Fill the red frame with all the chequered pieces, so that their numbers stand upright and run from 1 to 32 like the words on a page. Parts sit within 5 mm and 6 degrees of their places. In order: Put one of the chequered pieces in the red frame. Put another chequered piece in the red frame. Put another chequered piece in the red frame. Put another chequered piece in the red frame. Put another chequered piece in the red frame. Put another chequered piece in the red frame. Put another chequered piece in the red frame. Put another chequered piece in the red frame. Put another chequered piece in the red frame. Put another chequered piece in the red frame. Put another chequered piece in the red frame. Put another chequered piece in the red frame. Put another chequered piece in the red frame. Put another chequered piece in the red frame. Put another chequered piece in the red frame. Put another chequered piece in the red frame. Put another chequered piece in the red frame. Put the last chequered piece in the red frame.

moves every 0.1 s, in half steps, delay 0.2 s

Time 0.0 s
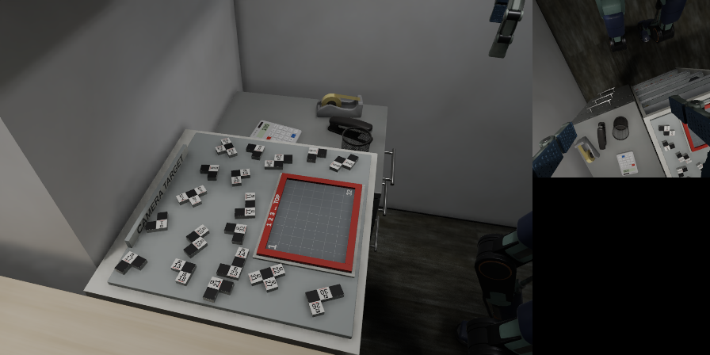C545 R604593431501600499464500407138e647472375

hold
B502502501
B508507504
B516515507
B523522511
B529527514
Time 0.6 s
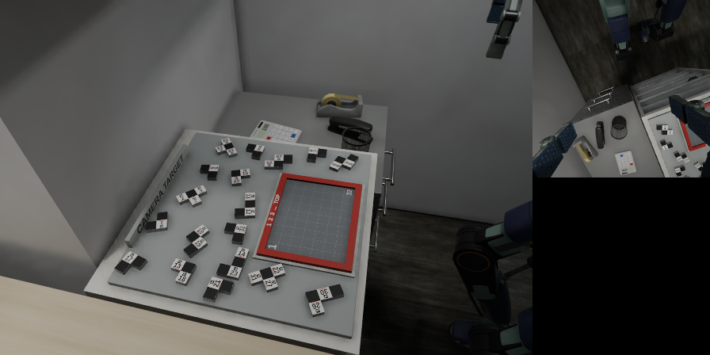C545 R599593429500600499465499406138e643472373

B532530516
B535533516
B535533516
B533532516
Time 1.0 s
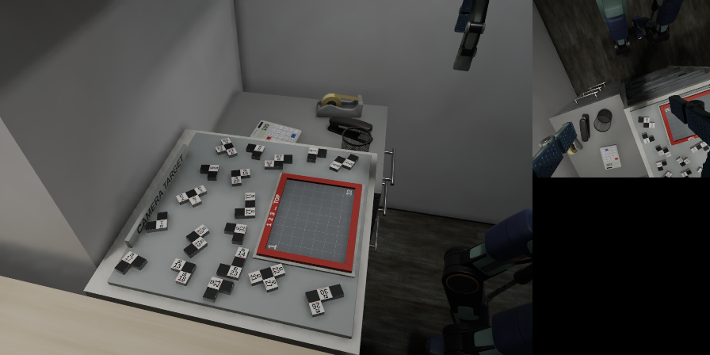C545 R578593419501600499469500405138e625472365

B530528515
B525524513
B519518510
B512511506
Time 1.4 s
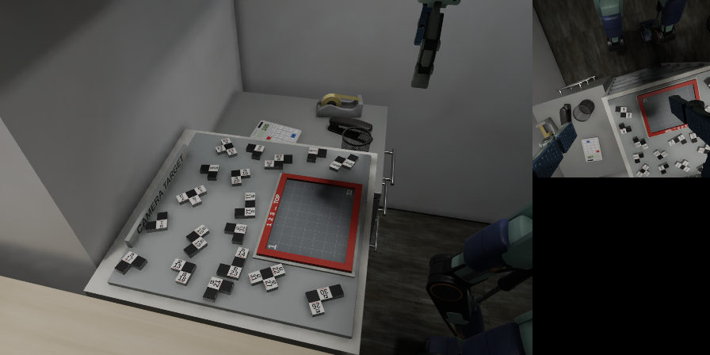C545 R558593408501600500474500403138e608472357

B505504502
hold
hold
hold
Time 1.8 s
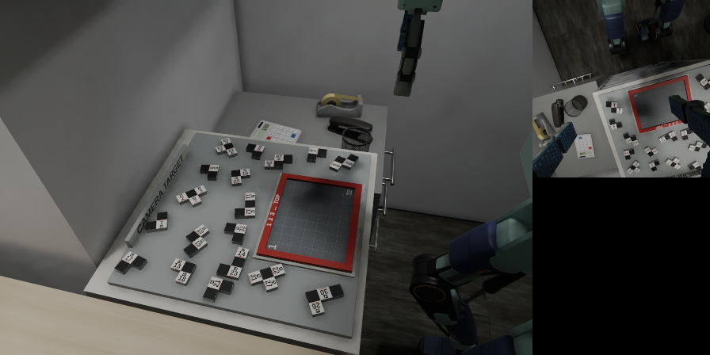C545 R554593405501600500475500403138e604472354

hold
R479504494500498498500
R455508484498494494500
R428514476497490490500
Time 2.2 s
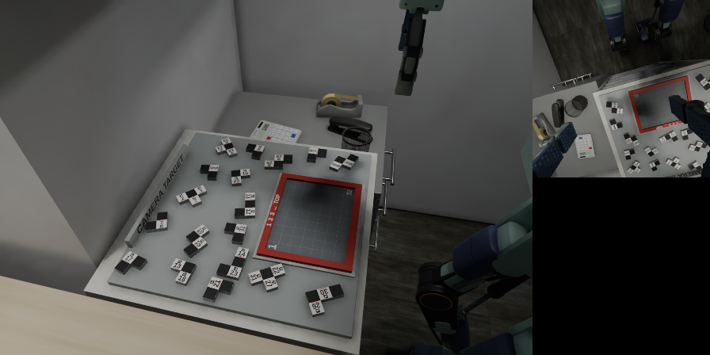C545 R553594405501600500475500403138e603472355

R409518469499488488500
R395520462499486486500
R384522459497484486500
R378524460497484486500
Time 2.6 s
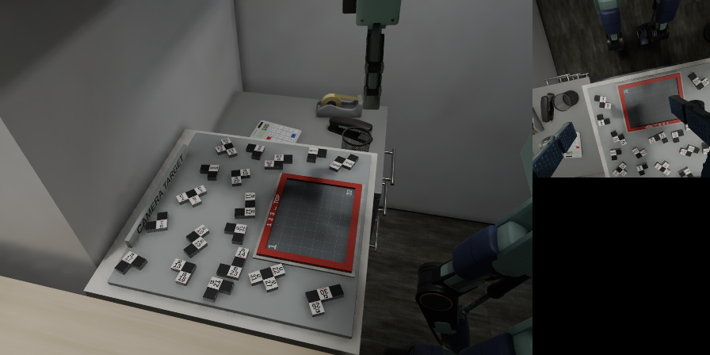C545 R534597398511599499484500401138e586476360

R380524460499484486500
R390522461499484486500
R401520464499486488500
R424516474499490492500
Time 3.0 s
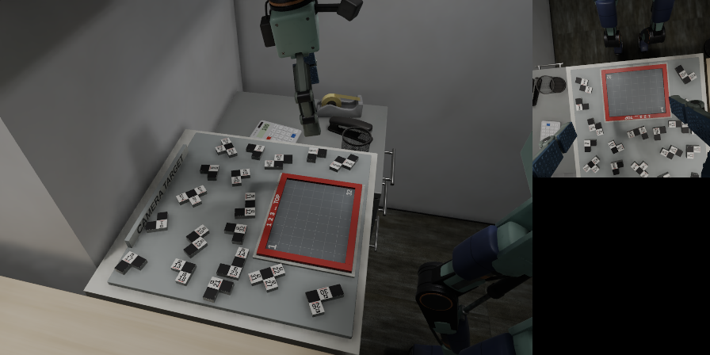C545 R508602389523597499496500400138e562487363

R446510482500492496500
R473504492
hold
hold
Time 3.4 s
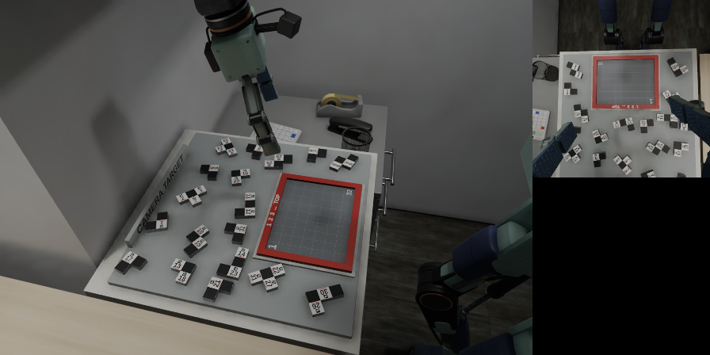C545 R495605385528596500502500400138e550496363

hold
R500500500500500500500
hold
R488506495
R469518484500498502500
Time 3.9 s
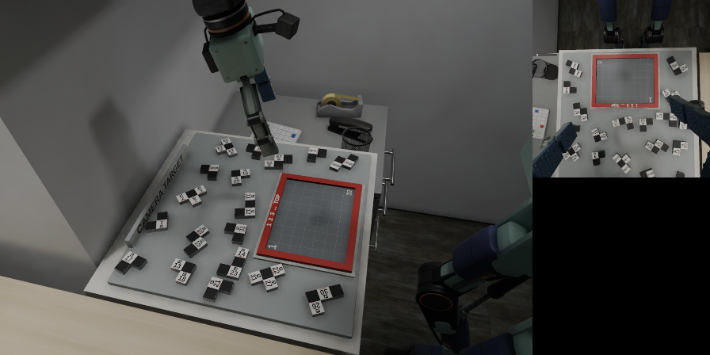C545 R496605385528596500502500400138e551496363

R445534470500496502500
R426548460500496504500
R414556453500494504500
R410556451500494504500
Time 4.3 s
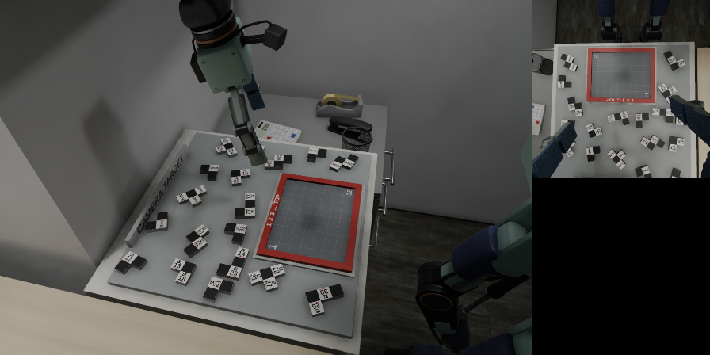C545 R487610380527596501504500400138e543504361

R420550456500494506500
R437542465498496506500
R458526479498498504500
R481510493
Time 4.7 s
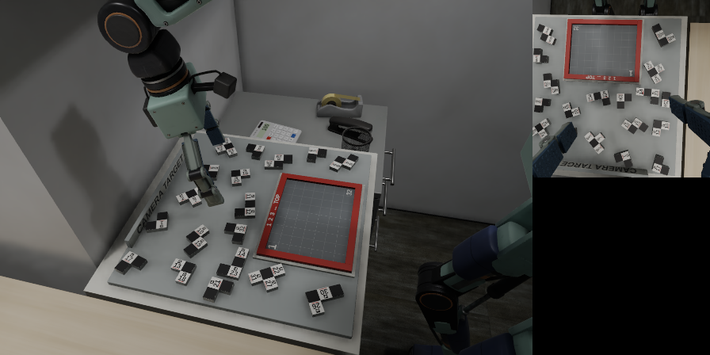C545 R469621371524597502508500400138e531520358

hold
hold
hold
hold
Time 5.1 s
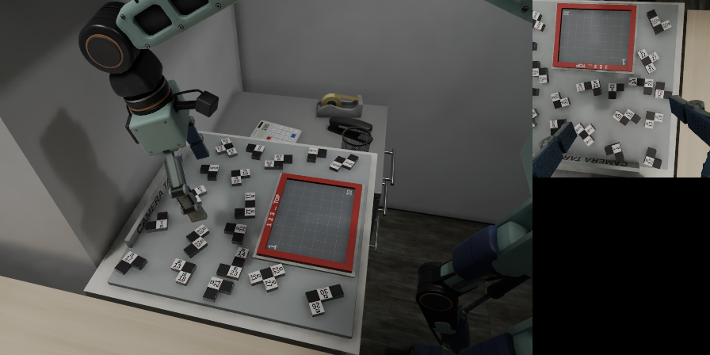C545 R465624369523597501508499400138e530522358

R503504516500498504460
R507510534500498506460
R510520553499500508460
R511534567499498510460
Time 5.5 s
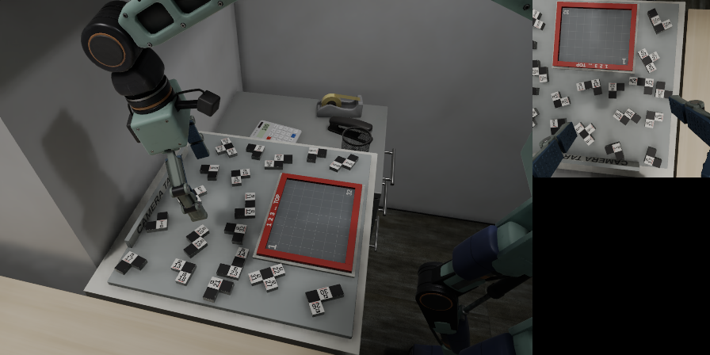C545 R466624371521598502509500400131e531521359

R515546581499498512460
R517554589499498512460
R518558593499498512470
R517562591499498514500
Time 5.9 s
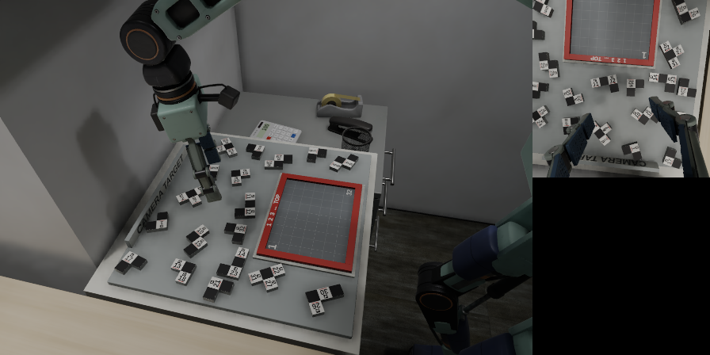C545 R469633387514599501510499401076e533520369

R515560583499498514500
R514556573501498512500
R511548557501498508500
R509540541500498506500
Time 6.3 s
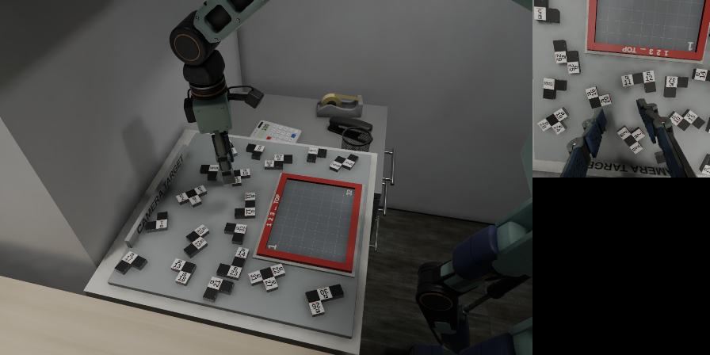C545 R472646406504600500512499401053e535524381

R504528522500500504500
R500516504
hold
R500502500
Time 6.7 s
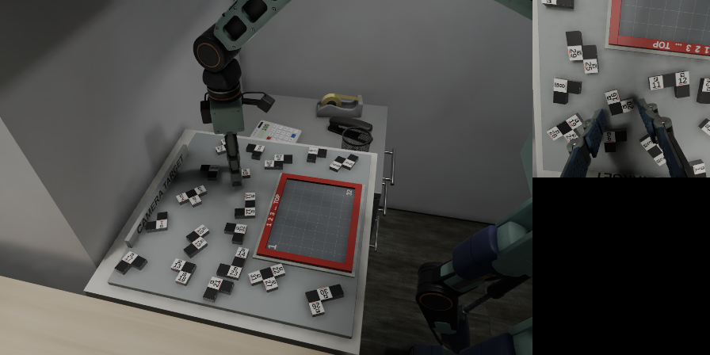C545 R474654413501600499513499401053e535528385

hold
hold
R500510500
R498520498
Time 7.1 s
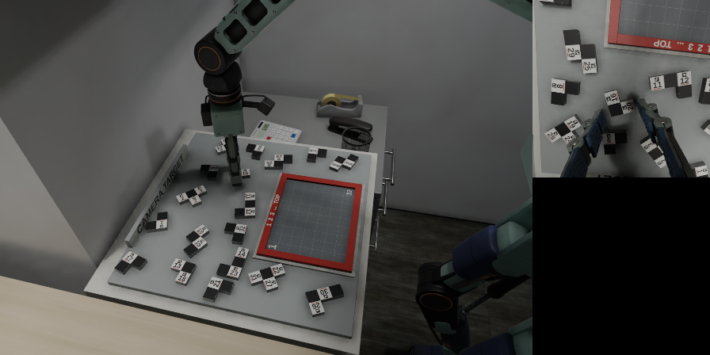C545 R474654413500600500513500401053e535529385

R498522498
R500516500
R500508500
R500504500500500500480
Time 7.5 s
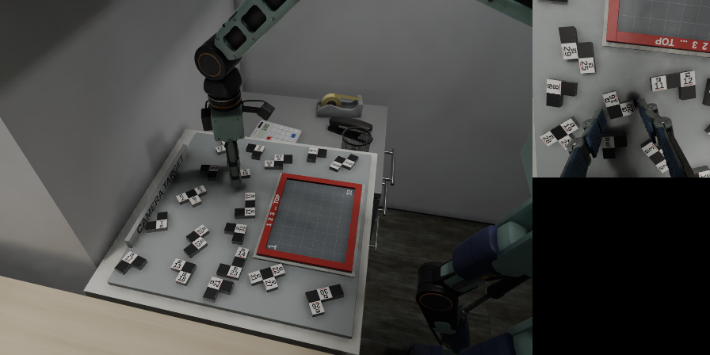C545 R473658413501600500513500401053e534531386

hold
hold
hold
hold
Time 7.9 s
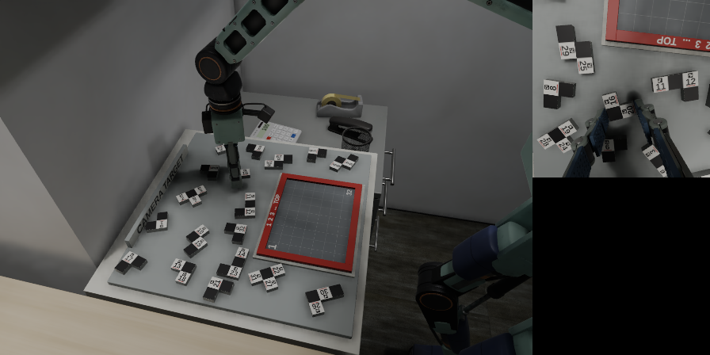C545 R473659413501600500513500401043e534532386

hold
R500498500
R500482500
R502464498500498500500
R515464485500488500500
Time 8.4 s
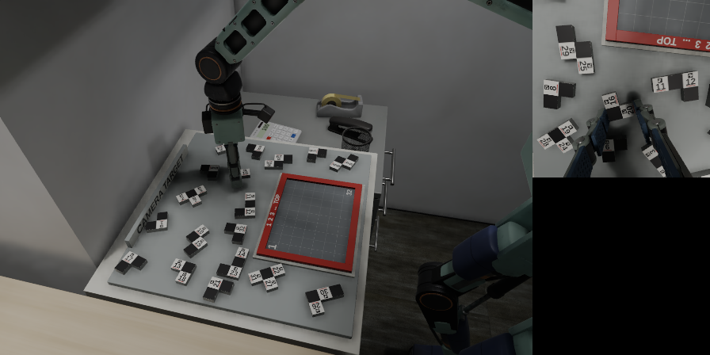C545 R473658413501600500513500401042e535531385

R532478469500474500500
R550486450500460500500
R565488435500448498500
R576490424500438498500
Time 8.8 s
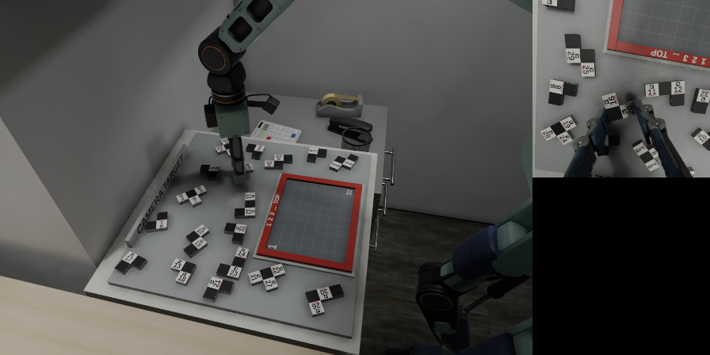C545 R478652408500600500526500404042e539520383

R582494417498432498500
R585496413498430498500
R587500413500430498500
R580504417500436498500
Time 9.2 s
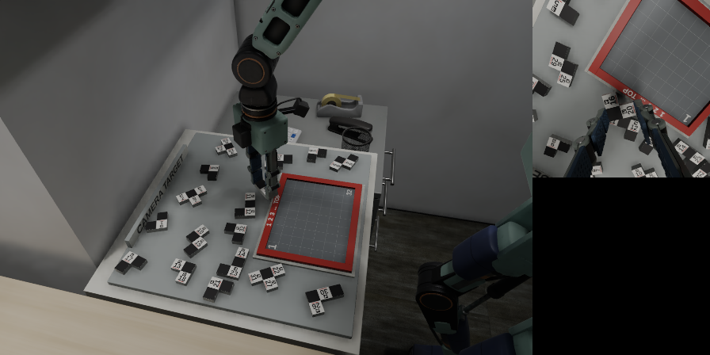C545 R495650391500600500568500427042e546507380

R570506428500442498500
R556510445498454496500
R539512461498468498500
R520514478500484498500
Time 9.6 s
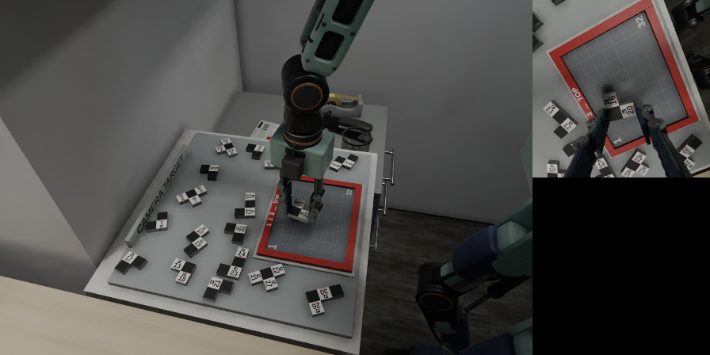C545 R512651374500600500594500466042e549501374

R505514494
hold
hold
R500500500
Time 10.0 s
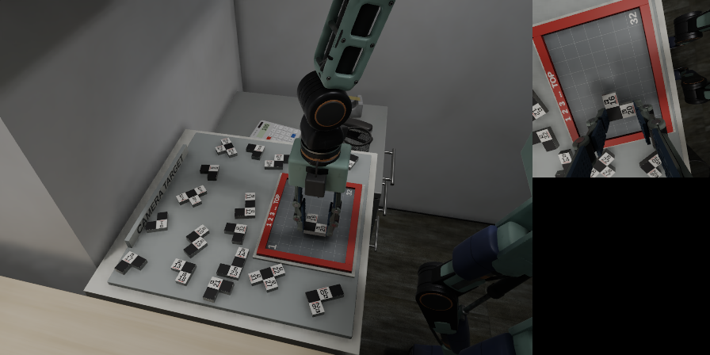C545 R516654370501600500597499477042e548502373

R500500500
hold
R498502500
R498506500
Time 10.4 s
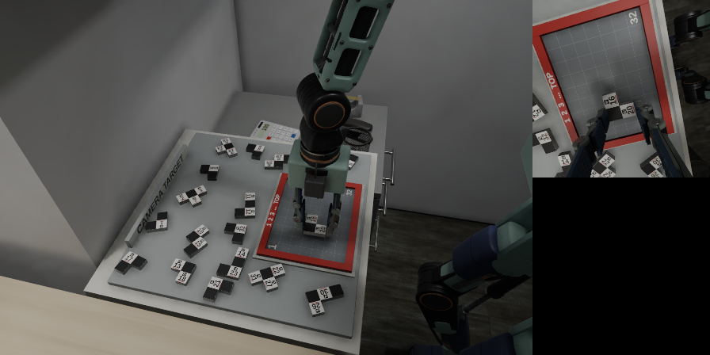C545 R516654370501600500597499476042e548502373

R500508500
R500508500
R500508498
R500508498
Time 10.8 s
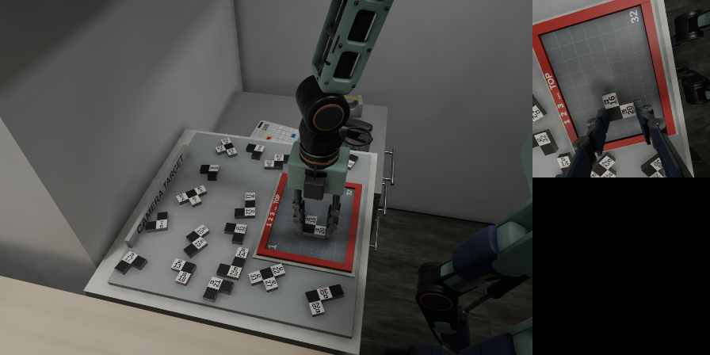C545 R515655370501600500597499476042e546503373

R500508500
R500506500500500502510
R500504500500500502505
hold
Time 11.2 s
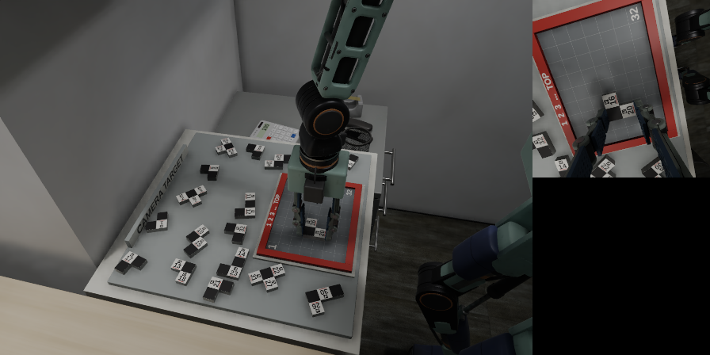C545 R515657370501600500597500476043e545504372

hold
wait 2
R500486500
R496472498500500500506
R479470488
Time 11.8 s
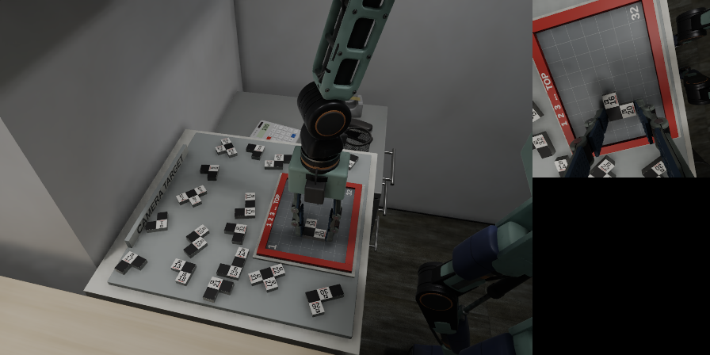C545 R516657370500600500597500476047e546504372

R458478475498502498500
R430486460
R412490449500504500500
R397494438
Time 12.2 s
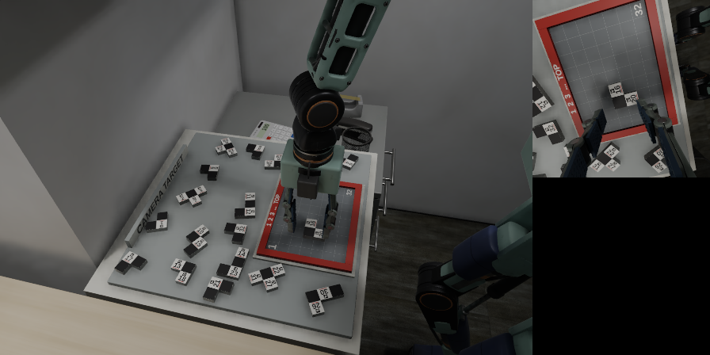C545 R509651366501600499597499475053e546503371

R390498437500506500500
R395502440500506500500
R403506444500504502500
R424510454
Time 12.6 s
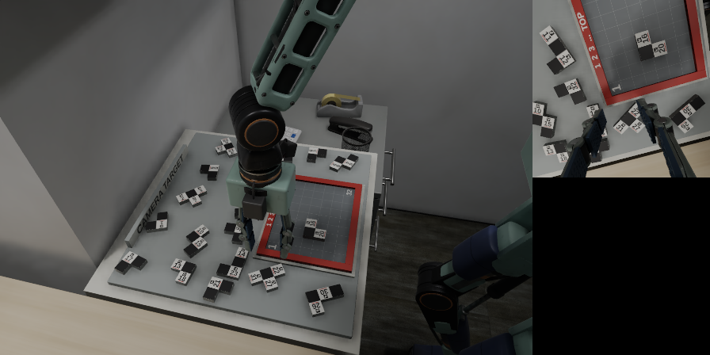C545 R486650353501600500596499472053e537512363

R445514468500502502500
R471516484
R492514497
R500508502
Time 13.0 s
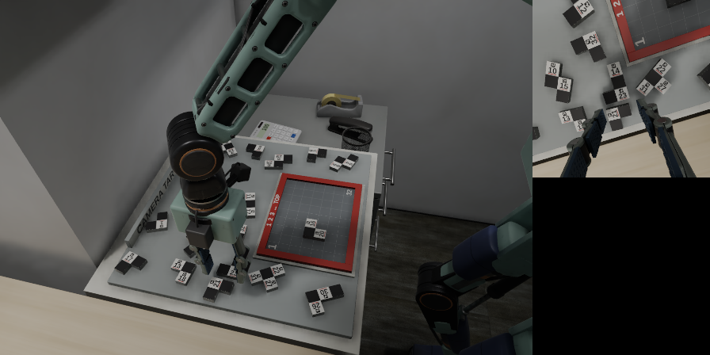C545 R471653344502600500595499470053e531521358

hold
hold
hold
hold
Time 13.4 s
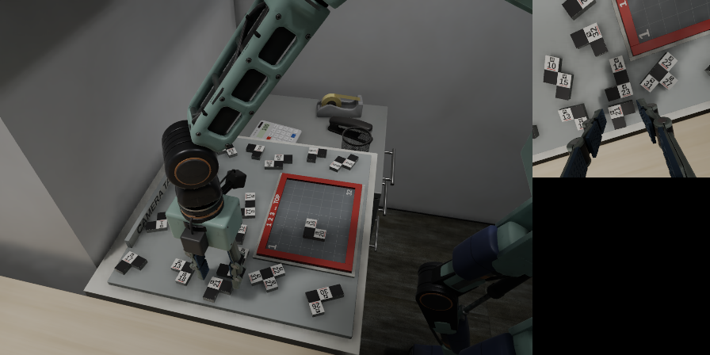C545 R471654344501600500595499470054e531521358

hold
R500510500
R500520500
R500522500
R498516500
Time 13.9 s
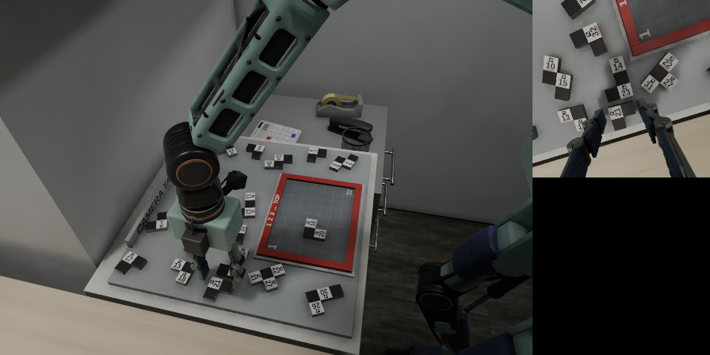C545 R471656344501600500595499470053e530523358

R498508500
R500504500500500500480
hold
hold
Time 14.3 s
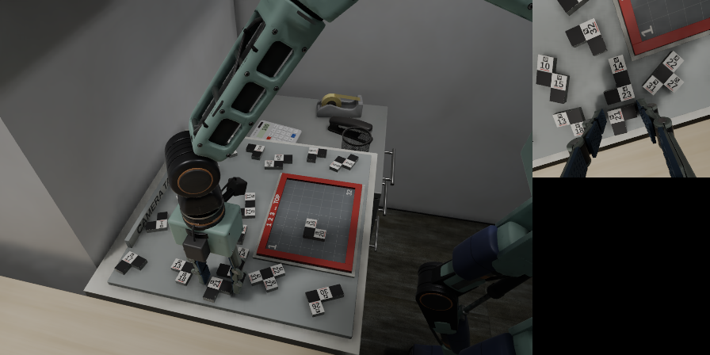C545 R471659344501600500595499470053e529524358

hold
hold
hold
R500498500
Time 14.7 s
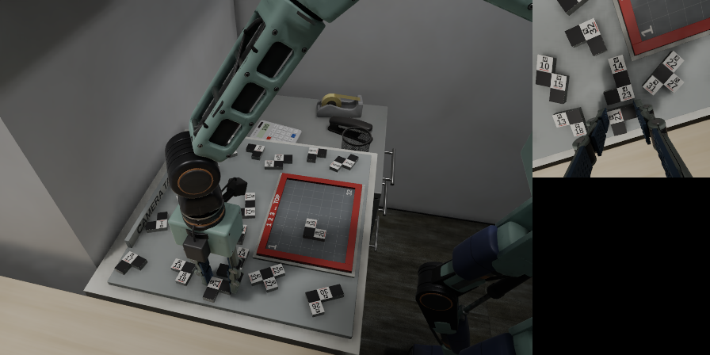C545 R471659344501600500595499470042e529524358

R500482500
R504466502
R519466512
R538476527500498500500
R562484543
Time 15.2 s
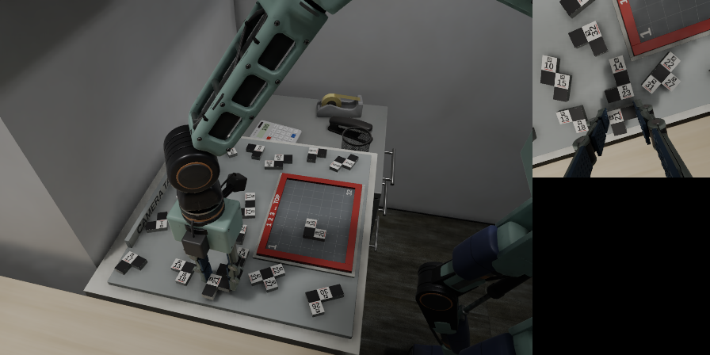C545 R472654345501600500595499470042e531520359

R581488556500498500500
R596492566500496498500
R606494574500496498500
R610496575500496498500
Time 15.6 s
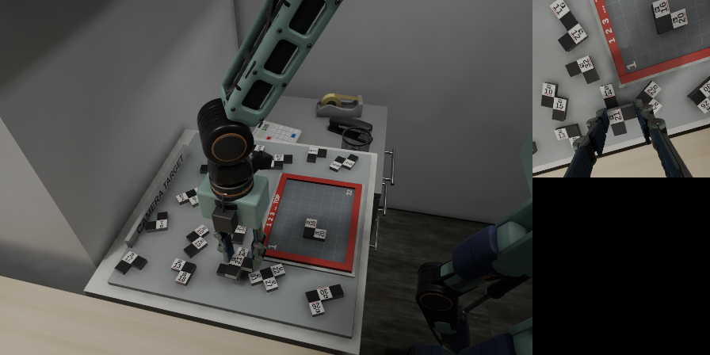C545 R486651355500600500596500472042e540509366

R608500573500496498500
R602504570
R591506561500498498500
R570510546
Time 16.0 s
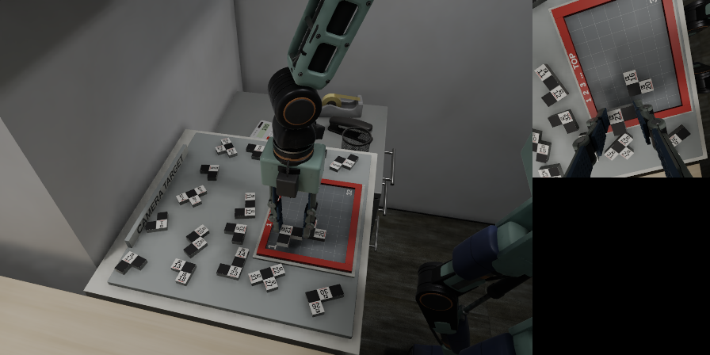C545 R510650371500600500597500475042e550501375

R547512532502498498500
R524514518
R506512505
R500508500500500500500
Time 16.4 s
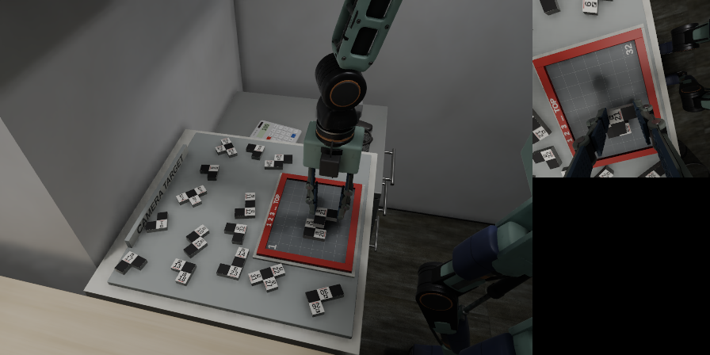C545 R524652380501600500597499476042e553500380

hold
hold
hold
R500502500
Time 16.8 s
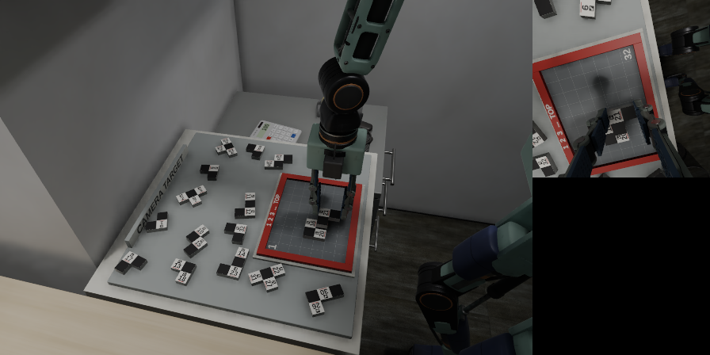C545 R524654381501600500597499476042e552501380

R500506500
R500508500
R500508500
R498508498
R498508498
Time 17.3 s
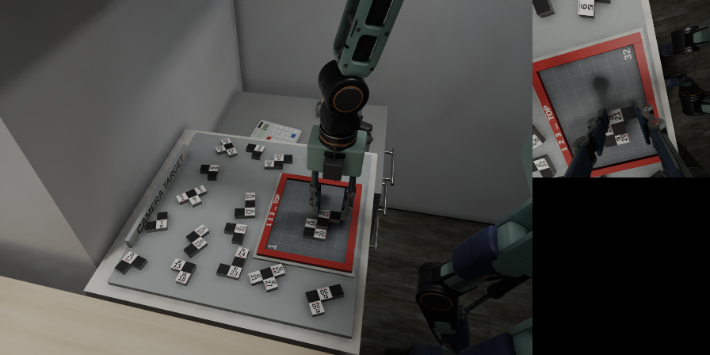C545 R524655381501600500597499476042e551502380

R498508500
R498506500500500500510
R500504500500500500505
hold
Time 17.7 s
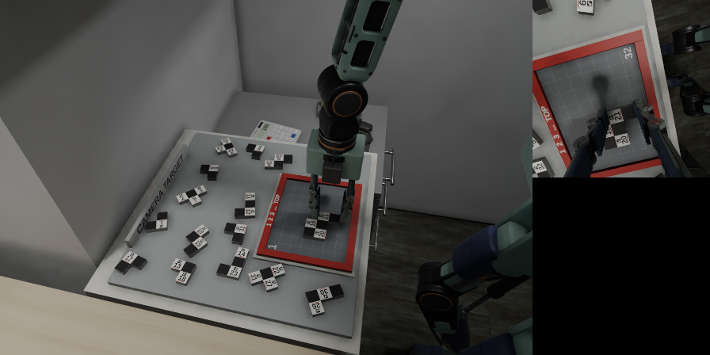C545 R524657381501600500597499476044e550503380

hold
hold
hold
hold
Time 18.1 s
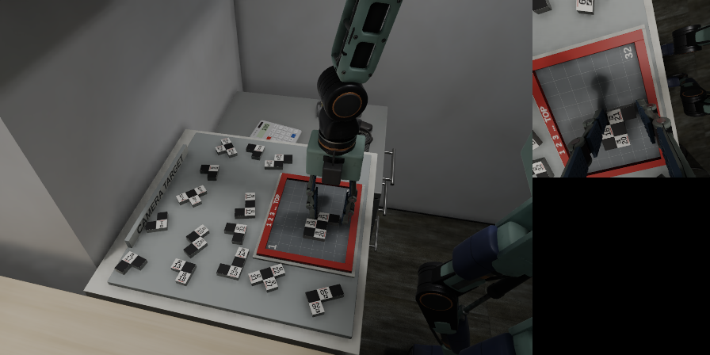C545 R524657380501600500597499476047e550503380

hold
R500486500
R498472504500500500506
R490472523500498500500
R478480546500496500500
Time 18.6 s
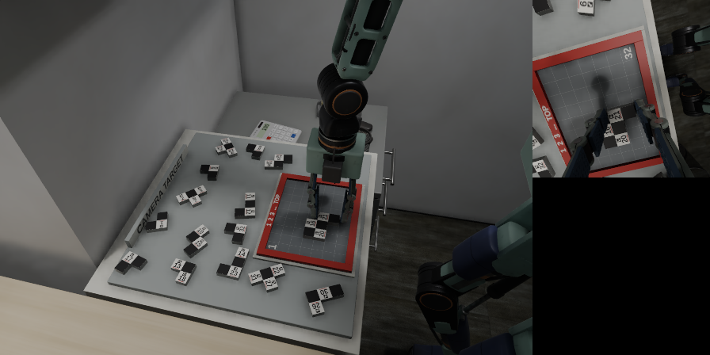C545 R524654381501600500597499476047e552501380

R464486575500492500500e522510548
R456488598500490500500e521522560
R449492613500488500500e520534571
R446498621500488500500e514544571
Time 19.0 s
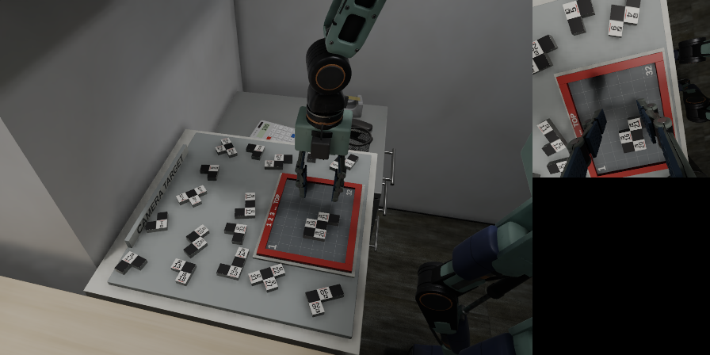C545 R516650396501600500598499481053e557503390

R449502614500490502500e507550562
R452506604500490502500
R463510583500490502500
R473516560
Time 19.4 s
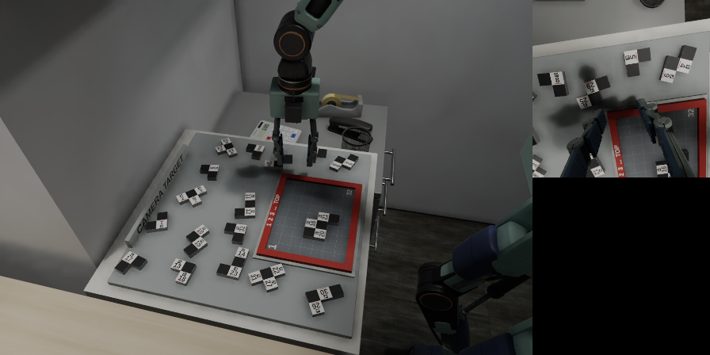C545 R505651421501600499599499490053e559514405

R484516531502498502500
R495512508
R500506500
hold
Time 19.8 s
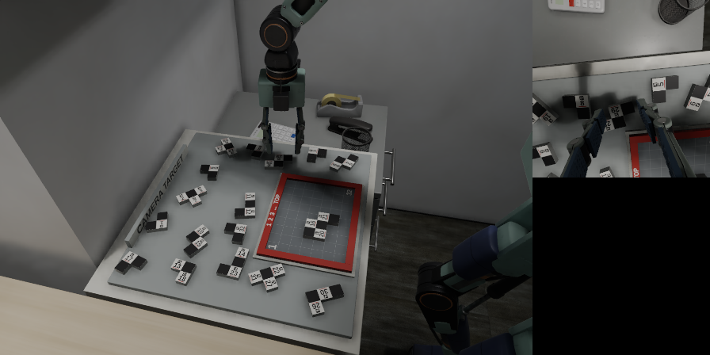C545 R501654429500600499600500493053e558520409

hold
hold
R498510498
R498520498
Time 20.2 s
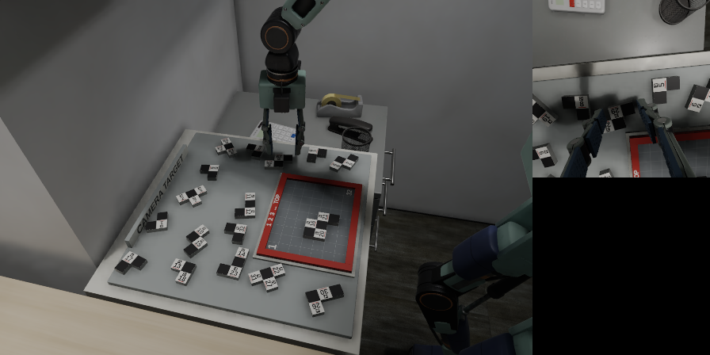C545 R501654429500600499600500493053e558520409

R498522498
R500516498
R502510500
R500504500500500500480
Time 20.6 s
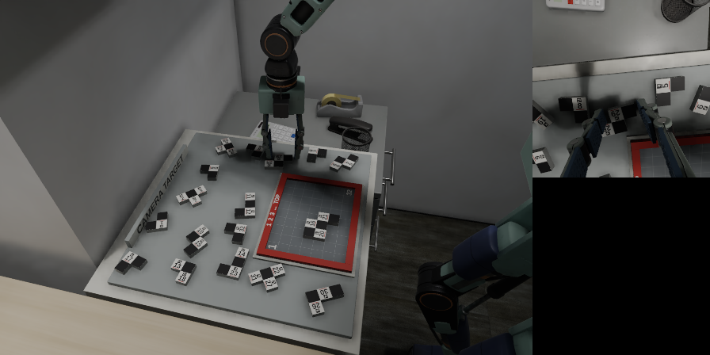C545 R501658429500600499600500493053e557523409

hold
hold
hold
hold
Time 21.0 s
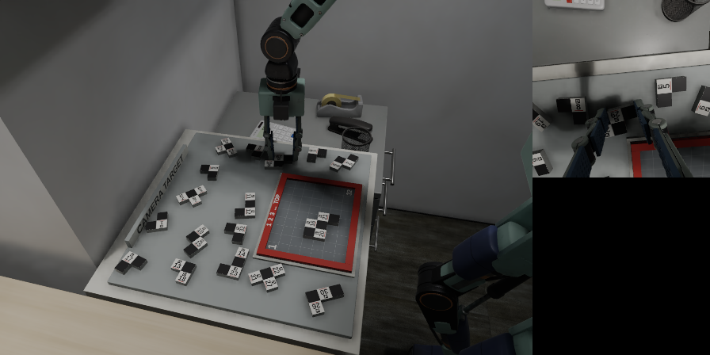C545 R501659429500600499600500493043e557523409

hold
R500498500
R500480500
R502464498500502500500
R509468483500512500500
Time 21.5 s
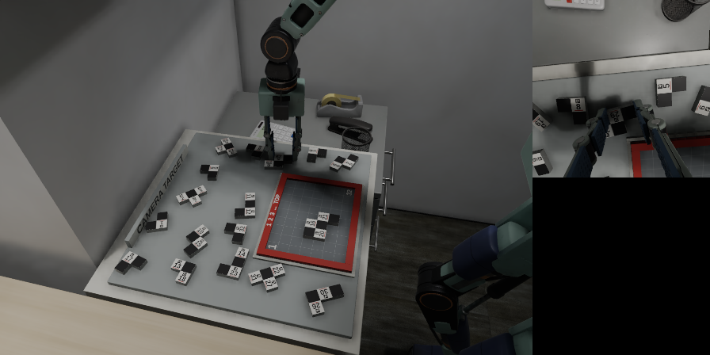C545 R501658429500600499600500493042e557522409

R515480463500528500500
R525486438500546500500
R534488421500560498500
R540492404500572498500
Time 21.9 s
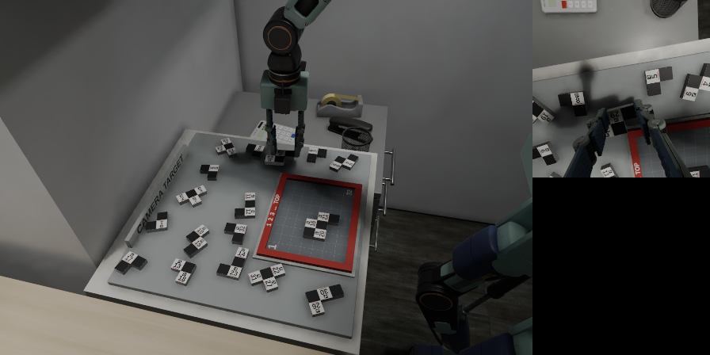C545 R503652423499600500597500477042e558513403

R546494394500580498500
R549494386500586498500
R551496382498590500500
R549500384498590500500
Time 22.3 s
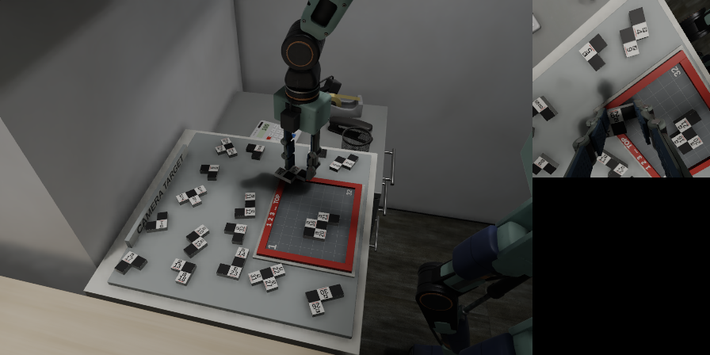C545 R513650402500600500570500429042e554502385

R547502390498586498500
R542504400498576498500
R537506415498566498500
R529510433498552498500
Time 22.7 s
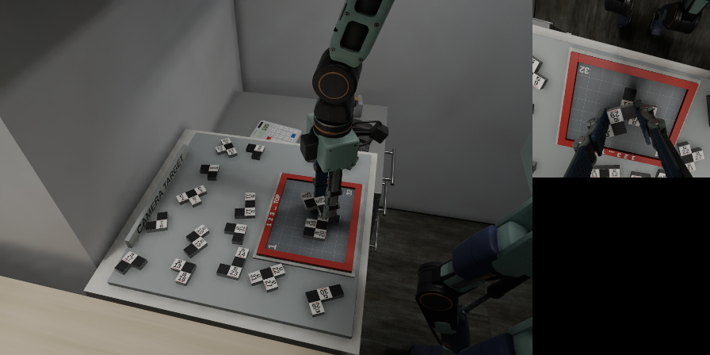C545 R524650377500600500512500401042e551497366

R518512452500536500500
R510512477500518500500
R503512492
R500508498
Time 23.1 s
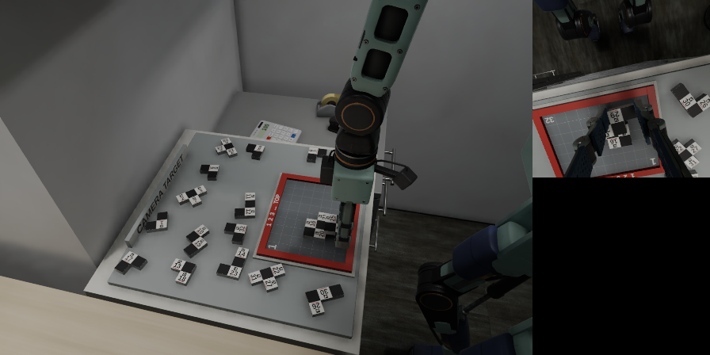C545 R529652364500600500477500403042e549497357

R500504500
hold
hold
hold
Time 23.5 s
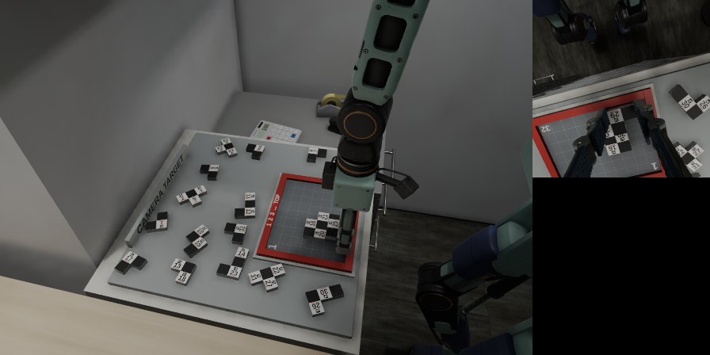C545 R529654363501600500476500403042e548498358

hold
R500502500
R500506500500502500500
R500508502
R498506502
R498504504
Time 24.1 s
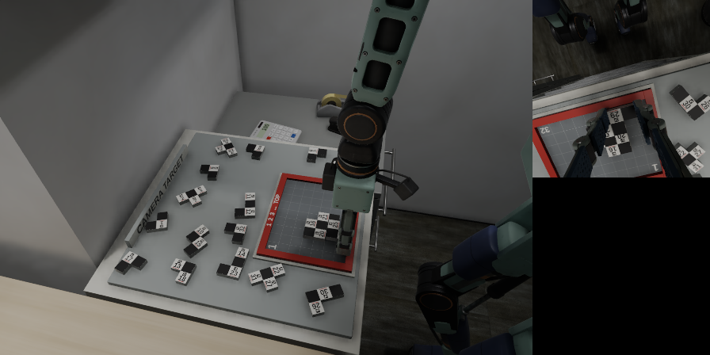C545 R529655363501600500475500403042e547499358

R500504502
R500504500
R500506500
R500508500500500500510
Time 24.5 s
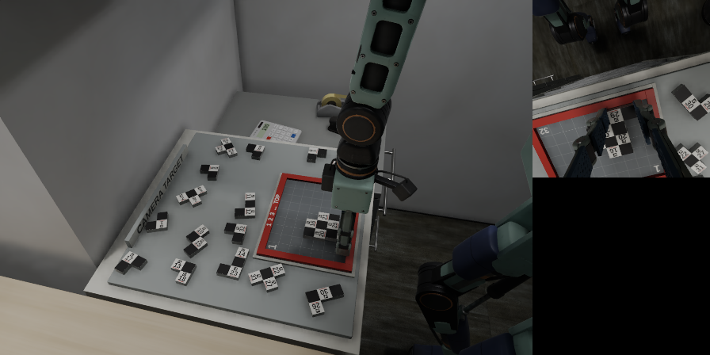C545 R529656364501600500475500403042e546500359

R500504500500500500505
hold
hold
hold
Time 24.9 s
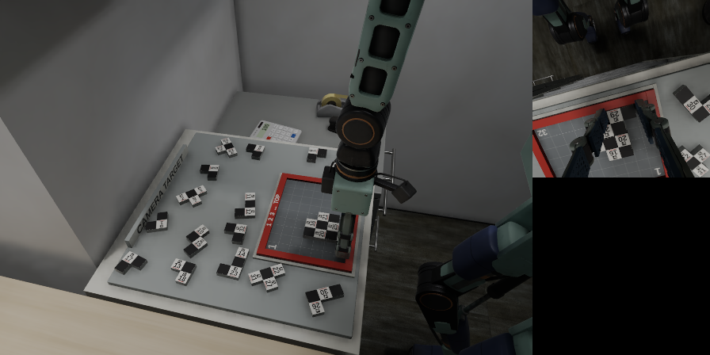C545 R529657364501600500475500403047e545500359

hold
R500486500
R498472496500498500506
R488470479500490500500
R476478458500480500500
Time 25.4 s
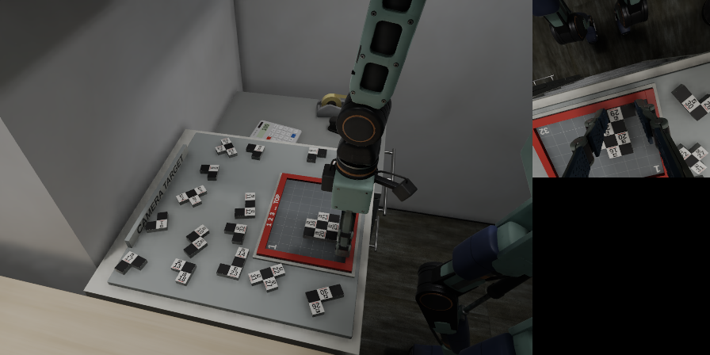C545 R529654363501600500476500403050e548498358

R461486435500470500500
R451492420500462500500
R449498412500460500500
R451504414500460500500
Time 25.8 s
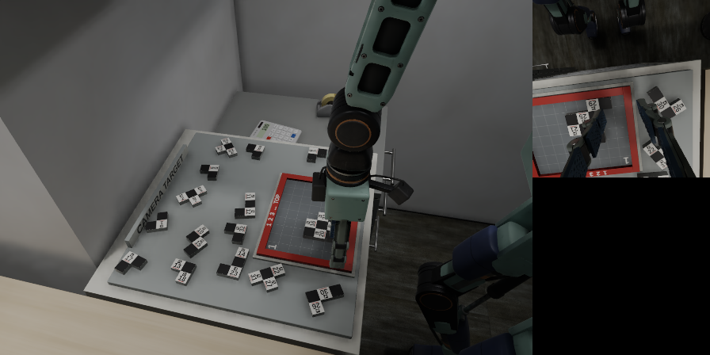C545 R521650351501600500497500400053e548496347

R458512427498468500500
R468518446498476500500
R484518473500486500500
R495514492
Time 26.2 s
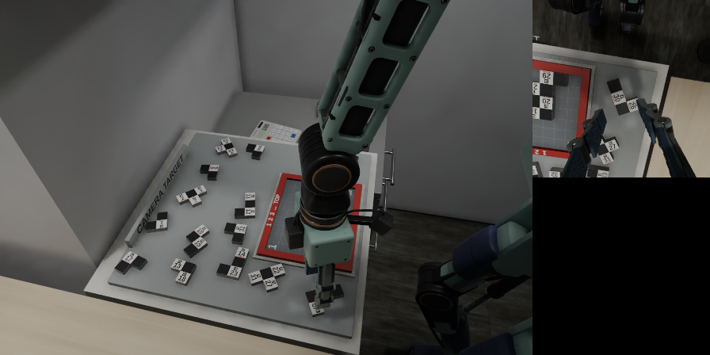C545 R512652335501600500522500402053e545501338

hold
hold
hold
R500510500
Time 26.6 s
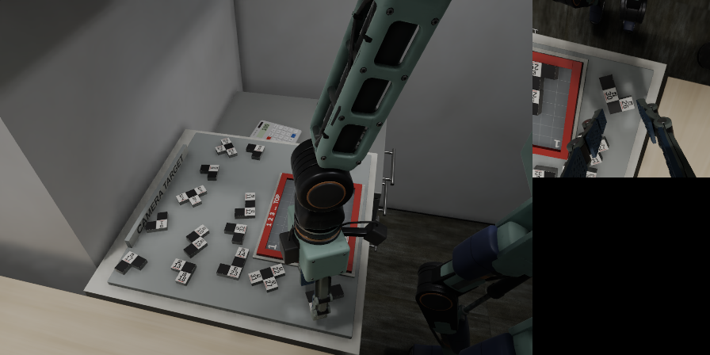C545 R512654334501600500524500403053e544502337

R500518500
R500520500
R500516500
R500510500
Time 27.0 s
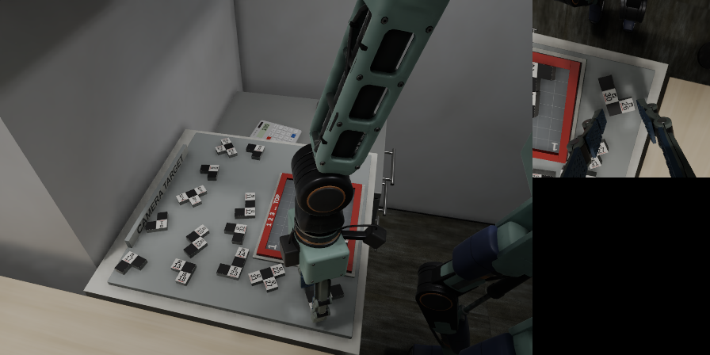C545 R512657334501600500524500403053e542505337

R500504500500500500480
R500502500
hold
hold
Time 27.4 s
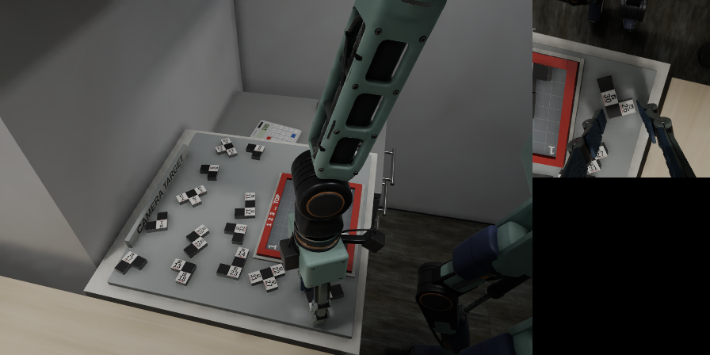C545 R512659334501600500524500403046e541506337

hold
hold
R500496500
R500480500
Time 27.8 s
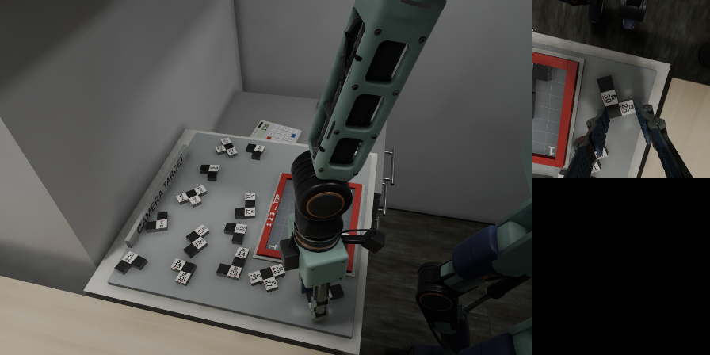C545 R512659334501600500524500403042e541506337

R502466502500504500500
R505468514500516500500
R510480529500532500500
R516488549500554500500
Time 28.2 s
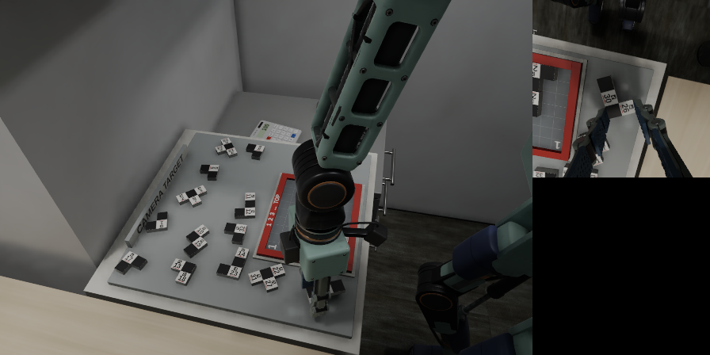C545 R512653335501600500519500402042e544501337

R523490562500572500500
R528490574500586500500
R531492584500596500500
R534494592500602500500
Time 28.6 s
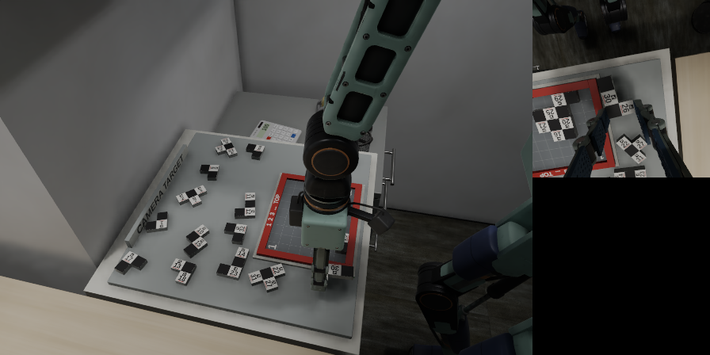C545 R517651348501600500468500405042e547498343

R536498591500604500500
R535500589500602500500
R533502586502598498500
R530504578502588498500e496506524
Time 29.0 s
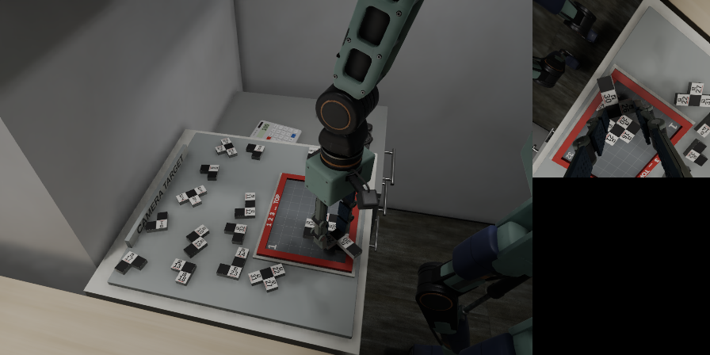C545 R524650368500600499410500457042e548496353

R526506568502578500500e494508527
R520510553500560500500e494510525
R515512535500542500500e492512521
R507512517502520500500e493510515
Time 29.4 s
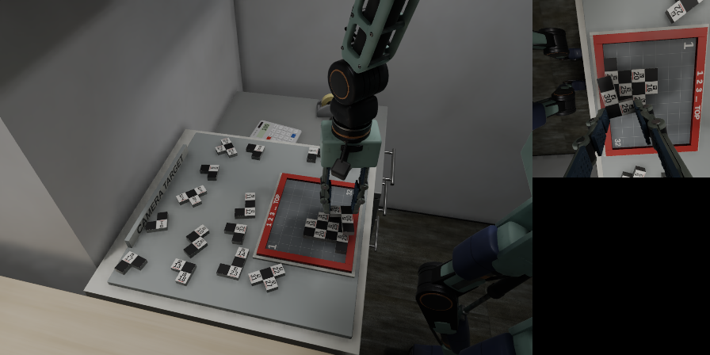C545 R530651382500600499401501515042e547498359

R502512506502506500500e493508511
Re496506504
R498502500
hold
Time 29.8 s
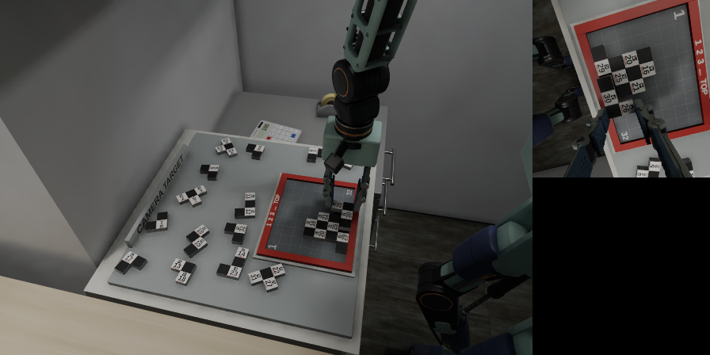C545 R531654385501600500403501524042e546500362

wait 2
R500502498498500500500
R500506498
R500506500
R500506500
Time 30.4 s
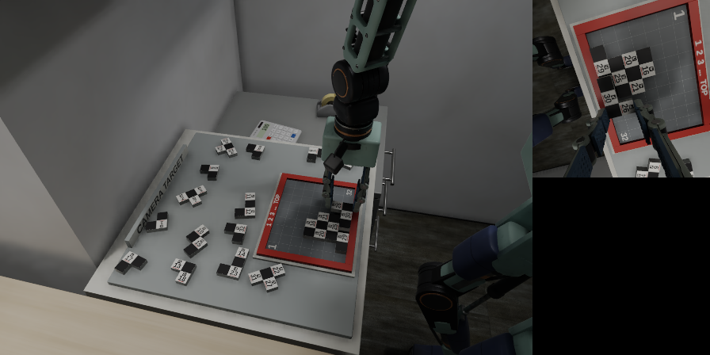C545 R531654385501600499403501524042e546500363

R498506498
R498504498
R498504498
R498504498
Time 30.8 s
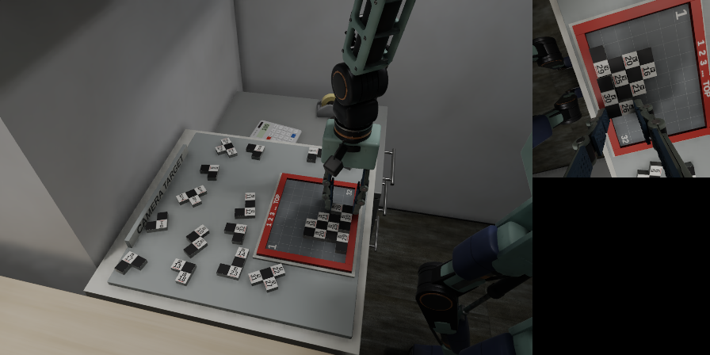C545 R531655384501600499403501524042e545501363

R500506500
R500506500500500500510
R500504500500500500505
hold
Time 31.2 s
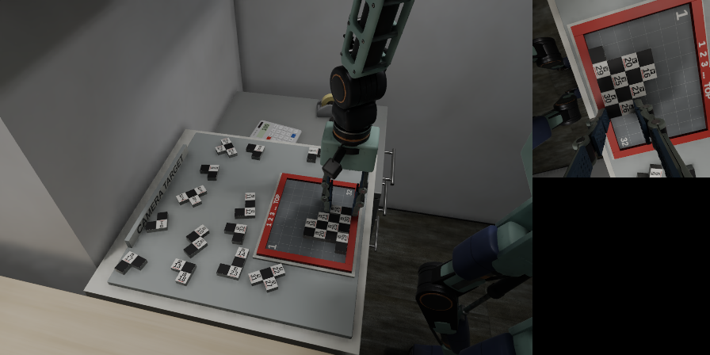C545 R530656384501600499403501524042e545502364

hold
hold
hold
R500486500
R496472500500498500484
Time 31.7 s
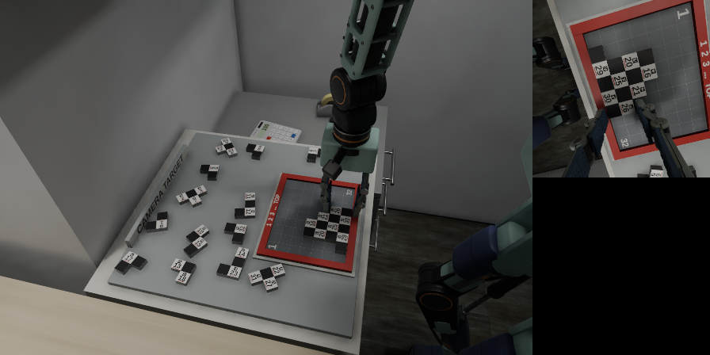C545 R530657384501600499403501524047e545502364

R476472504500496500500
R454480508500492500500
R425488512500488500500
R403492518500484500500e467532465
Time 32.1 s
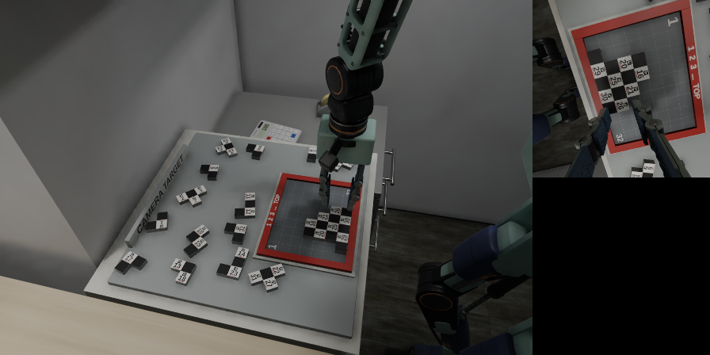C545 R525651385500600499402501521031e545500358

R389496519500482500500
R383498520500482500500
R387502521502482502500
R397508518502484502500
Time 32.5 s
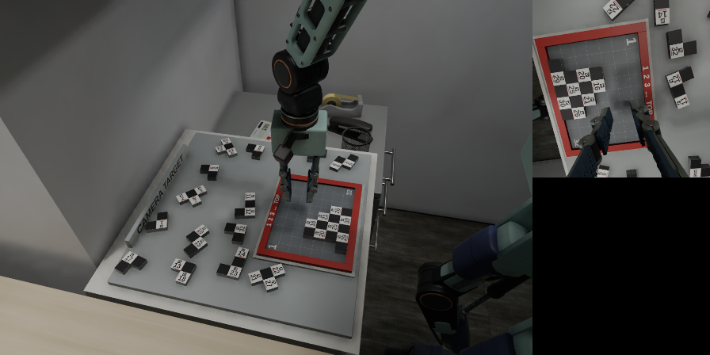C545 R502650389501600499400501508031e537509353

R417512513500486502500
R441516511500490502500
R468516507
R490514501
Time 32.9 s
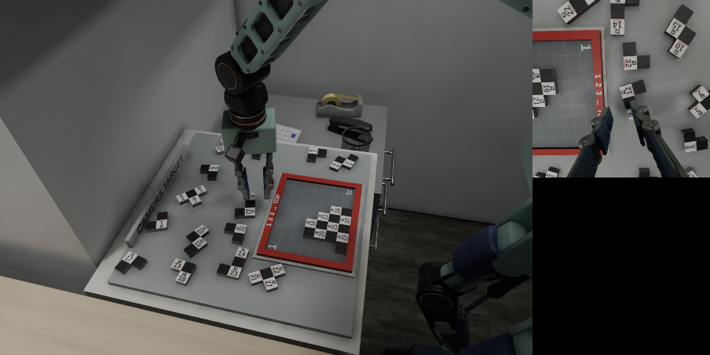C545 R484653392502600499400502498031e531520353

hold
hold
hold
hold
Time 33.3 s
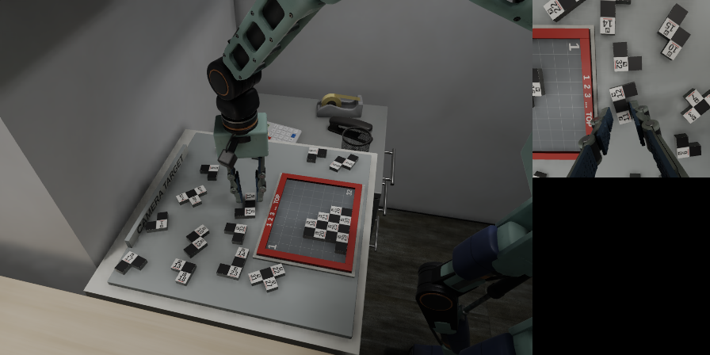C545 R482654392501600500400501498031e530522354

hold
R500510500
R500520500
R500522500
R500516500
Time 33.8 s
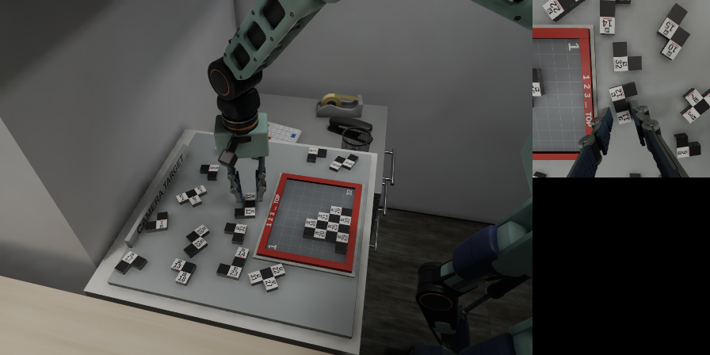C545 R482656392501600500400501498031e529523354

R500510500
R500504500500500500480
hold
hold
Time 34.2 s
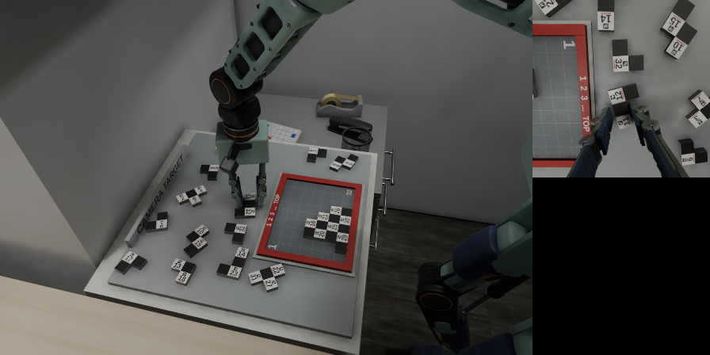C545 R482659393501600500400501498031e529525355

hold
hold
hold
R500498500
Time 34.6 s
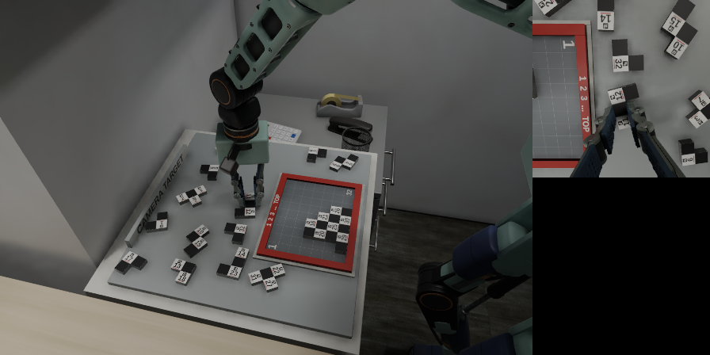C545 R482659393501600500400501498021e529525355

R500482500
R500466500500498500500
R504468498500486500500
R508482495500474500500
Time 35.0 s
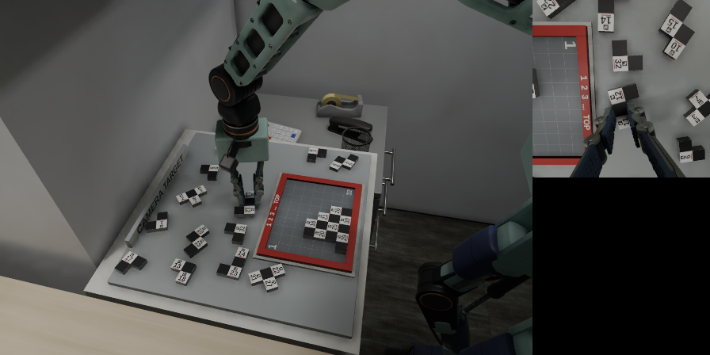C545 R482655393501600500400501497021e530522354

R513490493500460500500
R519492488500444500500
R523492486500430500500
R525492486500422498500
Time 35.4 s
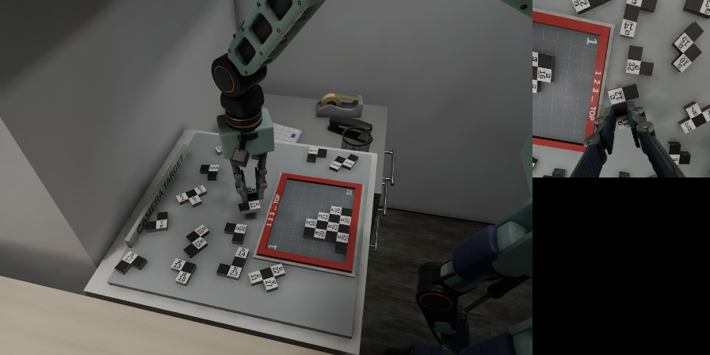C545 R485652391500600500406500467021e533517356

R527494484500412498500
R529496482500406500500
R533496481500400500500
R532496479500396498500
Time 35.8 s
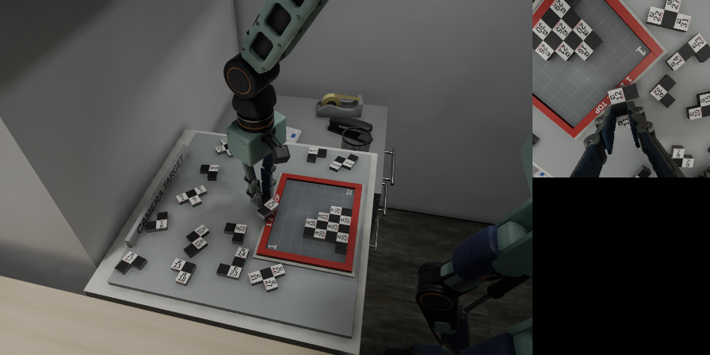C545 R491651387500600500445500416021e537511361

R532498479500396498500
R532498479500396500500
R533500481498398500500
R531502481498404498500
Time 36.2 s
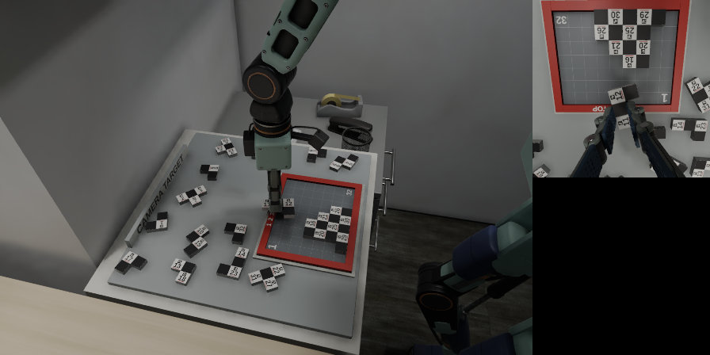C545 R498650383500600500522500402021e543506367

R529504482500410498500
R527502482500414500500
R521504486500426500500e509494511
R519506488500438500500
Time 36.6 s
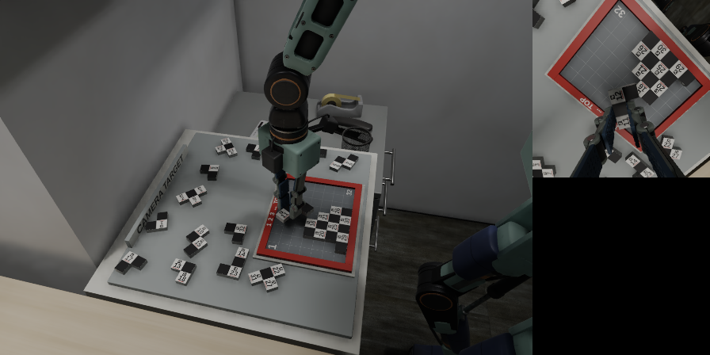C545 R505650379500600500580500440021e547503373

R515508489500452498500
R510510495500468500500
R506512498500484500500
R502512498
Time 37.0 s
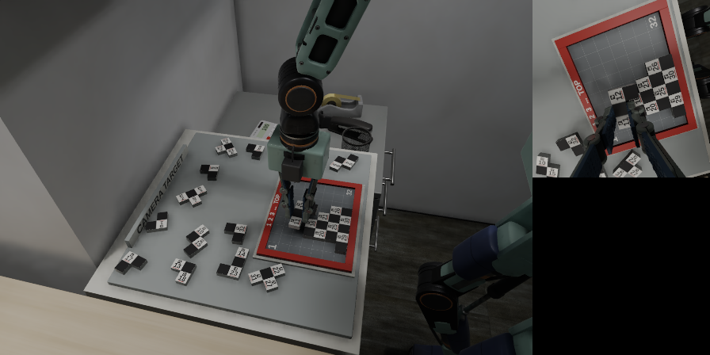C545 R508652377500600500596500474021e547504375

hold
R500502500500500500500
hold
hold
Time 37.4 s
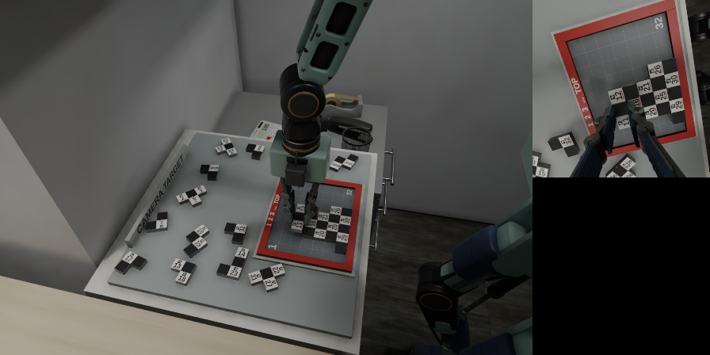C545 R508654377500600500597500476021e546505375

hold
R500502500
R500504500
R500506500
R500506500
R502506498
R504504498
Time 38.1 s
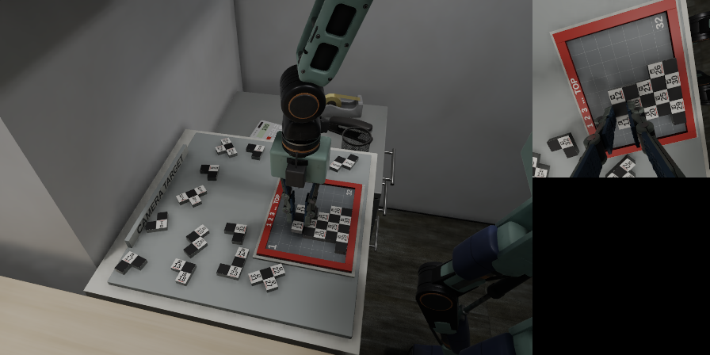C545 R508655377500600500597499476021e546505375

R502504498
R500502500500500500510
R500502500500500500505
hold
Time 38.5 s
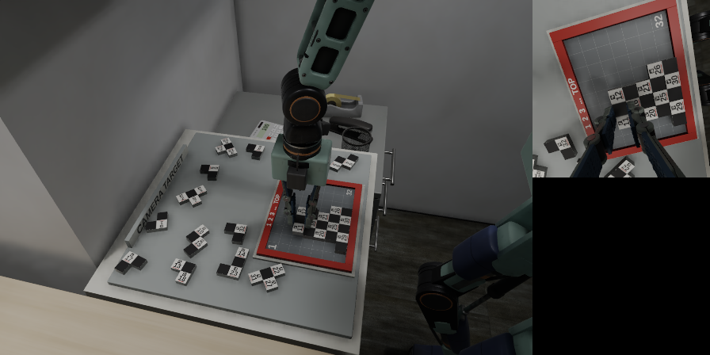C545 R508656376500600500597500476021e545506375

hold
hold
hold
R500486500
R498472500500502500506
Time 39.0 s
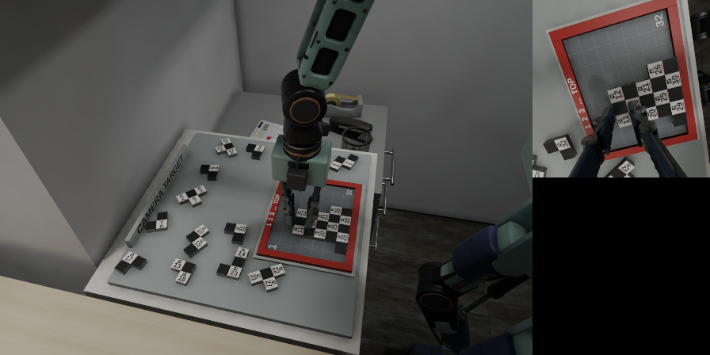C545 R509656376500600500597500476026e545506375

R484474495500512500500
R465484491498522500500
R443490485496536500500
R424492480496550502500
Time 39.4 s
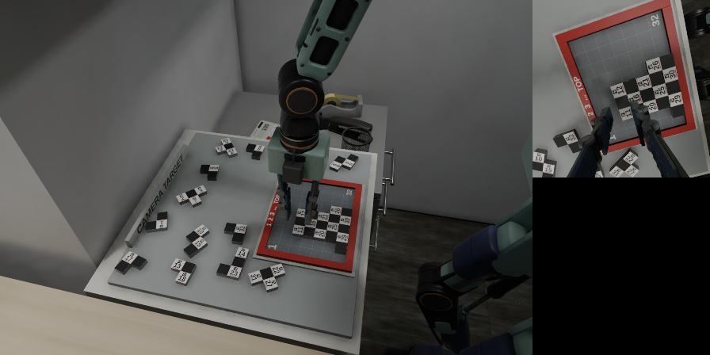C545 R505651375500600499594500467032e547504374

R408494475496562502500
R393498473496572504500
R383498469496578506500
R381498468496580506500
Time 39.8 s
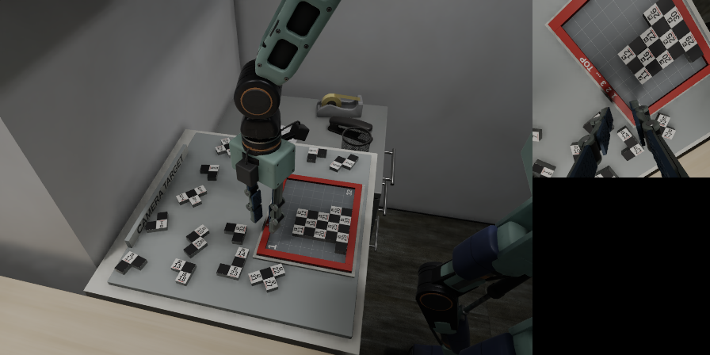C545 R485650370498600497570499429032e540510368

R379500468496582506500
R381504470499580508500
R383504469501578508500
R391506471501574508500
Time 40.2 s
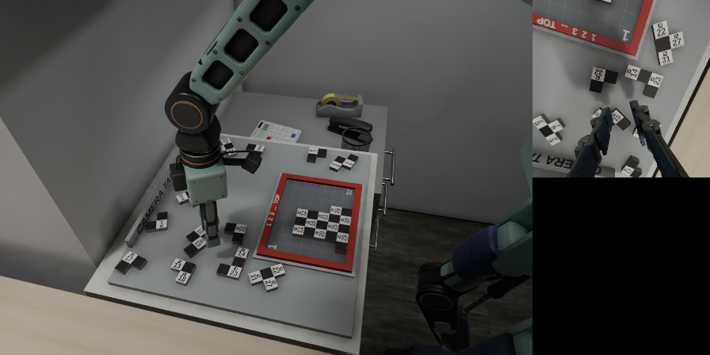C545 R459650363493600498516499401032e530522355

R400508474501566508500
R414508481502556506500
R435510485502544506500
R455512488500530506500
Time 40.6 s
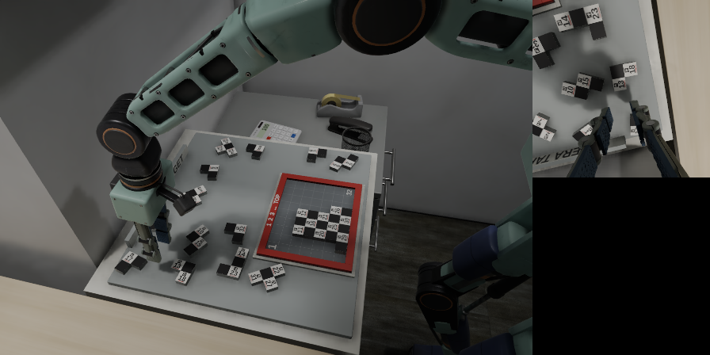C545 R437651357490599504466500406032e522542345

R475512494500516504500
R492512501
R498508502
hold
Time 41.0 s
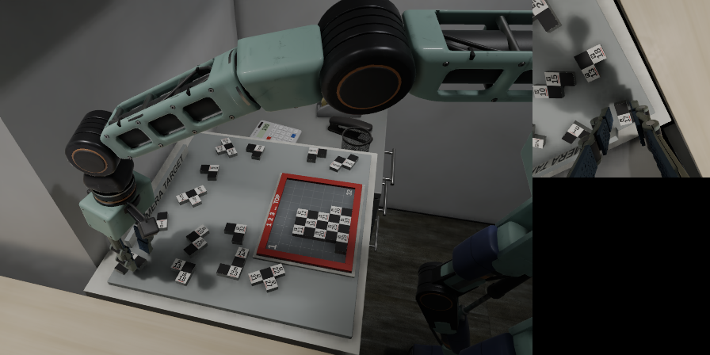C545 R431654356489599506453500412032e521553344

hold
hold
hold
R498508500
R498516500
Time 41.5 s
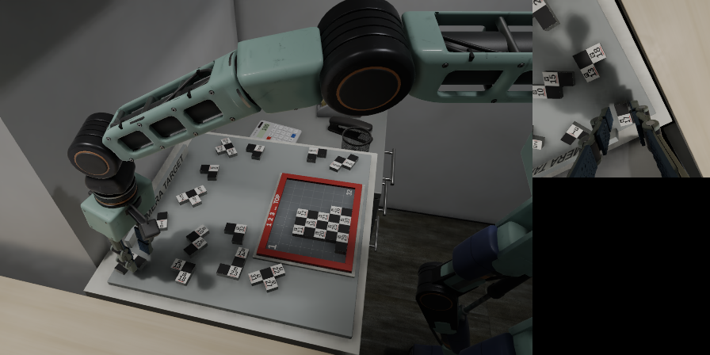C545 R431655356489599506453500412032e521553344

R500520500
R500516500
R500510500
R500504500500500500480
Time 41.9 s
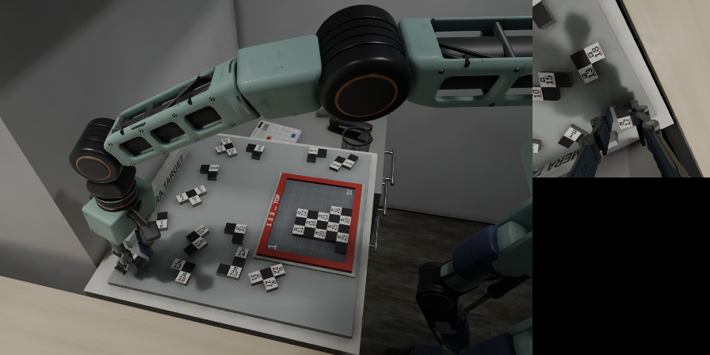C545 R431658356489599506453500412032e520556345

hold
R500502500
hold
hold
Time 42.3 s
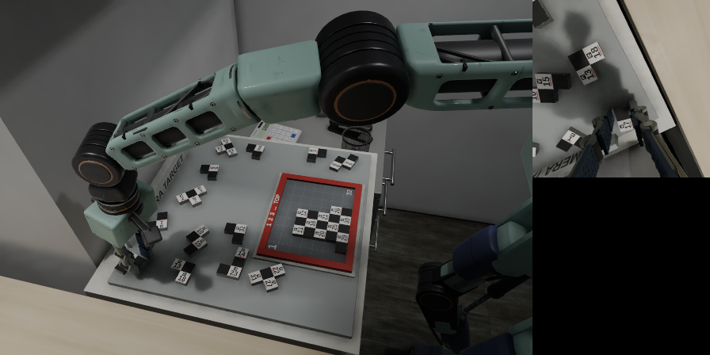C545 R431659356489599506453500412021e520557345

hold
R500498500
R500482500
R502466502500498500500
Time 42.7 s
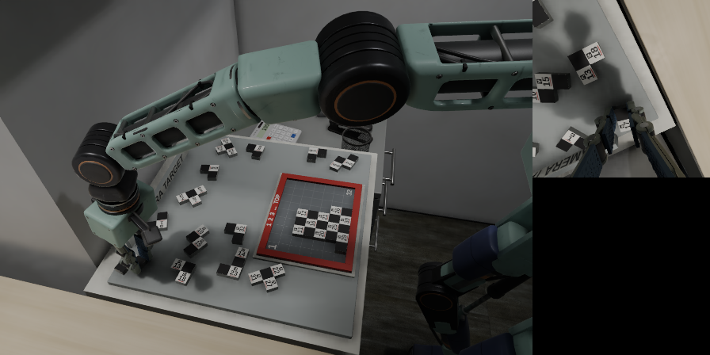C545 R431659356489599506453500412020e520557345

R515466507500490500500
R533480515500480500500
R552488526500470500500
R571490532500460500500
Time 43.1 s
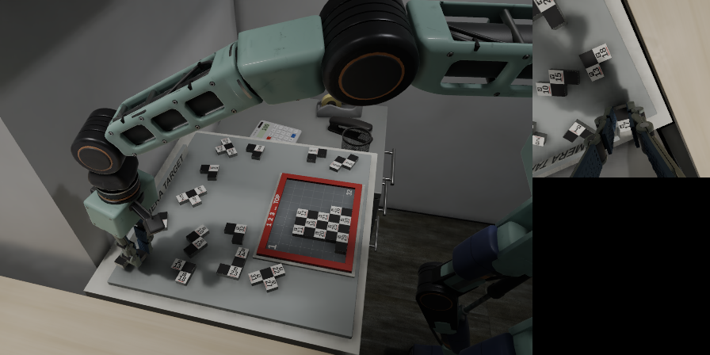C545 R434653358488599505460500408020e522545345

R587492539500448500500
R600492544500440498500
R612494549502434496500
R620496550500430496500
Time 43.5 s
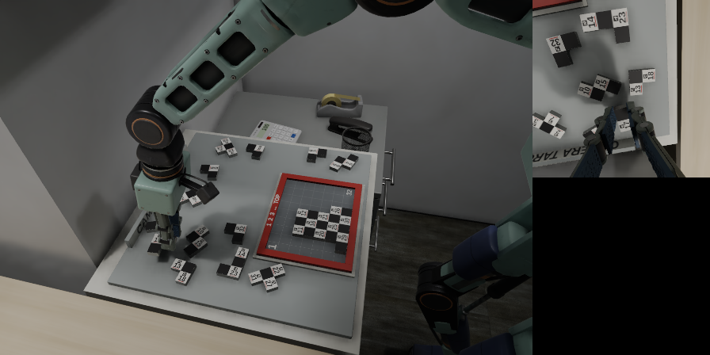C545 R452651366485599500497500400020e529524354

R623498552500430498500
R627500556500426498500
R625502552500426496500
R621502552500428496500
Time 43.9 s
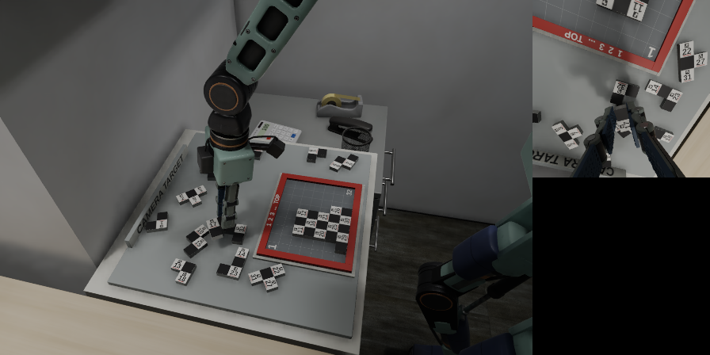C545 R479650377487599493549501413020e541510374

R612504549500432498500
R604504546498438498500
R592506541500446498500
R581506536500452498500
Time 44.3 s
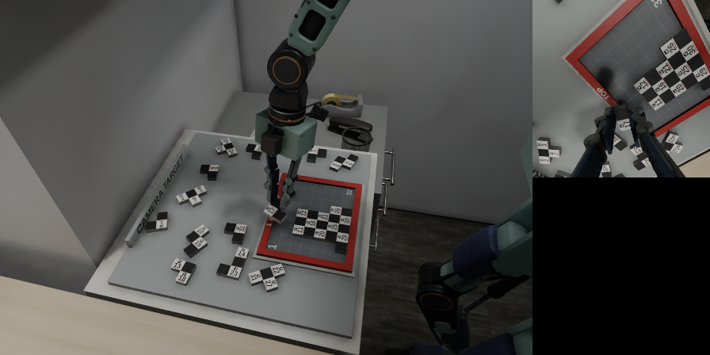C545 R504650388492599488585500448020e555506392

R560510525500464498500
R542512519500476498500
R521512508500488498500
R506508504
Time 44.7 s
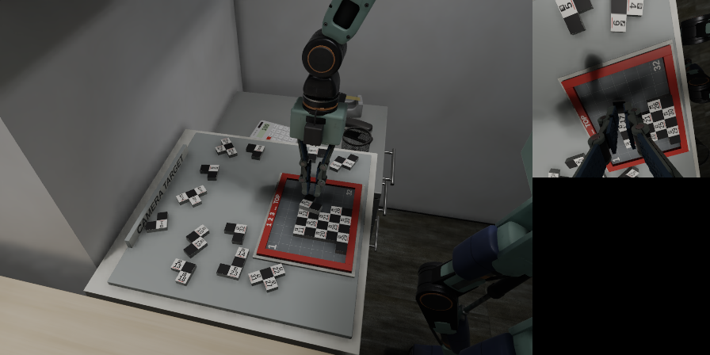C545 R517652394496599486597500474012e563506400

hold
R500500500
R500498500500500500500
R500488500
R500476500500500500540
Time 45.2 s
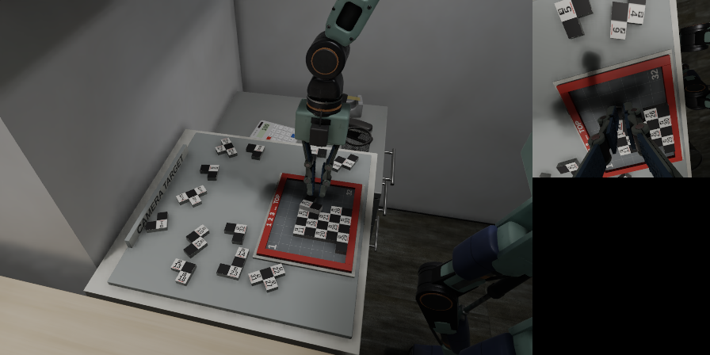C545 R518653394497599486597500476012e563506401

R490468497504500500540
R477468490508500497540
R465464485512500497540
R459458483514500497540
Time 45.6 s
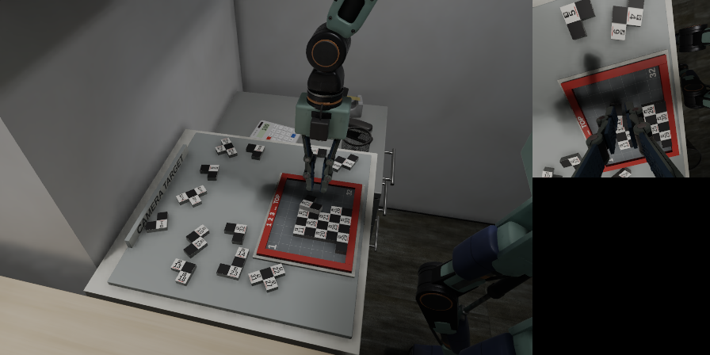C545 R517647394497599488597500476027e563502396

R461458483514500497540
R467466487512500497529
R479480494508500497500
hold
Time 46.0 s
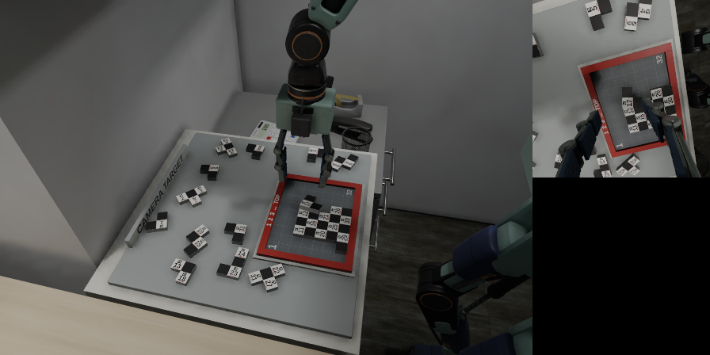C545 R509639390499600498597500476083e559497384

hold
hold
R510510503492506501460
R521520508484514501460
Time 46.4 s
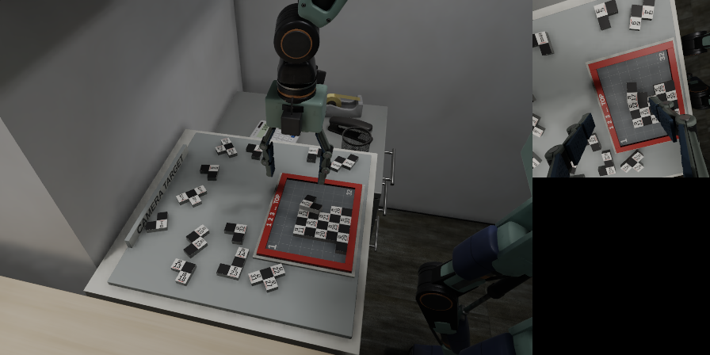C545 R507637390500600500597500476090e559497383

R529536516476522504460
R532548518472524506460
R529554516474522506461
R523548512480518506500
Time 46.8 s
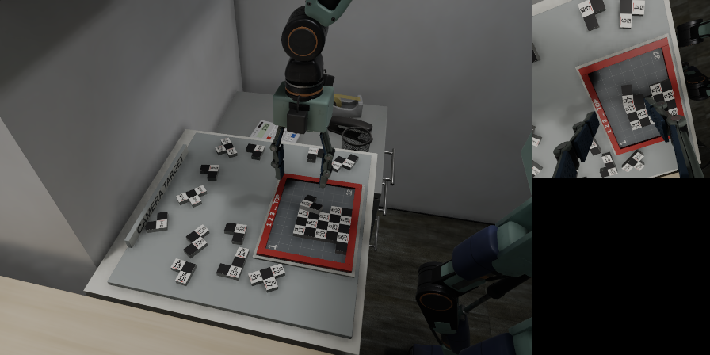C545 R512643392498599487594497465063e563502397

R512534505490510503500
R504518502
R500508500
hold
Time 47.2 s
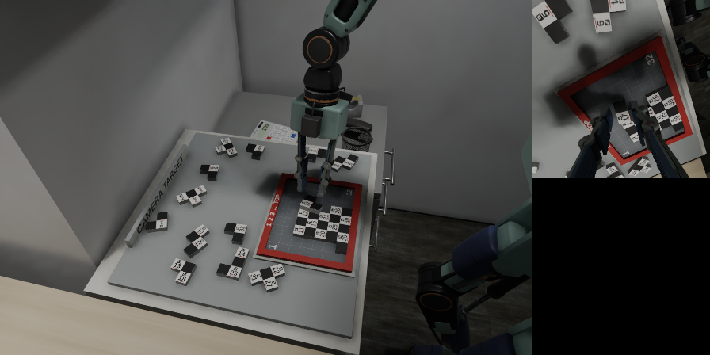C545 R515652394493597476589495455031e566509407

hold
hold
R498506504486494495500
R498512506471490492500
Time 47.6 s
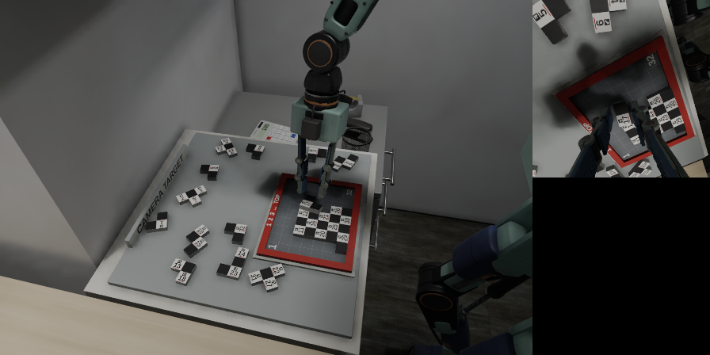C545 R515653394493597476589495455031e566510407

R500514506477492494500
R500512500
R500512496
R500514500
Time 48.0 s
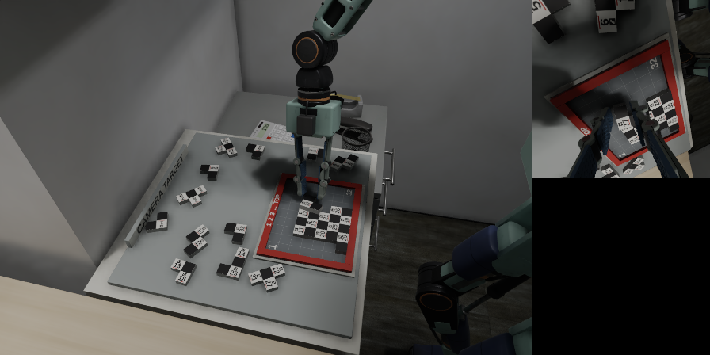C545 R515655395499593462591486462031e568519415

R500510502
R500504500500500500480
hold
hold
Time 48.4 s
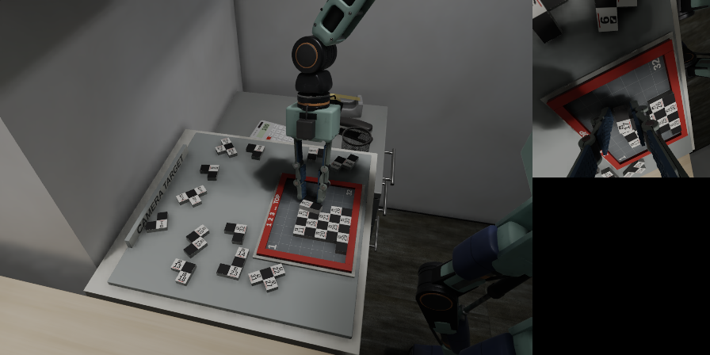C545 R515657395499593463591486461031e567520415

hold
hold
hold
hold
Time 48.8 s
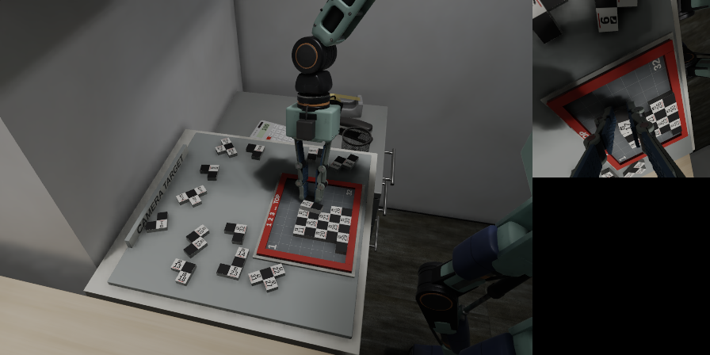C545 R515657395499593463591486461020e567520415

hold
R500482500
R500466500502498500500
R504472500514490501500
R512492497526480500500
R512504497532478499500
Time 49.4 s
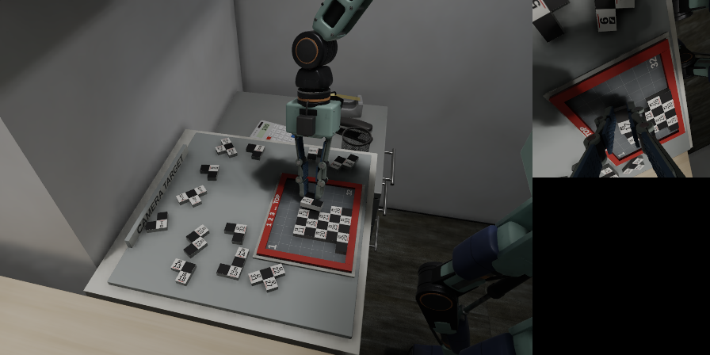C545 R515653395499594465592487462020e567515412

R512508499532478499500
R506504500520486498500
R502500500
hold
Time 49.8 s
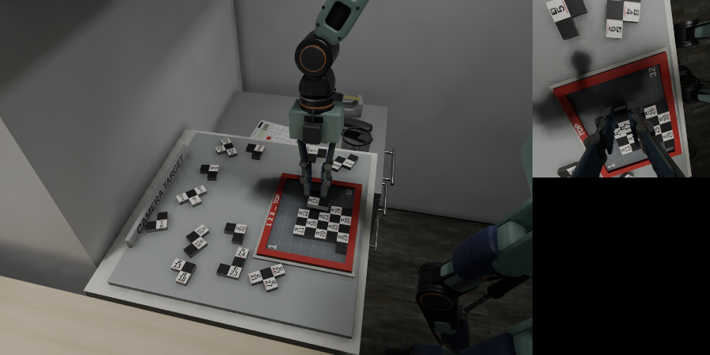C545 R518654394503599486597494476020e560508399

hold
hold
R498504500
R498506500
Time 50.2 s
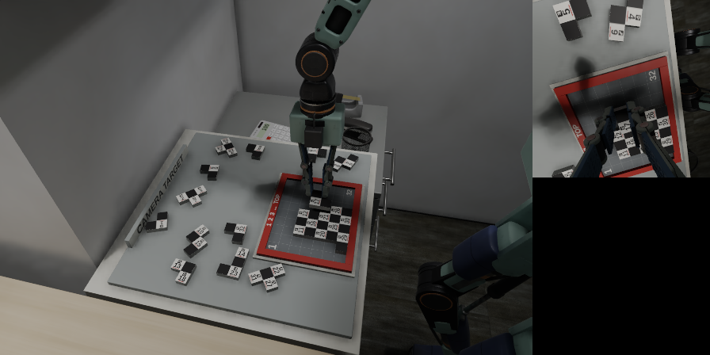C545 R518653395503599487597493476020e559508399

R500508500
R500508500
R502508498
R502508498
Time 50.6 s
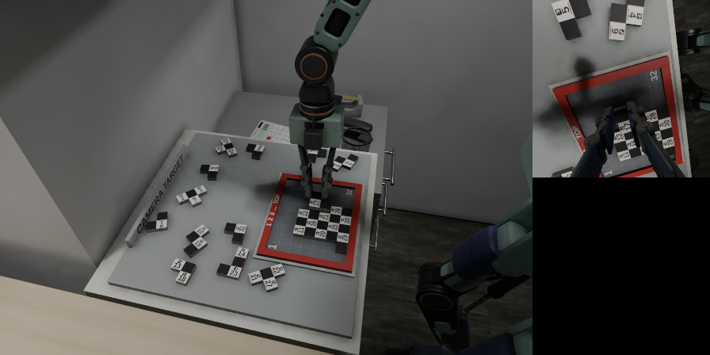C545 R518655394503599487597493476020e559509399

R502508498
R500508500500500500510
R500504500500500500505
hold
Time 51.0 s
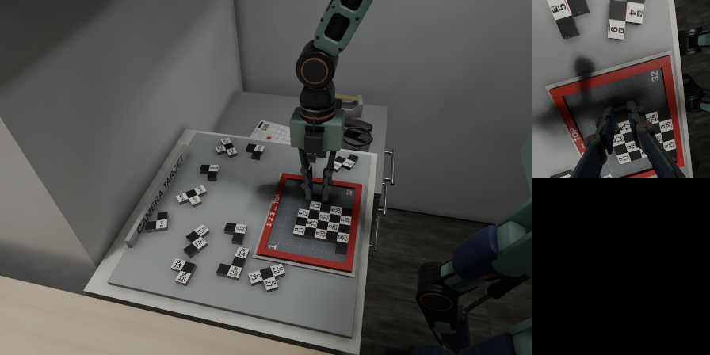C545 R518657394503599487597493476021e558510400

hold
hold
hold
R500486500
R496472500500500502528
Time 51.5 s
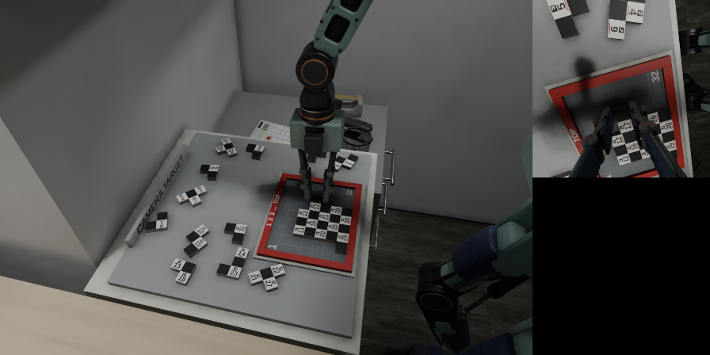C545 R518657394503599487597493476026e558510400

R485474507502498502500
R467482517502496500500
R442488525502496500500
R425492534504494500500
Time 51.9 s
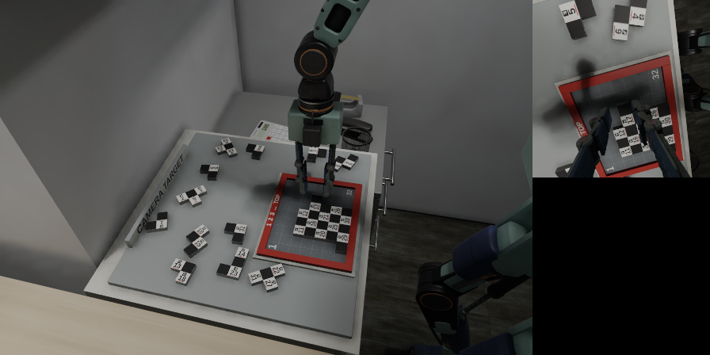C545 R515652396503599488597494477048e559508399

R411494541506492502500
R399494544506492504500
R394496549506492504500
R390500549508492501500
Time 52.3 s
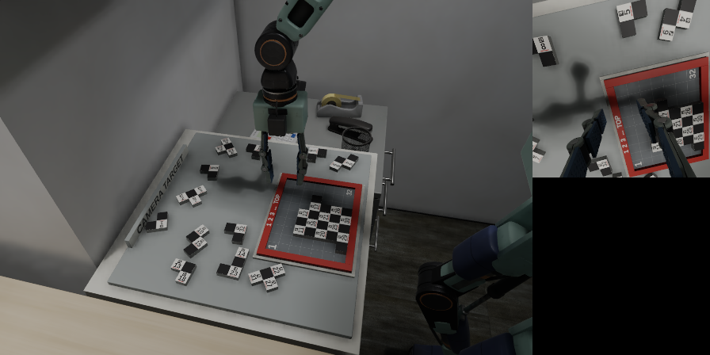C545 R496650404503600491598496482054e552516399

R392502549508492503500
R395502547506492505500
R405504544506492505500
R419508537506494504500
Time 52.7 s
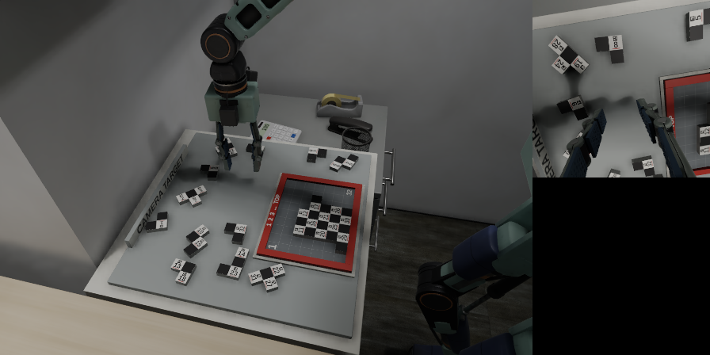C545 R472650415502600496599497488054e542532398

R436512529506496504500
R454514522504496504500
R475514512
R490512505
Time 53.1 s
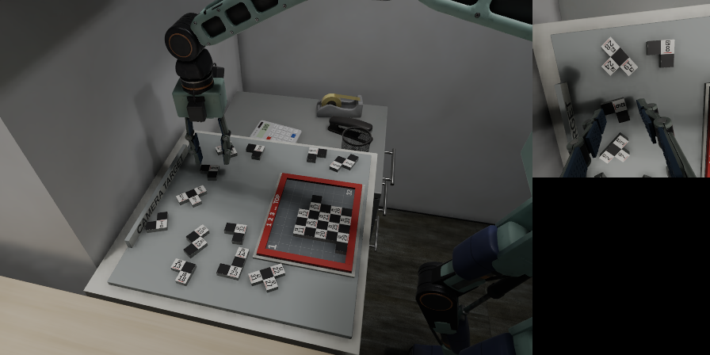C545 R458652421501600499600499492054e534550395

R498506500
hold
R500500500
hold
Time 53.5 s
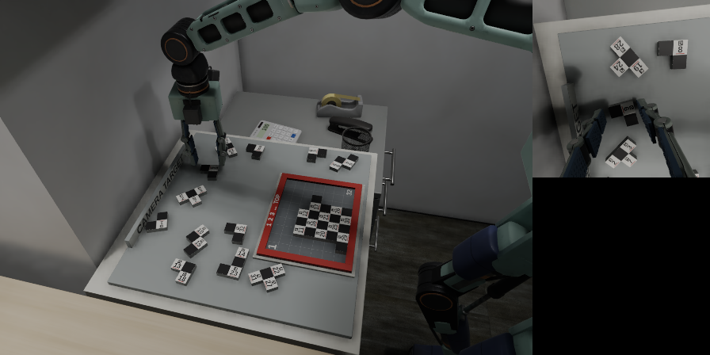C545 R457654422500600499600500492054e534552394

R500502500
R500510500
R500520500
R500522500
R500516500
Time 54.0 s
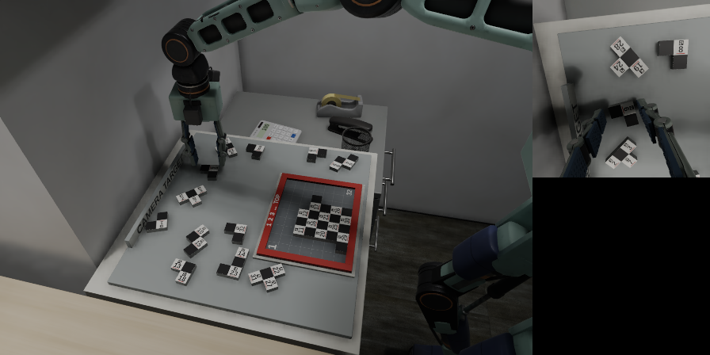C545 R457656422500600499600500492054e534554394

R500510500
R500506500500500500480
hold
hold
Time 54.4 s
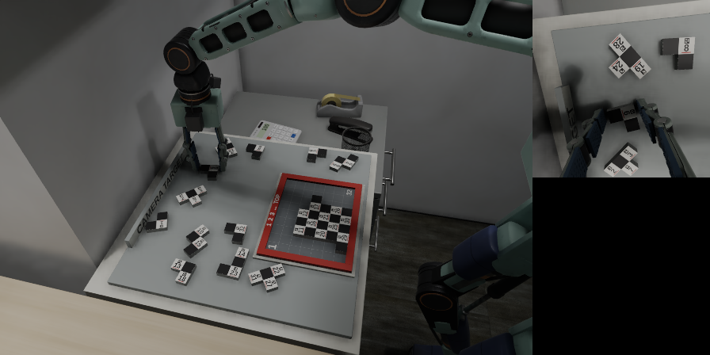C545 R457659422500600499600500492053e533556394

hold
hold
hold
R500496500
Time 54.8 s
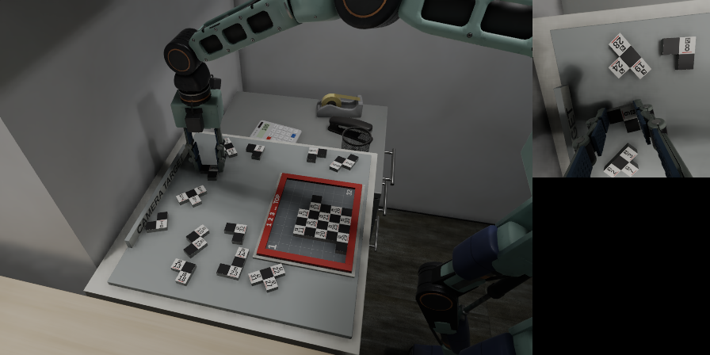C545 R457659422500600499600500492042e533556394

R500480500
R502466500500502500500
R507470493500512500500
R513482485500524500500
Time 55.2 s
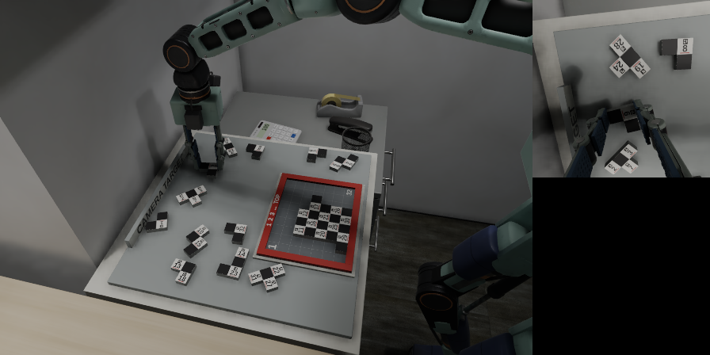C545 R457655422500600499600500492042e534552395

R520490474500540500500
R525492468500556498500
R533492459498570498500
R538492453498578500500
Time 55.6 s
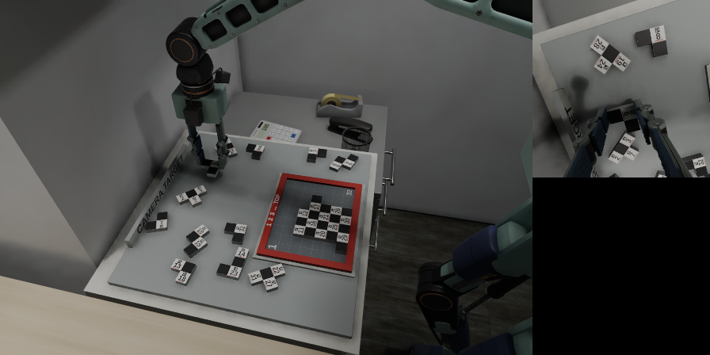C545 R461652417500600500593500463042e535541393

R544494446500590500500
R547494442500596500500
R549496440498600498500
R553496437498608498500
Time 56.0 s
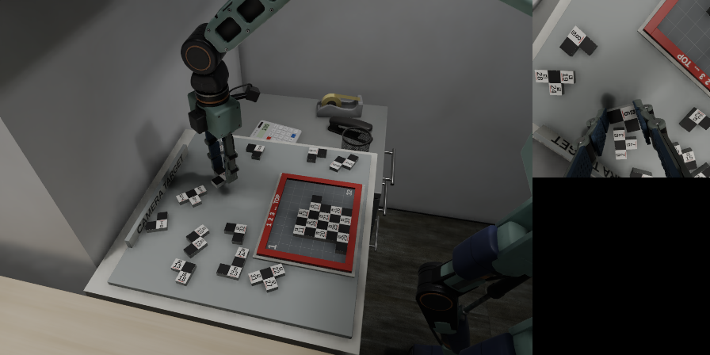C545 R470651405499600500551501414042e537526386

R553496437500610498500
R553498435500612500500
R551500436498610500500
R553500435498608498500
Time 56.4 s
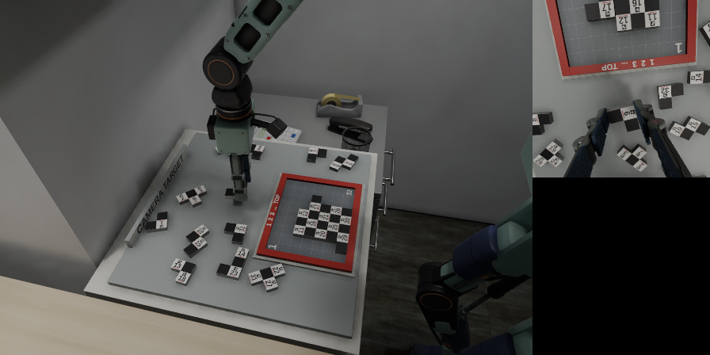C545 R482650392499600501471500404042e538514372

R549500440498604498500
R547502442500600498500
R546502446500592498500
R540502451500584500500
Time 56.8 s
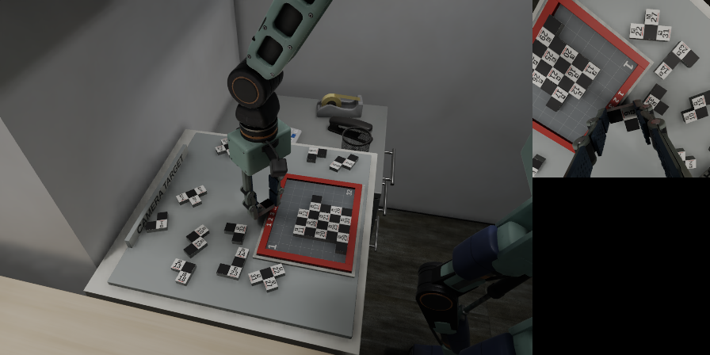C545 R493651378500600500411500454042e539508357

R535506457498574500500
R529506464498560498500
R522508472498546498500
R514510481500532500500
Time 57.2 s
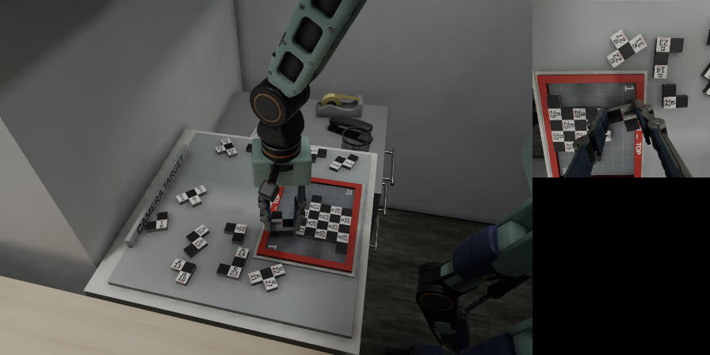C545 R501651369501600499400501509042e540506347

R507512491500516500500
R504512498
R500508500500500500500
hold
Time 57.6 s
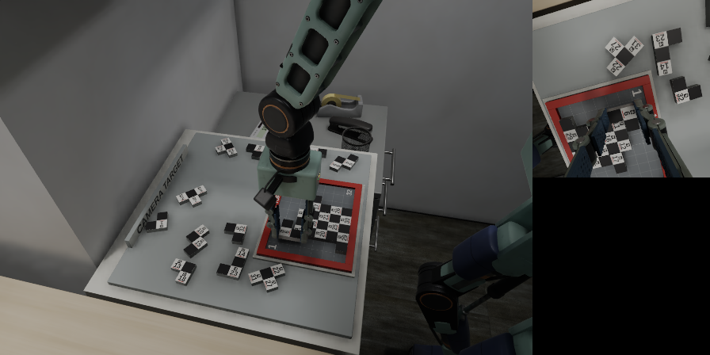C545 R503654366501600499403501524042e539507345

hold
hold
R500502500504500500500
R500504498512500497500
R500506496514500495500
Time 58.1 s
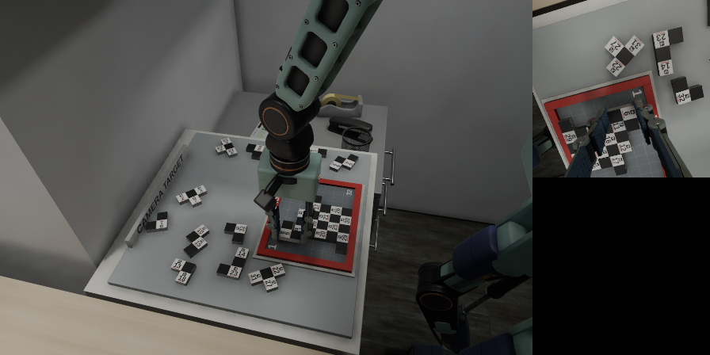C545 R503654366501600500403501524042e539507344

R500506498
R500508502
R500508504
R500508502
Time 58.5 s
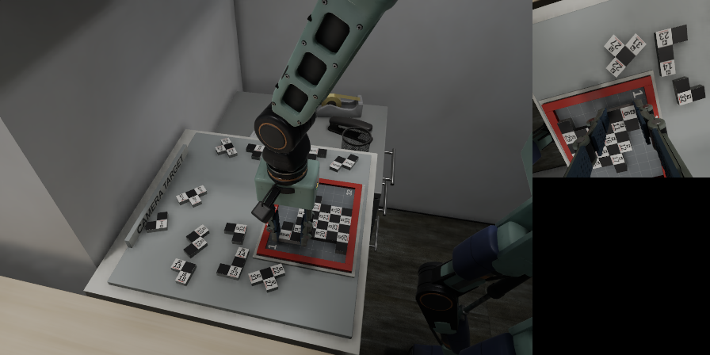C545 R503655366503600507403501524042e538509337

R500508500
R500506500502500502510
R500502500502500500505
R500500500500500500500
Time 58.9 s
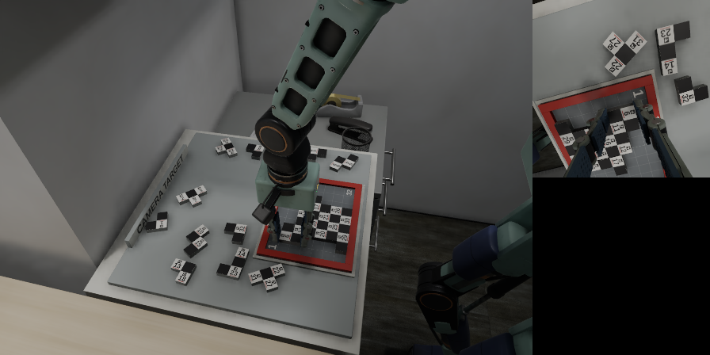C545 R503657366503600507403501524042e537511337

R500500500
hold
hold
hold
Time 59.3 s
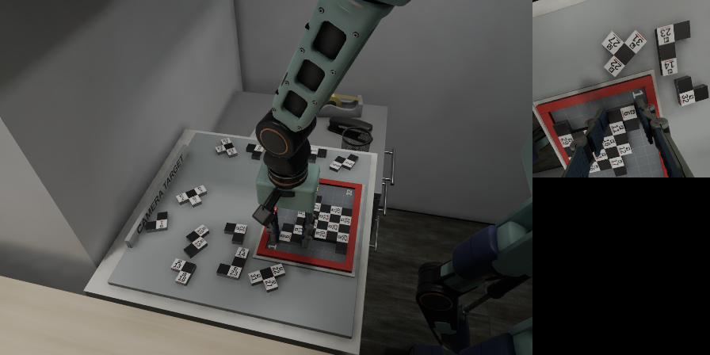C545 R503657366502600507403501524047e537511337

hold
R500486500
R498472502500500500506
R495474516
R493484535
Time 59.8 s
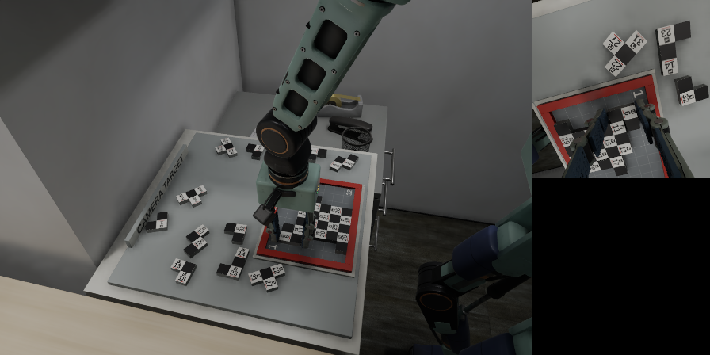C545 R503655366502600507403500524047e539508337

R486490555498502500500
R482490572496502500500
R477492588
R474494598498502500500
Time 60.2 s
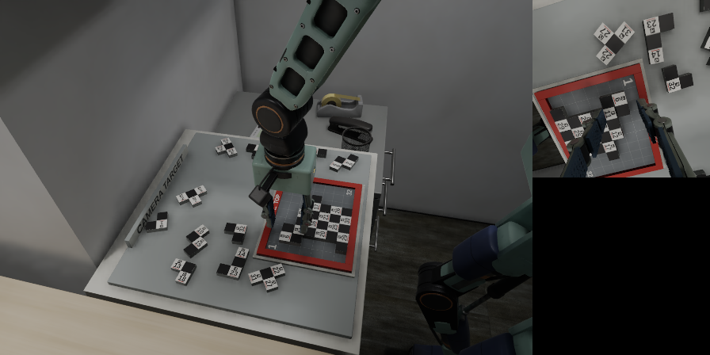C545 R501652375502600506403501525053e538508344

R473496607496502500500
R471496613496502502500
R471498615498502502500
R471500613498502502500
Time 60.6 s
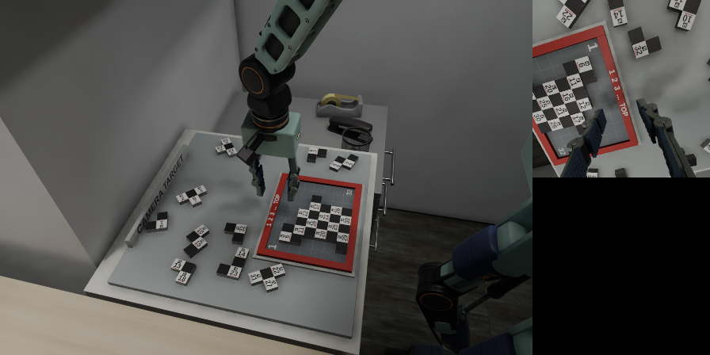C545 R495650397502600503404501526053e535513360

R473502609498502502500
R474504602498502502500
R477506590498502502500
R480508578498502502500
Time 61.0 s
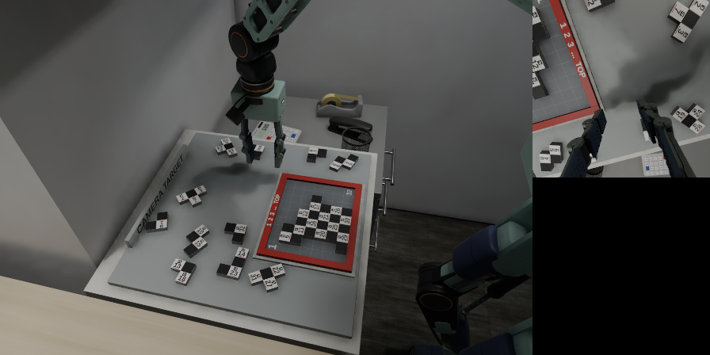C545 R489651422502600501404501528053e533524375

R483508560
R487510541500502502500
R494512521
R498514506
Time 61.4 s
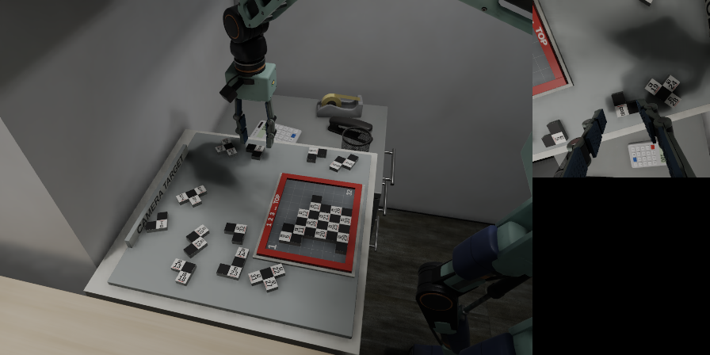C545 R485652437501600499404501529053e533533385

hold
hold
hold
hold
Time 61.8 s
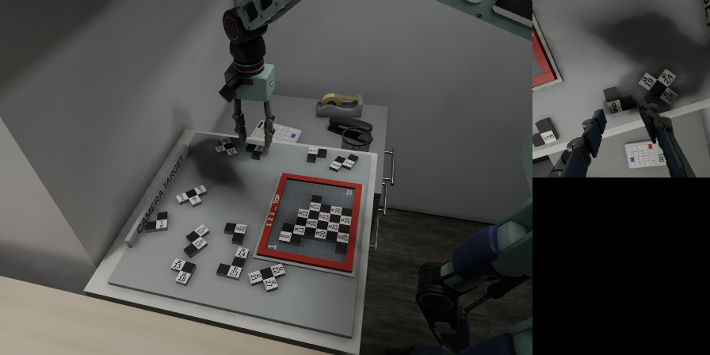C545 R484654439501600499404501530053e533535386

R500512502
R500522502
R500522500
R498514500
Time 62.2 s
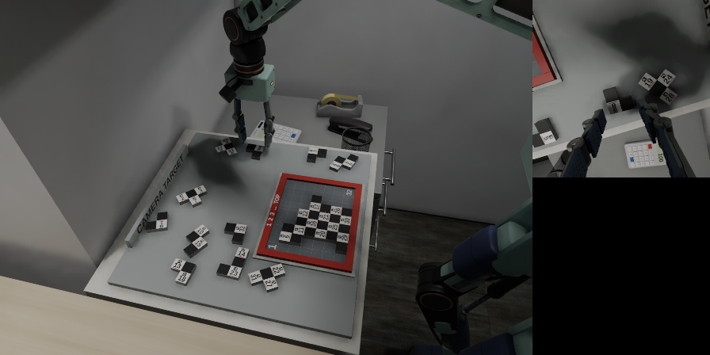C545 R484656439501600499404501530053e533537386

R500510500
R502506500500500500480
hold
hold
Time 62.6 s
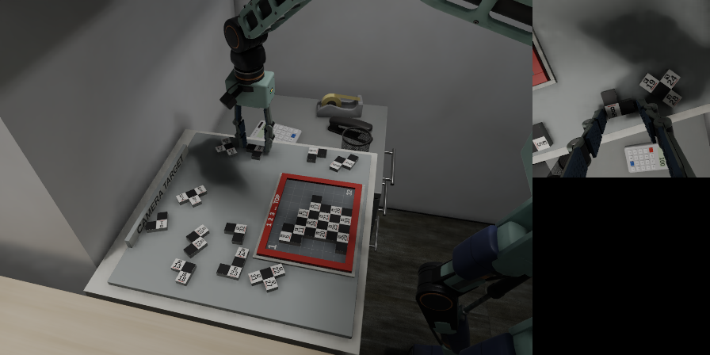C545 R484659439500600499404501530053e533538387

hold
hold
hold
R500496500
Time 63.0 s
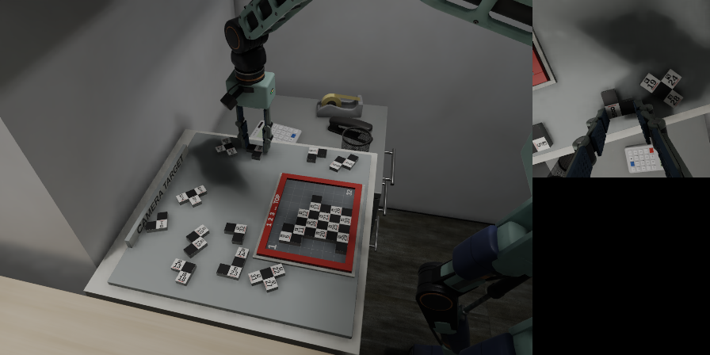C545 R484659439500600499404501530042e533538387

R500480500
R500466496500496500500
R507468481500484500500
R515478463500468500500
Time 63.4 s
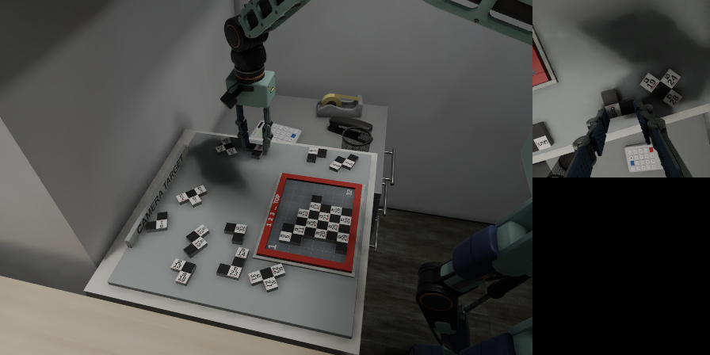C545 R484656439500600499404500529042e533535386

R523484440500446498500
R530486421500428498500
R537490407500416498500
R540494396500408498500
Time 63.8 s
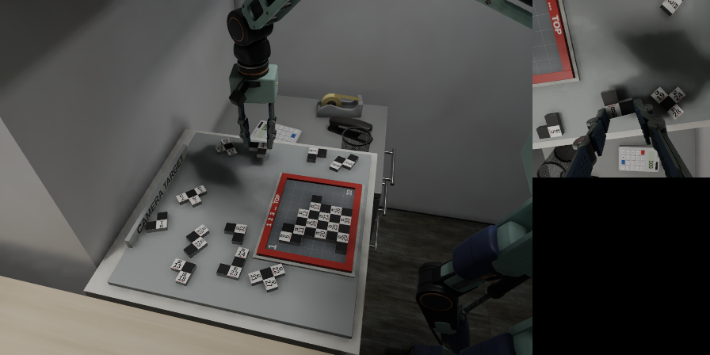C545 R488652429500600500400500498042e536523381

R541498392498404498500
R540500394498406498500
R536502403498412498500
R533504415498422498500
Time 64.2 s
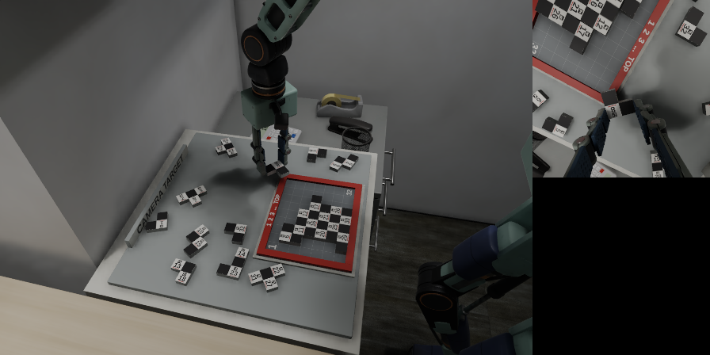C545 R497650406500600500425500434042e542510375

R527510434498438500500
R518514452500458500500
R508514475500478498500
R502512494
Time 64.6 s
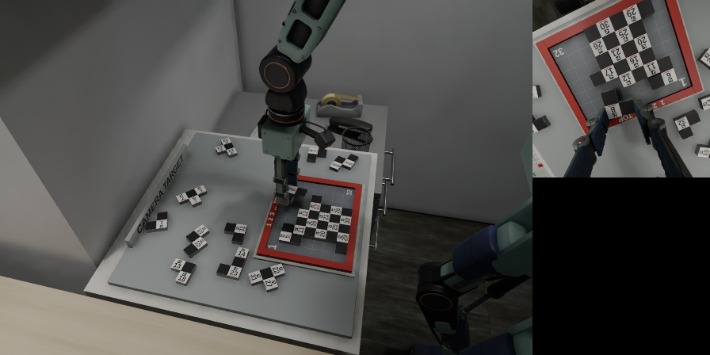C545 R504652389500600500470500405042e544506372

R500508500
hold
hold
hold
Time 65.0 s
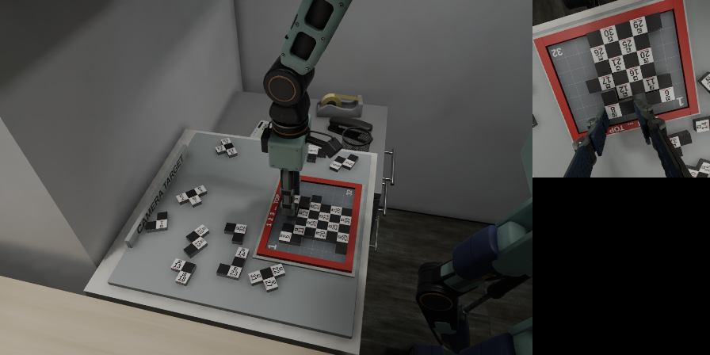C545 R504654387501600500476500403042e543507372

R500502500
R500504500
R500506500500500502500
R500506502
R500508500
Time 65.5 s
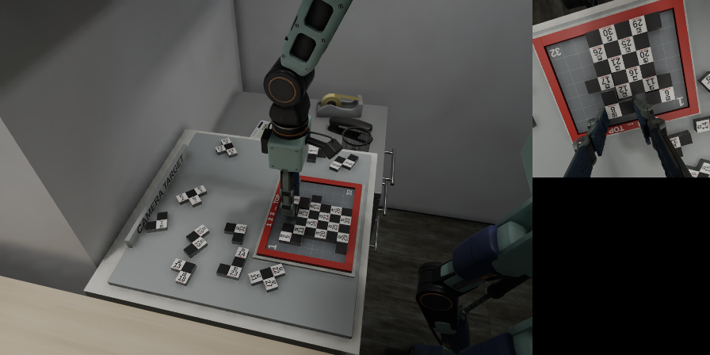C545 R504655387500600500476500403042e543507372

R500508498
R502508498
R502508498
R500506500500500500510
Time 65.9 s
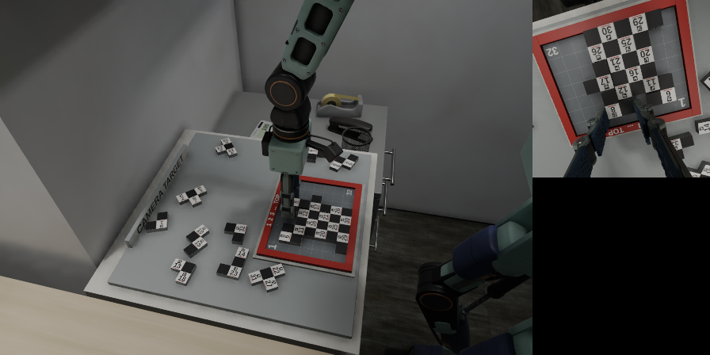C545 R504656387500600500476500403042e542508372

R500502500500500500505
hold
R500500500
hold
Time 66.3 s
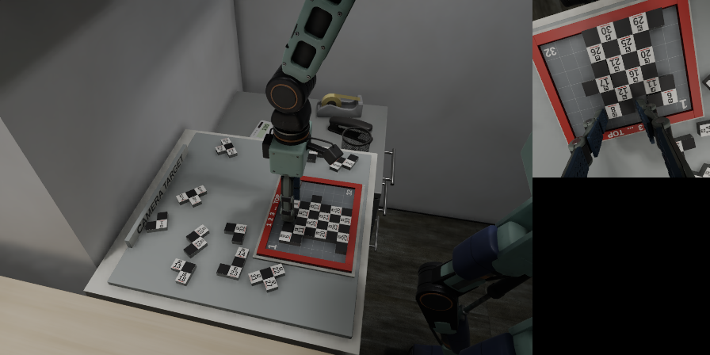C545 R505657387500600500476500403047e542509373

hold
R500486500
R498472500500502500528
R480472504500508500500
R461482509500516500500
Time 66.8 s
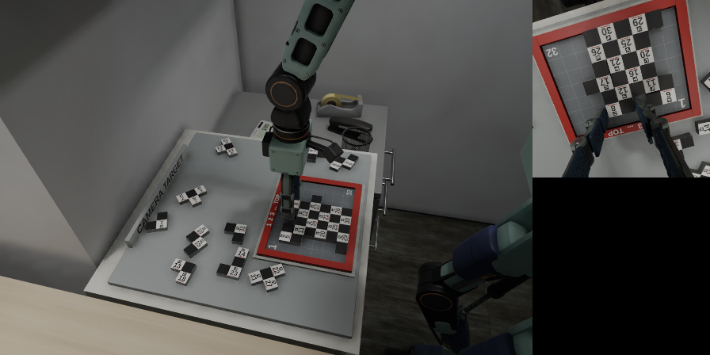C545 R504654387500600500475500403048e543507372

R433488517500526500500
R414490523500536500500
R398494528500542500500
R390496529500546500500
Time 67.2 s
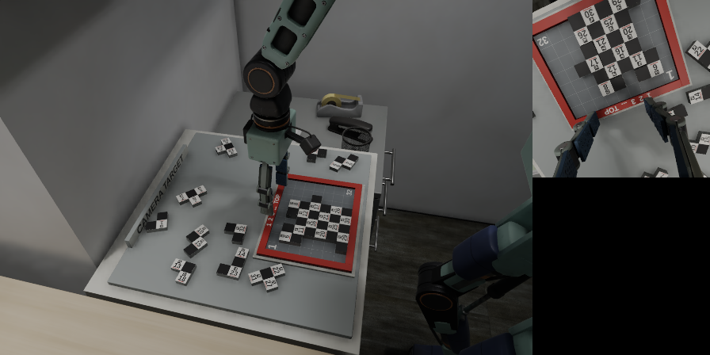C545 R491651391500600500457500410075e539511370

R384498530500548500500
R384502530500548502500
R392504529500544502500
R404506526500538502500
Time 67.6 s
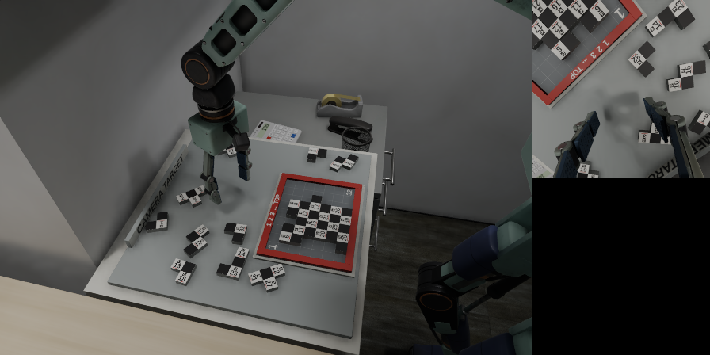C545 R466651397502600499428501431075e529528369

R423510518500530504500
R447514514502520504500
R471514508502510504500
R488514503
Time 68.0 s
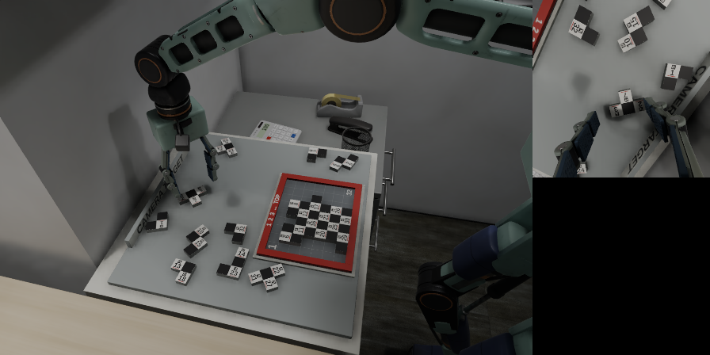C545 R450653401502600499414501449075e524549371

hold
hold
hold
R500510500
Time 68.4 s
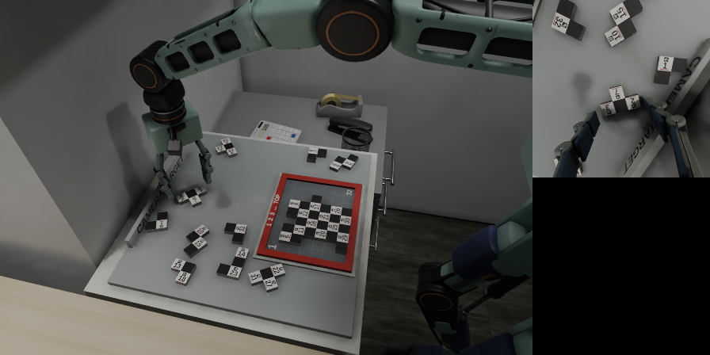C545 R448654402500600500413500451075e524552371

R500520500
R502522500
R500514502
R500508500
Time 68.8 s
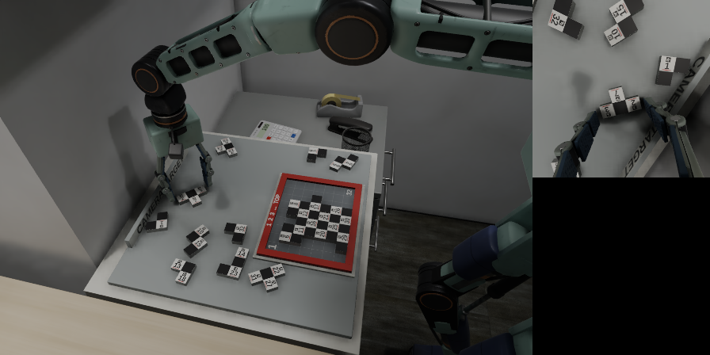C545 R449658401500600500413500451075e524554372

R498506500500500500480
hold
hold
hold
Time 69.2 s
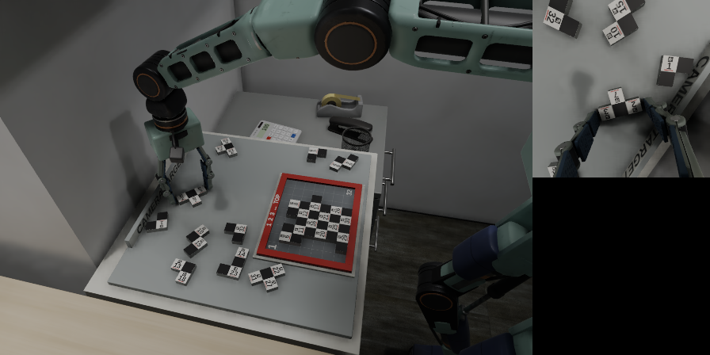C545 R448659401500600500413500451069e524555372

hold
hold
R500496500
R502480500
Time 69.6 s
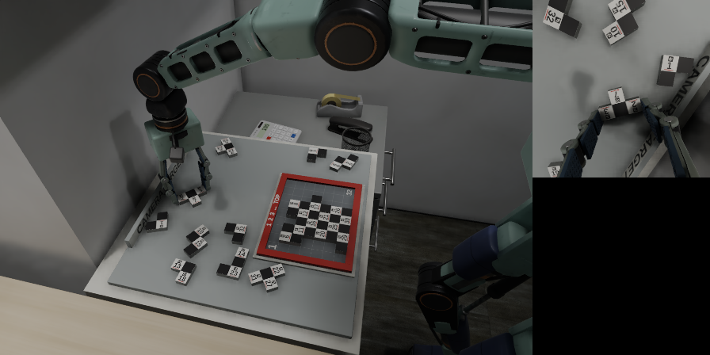C545 R448659402500600500413500451064e524555372

R504464500
R521464490500490500500
R547476480500478498500
R574484468500464498500
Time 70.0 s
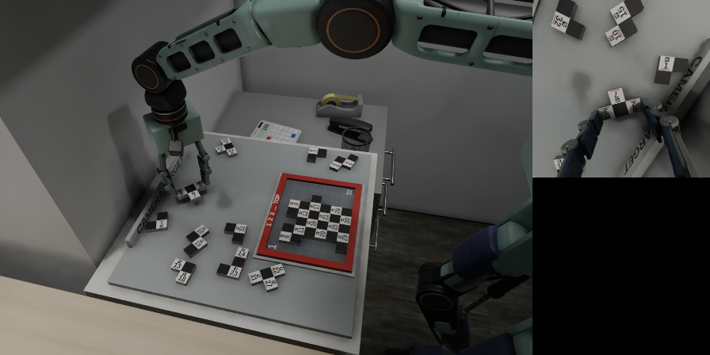C545 R450653401500600500415500448064e524547371

R593486458500456498500
R611490453500450498500
R620496448500444498500
R620502450500444496500
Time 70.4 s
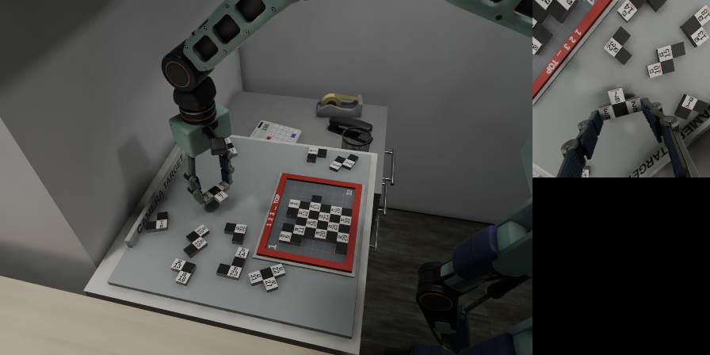C545 R469650392499600500436500424064e531523366

R613506453500448496500
R589512463498460496500
R564516473498470496500
R535516485500484496500
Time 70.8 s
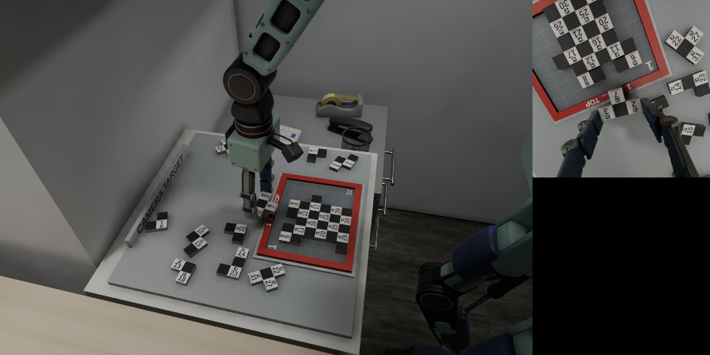C545 R492651382499600500469500405064e540508366

R512514495500496498500
R502510500
hold
hold
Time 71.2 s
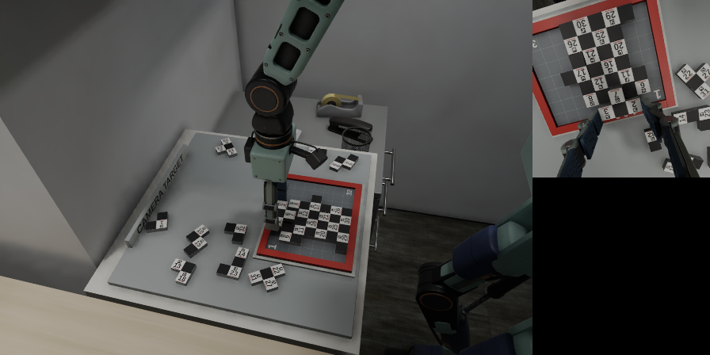C545 R497654380501600500476500403064e540509367

hold
R500502500
hold
R500504500
R500506500
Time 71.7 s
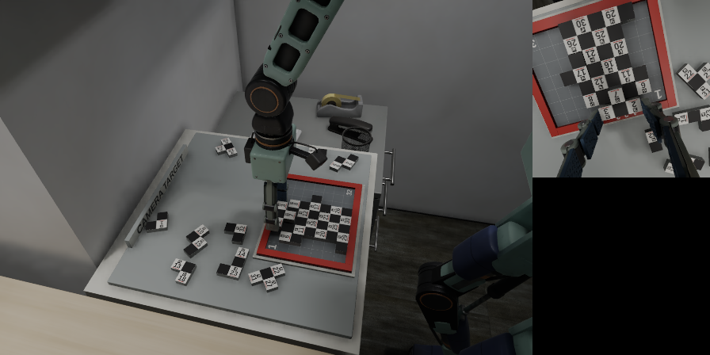C545 R497654380501600500476500403064e540509367

R500506500
R500506500
hold
R500504500
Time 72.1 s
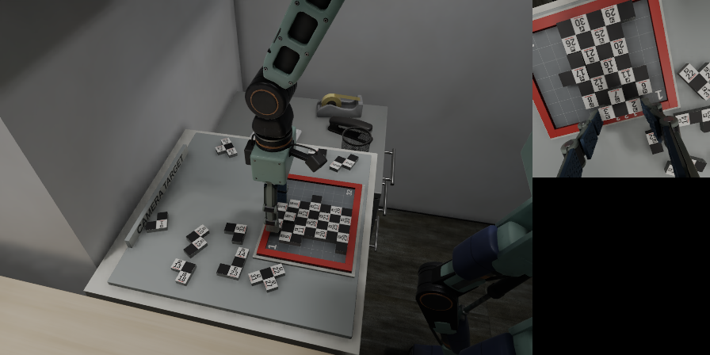C545 R497655381501600500476500403064e539510367

R500506500
R500508500
R500508500500500500510
R500504500500500500505
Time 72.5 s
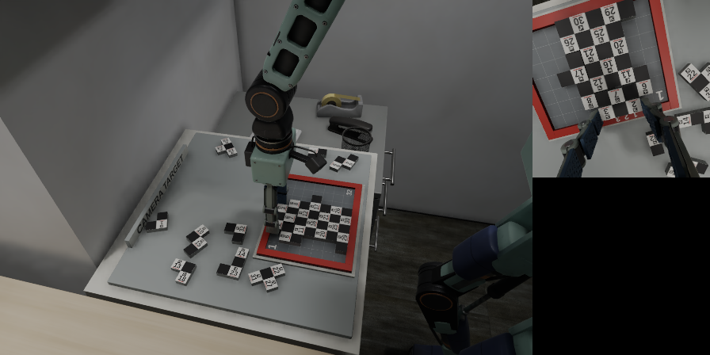C545 R497657381501600500476500403064e539511367

hold
hold
hold
hold
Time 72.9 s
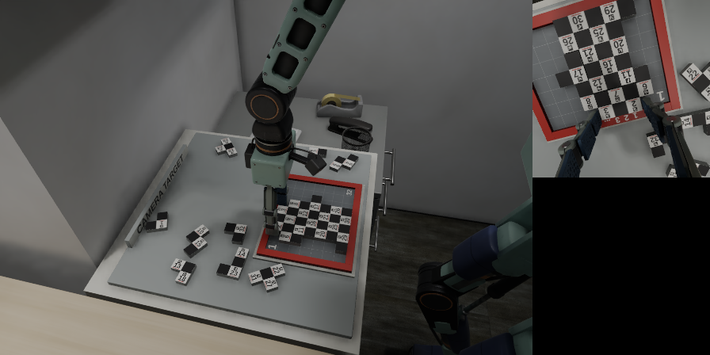C545 R497657381501600500476500403069e538511367

R502486498
R498472498500498502484
R480472502500496502500
R456480504500492502500
R428488502500486502500
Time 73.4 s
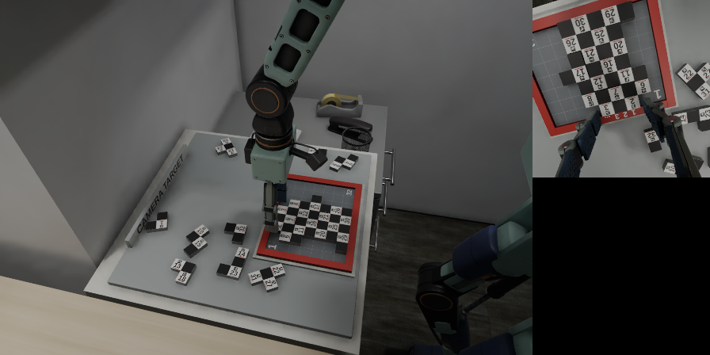C545 R496653380500600500477500403062e540508367

R410490501500484504500e475532492
R392494503500482506500
R382496504501478508500
R378498504501476508500
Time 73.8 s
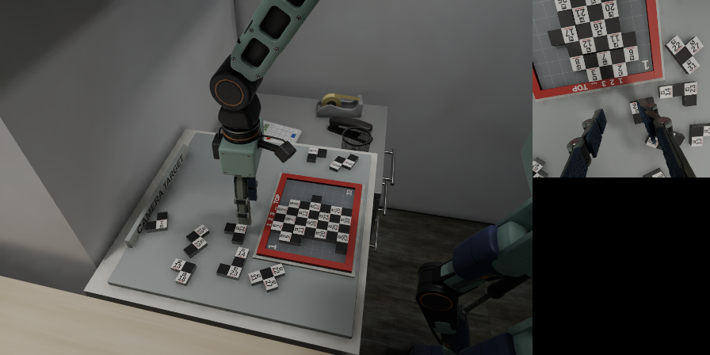C545 R476650381497600500489499401053e535515366

R380500504501478508500
R386504503501480508500
R398508504500482506500
R420512503500486506500
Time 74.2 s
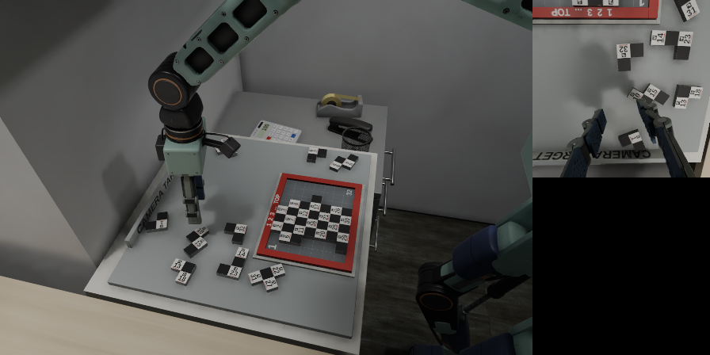C545 R450650382493600499506499400053e527533368

R444514501500490506500
R470514500500494504500
R490512501
R498508500
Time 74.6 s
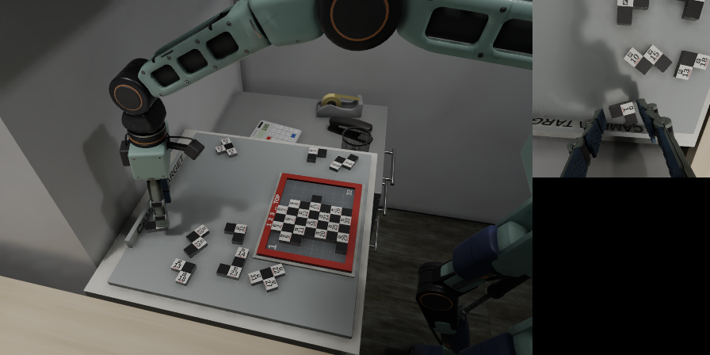C545 R438653382491600498514499401053e523549368

R498502500500500502500
hold
hold
R502510500
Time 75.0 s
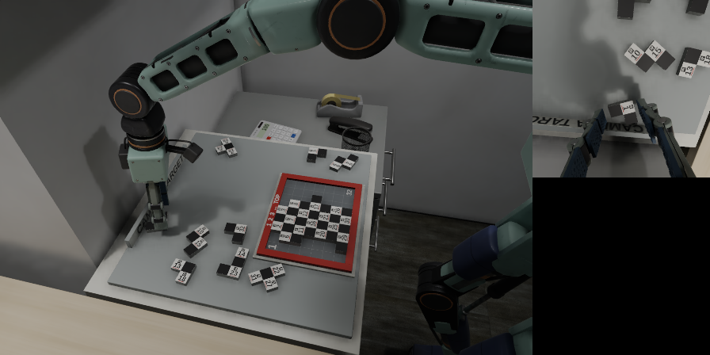C545 R437654382490600498514499401053e523550368

R502518500
R502520500
R498514500
R500510500
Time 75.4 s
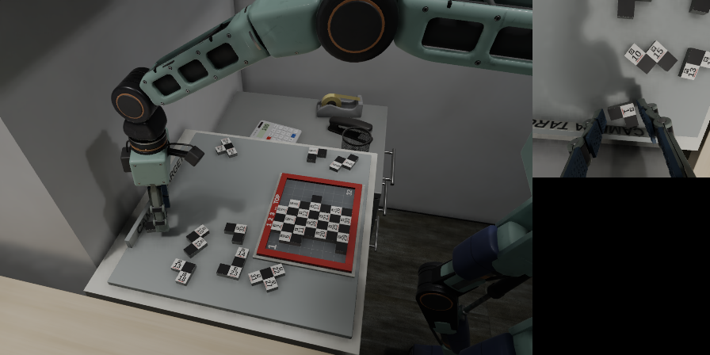C545 R438657382490600498514499401053e523551368

R500506500500500500480
hold
hold
hold
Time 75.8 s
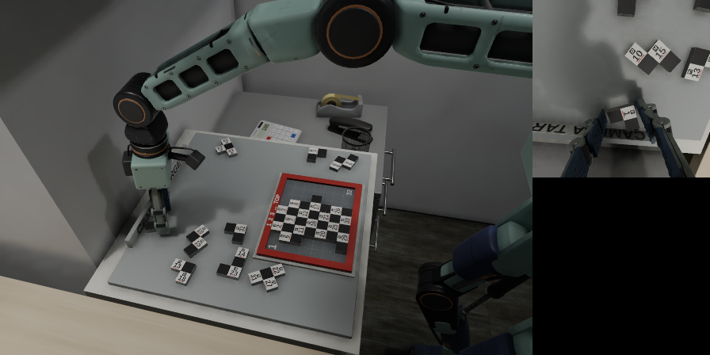C545 R438659382490600498514499401043e523553368

hold
hold
R500496500
R500480500
R502464500500502500500
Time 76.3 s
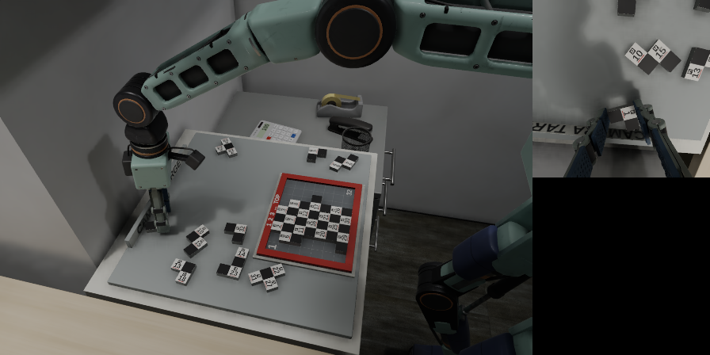C545 R438659382490600498514499401042e523552368

R516468495500516500500
R533480489500532500500
R555486482500550500500
R570488476500568500500
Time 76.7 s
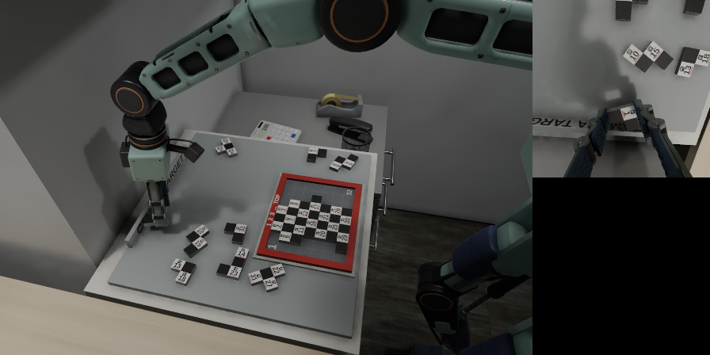C545 R440653382490599499506500400042e525541366

R586490469500582498500
R598494466500590498500
R603496464500598498500
R607498463500602498500
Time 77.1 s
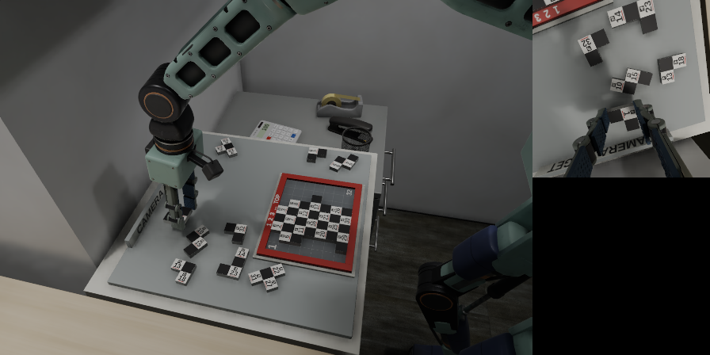C545 R456650376490599505453500412042e530522355

R604500465500600496500
R600502466498596498500
R590506469498586498500
R580508471500576498500
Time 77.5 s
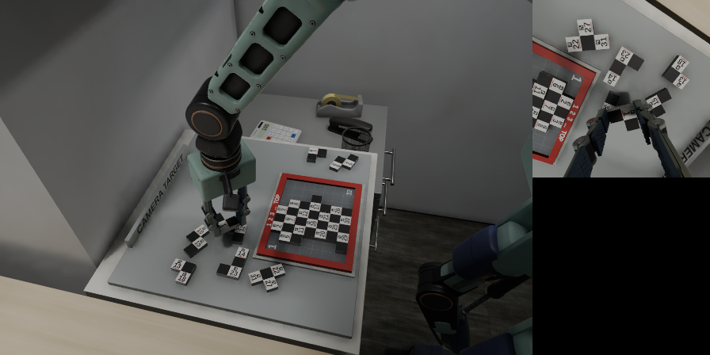C545 R479650368496599510405500468042e536512338

R560510477500558496500
R543512484500540498500
R521514492500520498500
R506514498
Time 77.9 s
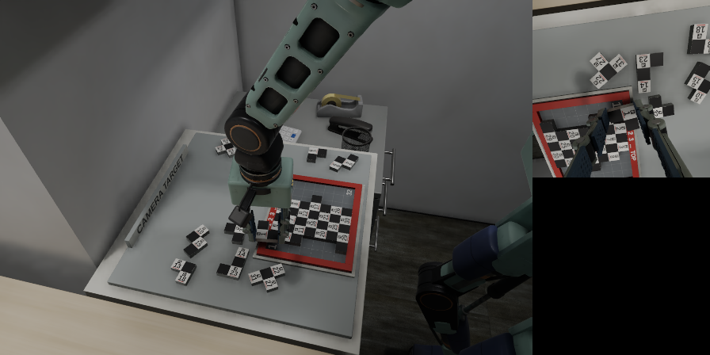C545 R495651362502599510402500519042e538510330

hold
hold
hold
hold
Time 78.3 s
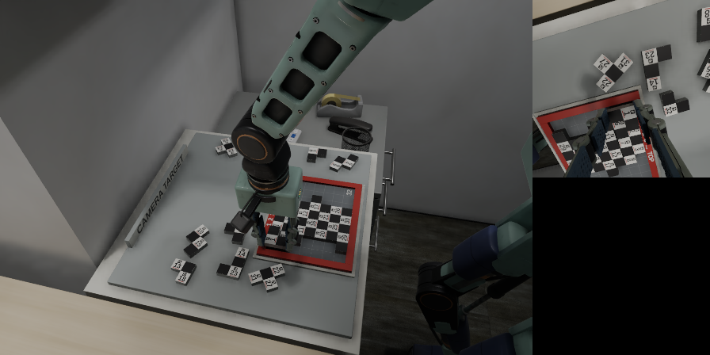C545 R496653362504599510403501524042e538512330

R500504500
R500506500
R500506500
R500506500
R502506502
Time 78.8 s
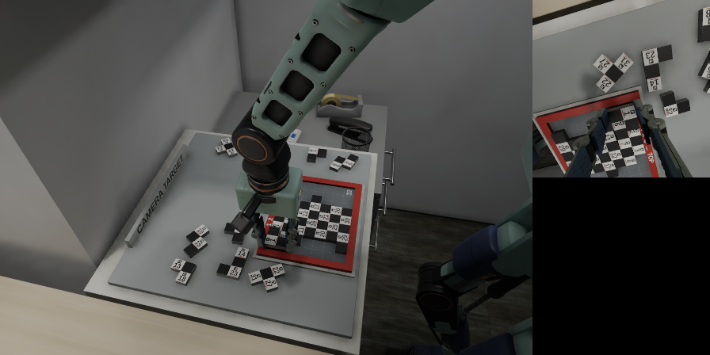C545 R496654362504599510403501524042e537512330

R504504502
R502504500
R500504500
R500506500
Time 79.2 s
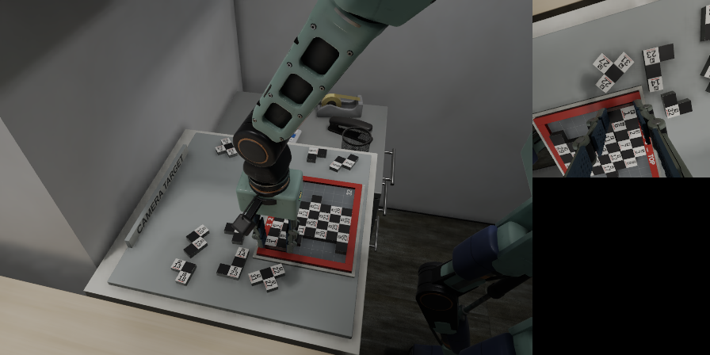C545 R497655362503599510403501524042e537513330

R500506500500500500510
R500504500500500500505
hold
hold
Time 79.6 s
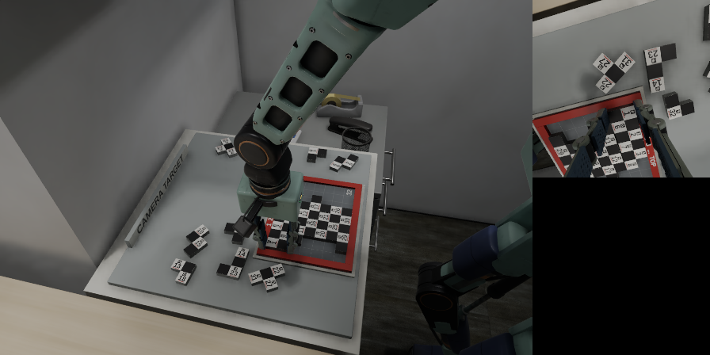C545 R497657362504599510403501524048e536514330

hold
hold
R500486500
R496472500498498502506
R472470506498480502500
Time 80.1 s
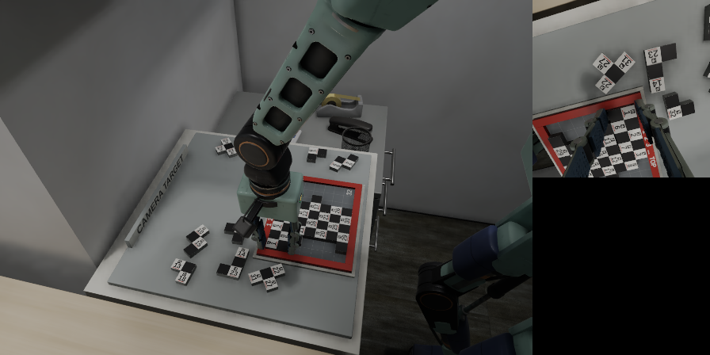C545 R497656362504599510403501524047e537513330

R443476517496460500500
R410486525494438498500
R388492533492422499500
R379500536492414499500
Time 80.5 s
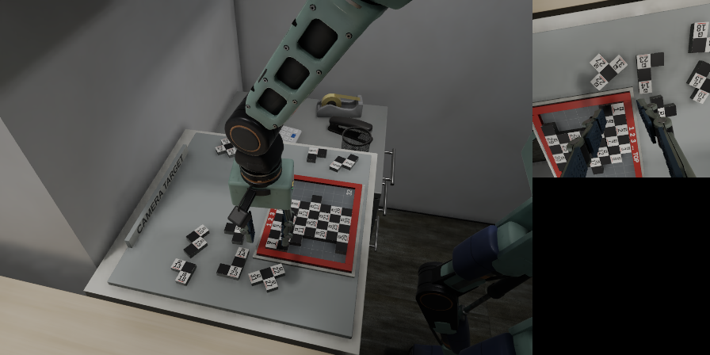C545 R488651364501600508400501503053e536513337

R382504534492416499500
R402512528494430498500
R429518520496450498500
R463518509496472500500
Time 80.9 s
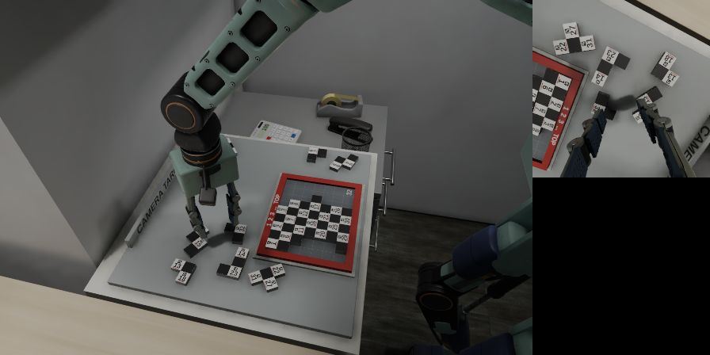C545 R462651372500600502417501444053e527527353

R488514503
R498508498
hold
hold
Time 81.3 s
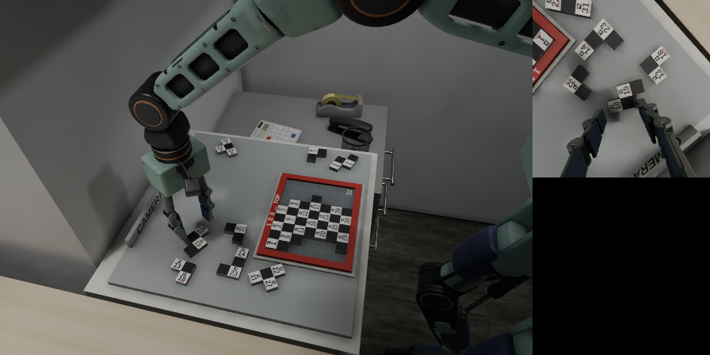C545 R455654374501600499429500430053e525534356

hold
R500508500
R500518500
R500522500
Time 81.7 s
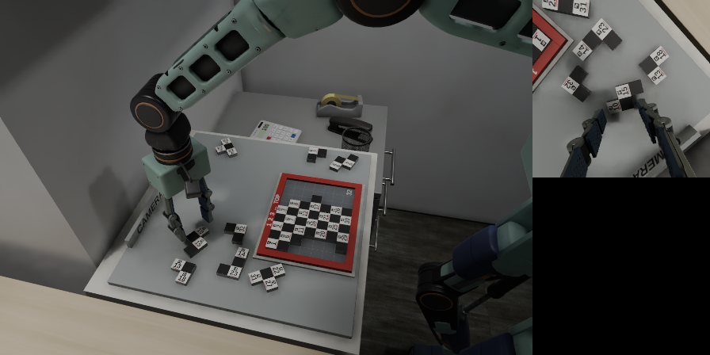C545 R455655373500600499428500430053e525534356

R500518500
R500510500
R500504500500500500480
hold
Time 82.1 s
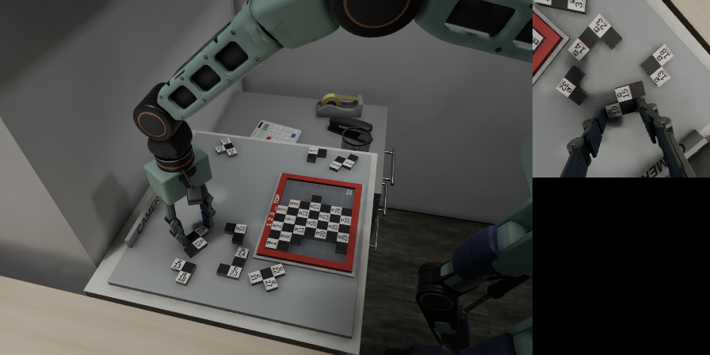C545 R455659373500600499428500430053e524537356

hold
hold
hold
hold
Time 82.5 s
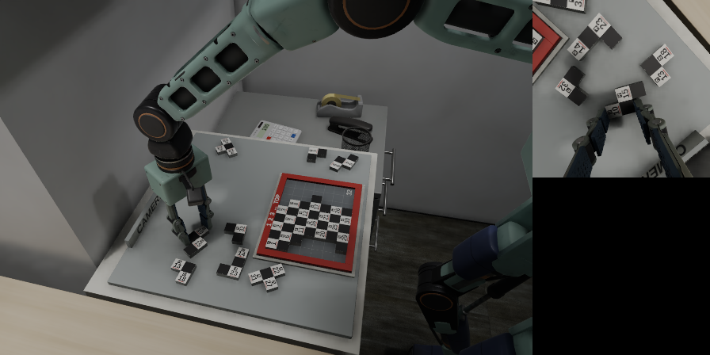C545 R455659373500600499428500430042e524537356

R500496500
R500480500
R504466500500496500500
R514468497500482500500
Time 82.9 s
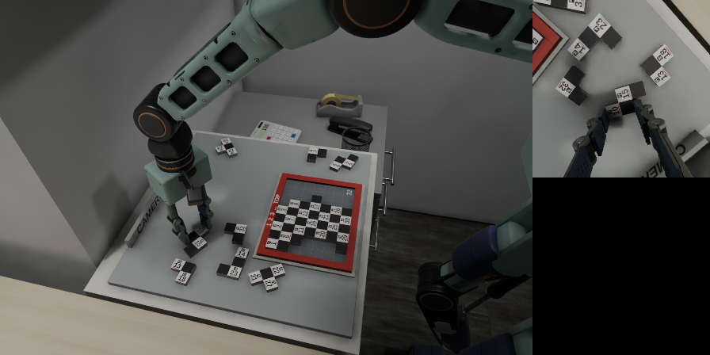C545 R455657373500600499428500430042e524536356

R530478494500466500500
R547486488502446500500
R563488483502428498500
R577492480500412498500
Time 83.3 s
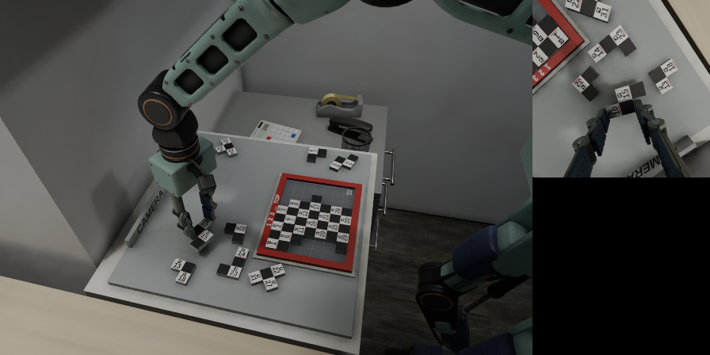C545 R462652372500600500448500414042e528526357

R584494477500402498500
R590494477500394498500
R592496474500390498500
R592500474500394498500
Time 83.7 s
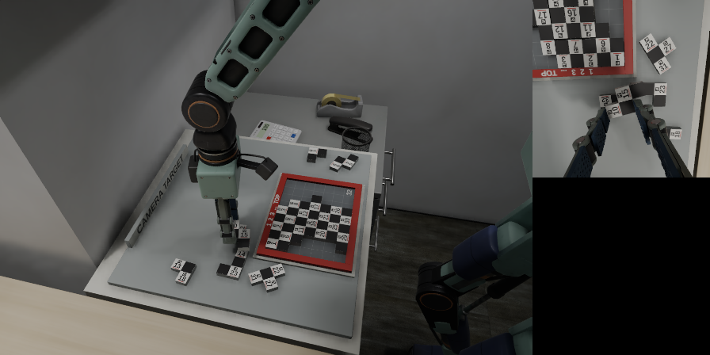C545 R480650367500600500519500402042e536512361

R588502475500398498500
R578504478500408498500
R571506482500418496500
R553508488500438496500
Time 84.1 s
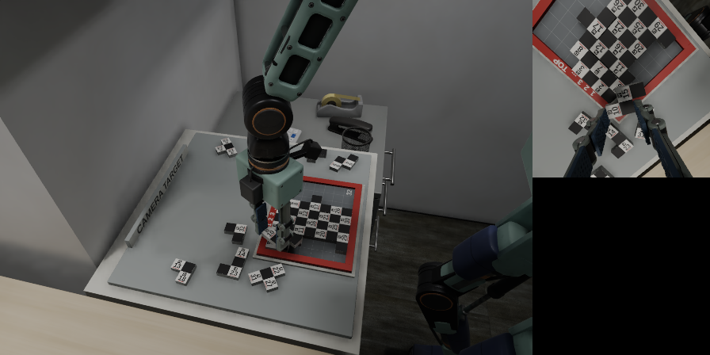C545 R499650362499600500583501444042e543504366

R537512489500456498500
R520514494500476500500
R506514498
R500508500
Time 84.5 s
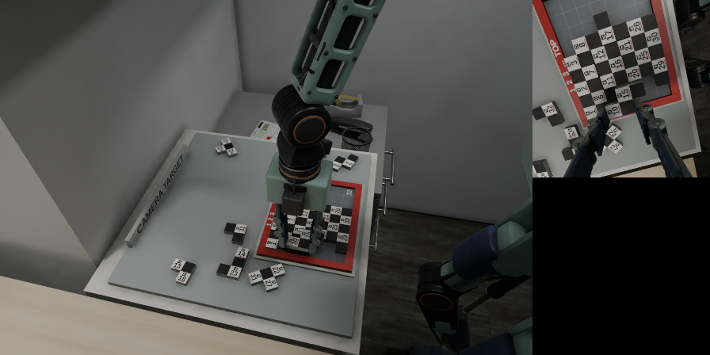C545 R507653359500600500597500476042e545503367

hold
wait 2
R500502500
R500504500
R498506500
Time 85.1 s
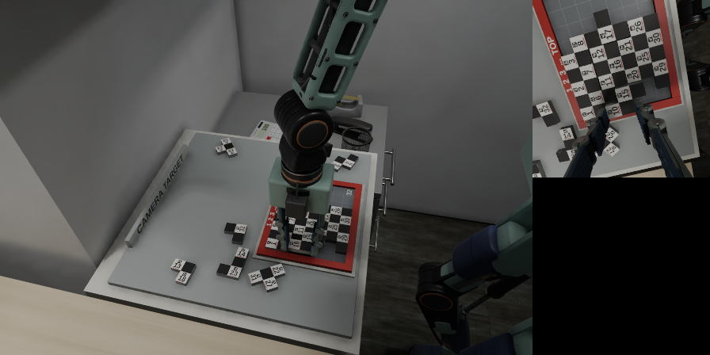C545 R507654359500600500597500476042e544504367

R498506500
R500506502
R500504504
R500504502
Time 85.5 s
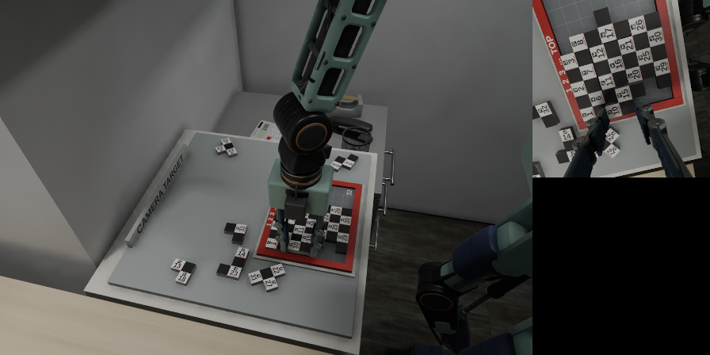C545 R507655359500600500597500476042e543505367

R500504500500502500510
R500502500500502500505
R500500500500500500500
hold
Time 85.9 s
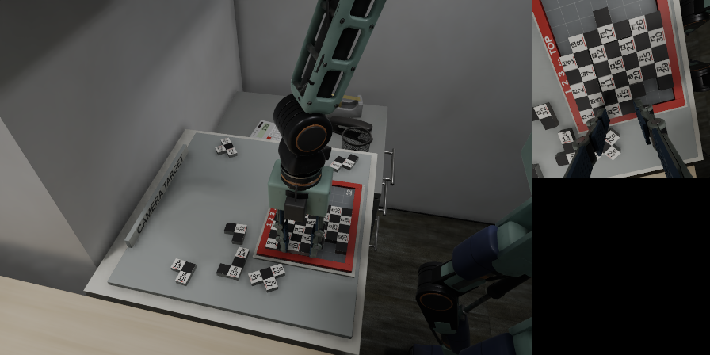C545 R507656360500600500597500475046e543506367

hold
hold
R500486500
R498472500500502500506
R482474497500516500500
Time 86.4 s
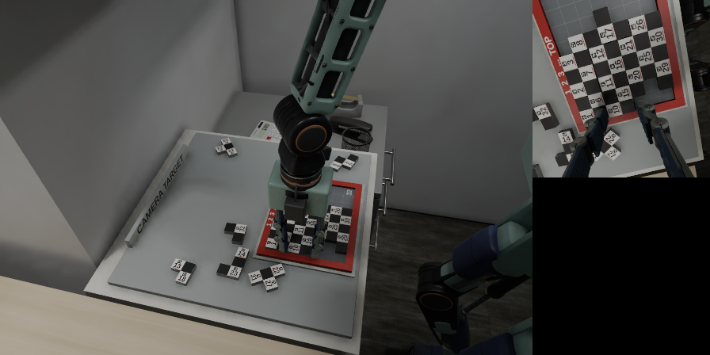C545 R507655360500600500597500475047e543505367

R461482493500534500500
R439488487500556500500
R420492484500574500500
R404496482500586500500
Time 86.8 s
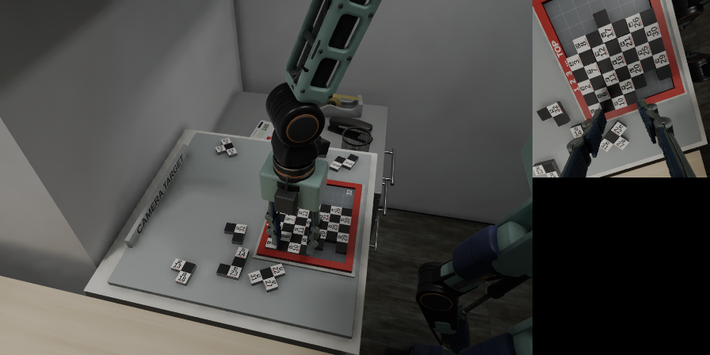C545 R501650359500600500591500458053e543504365

R394498481500594500500
R390500479500598502500
R392504479500596502500
R400508482500590502500
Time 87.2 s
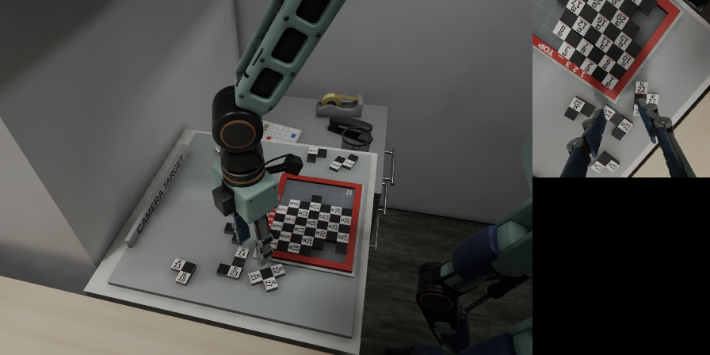C545 R480649355501600500544499410053e535514355

R412510483500580502500
R431512488500564502500
R451514490500544502500
R474514496500522504500
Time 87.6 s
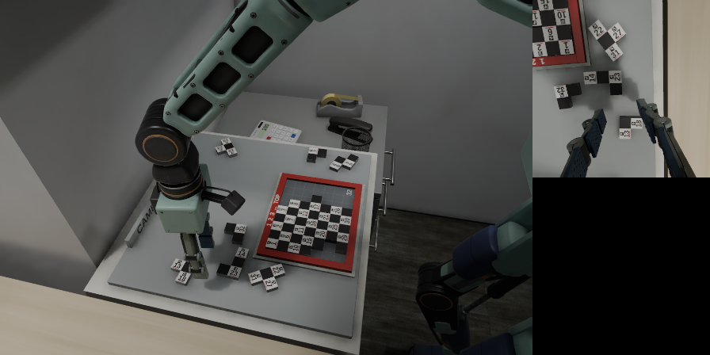C545 R459651351502600500481500402053e527528347

R490512501
R498506502500500502500
hold
hold
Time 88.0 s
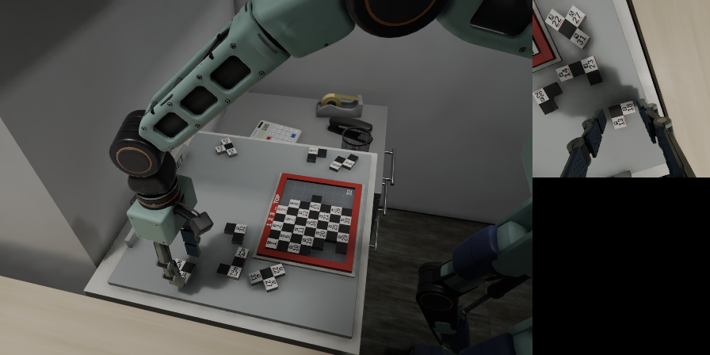C545 R455654350501600500467500406053e525532346

R500512500
R500522500
R502524500
R500516500
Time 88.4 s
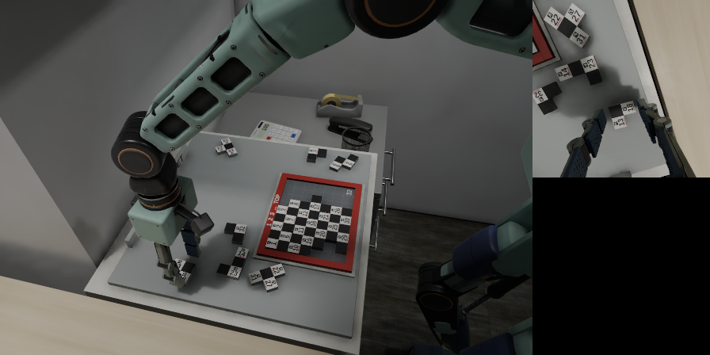C545 R455656350501600500467500406053e525534346

R500508500
R500504500500500500480
hold
hold
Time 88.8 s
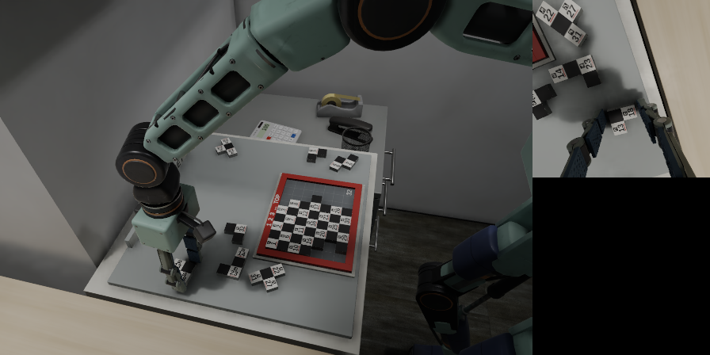C545 R455659350501600500467500406053e524536346

hold
hold
hold
R500498500
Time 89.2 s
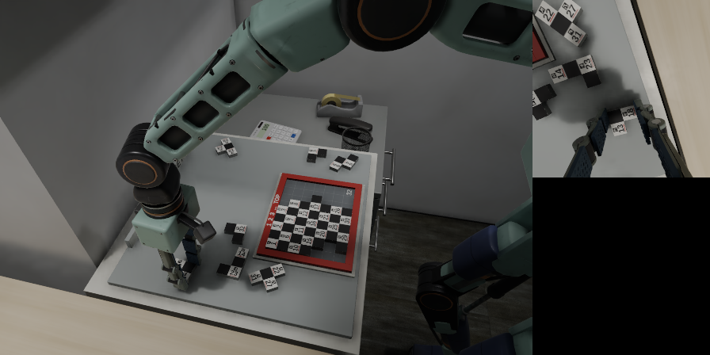C545 R455659350501600500467500406042e524536346

R500482500
R502466502
R513468511500490500500
R528478522500478500500
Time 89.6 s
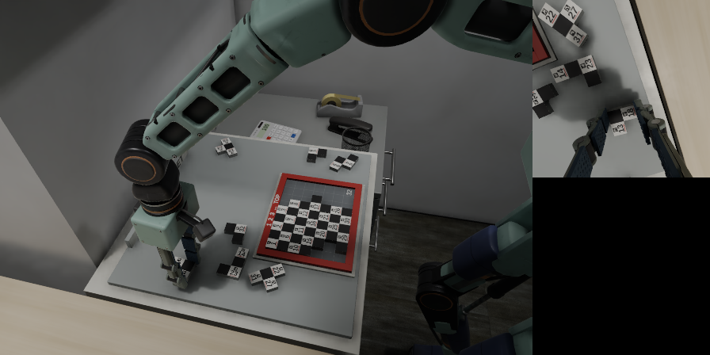C545 R455655350500600500467500406042e525533346

R547488536500466500500
R562490549500454498500
R575492560500442498500
R584492569500436498500
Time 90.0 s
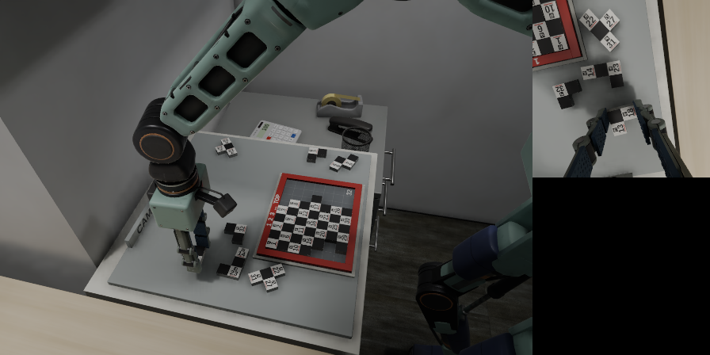C545 R464652357500600500491500400042e529523352

R592494575500430498500
R597496576500426498500
R597498576500426498500
R595498579500426500500
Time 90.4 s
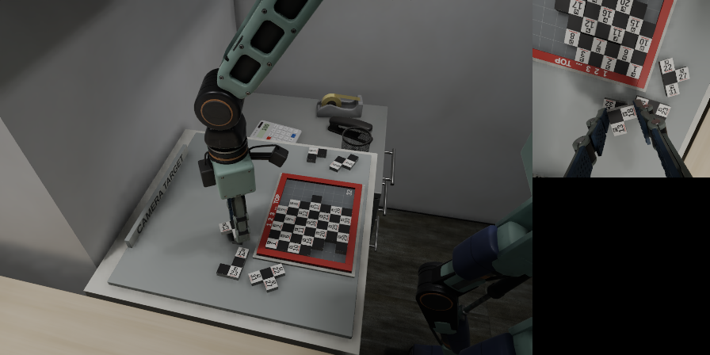C545 R484650373500600500543500410042e538511368

R592500575500428498500
R590502571500432498500
R577504562500440498500
R567506555500448498500
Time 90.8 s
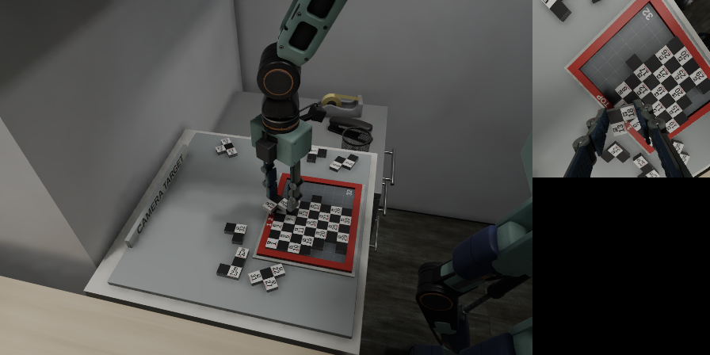C545 R504650390500600499584500445042e550505384

R551510540502462500500
R534512527502474500500
R517512515500486498500
R506512505500496498500
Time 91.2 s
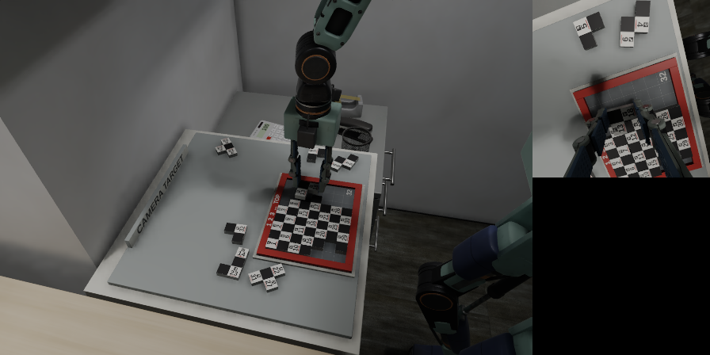C545 R516652399500600500596500474042e557504393

R500508500
hold
hold
R500500502
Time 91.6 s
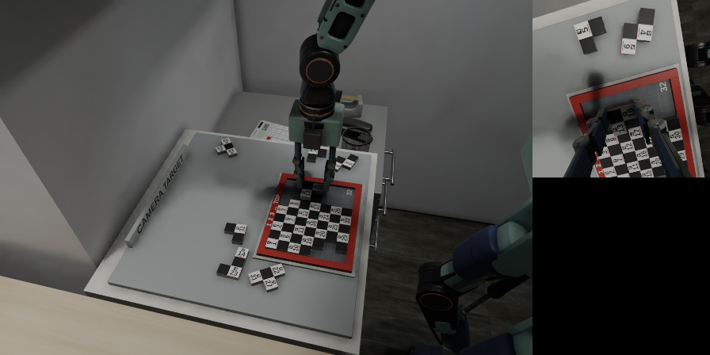C545 R517654400501600500597499476042e556506393

hold
R500500500
hold
R500504500
R500506500
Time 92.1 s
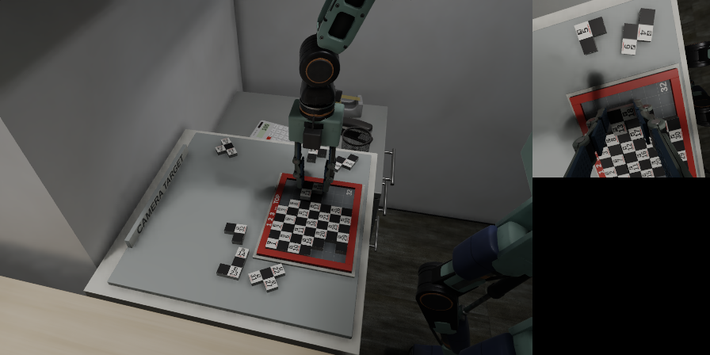C545 R517654400501600500597499475042e556506393

R500508500
R500508498
R502508496
R502508496
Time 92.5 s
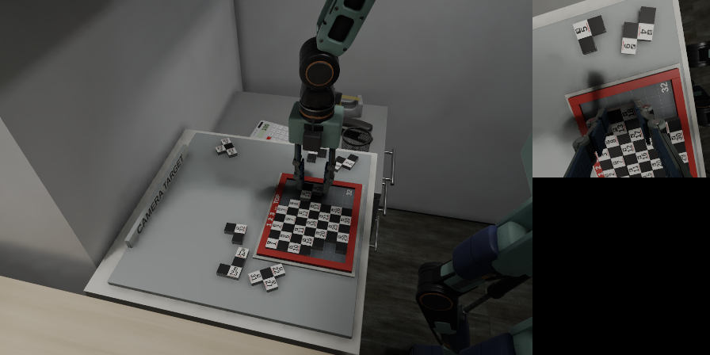C545 R517655400501600500597499475042e555507394

R502508498
R500506500500500500510
R500504500500500502505
hold
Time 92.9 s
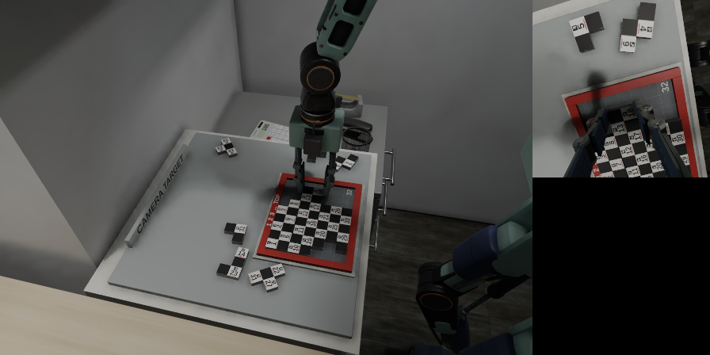C545 R517657399501600500597499475043e554508393

hold
hold
hold
R500484500
R496472502500500500528
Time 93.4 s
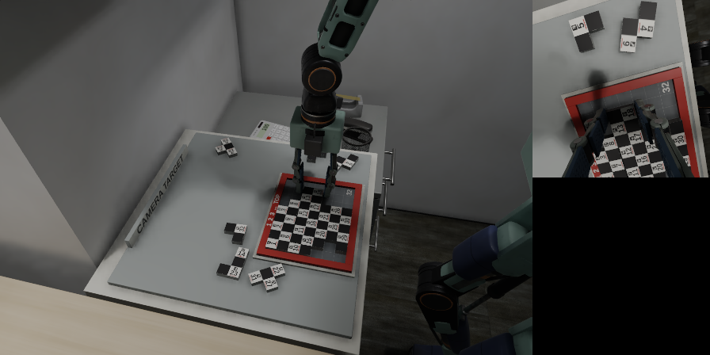C545 R517657399500600500597500475047e554508393

R483472515500508500500
R464482531498520498500
R442488547498532498500
R425490562500540500500
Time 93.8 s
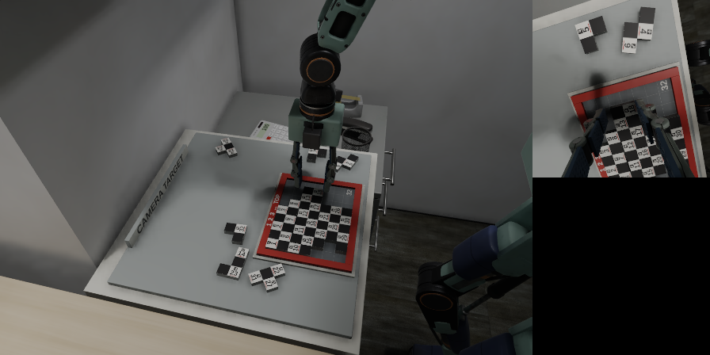C545 R514652401500600500596500471059e557506394

R410492576502548500500
R401496584502552500500
R397500585500554502500
R399502585500554502500
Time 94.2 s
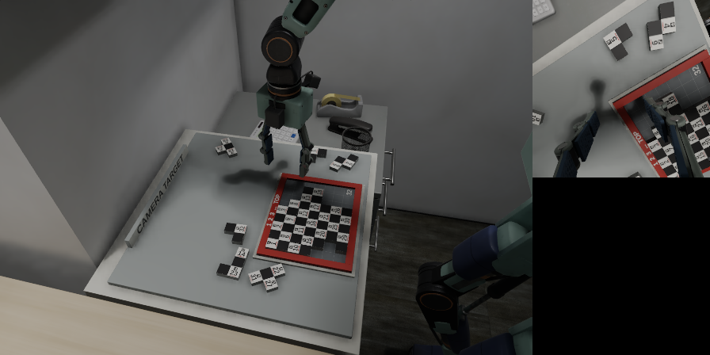C545 R497650416501600499581499442075e550517398

R406504580502550502500
R413508569502544502500
R432512554502534502500
R451514540502524502500
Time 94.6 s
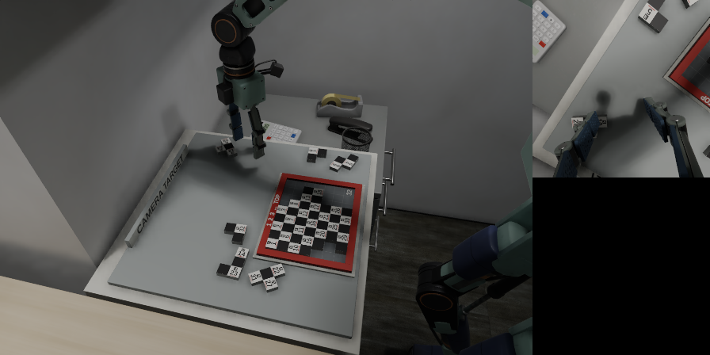C545 R476651433502600498553498415075e541539400

R474514522504512504500
R491512507
R498506502502500502500
hold
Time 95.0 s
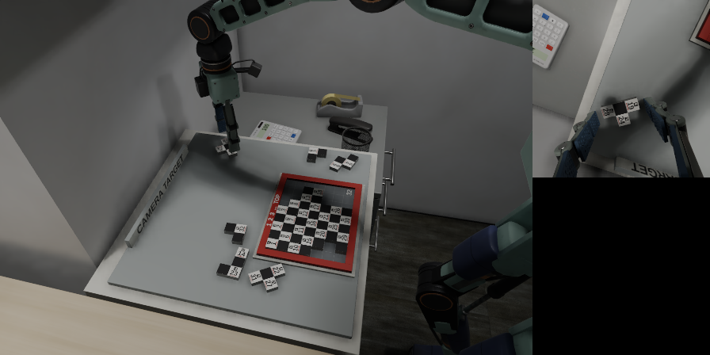C545 R467654440501600499539499408075e537551400

hold
hold
R500510500
R500518500
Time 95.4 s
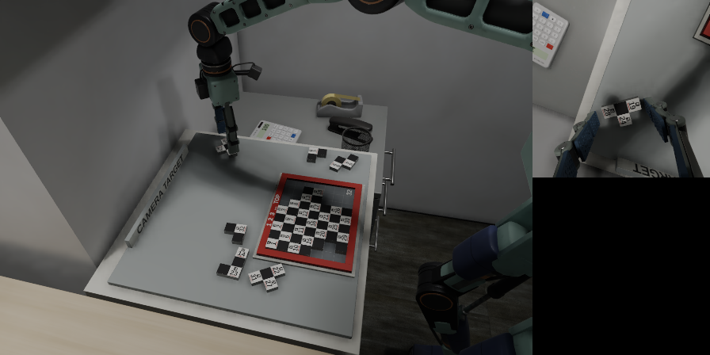C545 R467655440500600500539499408075e537551400

R500520500
R498514500
R498510500
R500506500500500500480
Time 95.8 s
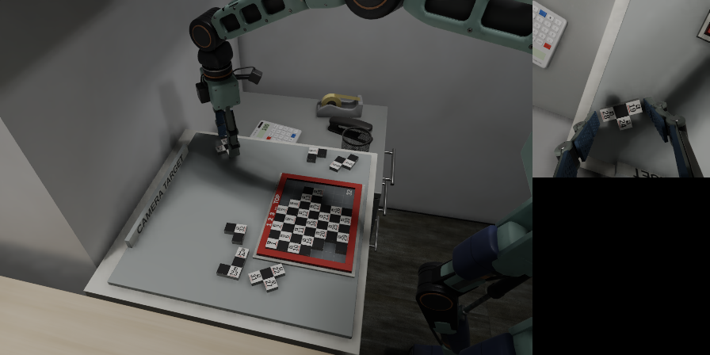C545 R467658440501600499539499408075e537554400

hold
hold
hold
hold
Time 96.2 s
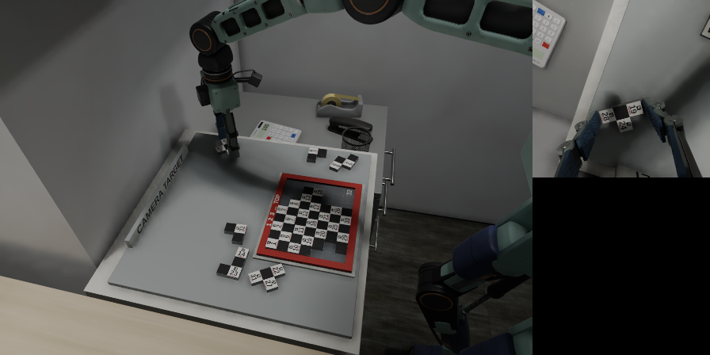C545 R467659440500600499539499408065e537555400

hold
R500496500
R500480500
R502466498500502500500
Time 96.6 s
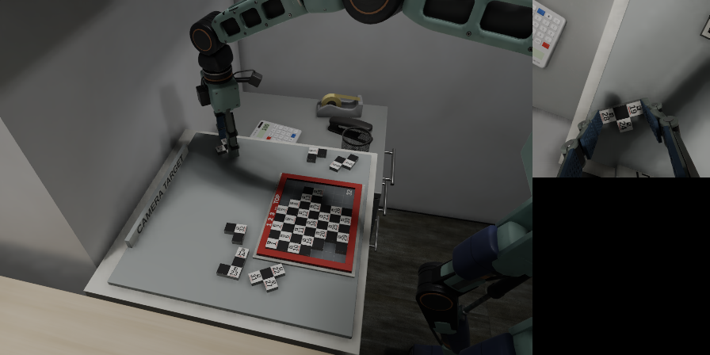C545 R467659440500600499539499408064e537555400

R507468487500510500500
R516482475500520500500
R527490458500532500500
R537490443500542500500
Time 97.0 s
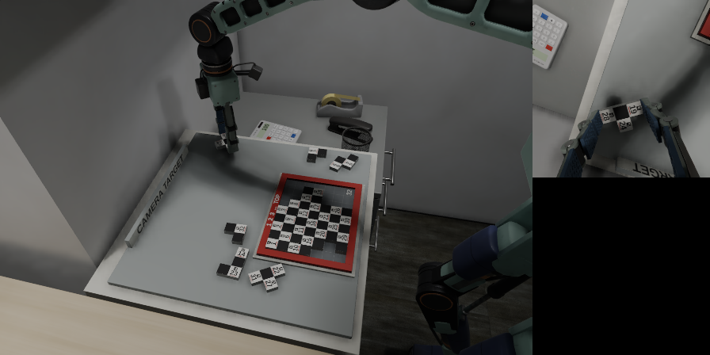C545 R468653438500600500534500406064e538545399

R546490430498552500500
R553492417498562498500
R559494411498570498500
R562496403498574498500
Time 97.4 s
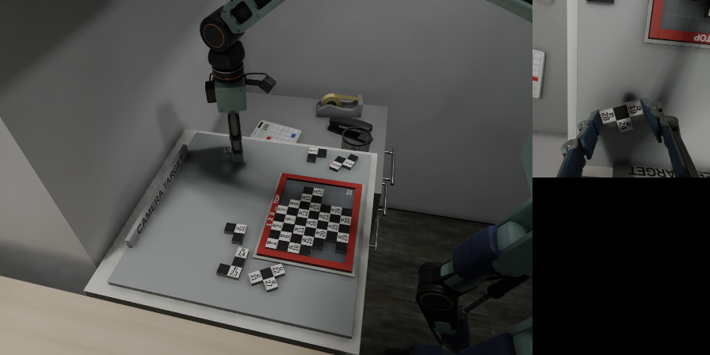C545 R477651425499600500500500400064e540526392

R568496398498578498500
R570498396500580498500
R570498394500580498500
R569500392498580498500
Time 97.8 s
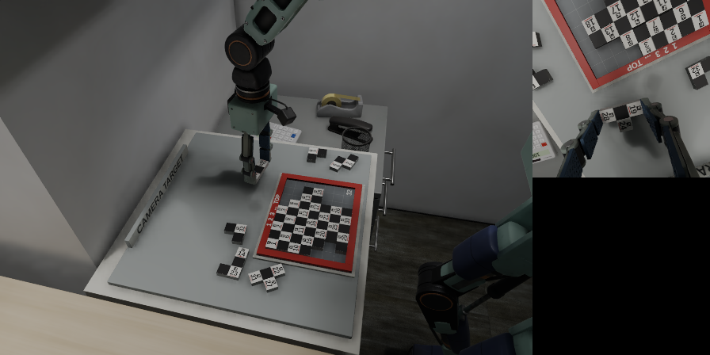C545 R491650404499600500445500416064e541511376

R566500398498578498500
R564502400498576498500
R559502407498570498500
R553504415498564498500
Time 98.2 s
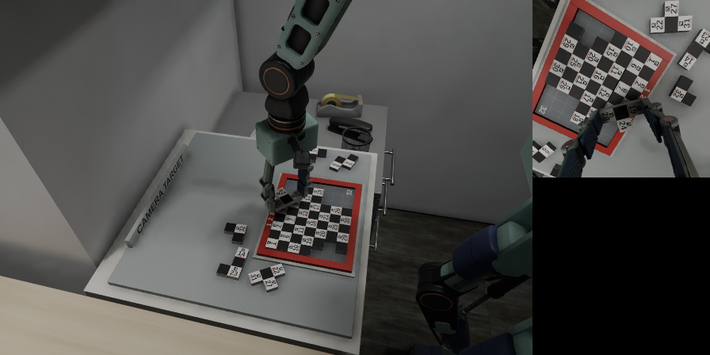C545 R506650381499600500407500462064e544502358

R548506426498558498500
R541506436500548498500
R530508451500536498500
R519510468498524500500
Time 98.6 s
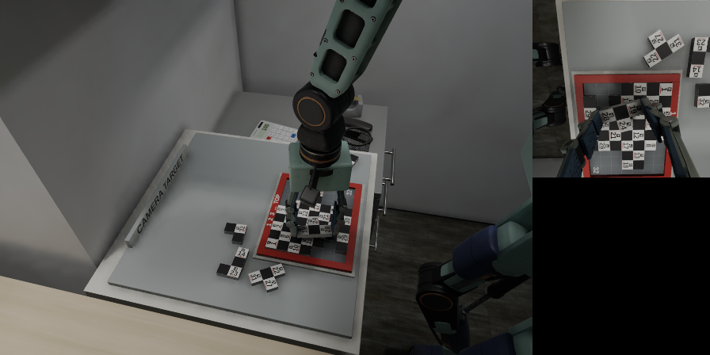C545 R517651363500600500400500509064e546499346

R511512483498512500500
R504512496
hold
R498502500500500500500
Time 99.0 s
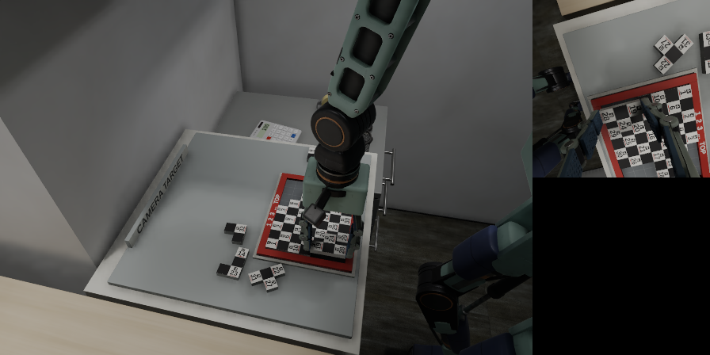C545 R521653357501600500403501524064e545500344

hold
R500500500
hold
R500502500
R500504500
R500506500
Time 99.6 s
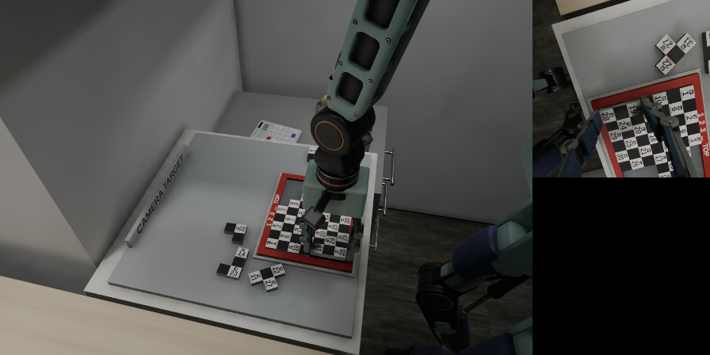C545 R521654357501600500403501524064e544500344

R500508500
hold
R500504502
R500504502
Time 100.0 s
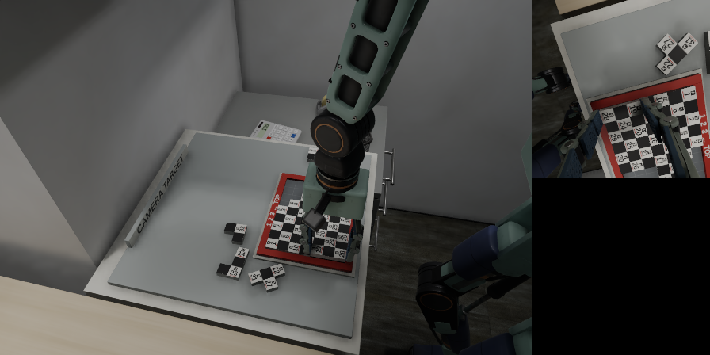C545 R521655357501600500403501524064e543501345

R500504502500500500510
R500502500500500500505
hold
hold
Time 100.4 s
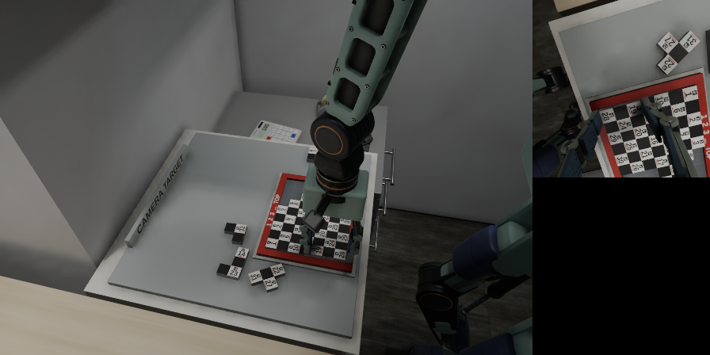C545 R521656357501600500403501524067e543502346

hold
hold
R500486500
R498472498500500500462
R483470489500490500500
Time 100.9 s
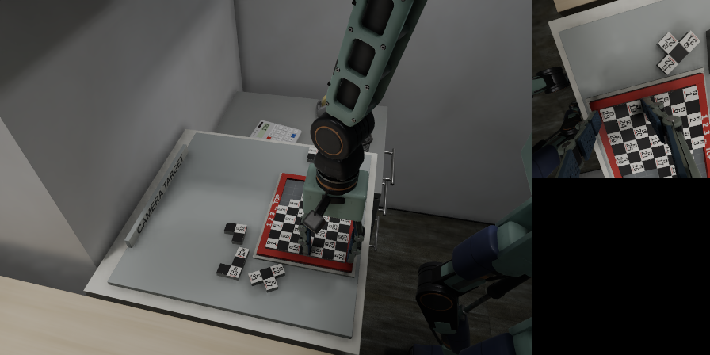C545 R521656357501600500403501524069e544501345

R462478479500476500500
R439488469502464500500
R426494460500456500500
R422500456500454500500
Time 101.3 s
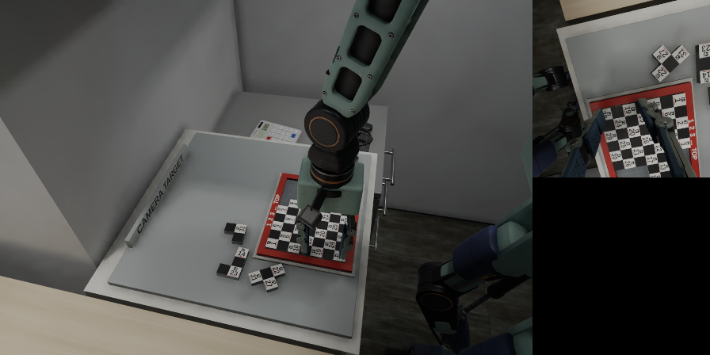C545 R515650354500600500401500512043e546500339

R422506458500454500500
R435514463500460500500
R454520474500472502500
R477518486498486502500
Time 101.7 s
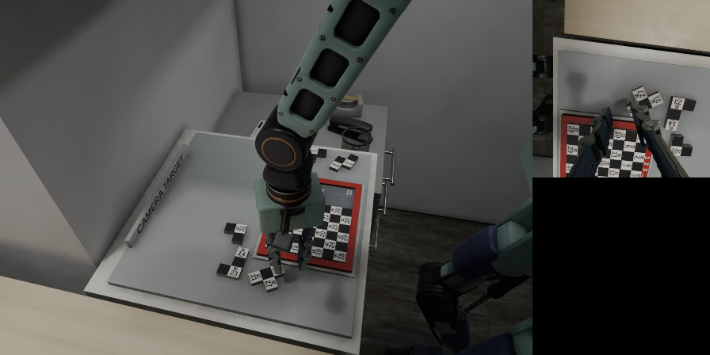C545 R498651345501600500403501478031e541506334

R492514495
hold
R502502502500500500500
hold
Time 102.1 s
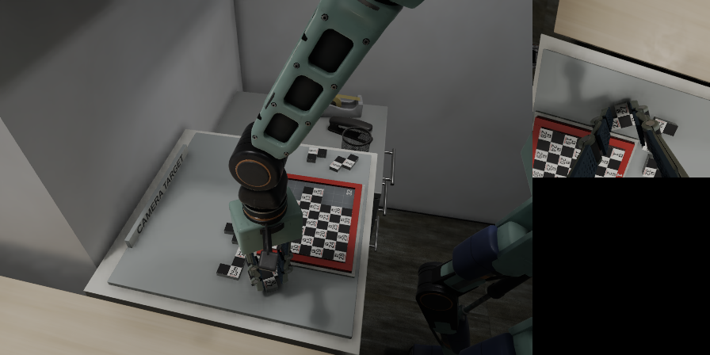C545 R494654342501600500405501468031e538509334

hold
R500512500
R500522500
R500522500
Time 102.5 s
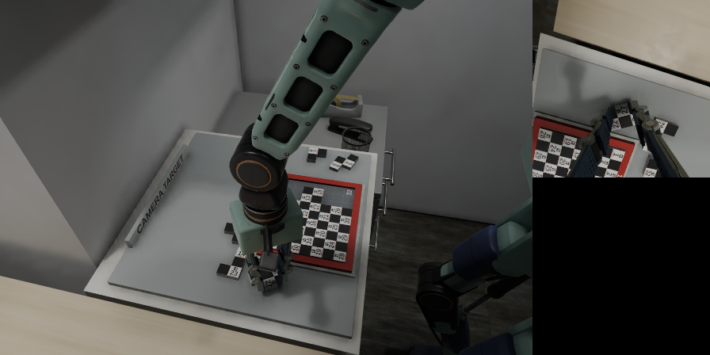C545 R494655342501600500405501468031e538510334

R498514500
R500510500
R500506498500500500480
hold
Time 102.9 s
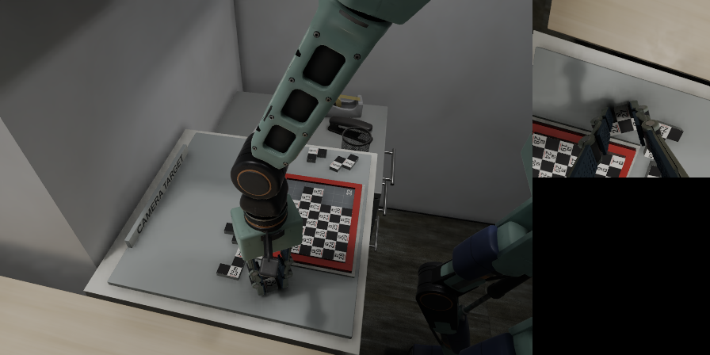C545 R494659343501600500405501468031e536513334

hold
hold
hold
hold
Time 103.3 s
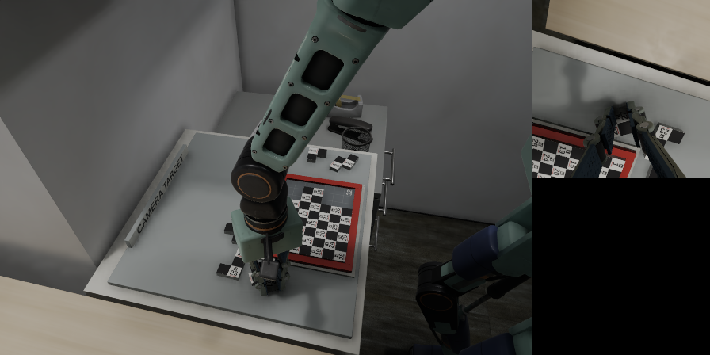C545 R494659342501600500405501468021e536513334

R500496500
R500480500
R502466502500498500500
R507468509500486500500
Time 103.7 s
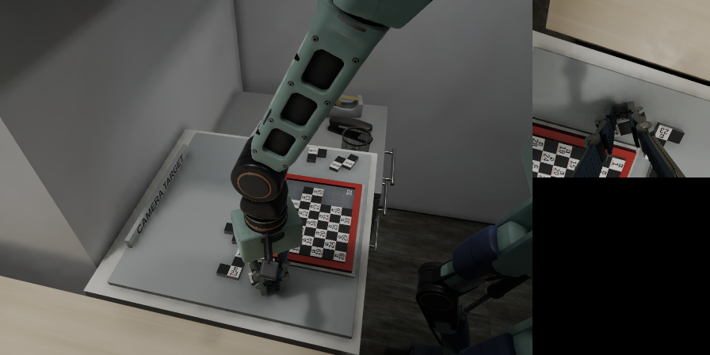C545 R494659342501600500405501468020e537511334

R514482521500472500500
R521490534500456500500
R530490546500442500500
R536492553500428500500
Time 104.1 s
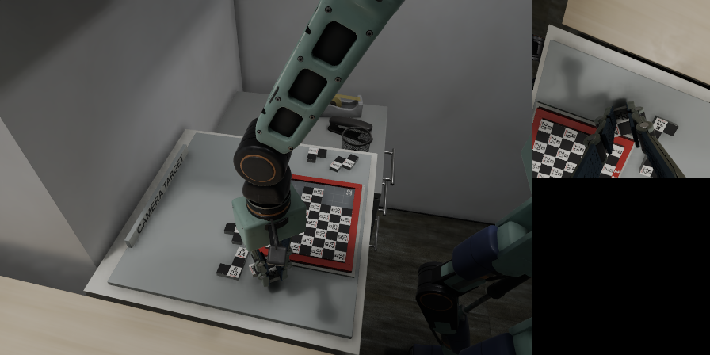C545 R496653345501600500411500454020e540506339

R541494561502416500500
R548494566502408500500
R550494570500402498500
R550496574500398498500
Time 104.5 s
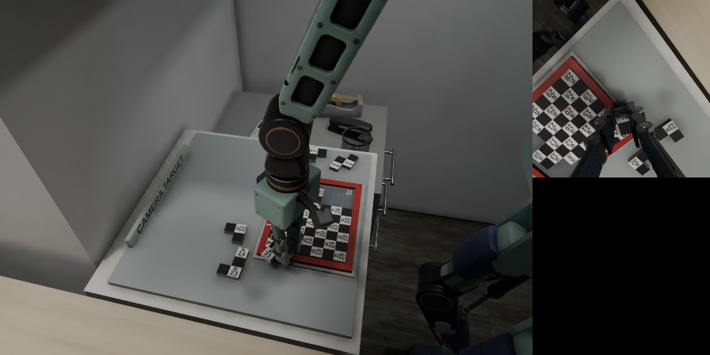C545 R504651358500600500451500413020e544502354

R552498576500398498500
R552500574500398500500
R550500572500400500500
R548502568502406500500
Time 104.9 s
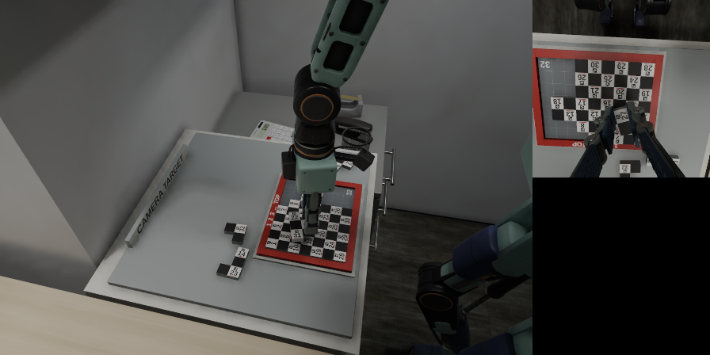C545 R516650374500600500526500404020e551499373

R543504563502412500500
R539506555500422498500
R534506549500434498500
R525508538500450500500
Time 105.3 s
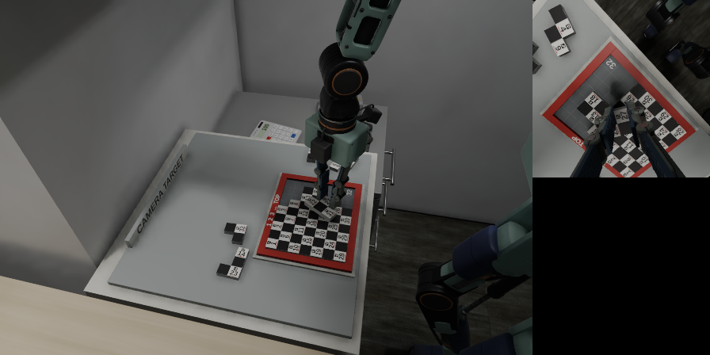C545 R526651389500600500583500444020e560499389

R518510525502464500500
R509512511502482500500
R502512504
R498506500500500500500
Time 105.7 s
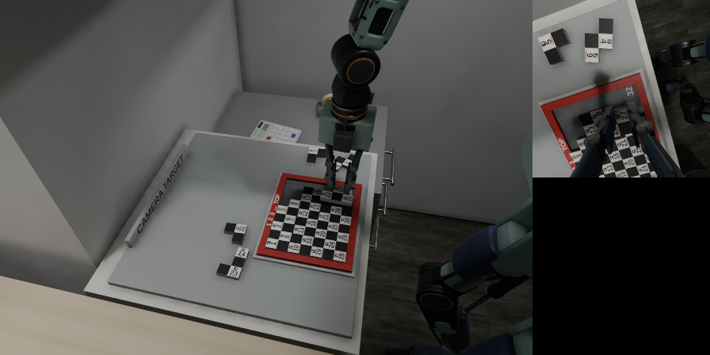C545 R531653396500600500597500475020e563501395

hold
R500500500
hold
hold
R500502500
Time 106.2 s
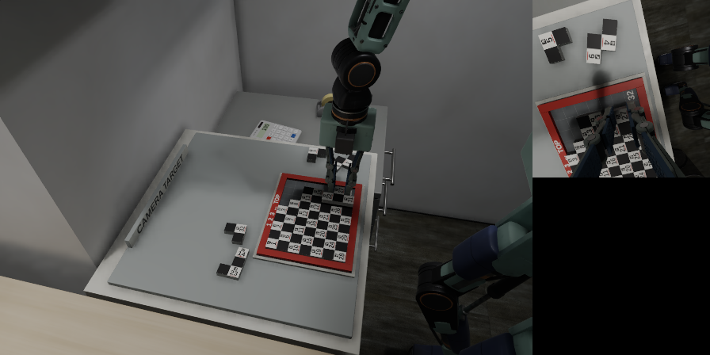C545 R531654396500600500597500476020e562502395

R500504502
R500506502
R500508500
R500506498
R498504498
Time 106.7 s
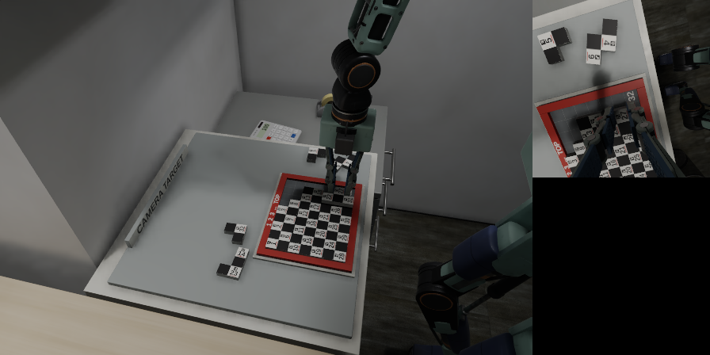C545 R531655396500600500597500476020e561503395

R498504498
R498506500
R500508500
R500508500500500500510
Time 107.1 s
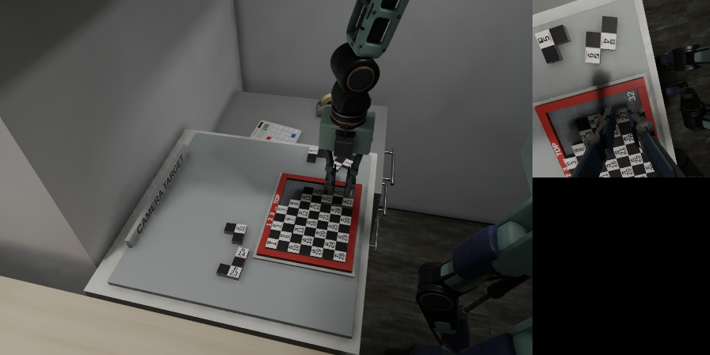C545 R530656396500600500597500476020e560504395

R500504500500500500505
hold
hold
hold
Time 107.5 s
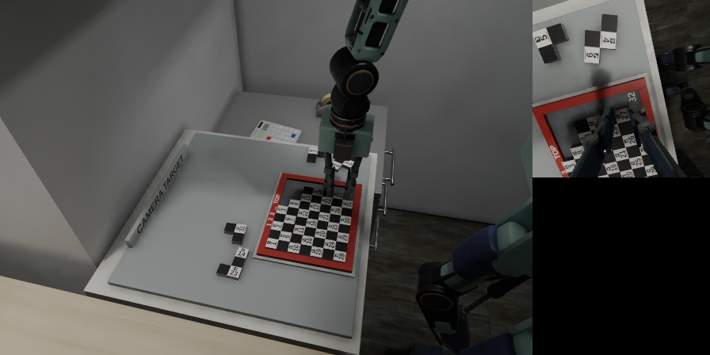C545 R530658396500600500597500475025e559504395

hold
R500486500
R500472502500500500528
R505470518500506500500
R511478537500514500500
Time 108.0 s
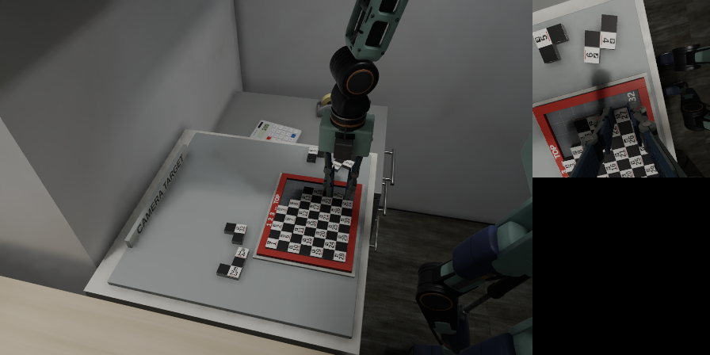C545 R530655396500600500597500476026e561502395

R513484559498524500500
R518490573498530500500
R520496579500530500500
R520502577500530500500
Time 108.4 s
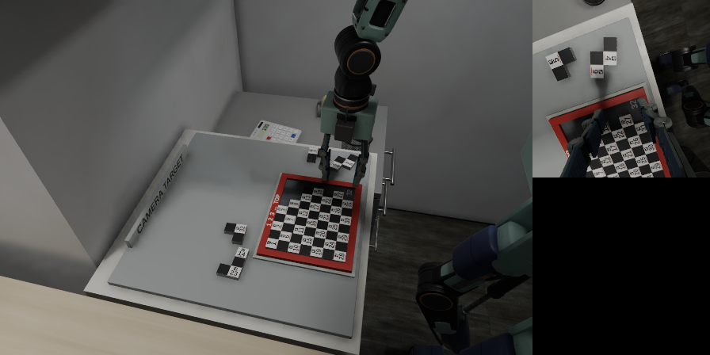C545 R533651406500600499593500463053e570501401

R517508565500526500500
R512514547502518500500
R506516524502508500500
R500514506
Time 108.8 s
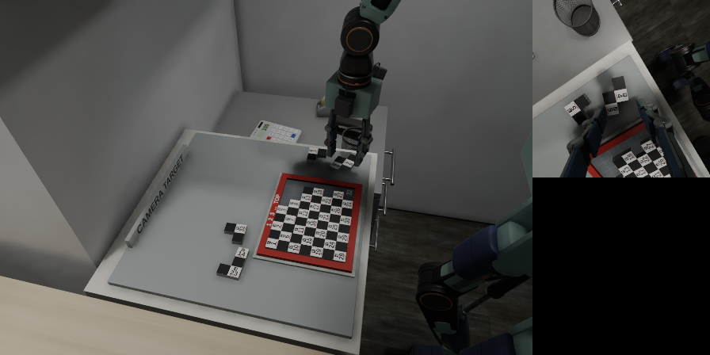C545 R537652421500600499583499445053e575504408

hold
hold
hold
hold
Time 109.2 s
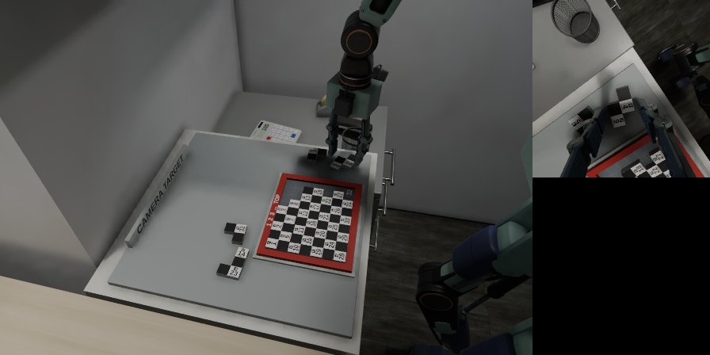C545 R537654423500600499582500443053e574506408

R500510500
R500518500
R500520500
R500516500
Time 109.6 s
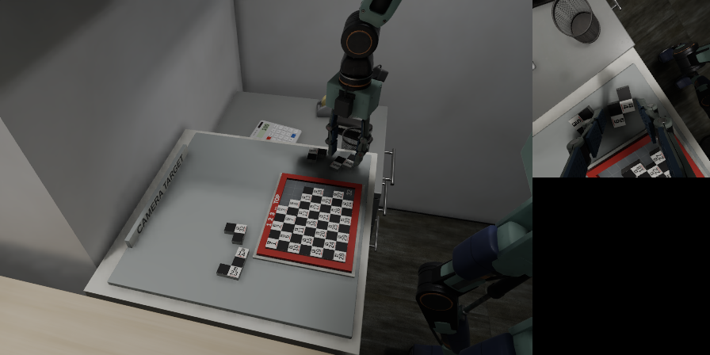C545 R537656423500600500582500443053e573507409

R500510500
R500504500500500500480
R500502500
hold
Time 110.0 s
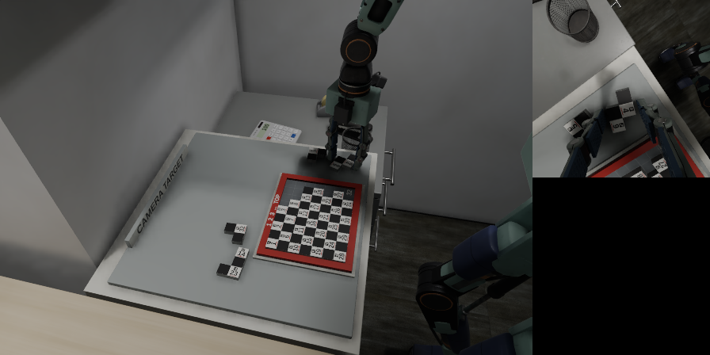C545 R537658423500600500582500443053e571509410

hold
hold
hold
R500496500
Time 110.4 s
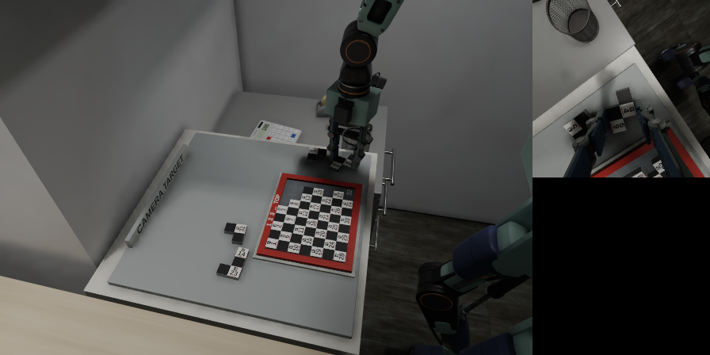C545 R537659423500600499582500443043e571509410

R500480500
R500466500500502500500
R494470496500512500500
R489482491500526500500
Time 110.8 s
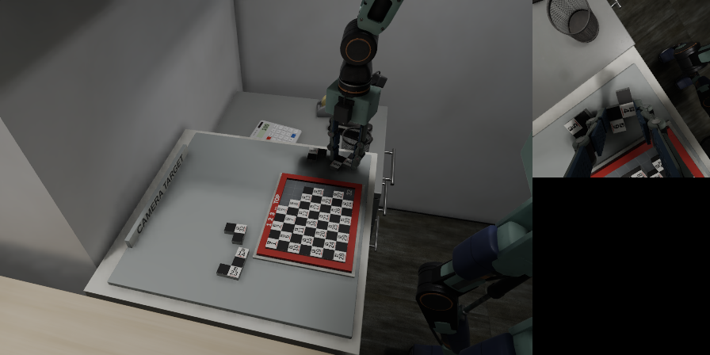C545 R537656423500600500582500443042e573506408

R483490485500542500500
R478492482500554500500
R472492478500566500500
R468492475500576500500
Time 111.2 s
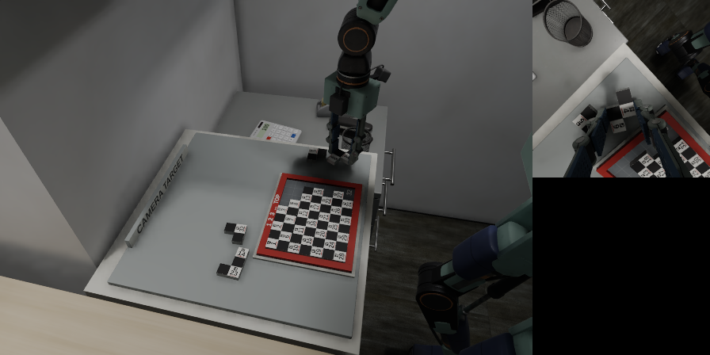C545 R534652420500600500566500425042e570503403

R464494471500584500500
R461496469500592500500
R459496467500598500500
R459496467500598500500
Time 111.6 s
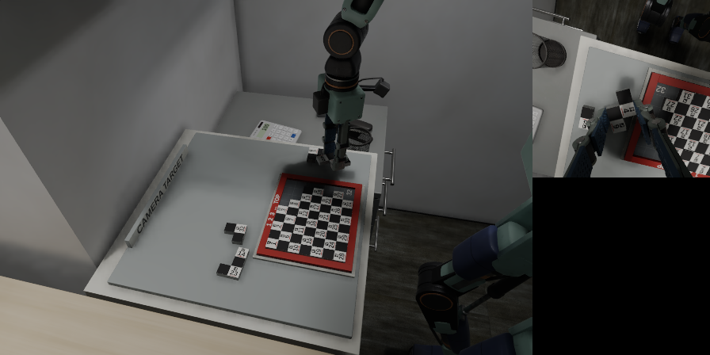C545 R527650414500600500511500401042e561502394

R459498467500600502500
R459500467500602502500
R461500467500598500500
R463500467500594500500
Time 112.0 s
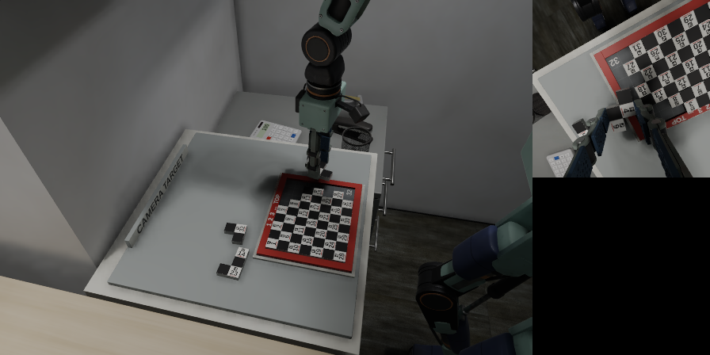C545 R518650407500600500439500420042e551503382

R465502469500588500500
R468504473500582500500
R470504476500572502500
R476506480500560502500
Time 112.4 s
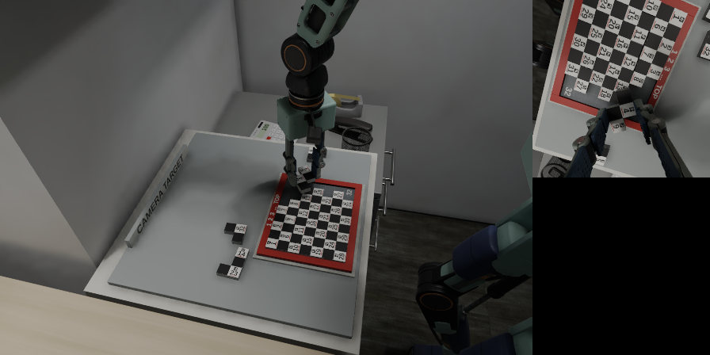C545 R510650400501600500402501478042e544505370

R481508486498546500500
R487510491498530500500
R494512495500516500500
R498510498
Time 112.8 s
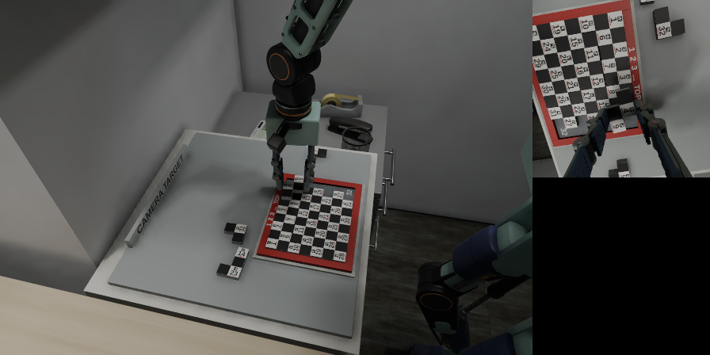C545 R505652396501600499402501520042e540508365

R500506500
hold
hold
R500502500
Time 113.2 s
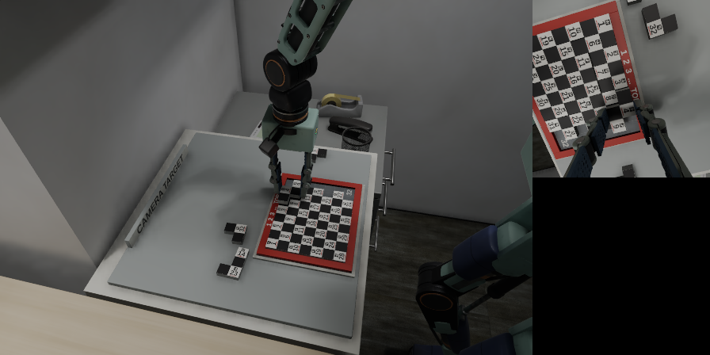C545 R505654396501600499403501524042e539509364

hold
R500504502
R500506502
R500508500
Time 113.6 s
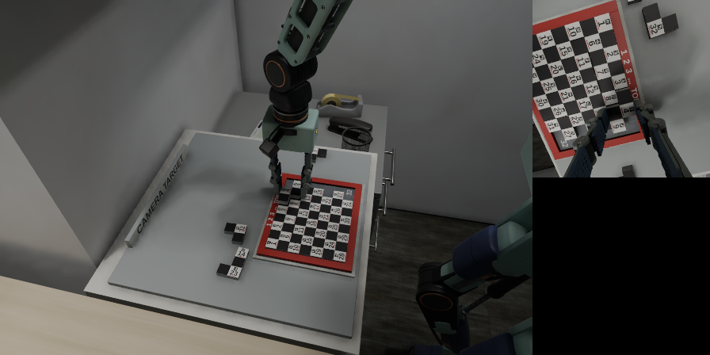C545 R505654396501600499403501524042e539510365

R502506498
R502504496
R502502496
R500504498500500500510
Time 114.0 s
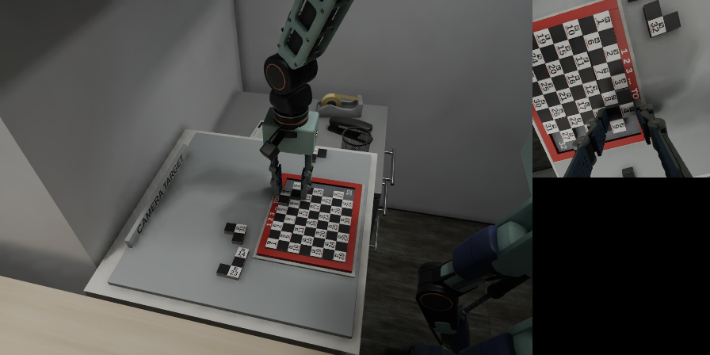C545 R505655396501600499403501524042e538510365

R500502500500500500505
hold
hold
hold
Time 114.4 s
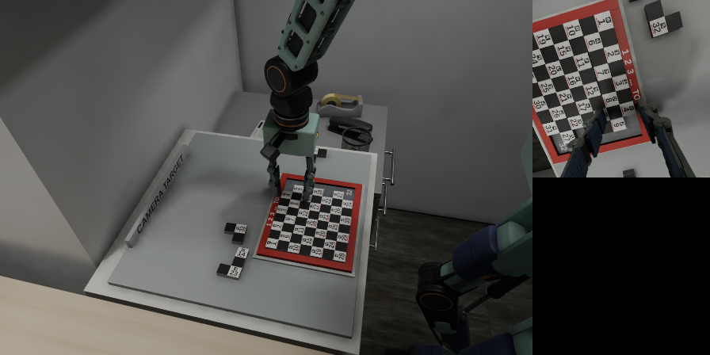C545 R505656395501600499403501524048e538511365

hold
R500486500
R496472496500500500506
R481470486
R460478475500498500500
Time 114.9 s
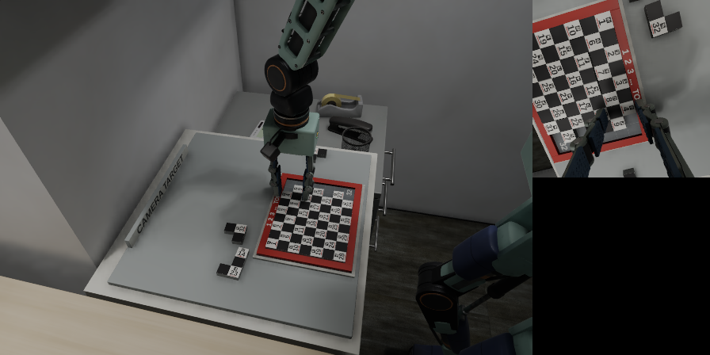C545 R505654395500600499403501524048e539508364

R434488459500496500500
R420496448500496500500
R415502445500496500500
R417506447500496500500
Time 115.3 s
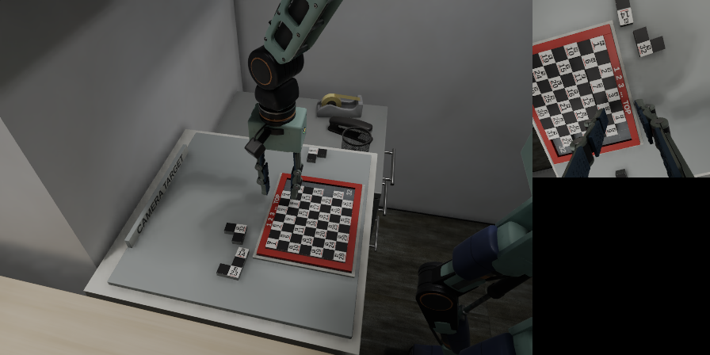C545 R494650388500600499403501522053e536511356

R432514455500496500500
R449520466
R473520484
R492514495
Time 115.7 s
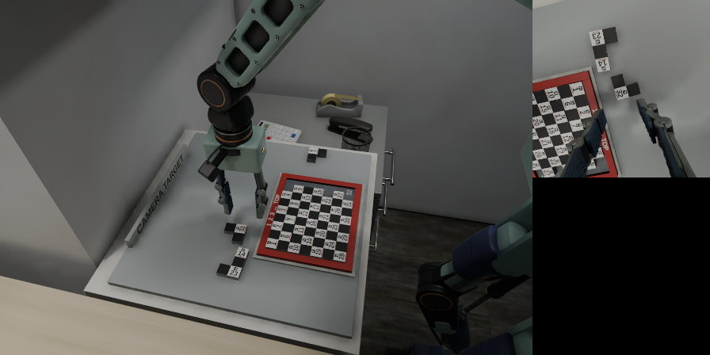C545 R478652378502600500402502520054e531520349

R500506500
hold
hold
R500500500
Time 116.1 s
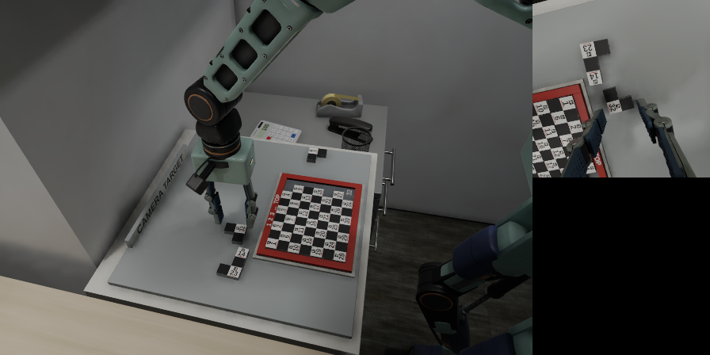C545 R476654377501600500402501520054e530521349

R500502500
R500510500
R500518500
R500520500
R500516500
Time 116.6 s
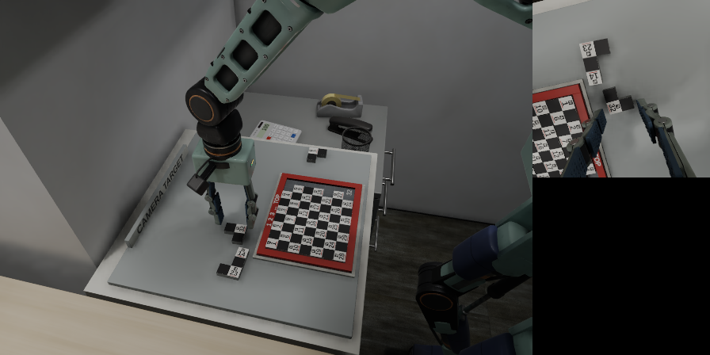C545 R476656377501600499402501520054e529522350

R500508500
R500504500500500500480
hold
hold
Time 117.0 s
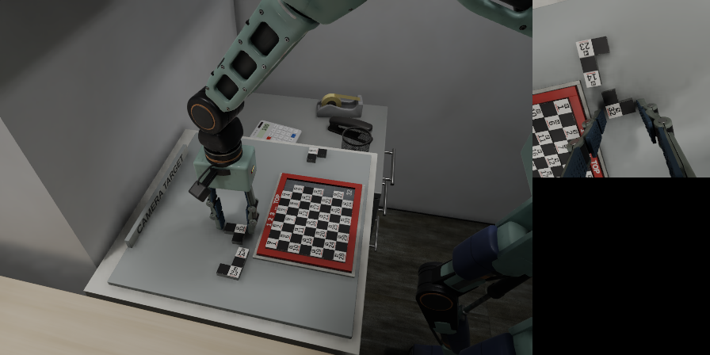C545 R476659376501600499402501519054e529524350

hold
hold
hold
R500496500
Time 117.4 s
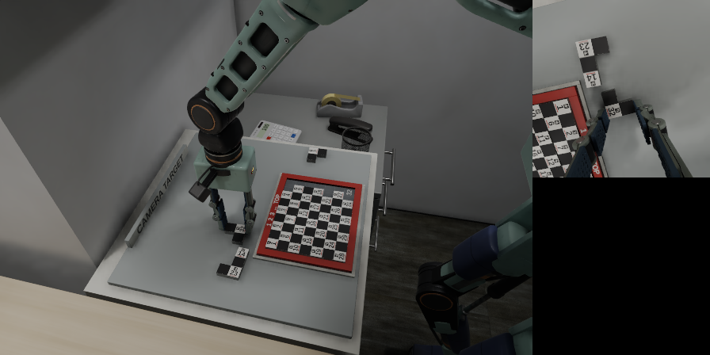C545 R476659376501600499402501519042e528524350

R500480500
R504466502
R521466508
R541478517
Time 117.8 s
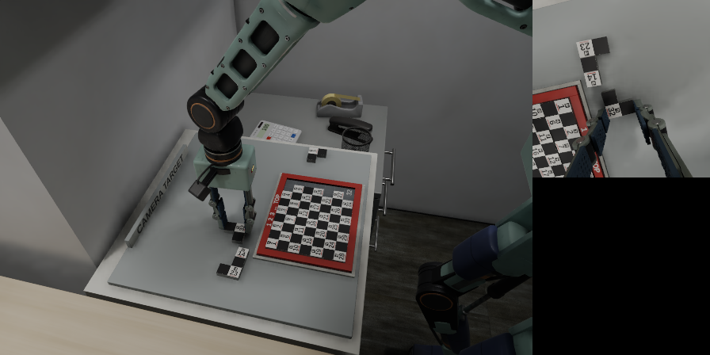C545 R476656377501600499402501520042e530521350

R569486529500502500500
R591488539
R608490545500502500500
R618494549500504498500
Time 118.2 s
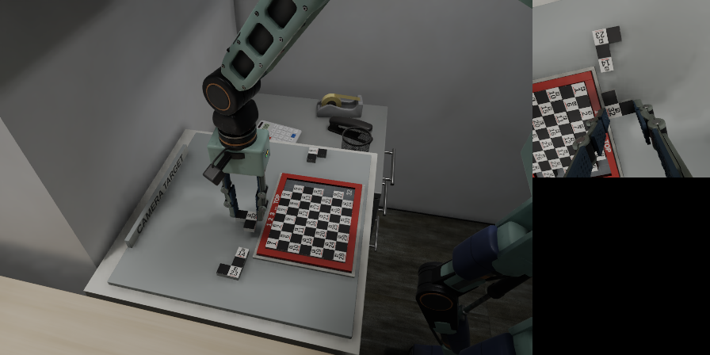C545 R487651381500600500402500520042e536511354

R620498548
R620500548500504498500
R612502545
R602506540500502498500
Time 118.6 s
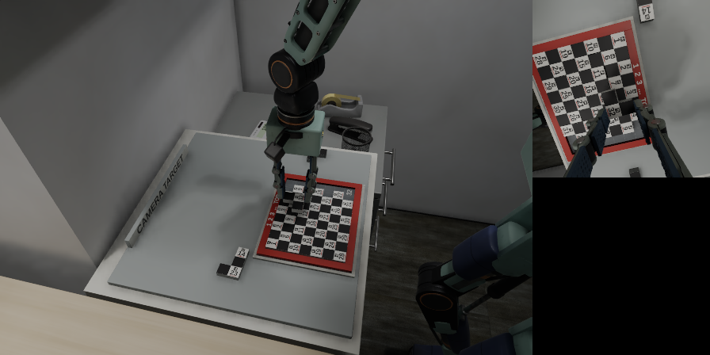C545 R513650392500600500402500522042e545502365

R577510532500502498500
R552512522
R527514512
R510514503
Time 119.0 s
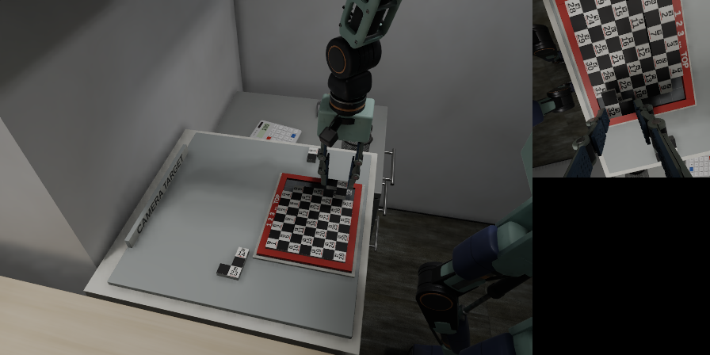C545 R532651400500600499403500524042e552499376

hold
hold
hold
hold
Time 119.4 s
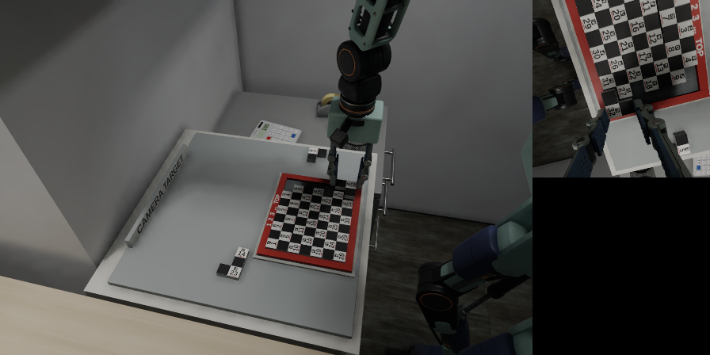C545 R535654400500600499403501524042e551500378

R498502500
R498506500
R500508500
R500506500
R500504500
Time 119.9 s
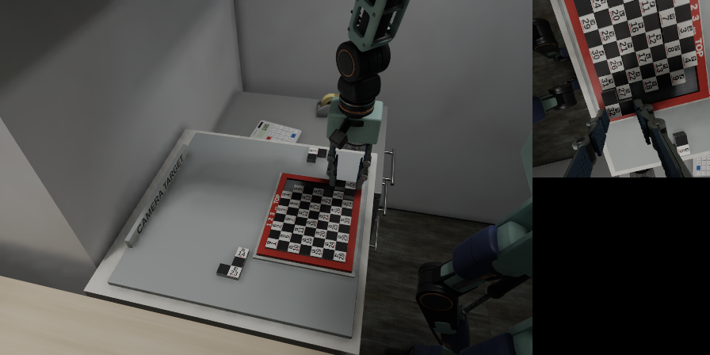C545 R534654400501600499403501524042e551501378

R498504498
R498504498
R498504500
R500506502
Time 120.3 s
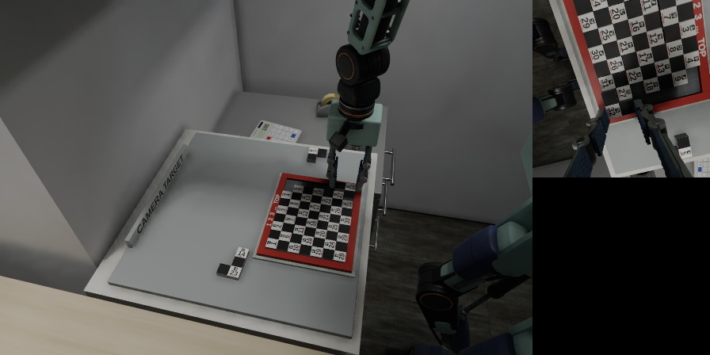C545 R534656400501600499403501524042e550502379

R500506500500500500510
R500504500500500500505
R500502500
hold
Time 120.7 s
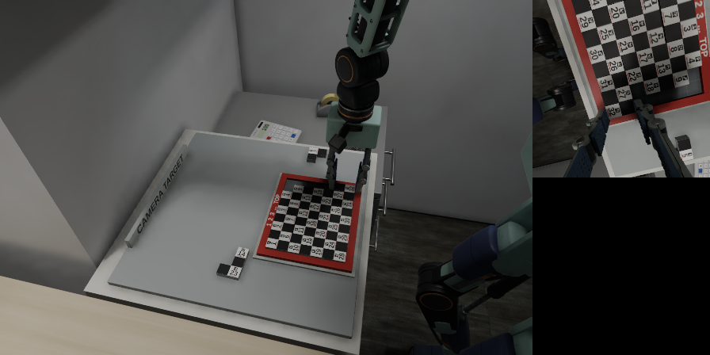C545 R534657400501600499403501524044e550503379

hold
hold
hold
hold
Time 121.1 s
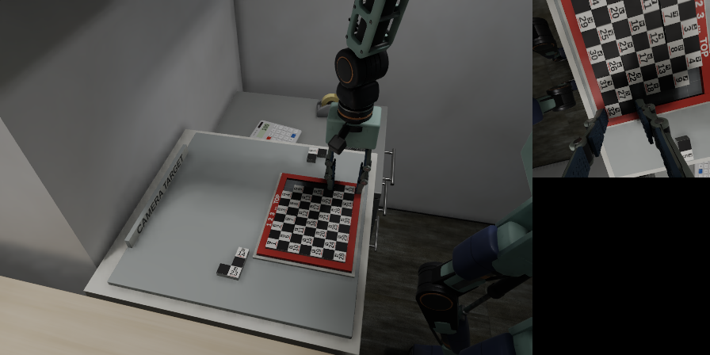C545 R534657400501600499403501524047e550503380

R500486500
R498472504500500500506
R492470523
R484478545
R474484572
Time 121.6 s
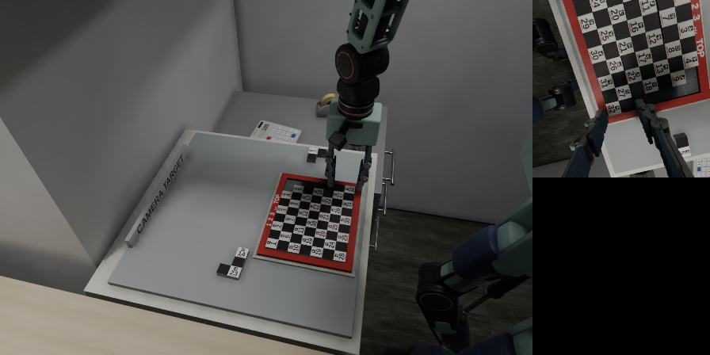C545 R534653401500600499403501524050e552500377

R469490589
R466498597500498500500
R468506597
R472512579
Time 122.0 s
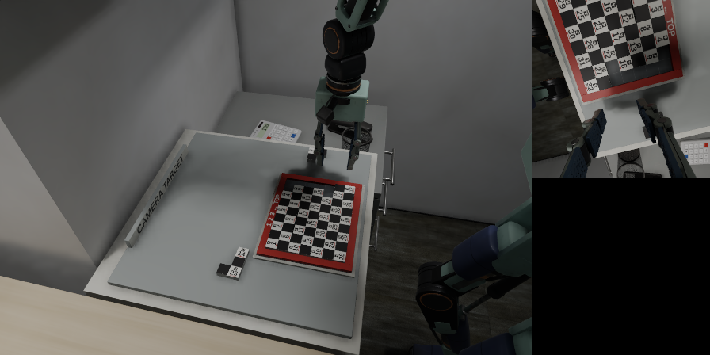C545 R528650418501600499403501524053e550504383

R479518558
R488518531
R497514510
hold
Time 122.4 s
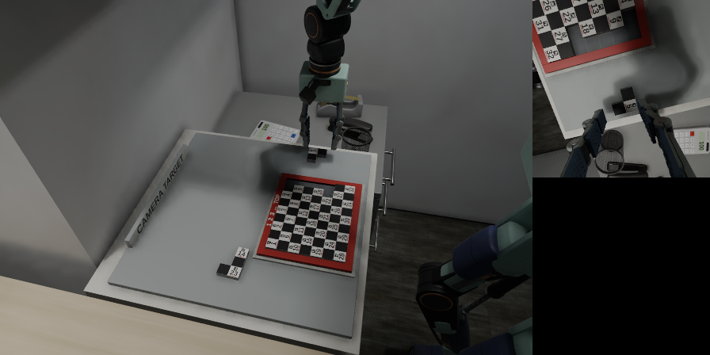C545 R523653433501600499403501523053e548512390

R500502498
hold
hold
R500510498
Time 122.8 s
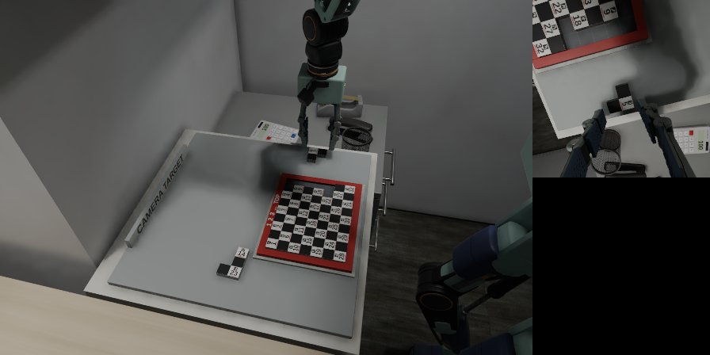C545 R522654434500600499403501523053e548512390

R500518500
R500520500
R500516500
R500510500
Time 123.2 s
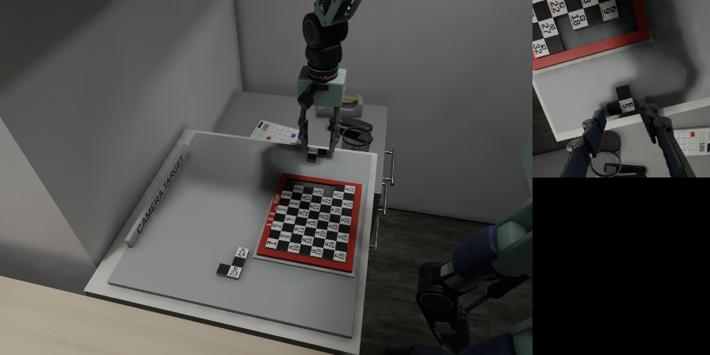C545 R522657433501600499403501523053e547514391

hold
R500500500
R500500500500500500480
hold
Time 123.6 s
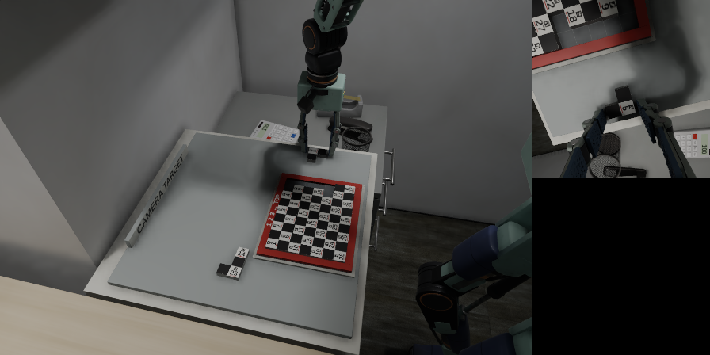C545 R522659433500600499403501523053e547515392

hold
hold
hold
hold
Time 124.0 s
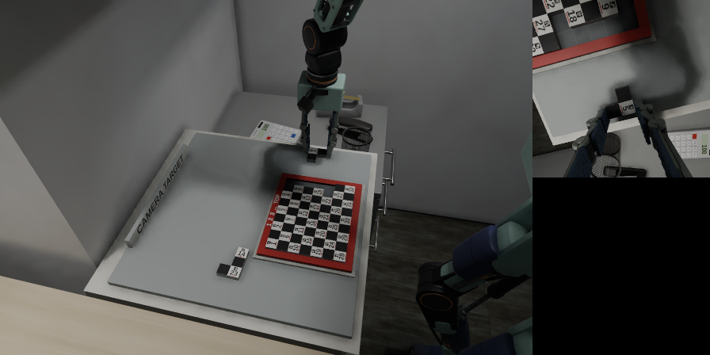C545 R522659433501600499403501523042e547515392

R500498500
R500480500
R500464496
R491464483
R479474464
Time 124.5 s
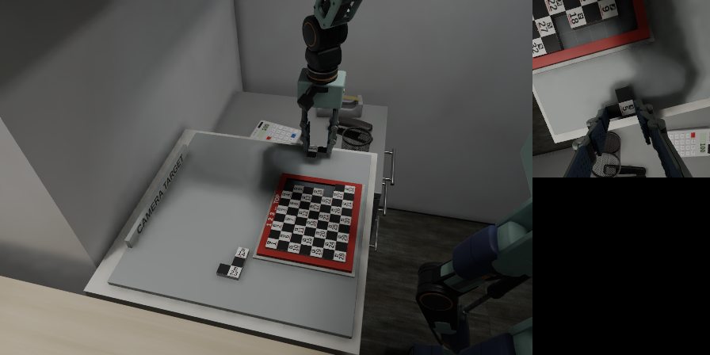C545 R522655433500600499403500523042e548513390

R467482442
R458488429
R456496425500502500500
R456500425
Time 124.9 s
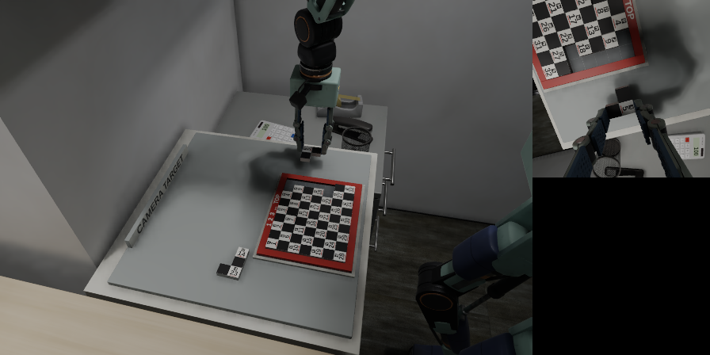C545 R516650422501600500403501523042e545509381

R465508437
R474516454
R486518477
R496514494
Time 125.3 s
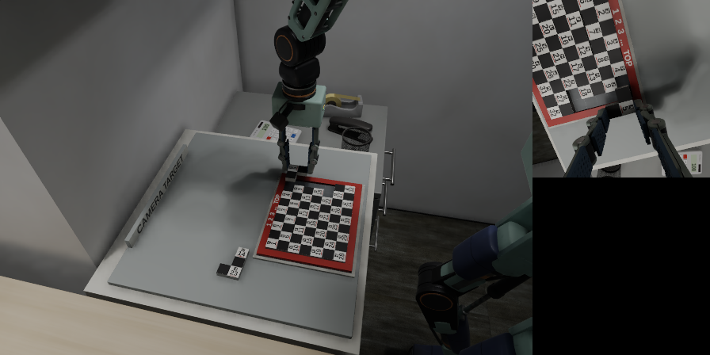C545 R508652408501600500403501524042e541509372

hold
hold
hold
hold
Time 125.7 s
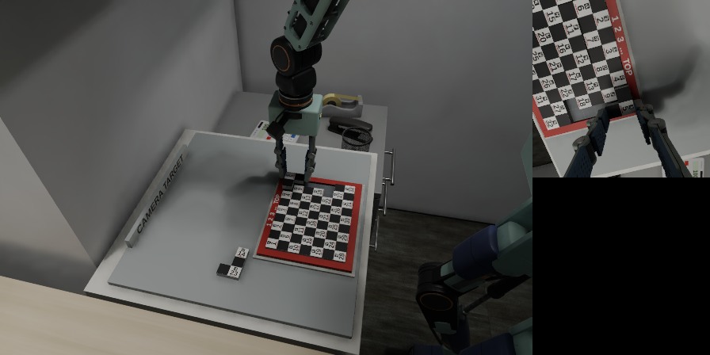C545 R507654407500600499403501524042e540510372

R500502500
R500504500
R500506500
R500506500
R502506498
R502504496
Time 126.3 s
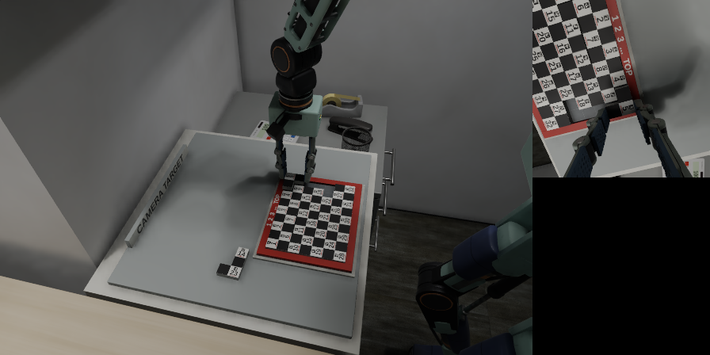C545 R507655407501600499403501524042e540511373

R502504498
R500504498
R500506500
R500508500
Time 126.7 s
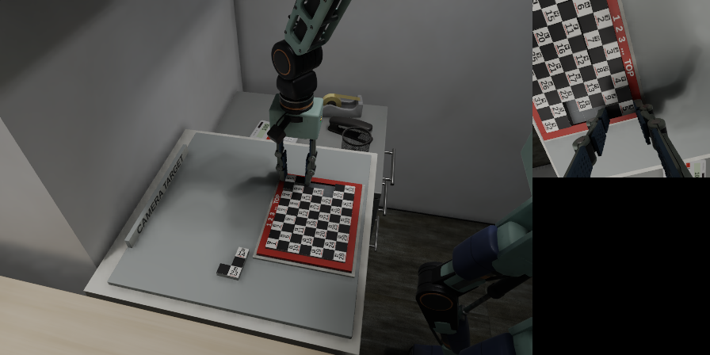C545 R508656407501600499403501524042e540511373

R500506500500500500510
R500502500500500500505
hold
hold
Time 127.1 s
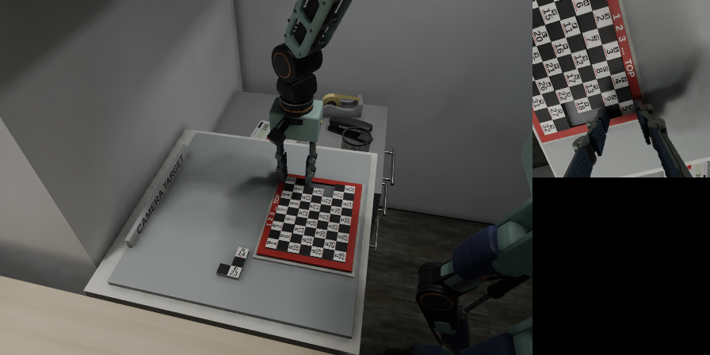C545 R508657407501600499403501524045e539512373

hold
hold
R500486500
R498472496500500500484
R491472483
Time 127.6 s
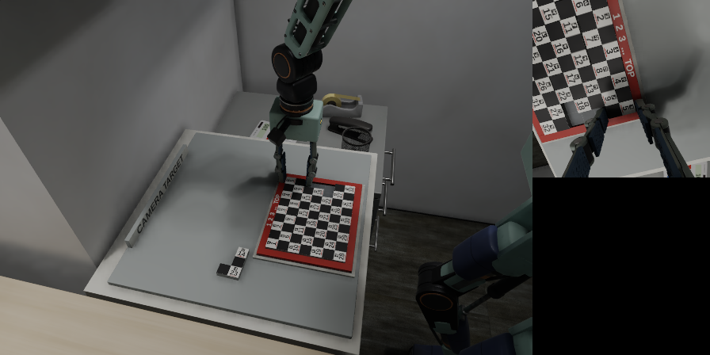C545 R508656407501600499403501524047e540511373

R479480464500502500500
R465488441
R453492422500502500500
R444494408
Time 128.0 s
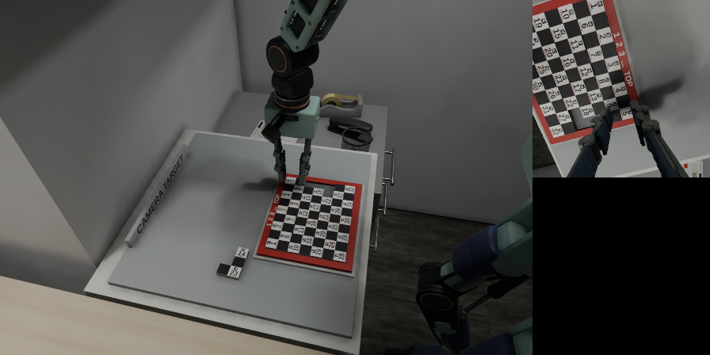C545 R503651399500600499403501525031e540509366

R442496398500502500500
R441500396
R439502397500502500500
R444506402
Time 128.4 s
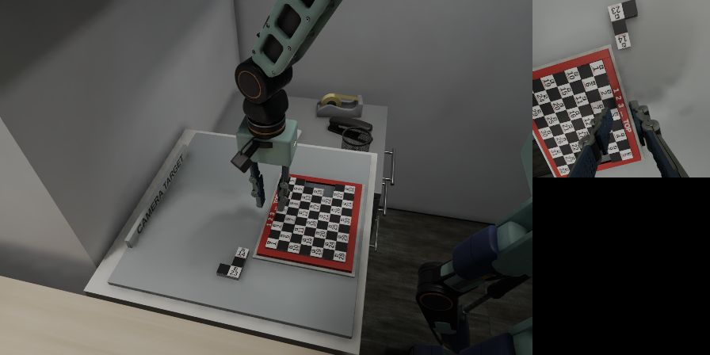C545 R491650378501600500404501526031e536510350

R451508414498502500500
R463510435
R472514454
R484514477
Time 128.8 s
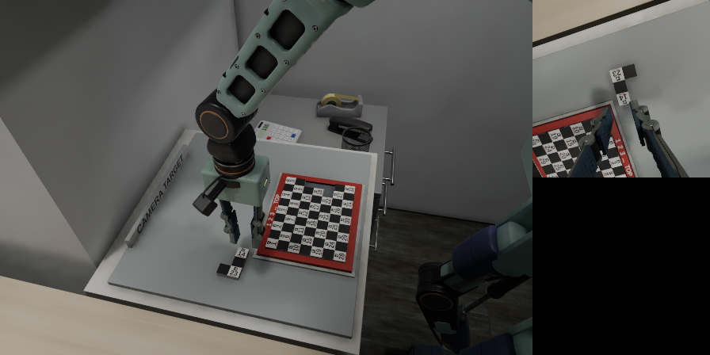C545 R480652359501600500404501528031e533516338

R495514492
hold
hold
hold
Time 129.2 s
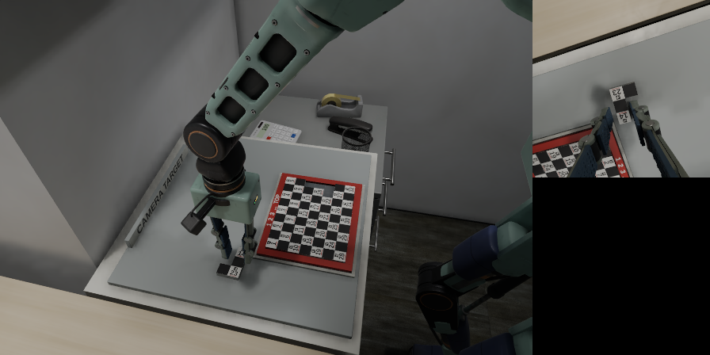C545 R478654356501600499404501528031e532518336

R500510502
R500520502
R500520500
R502516498
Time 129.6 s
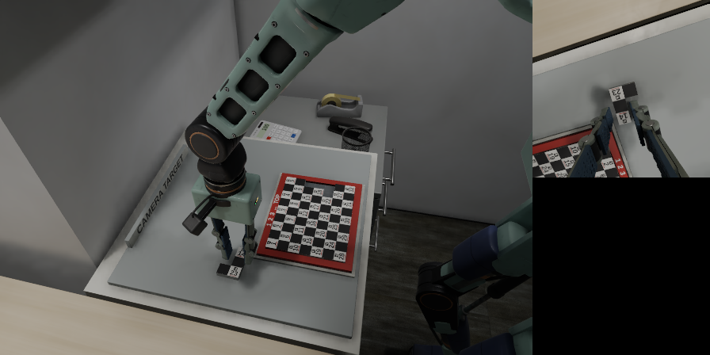C545 R478657356501600499404501528031e531520337

R500510498
R500504500502500500480
hold
hold
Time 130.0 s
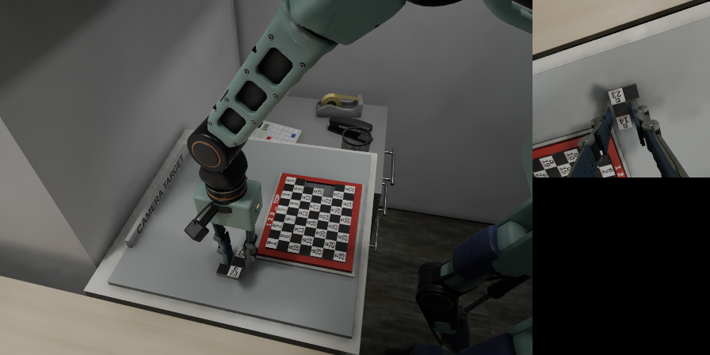C545 R478659356501600500404501528031e531521337

hold
hold
hold
R500498500
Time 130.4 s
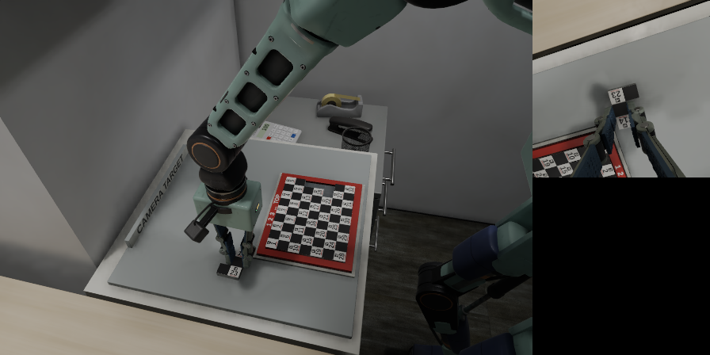C545 R479659356501600500404501528021e531521336

R500482500
R502466504500498500500
R515466517500484500500
R531478534500468500500
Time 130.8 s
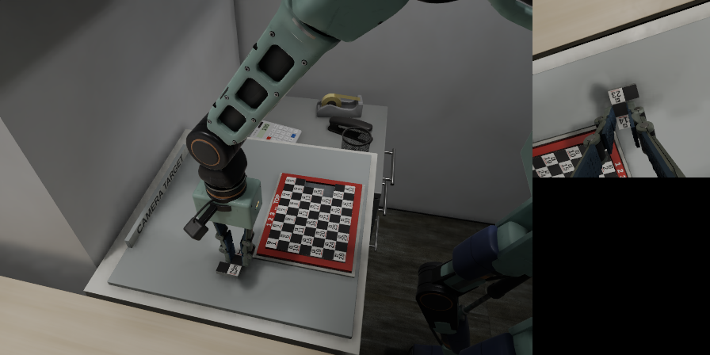C545 R479655356501600500404501527021e532518336

R547484556500448500500
R562488573500430500500
R575490586500416498500
R584494594500408498500
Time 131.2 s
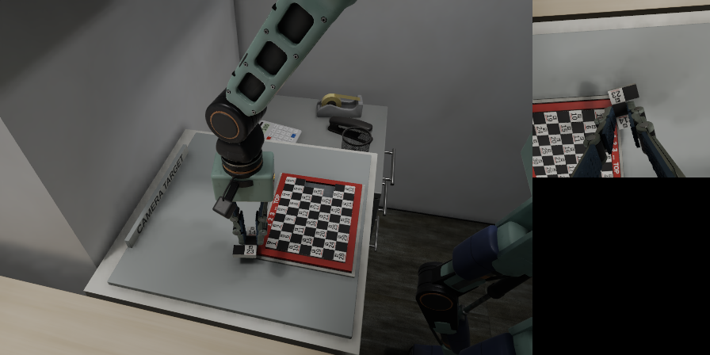C545 R488651368500600500401500490021e537510347

R584496595498406498500
R584500595500404498500
R577502588500412498500
R571506579500422498500
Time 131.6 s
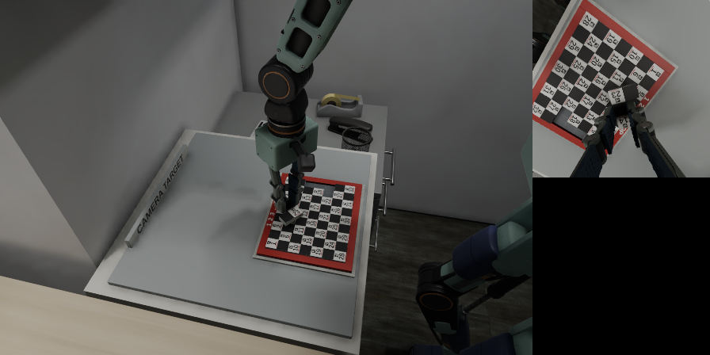C545 R507650388500600499431500427021e545503370

R555510562500438498500
R538512543500456500500
R520514522502478500500
R507514507
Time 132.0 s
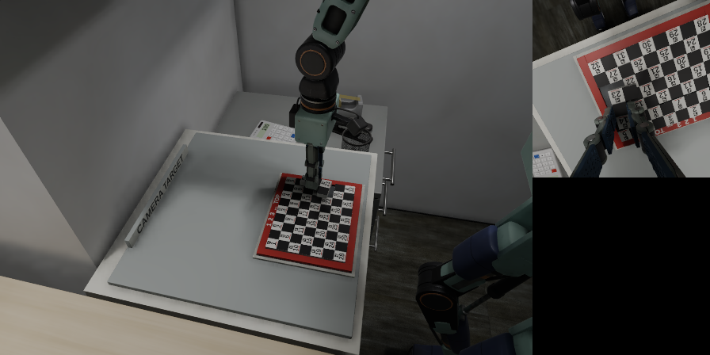C545 R519652402500600499473499404021e553503385

hold
R500502500500500500500
hold
R500500498
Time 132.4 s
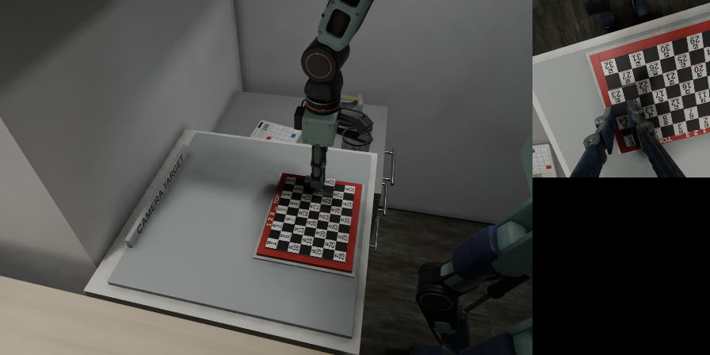C545 R520654403501600500475500403021e552504386

hold
hold
hold
R500502500
R500504500500498500500
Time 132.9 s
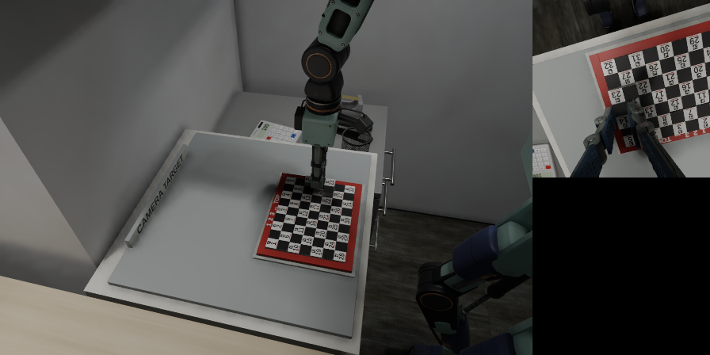C545 R520654403500600500475500403021e552504386

R500506500
R500506500
R500506500
hold
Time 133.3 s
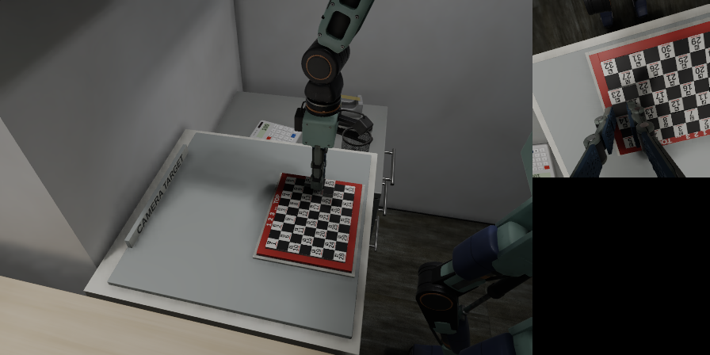C545 R520655403500600500476500403021e552505386

R500504500
R500504500500500500510
R500502500500500500505
hold
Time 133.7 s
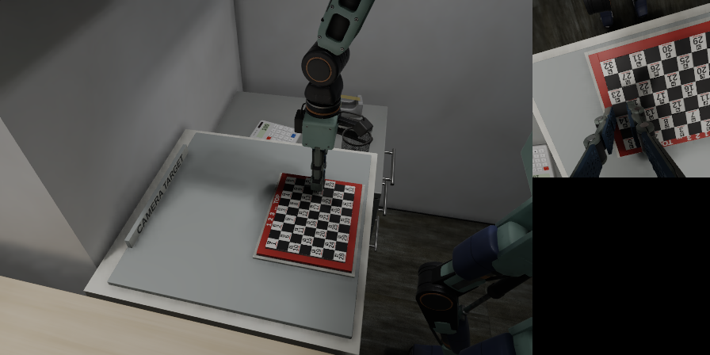C545 R520656403501600500476500403021e551506387

hold
hold
hold
hold
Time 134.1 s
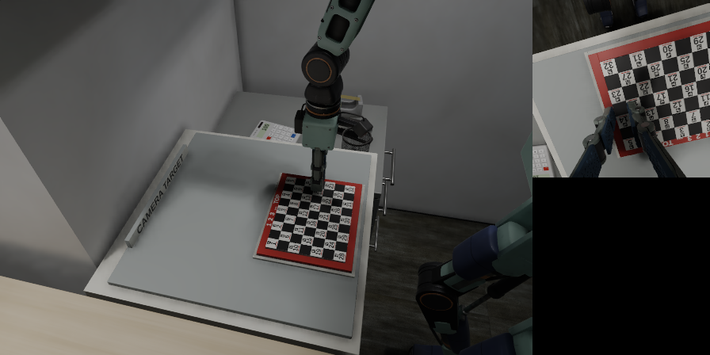C545 R520656403501600500476500403026e551506387

hold
R500486500
R500470500500500500540
R499464492500500500540
R497462484500500500540
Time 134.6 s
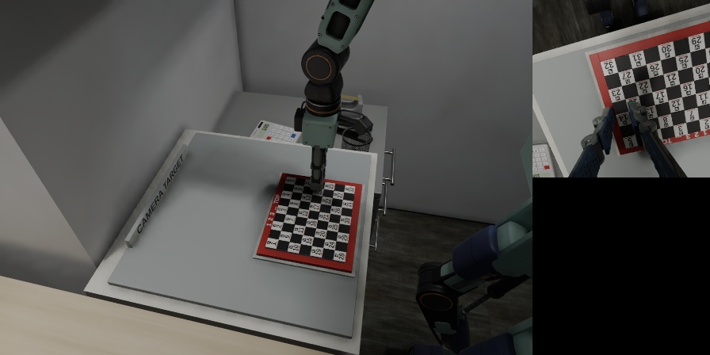C545 R520653403500600500476500403027e553503386

R494448476500500500540
R496436470500500500540
R495432468500500500540
R494434470500500500540
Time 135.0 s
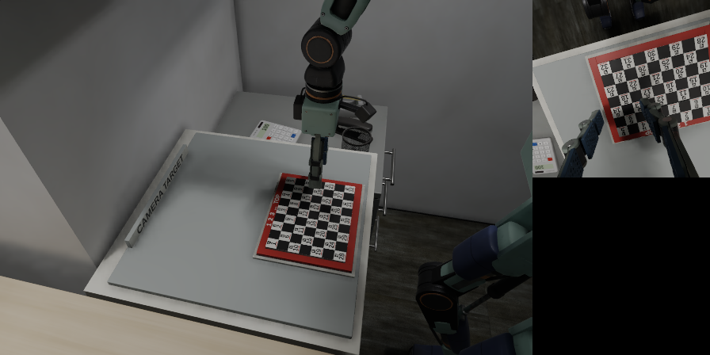C545 R519641398500600500476500403077e558495379

R494446474500500498540
R497460482498500498533
R497480490
hold
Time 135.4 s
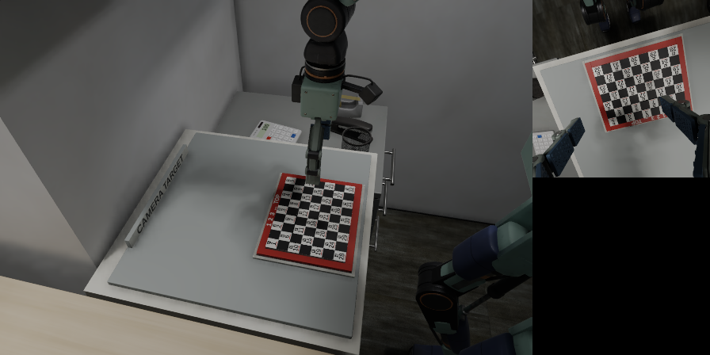C545 R518629392500600500476500403133e565488373

R500500500500500500500
hold
hold
hold
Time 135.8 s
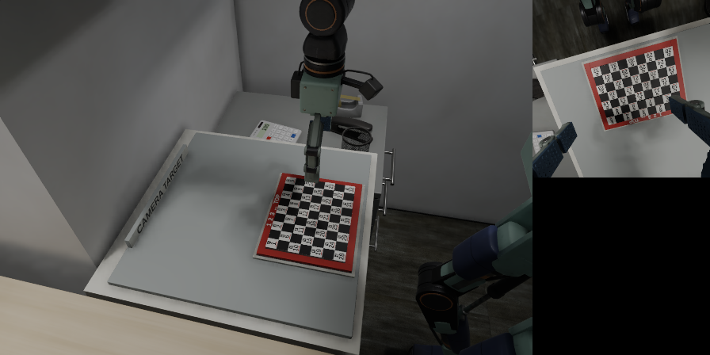C545 R518628392500600500476500403138e565487372

hold
hold
hold
hold
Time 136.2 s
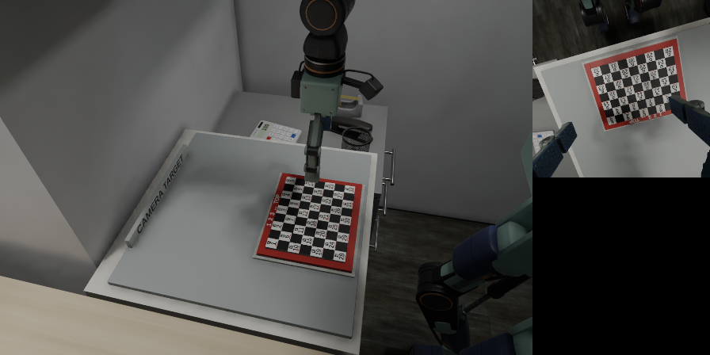C545 R518628392500600500476500403138e565487372

hold
hold
hold
hold
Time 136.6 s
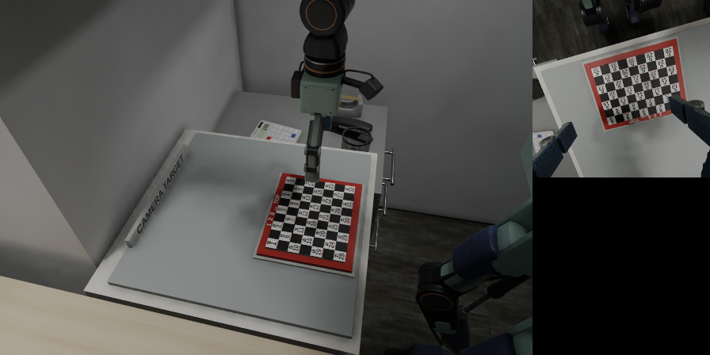C545 R518628392500600500476500403138e565487372

done
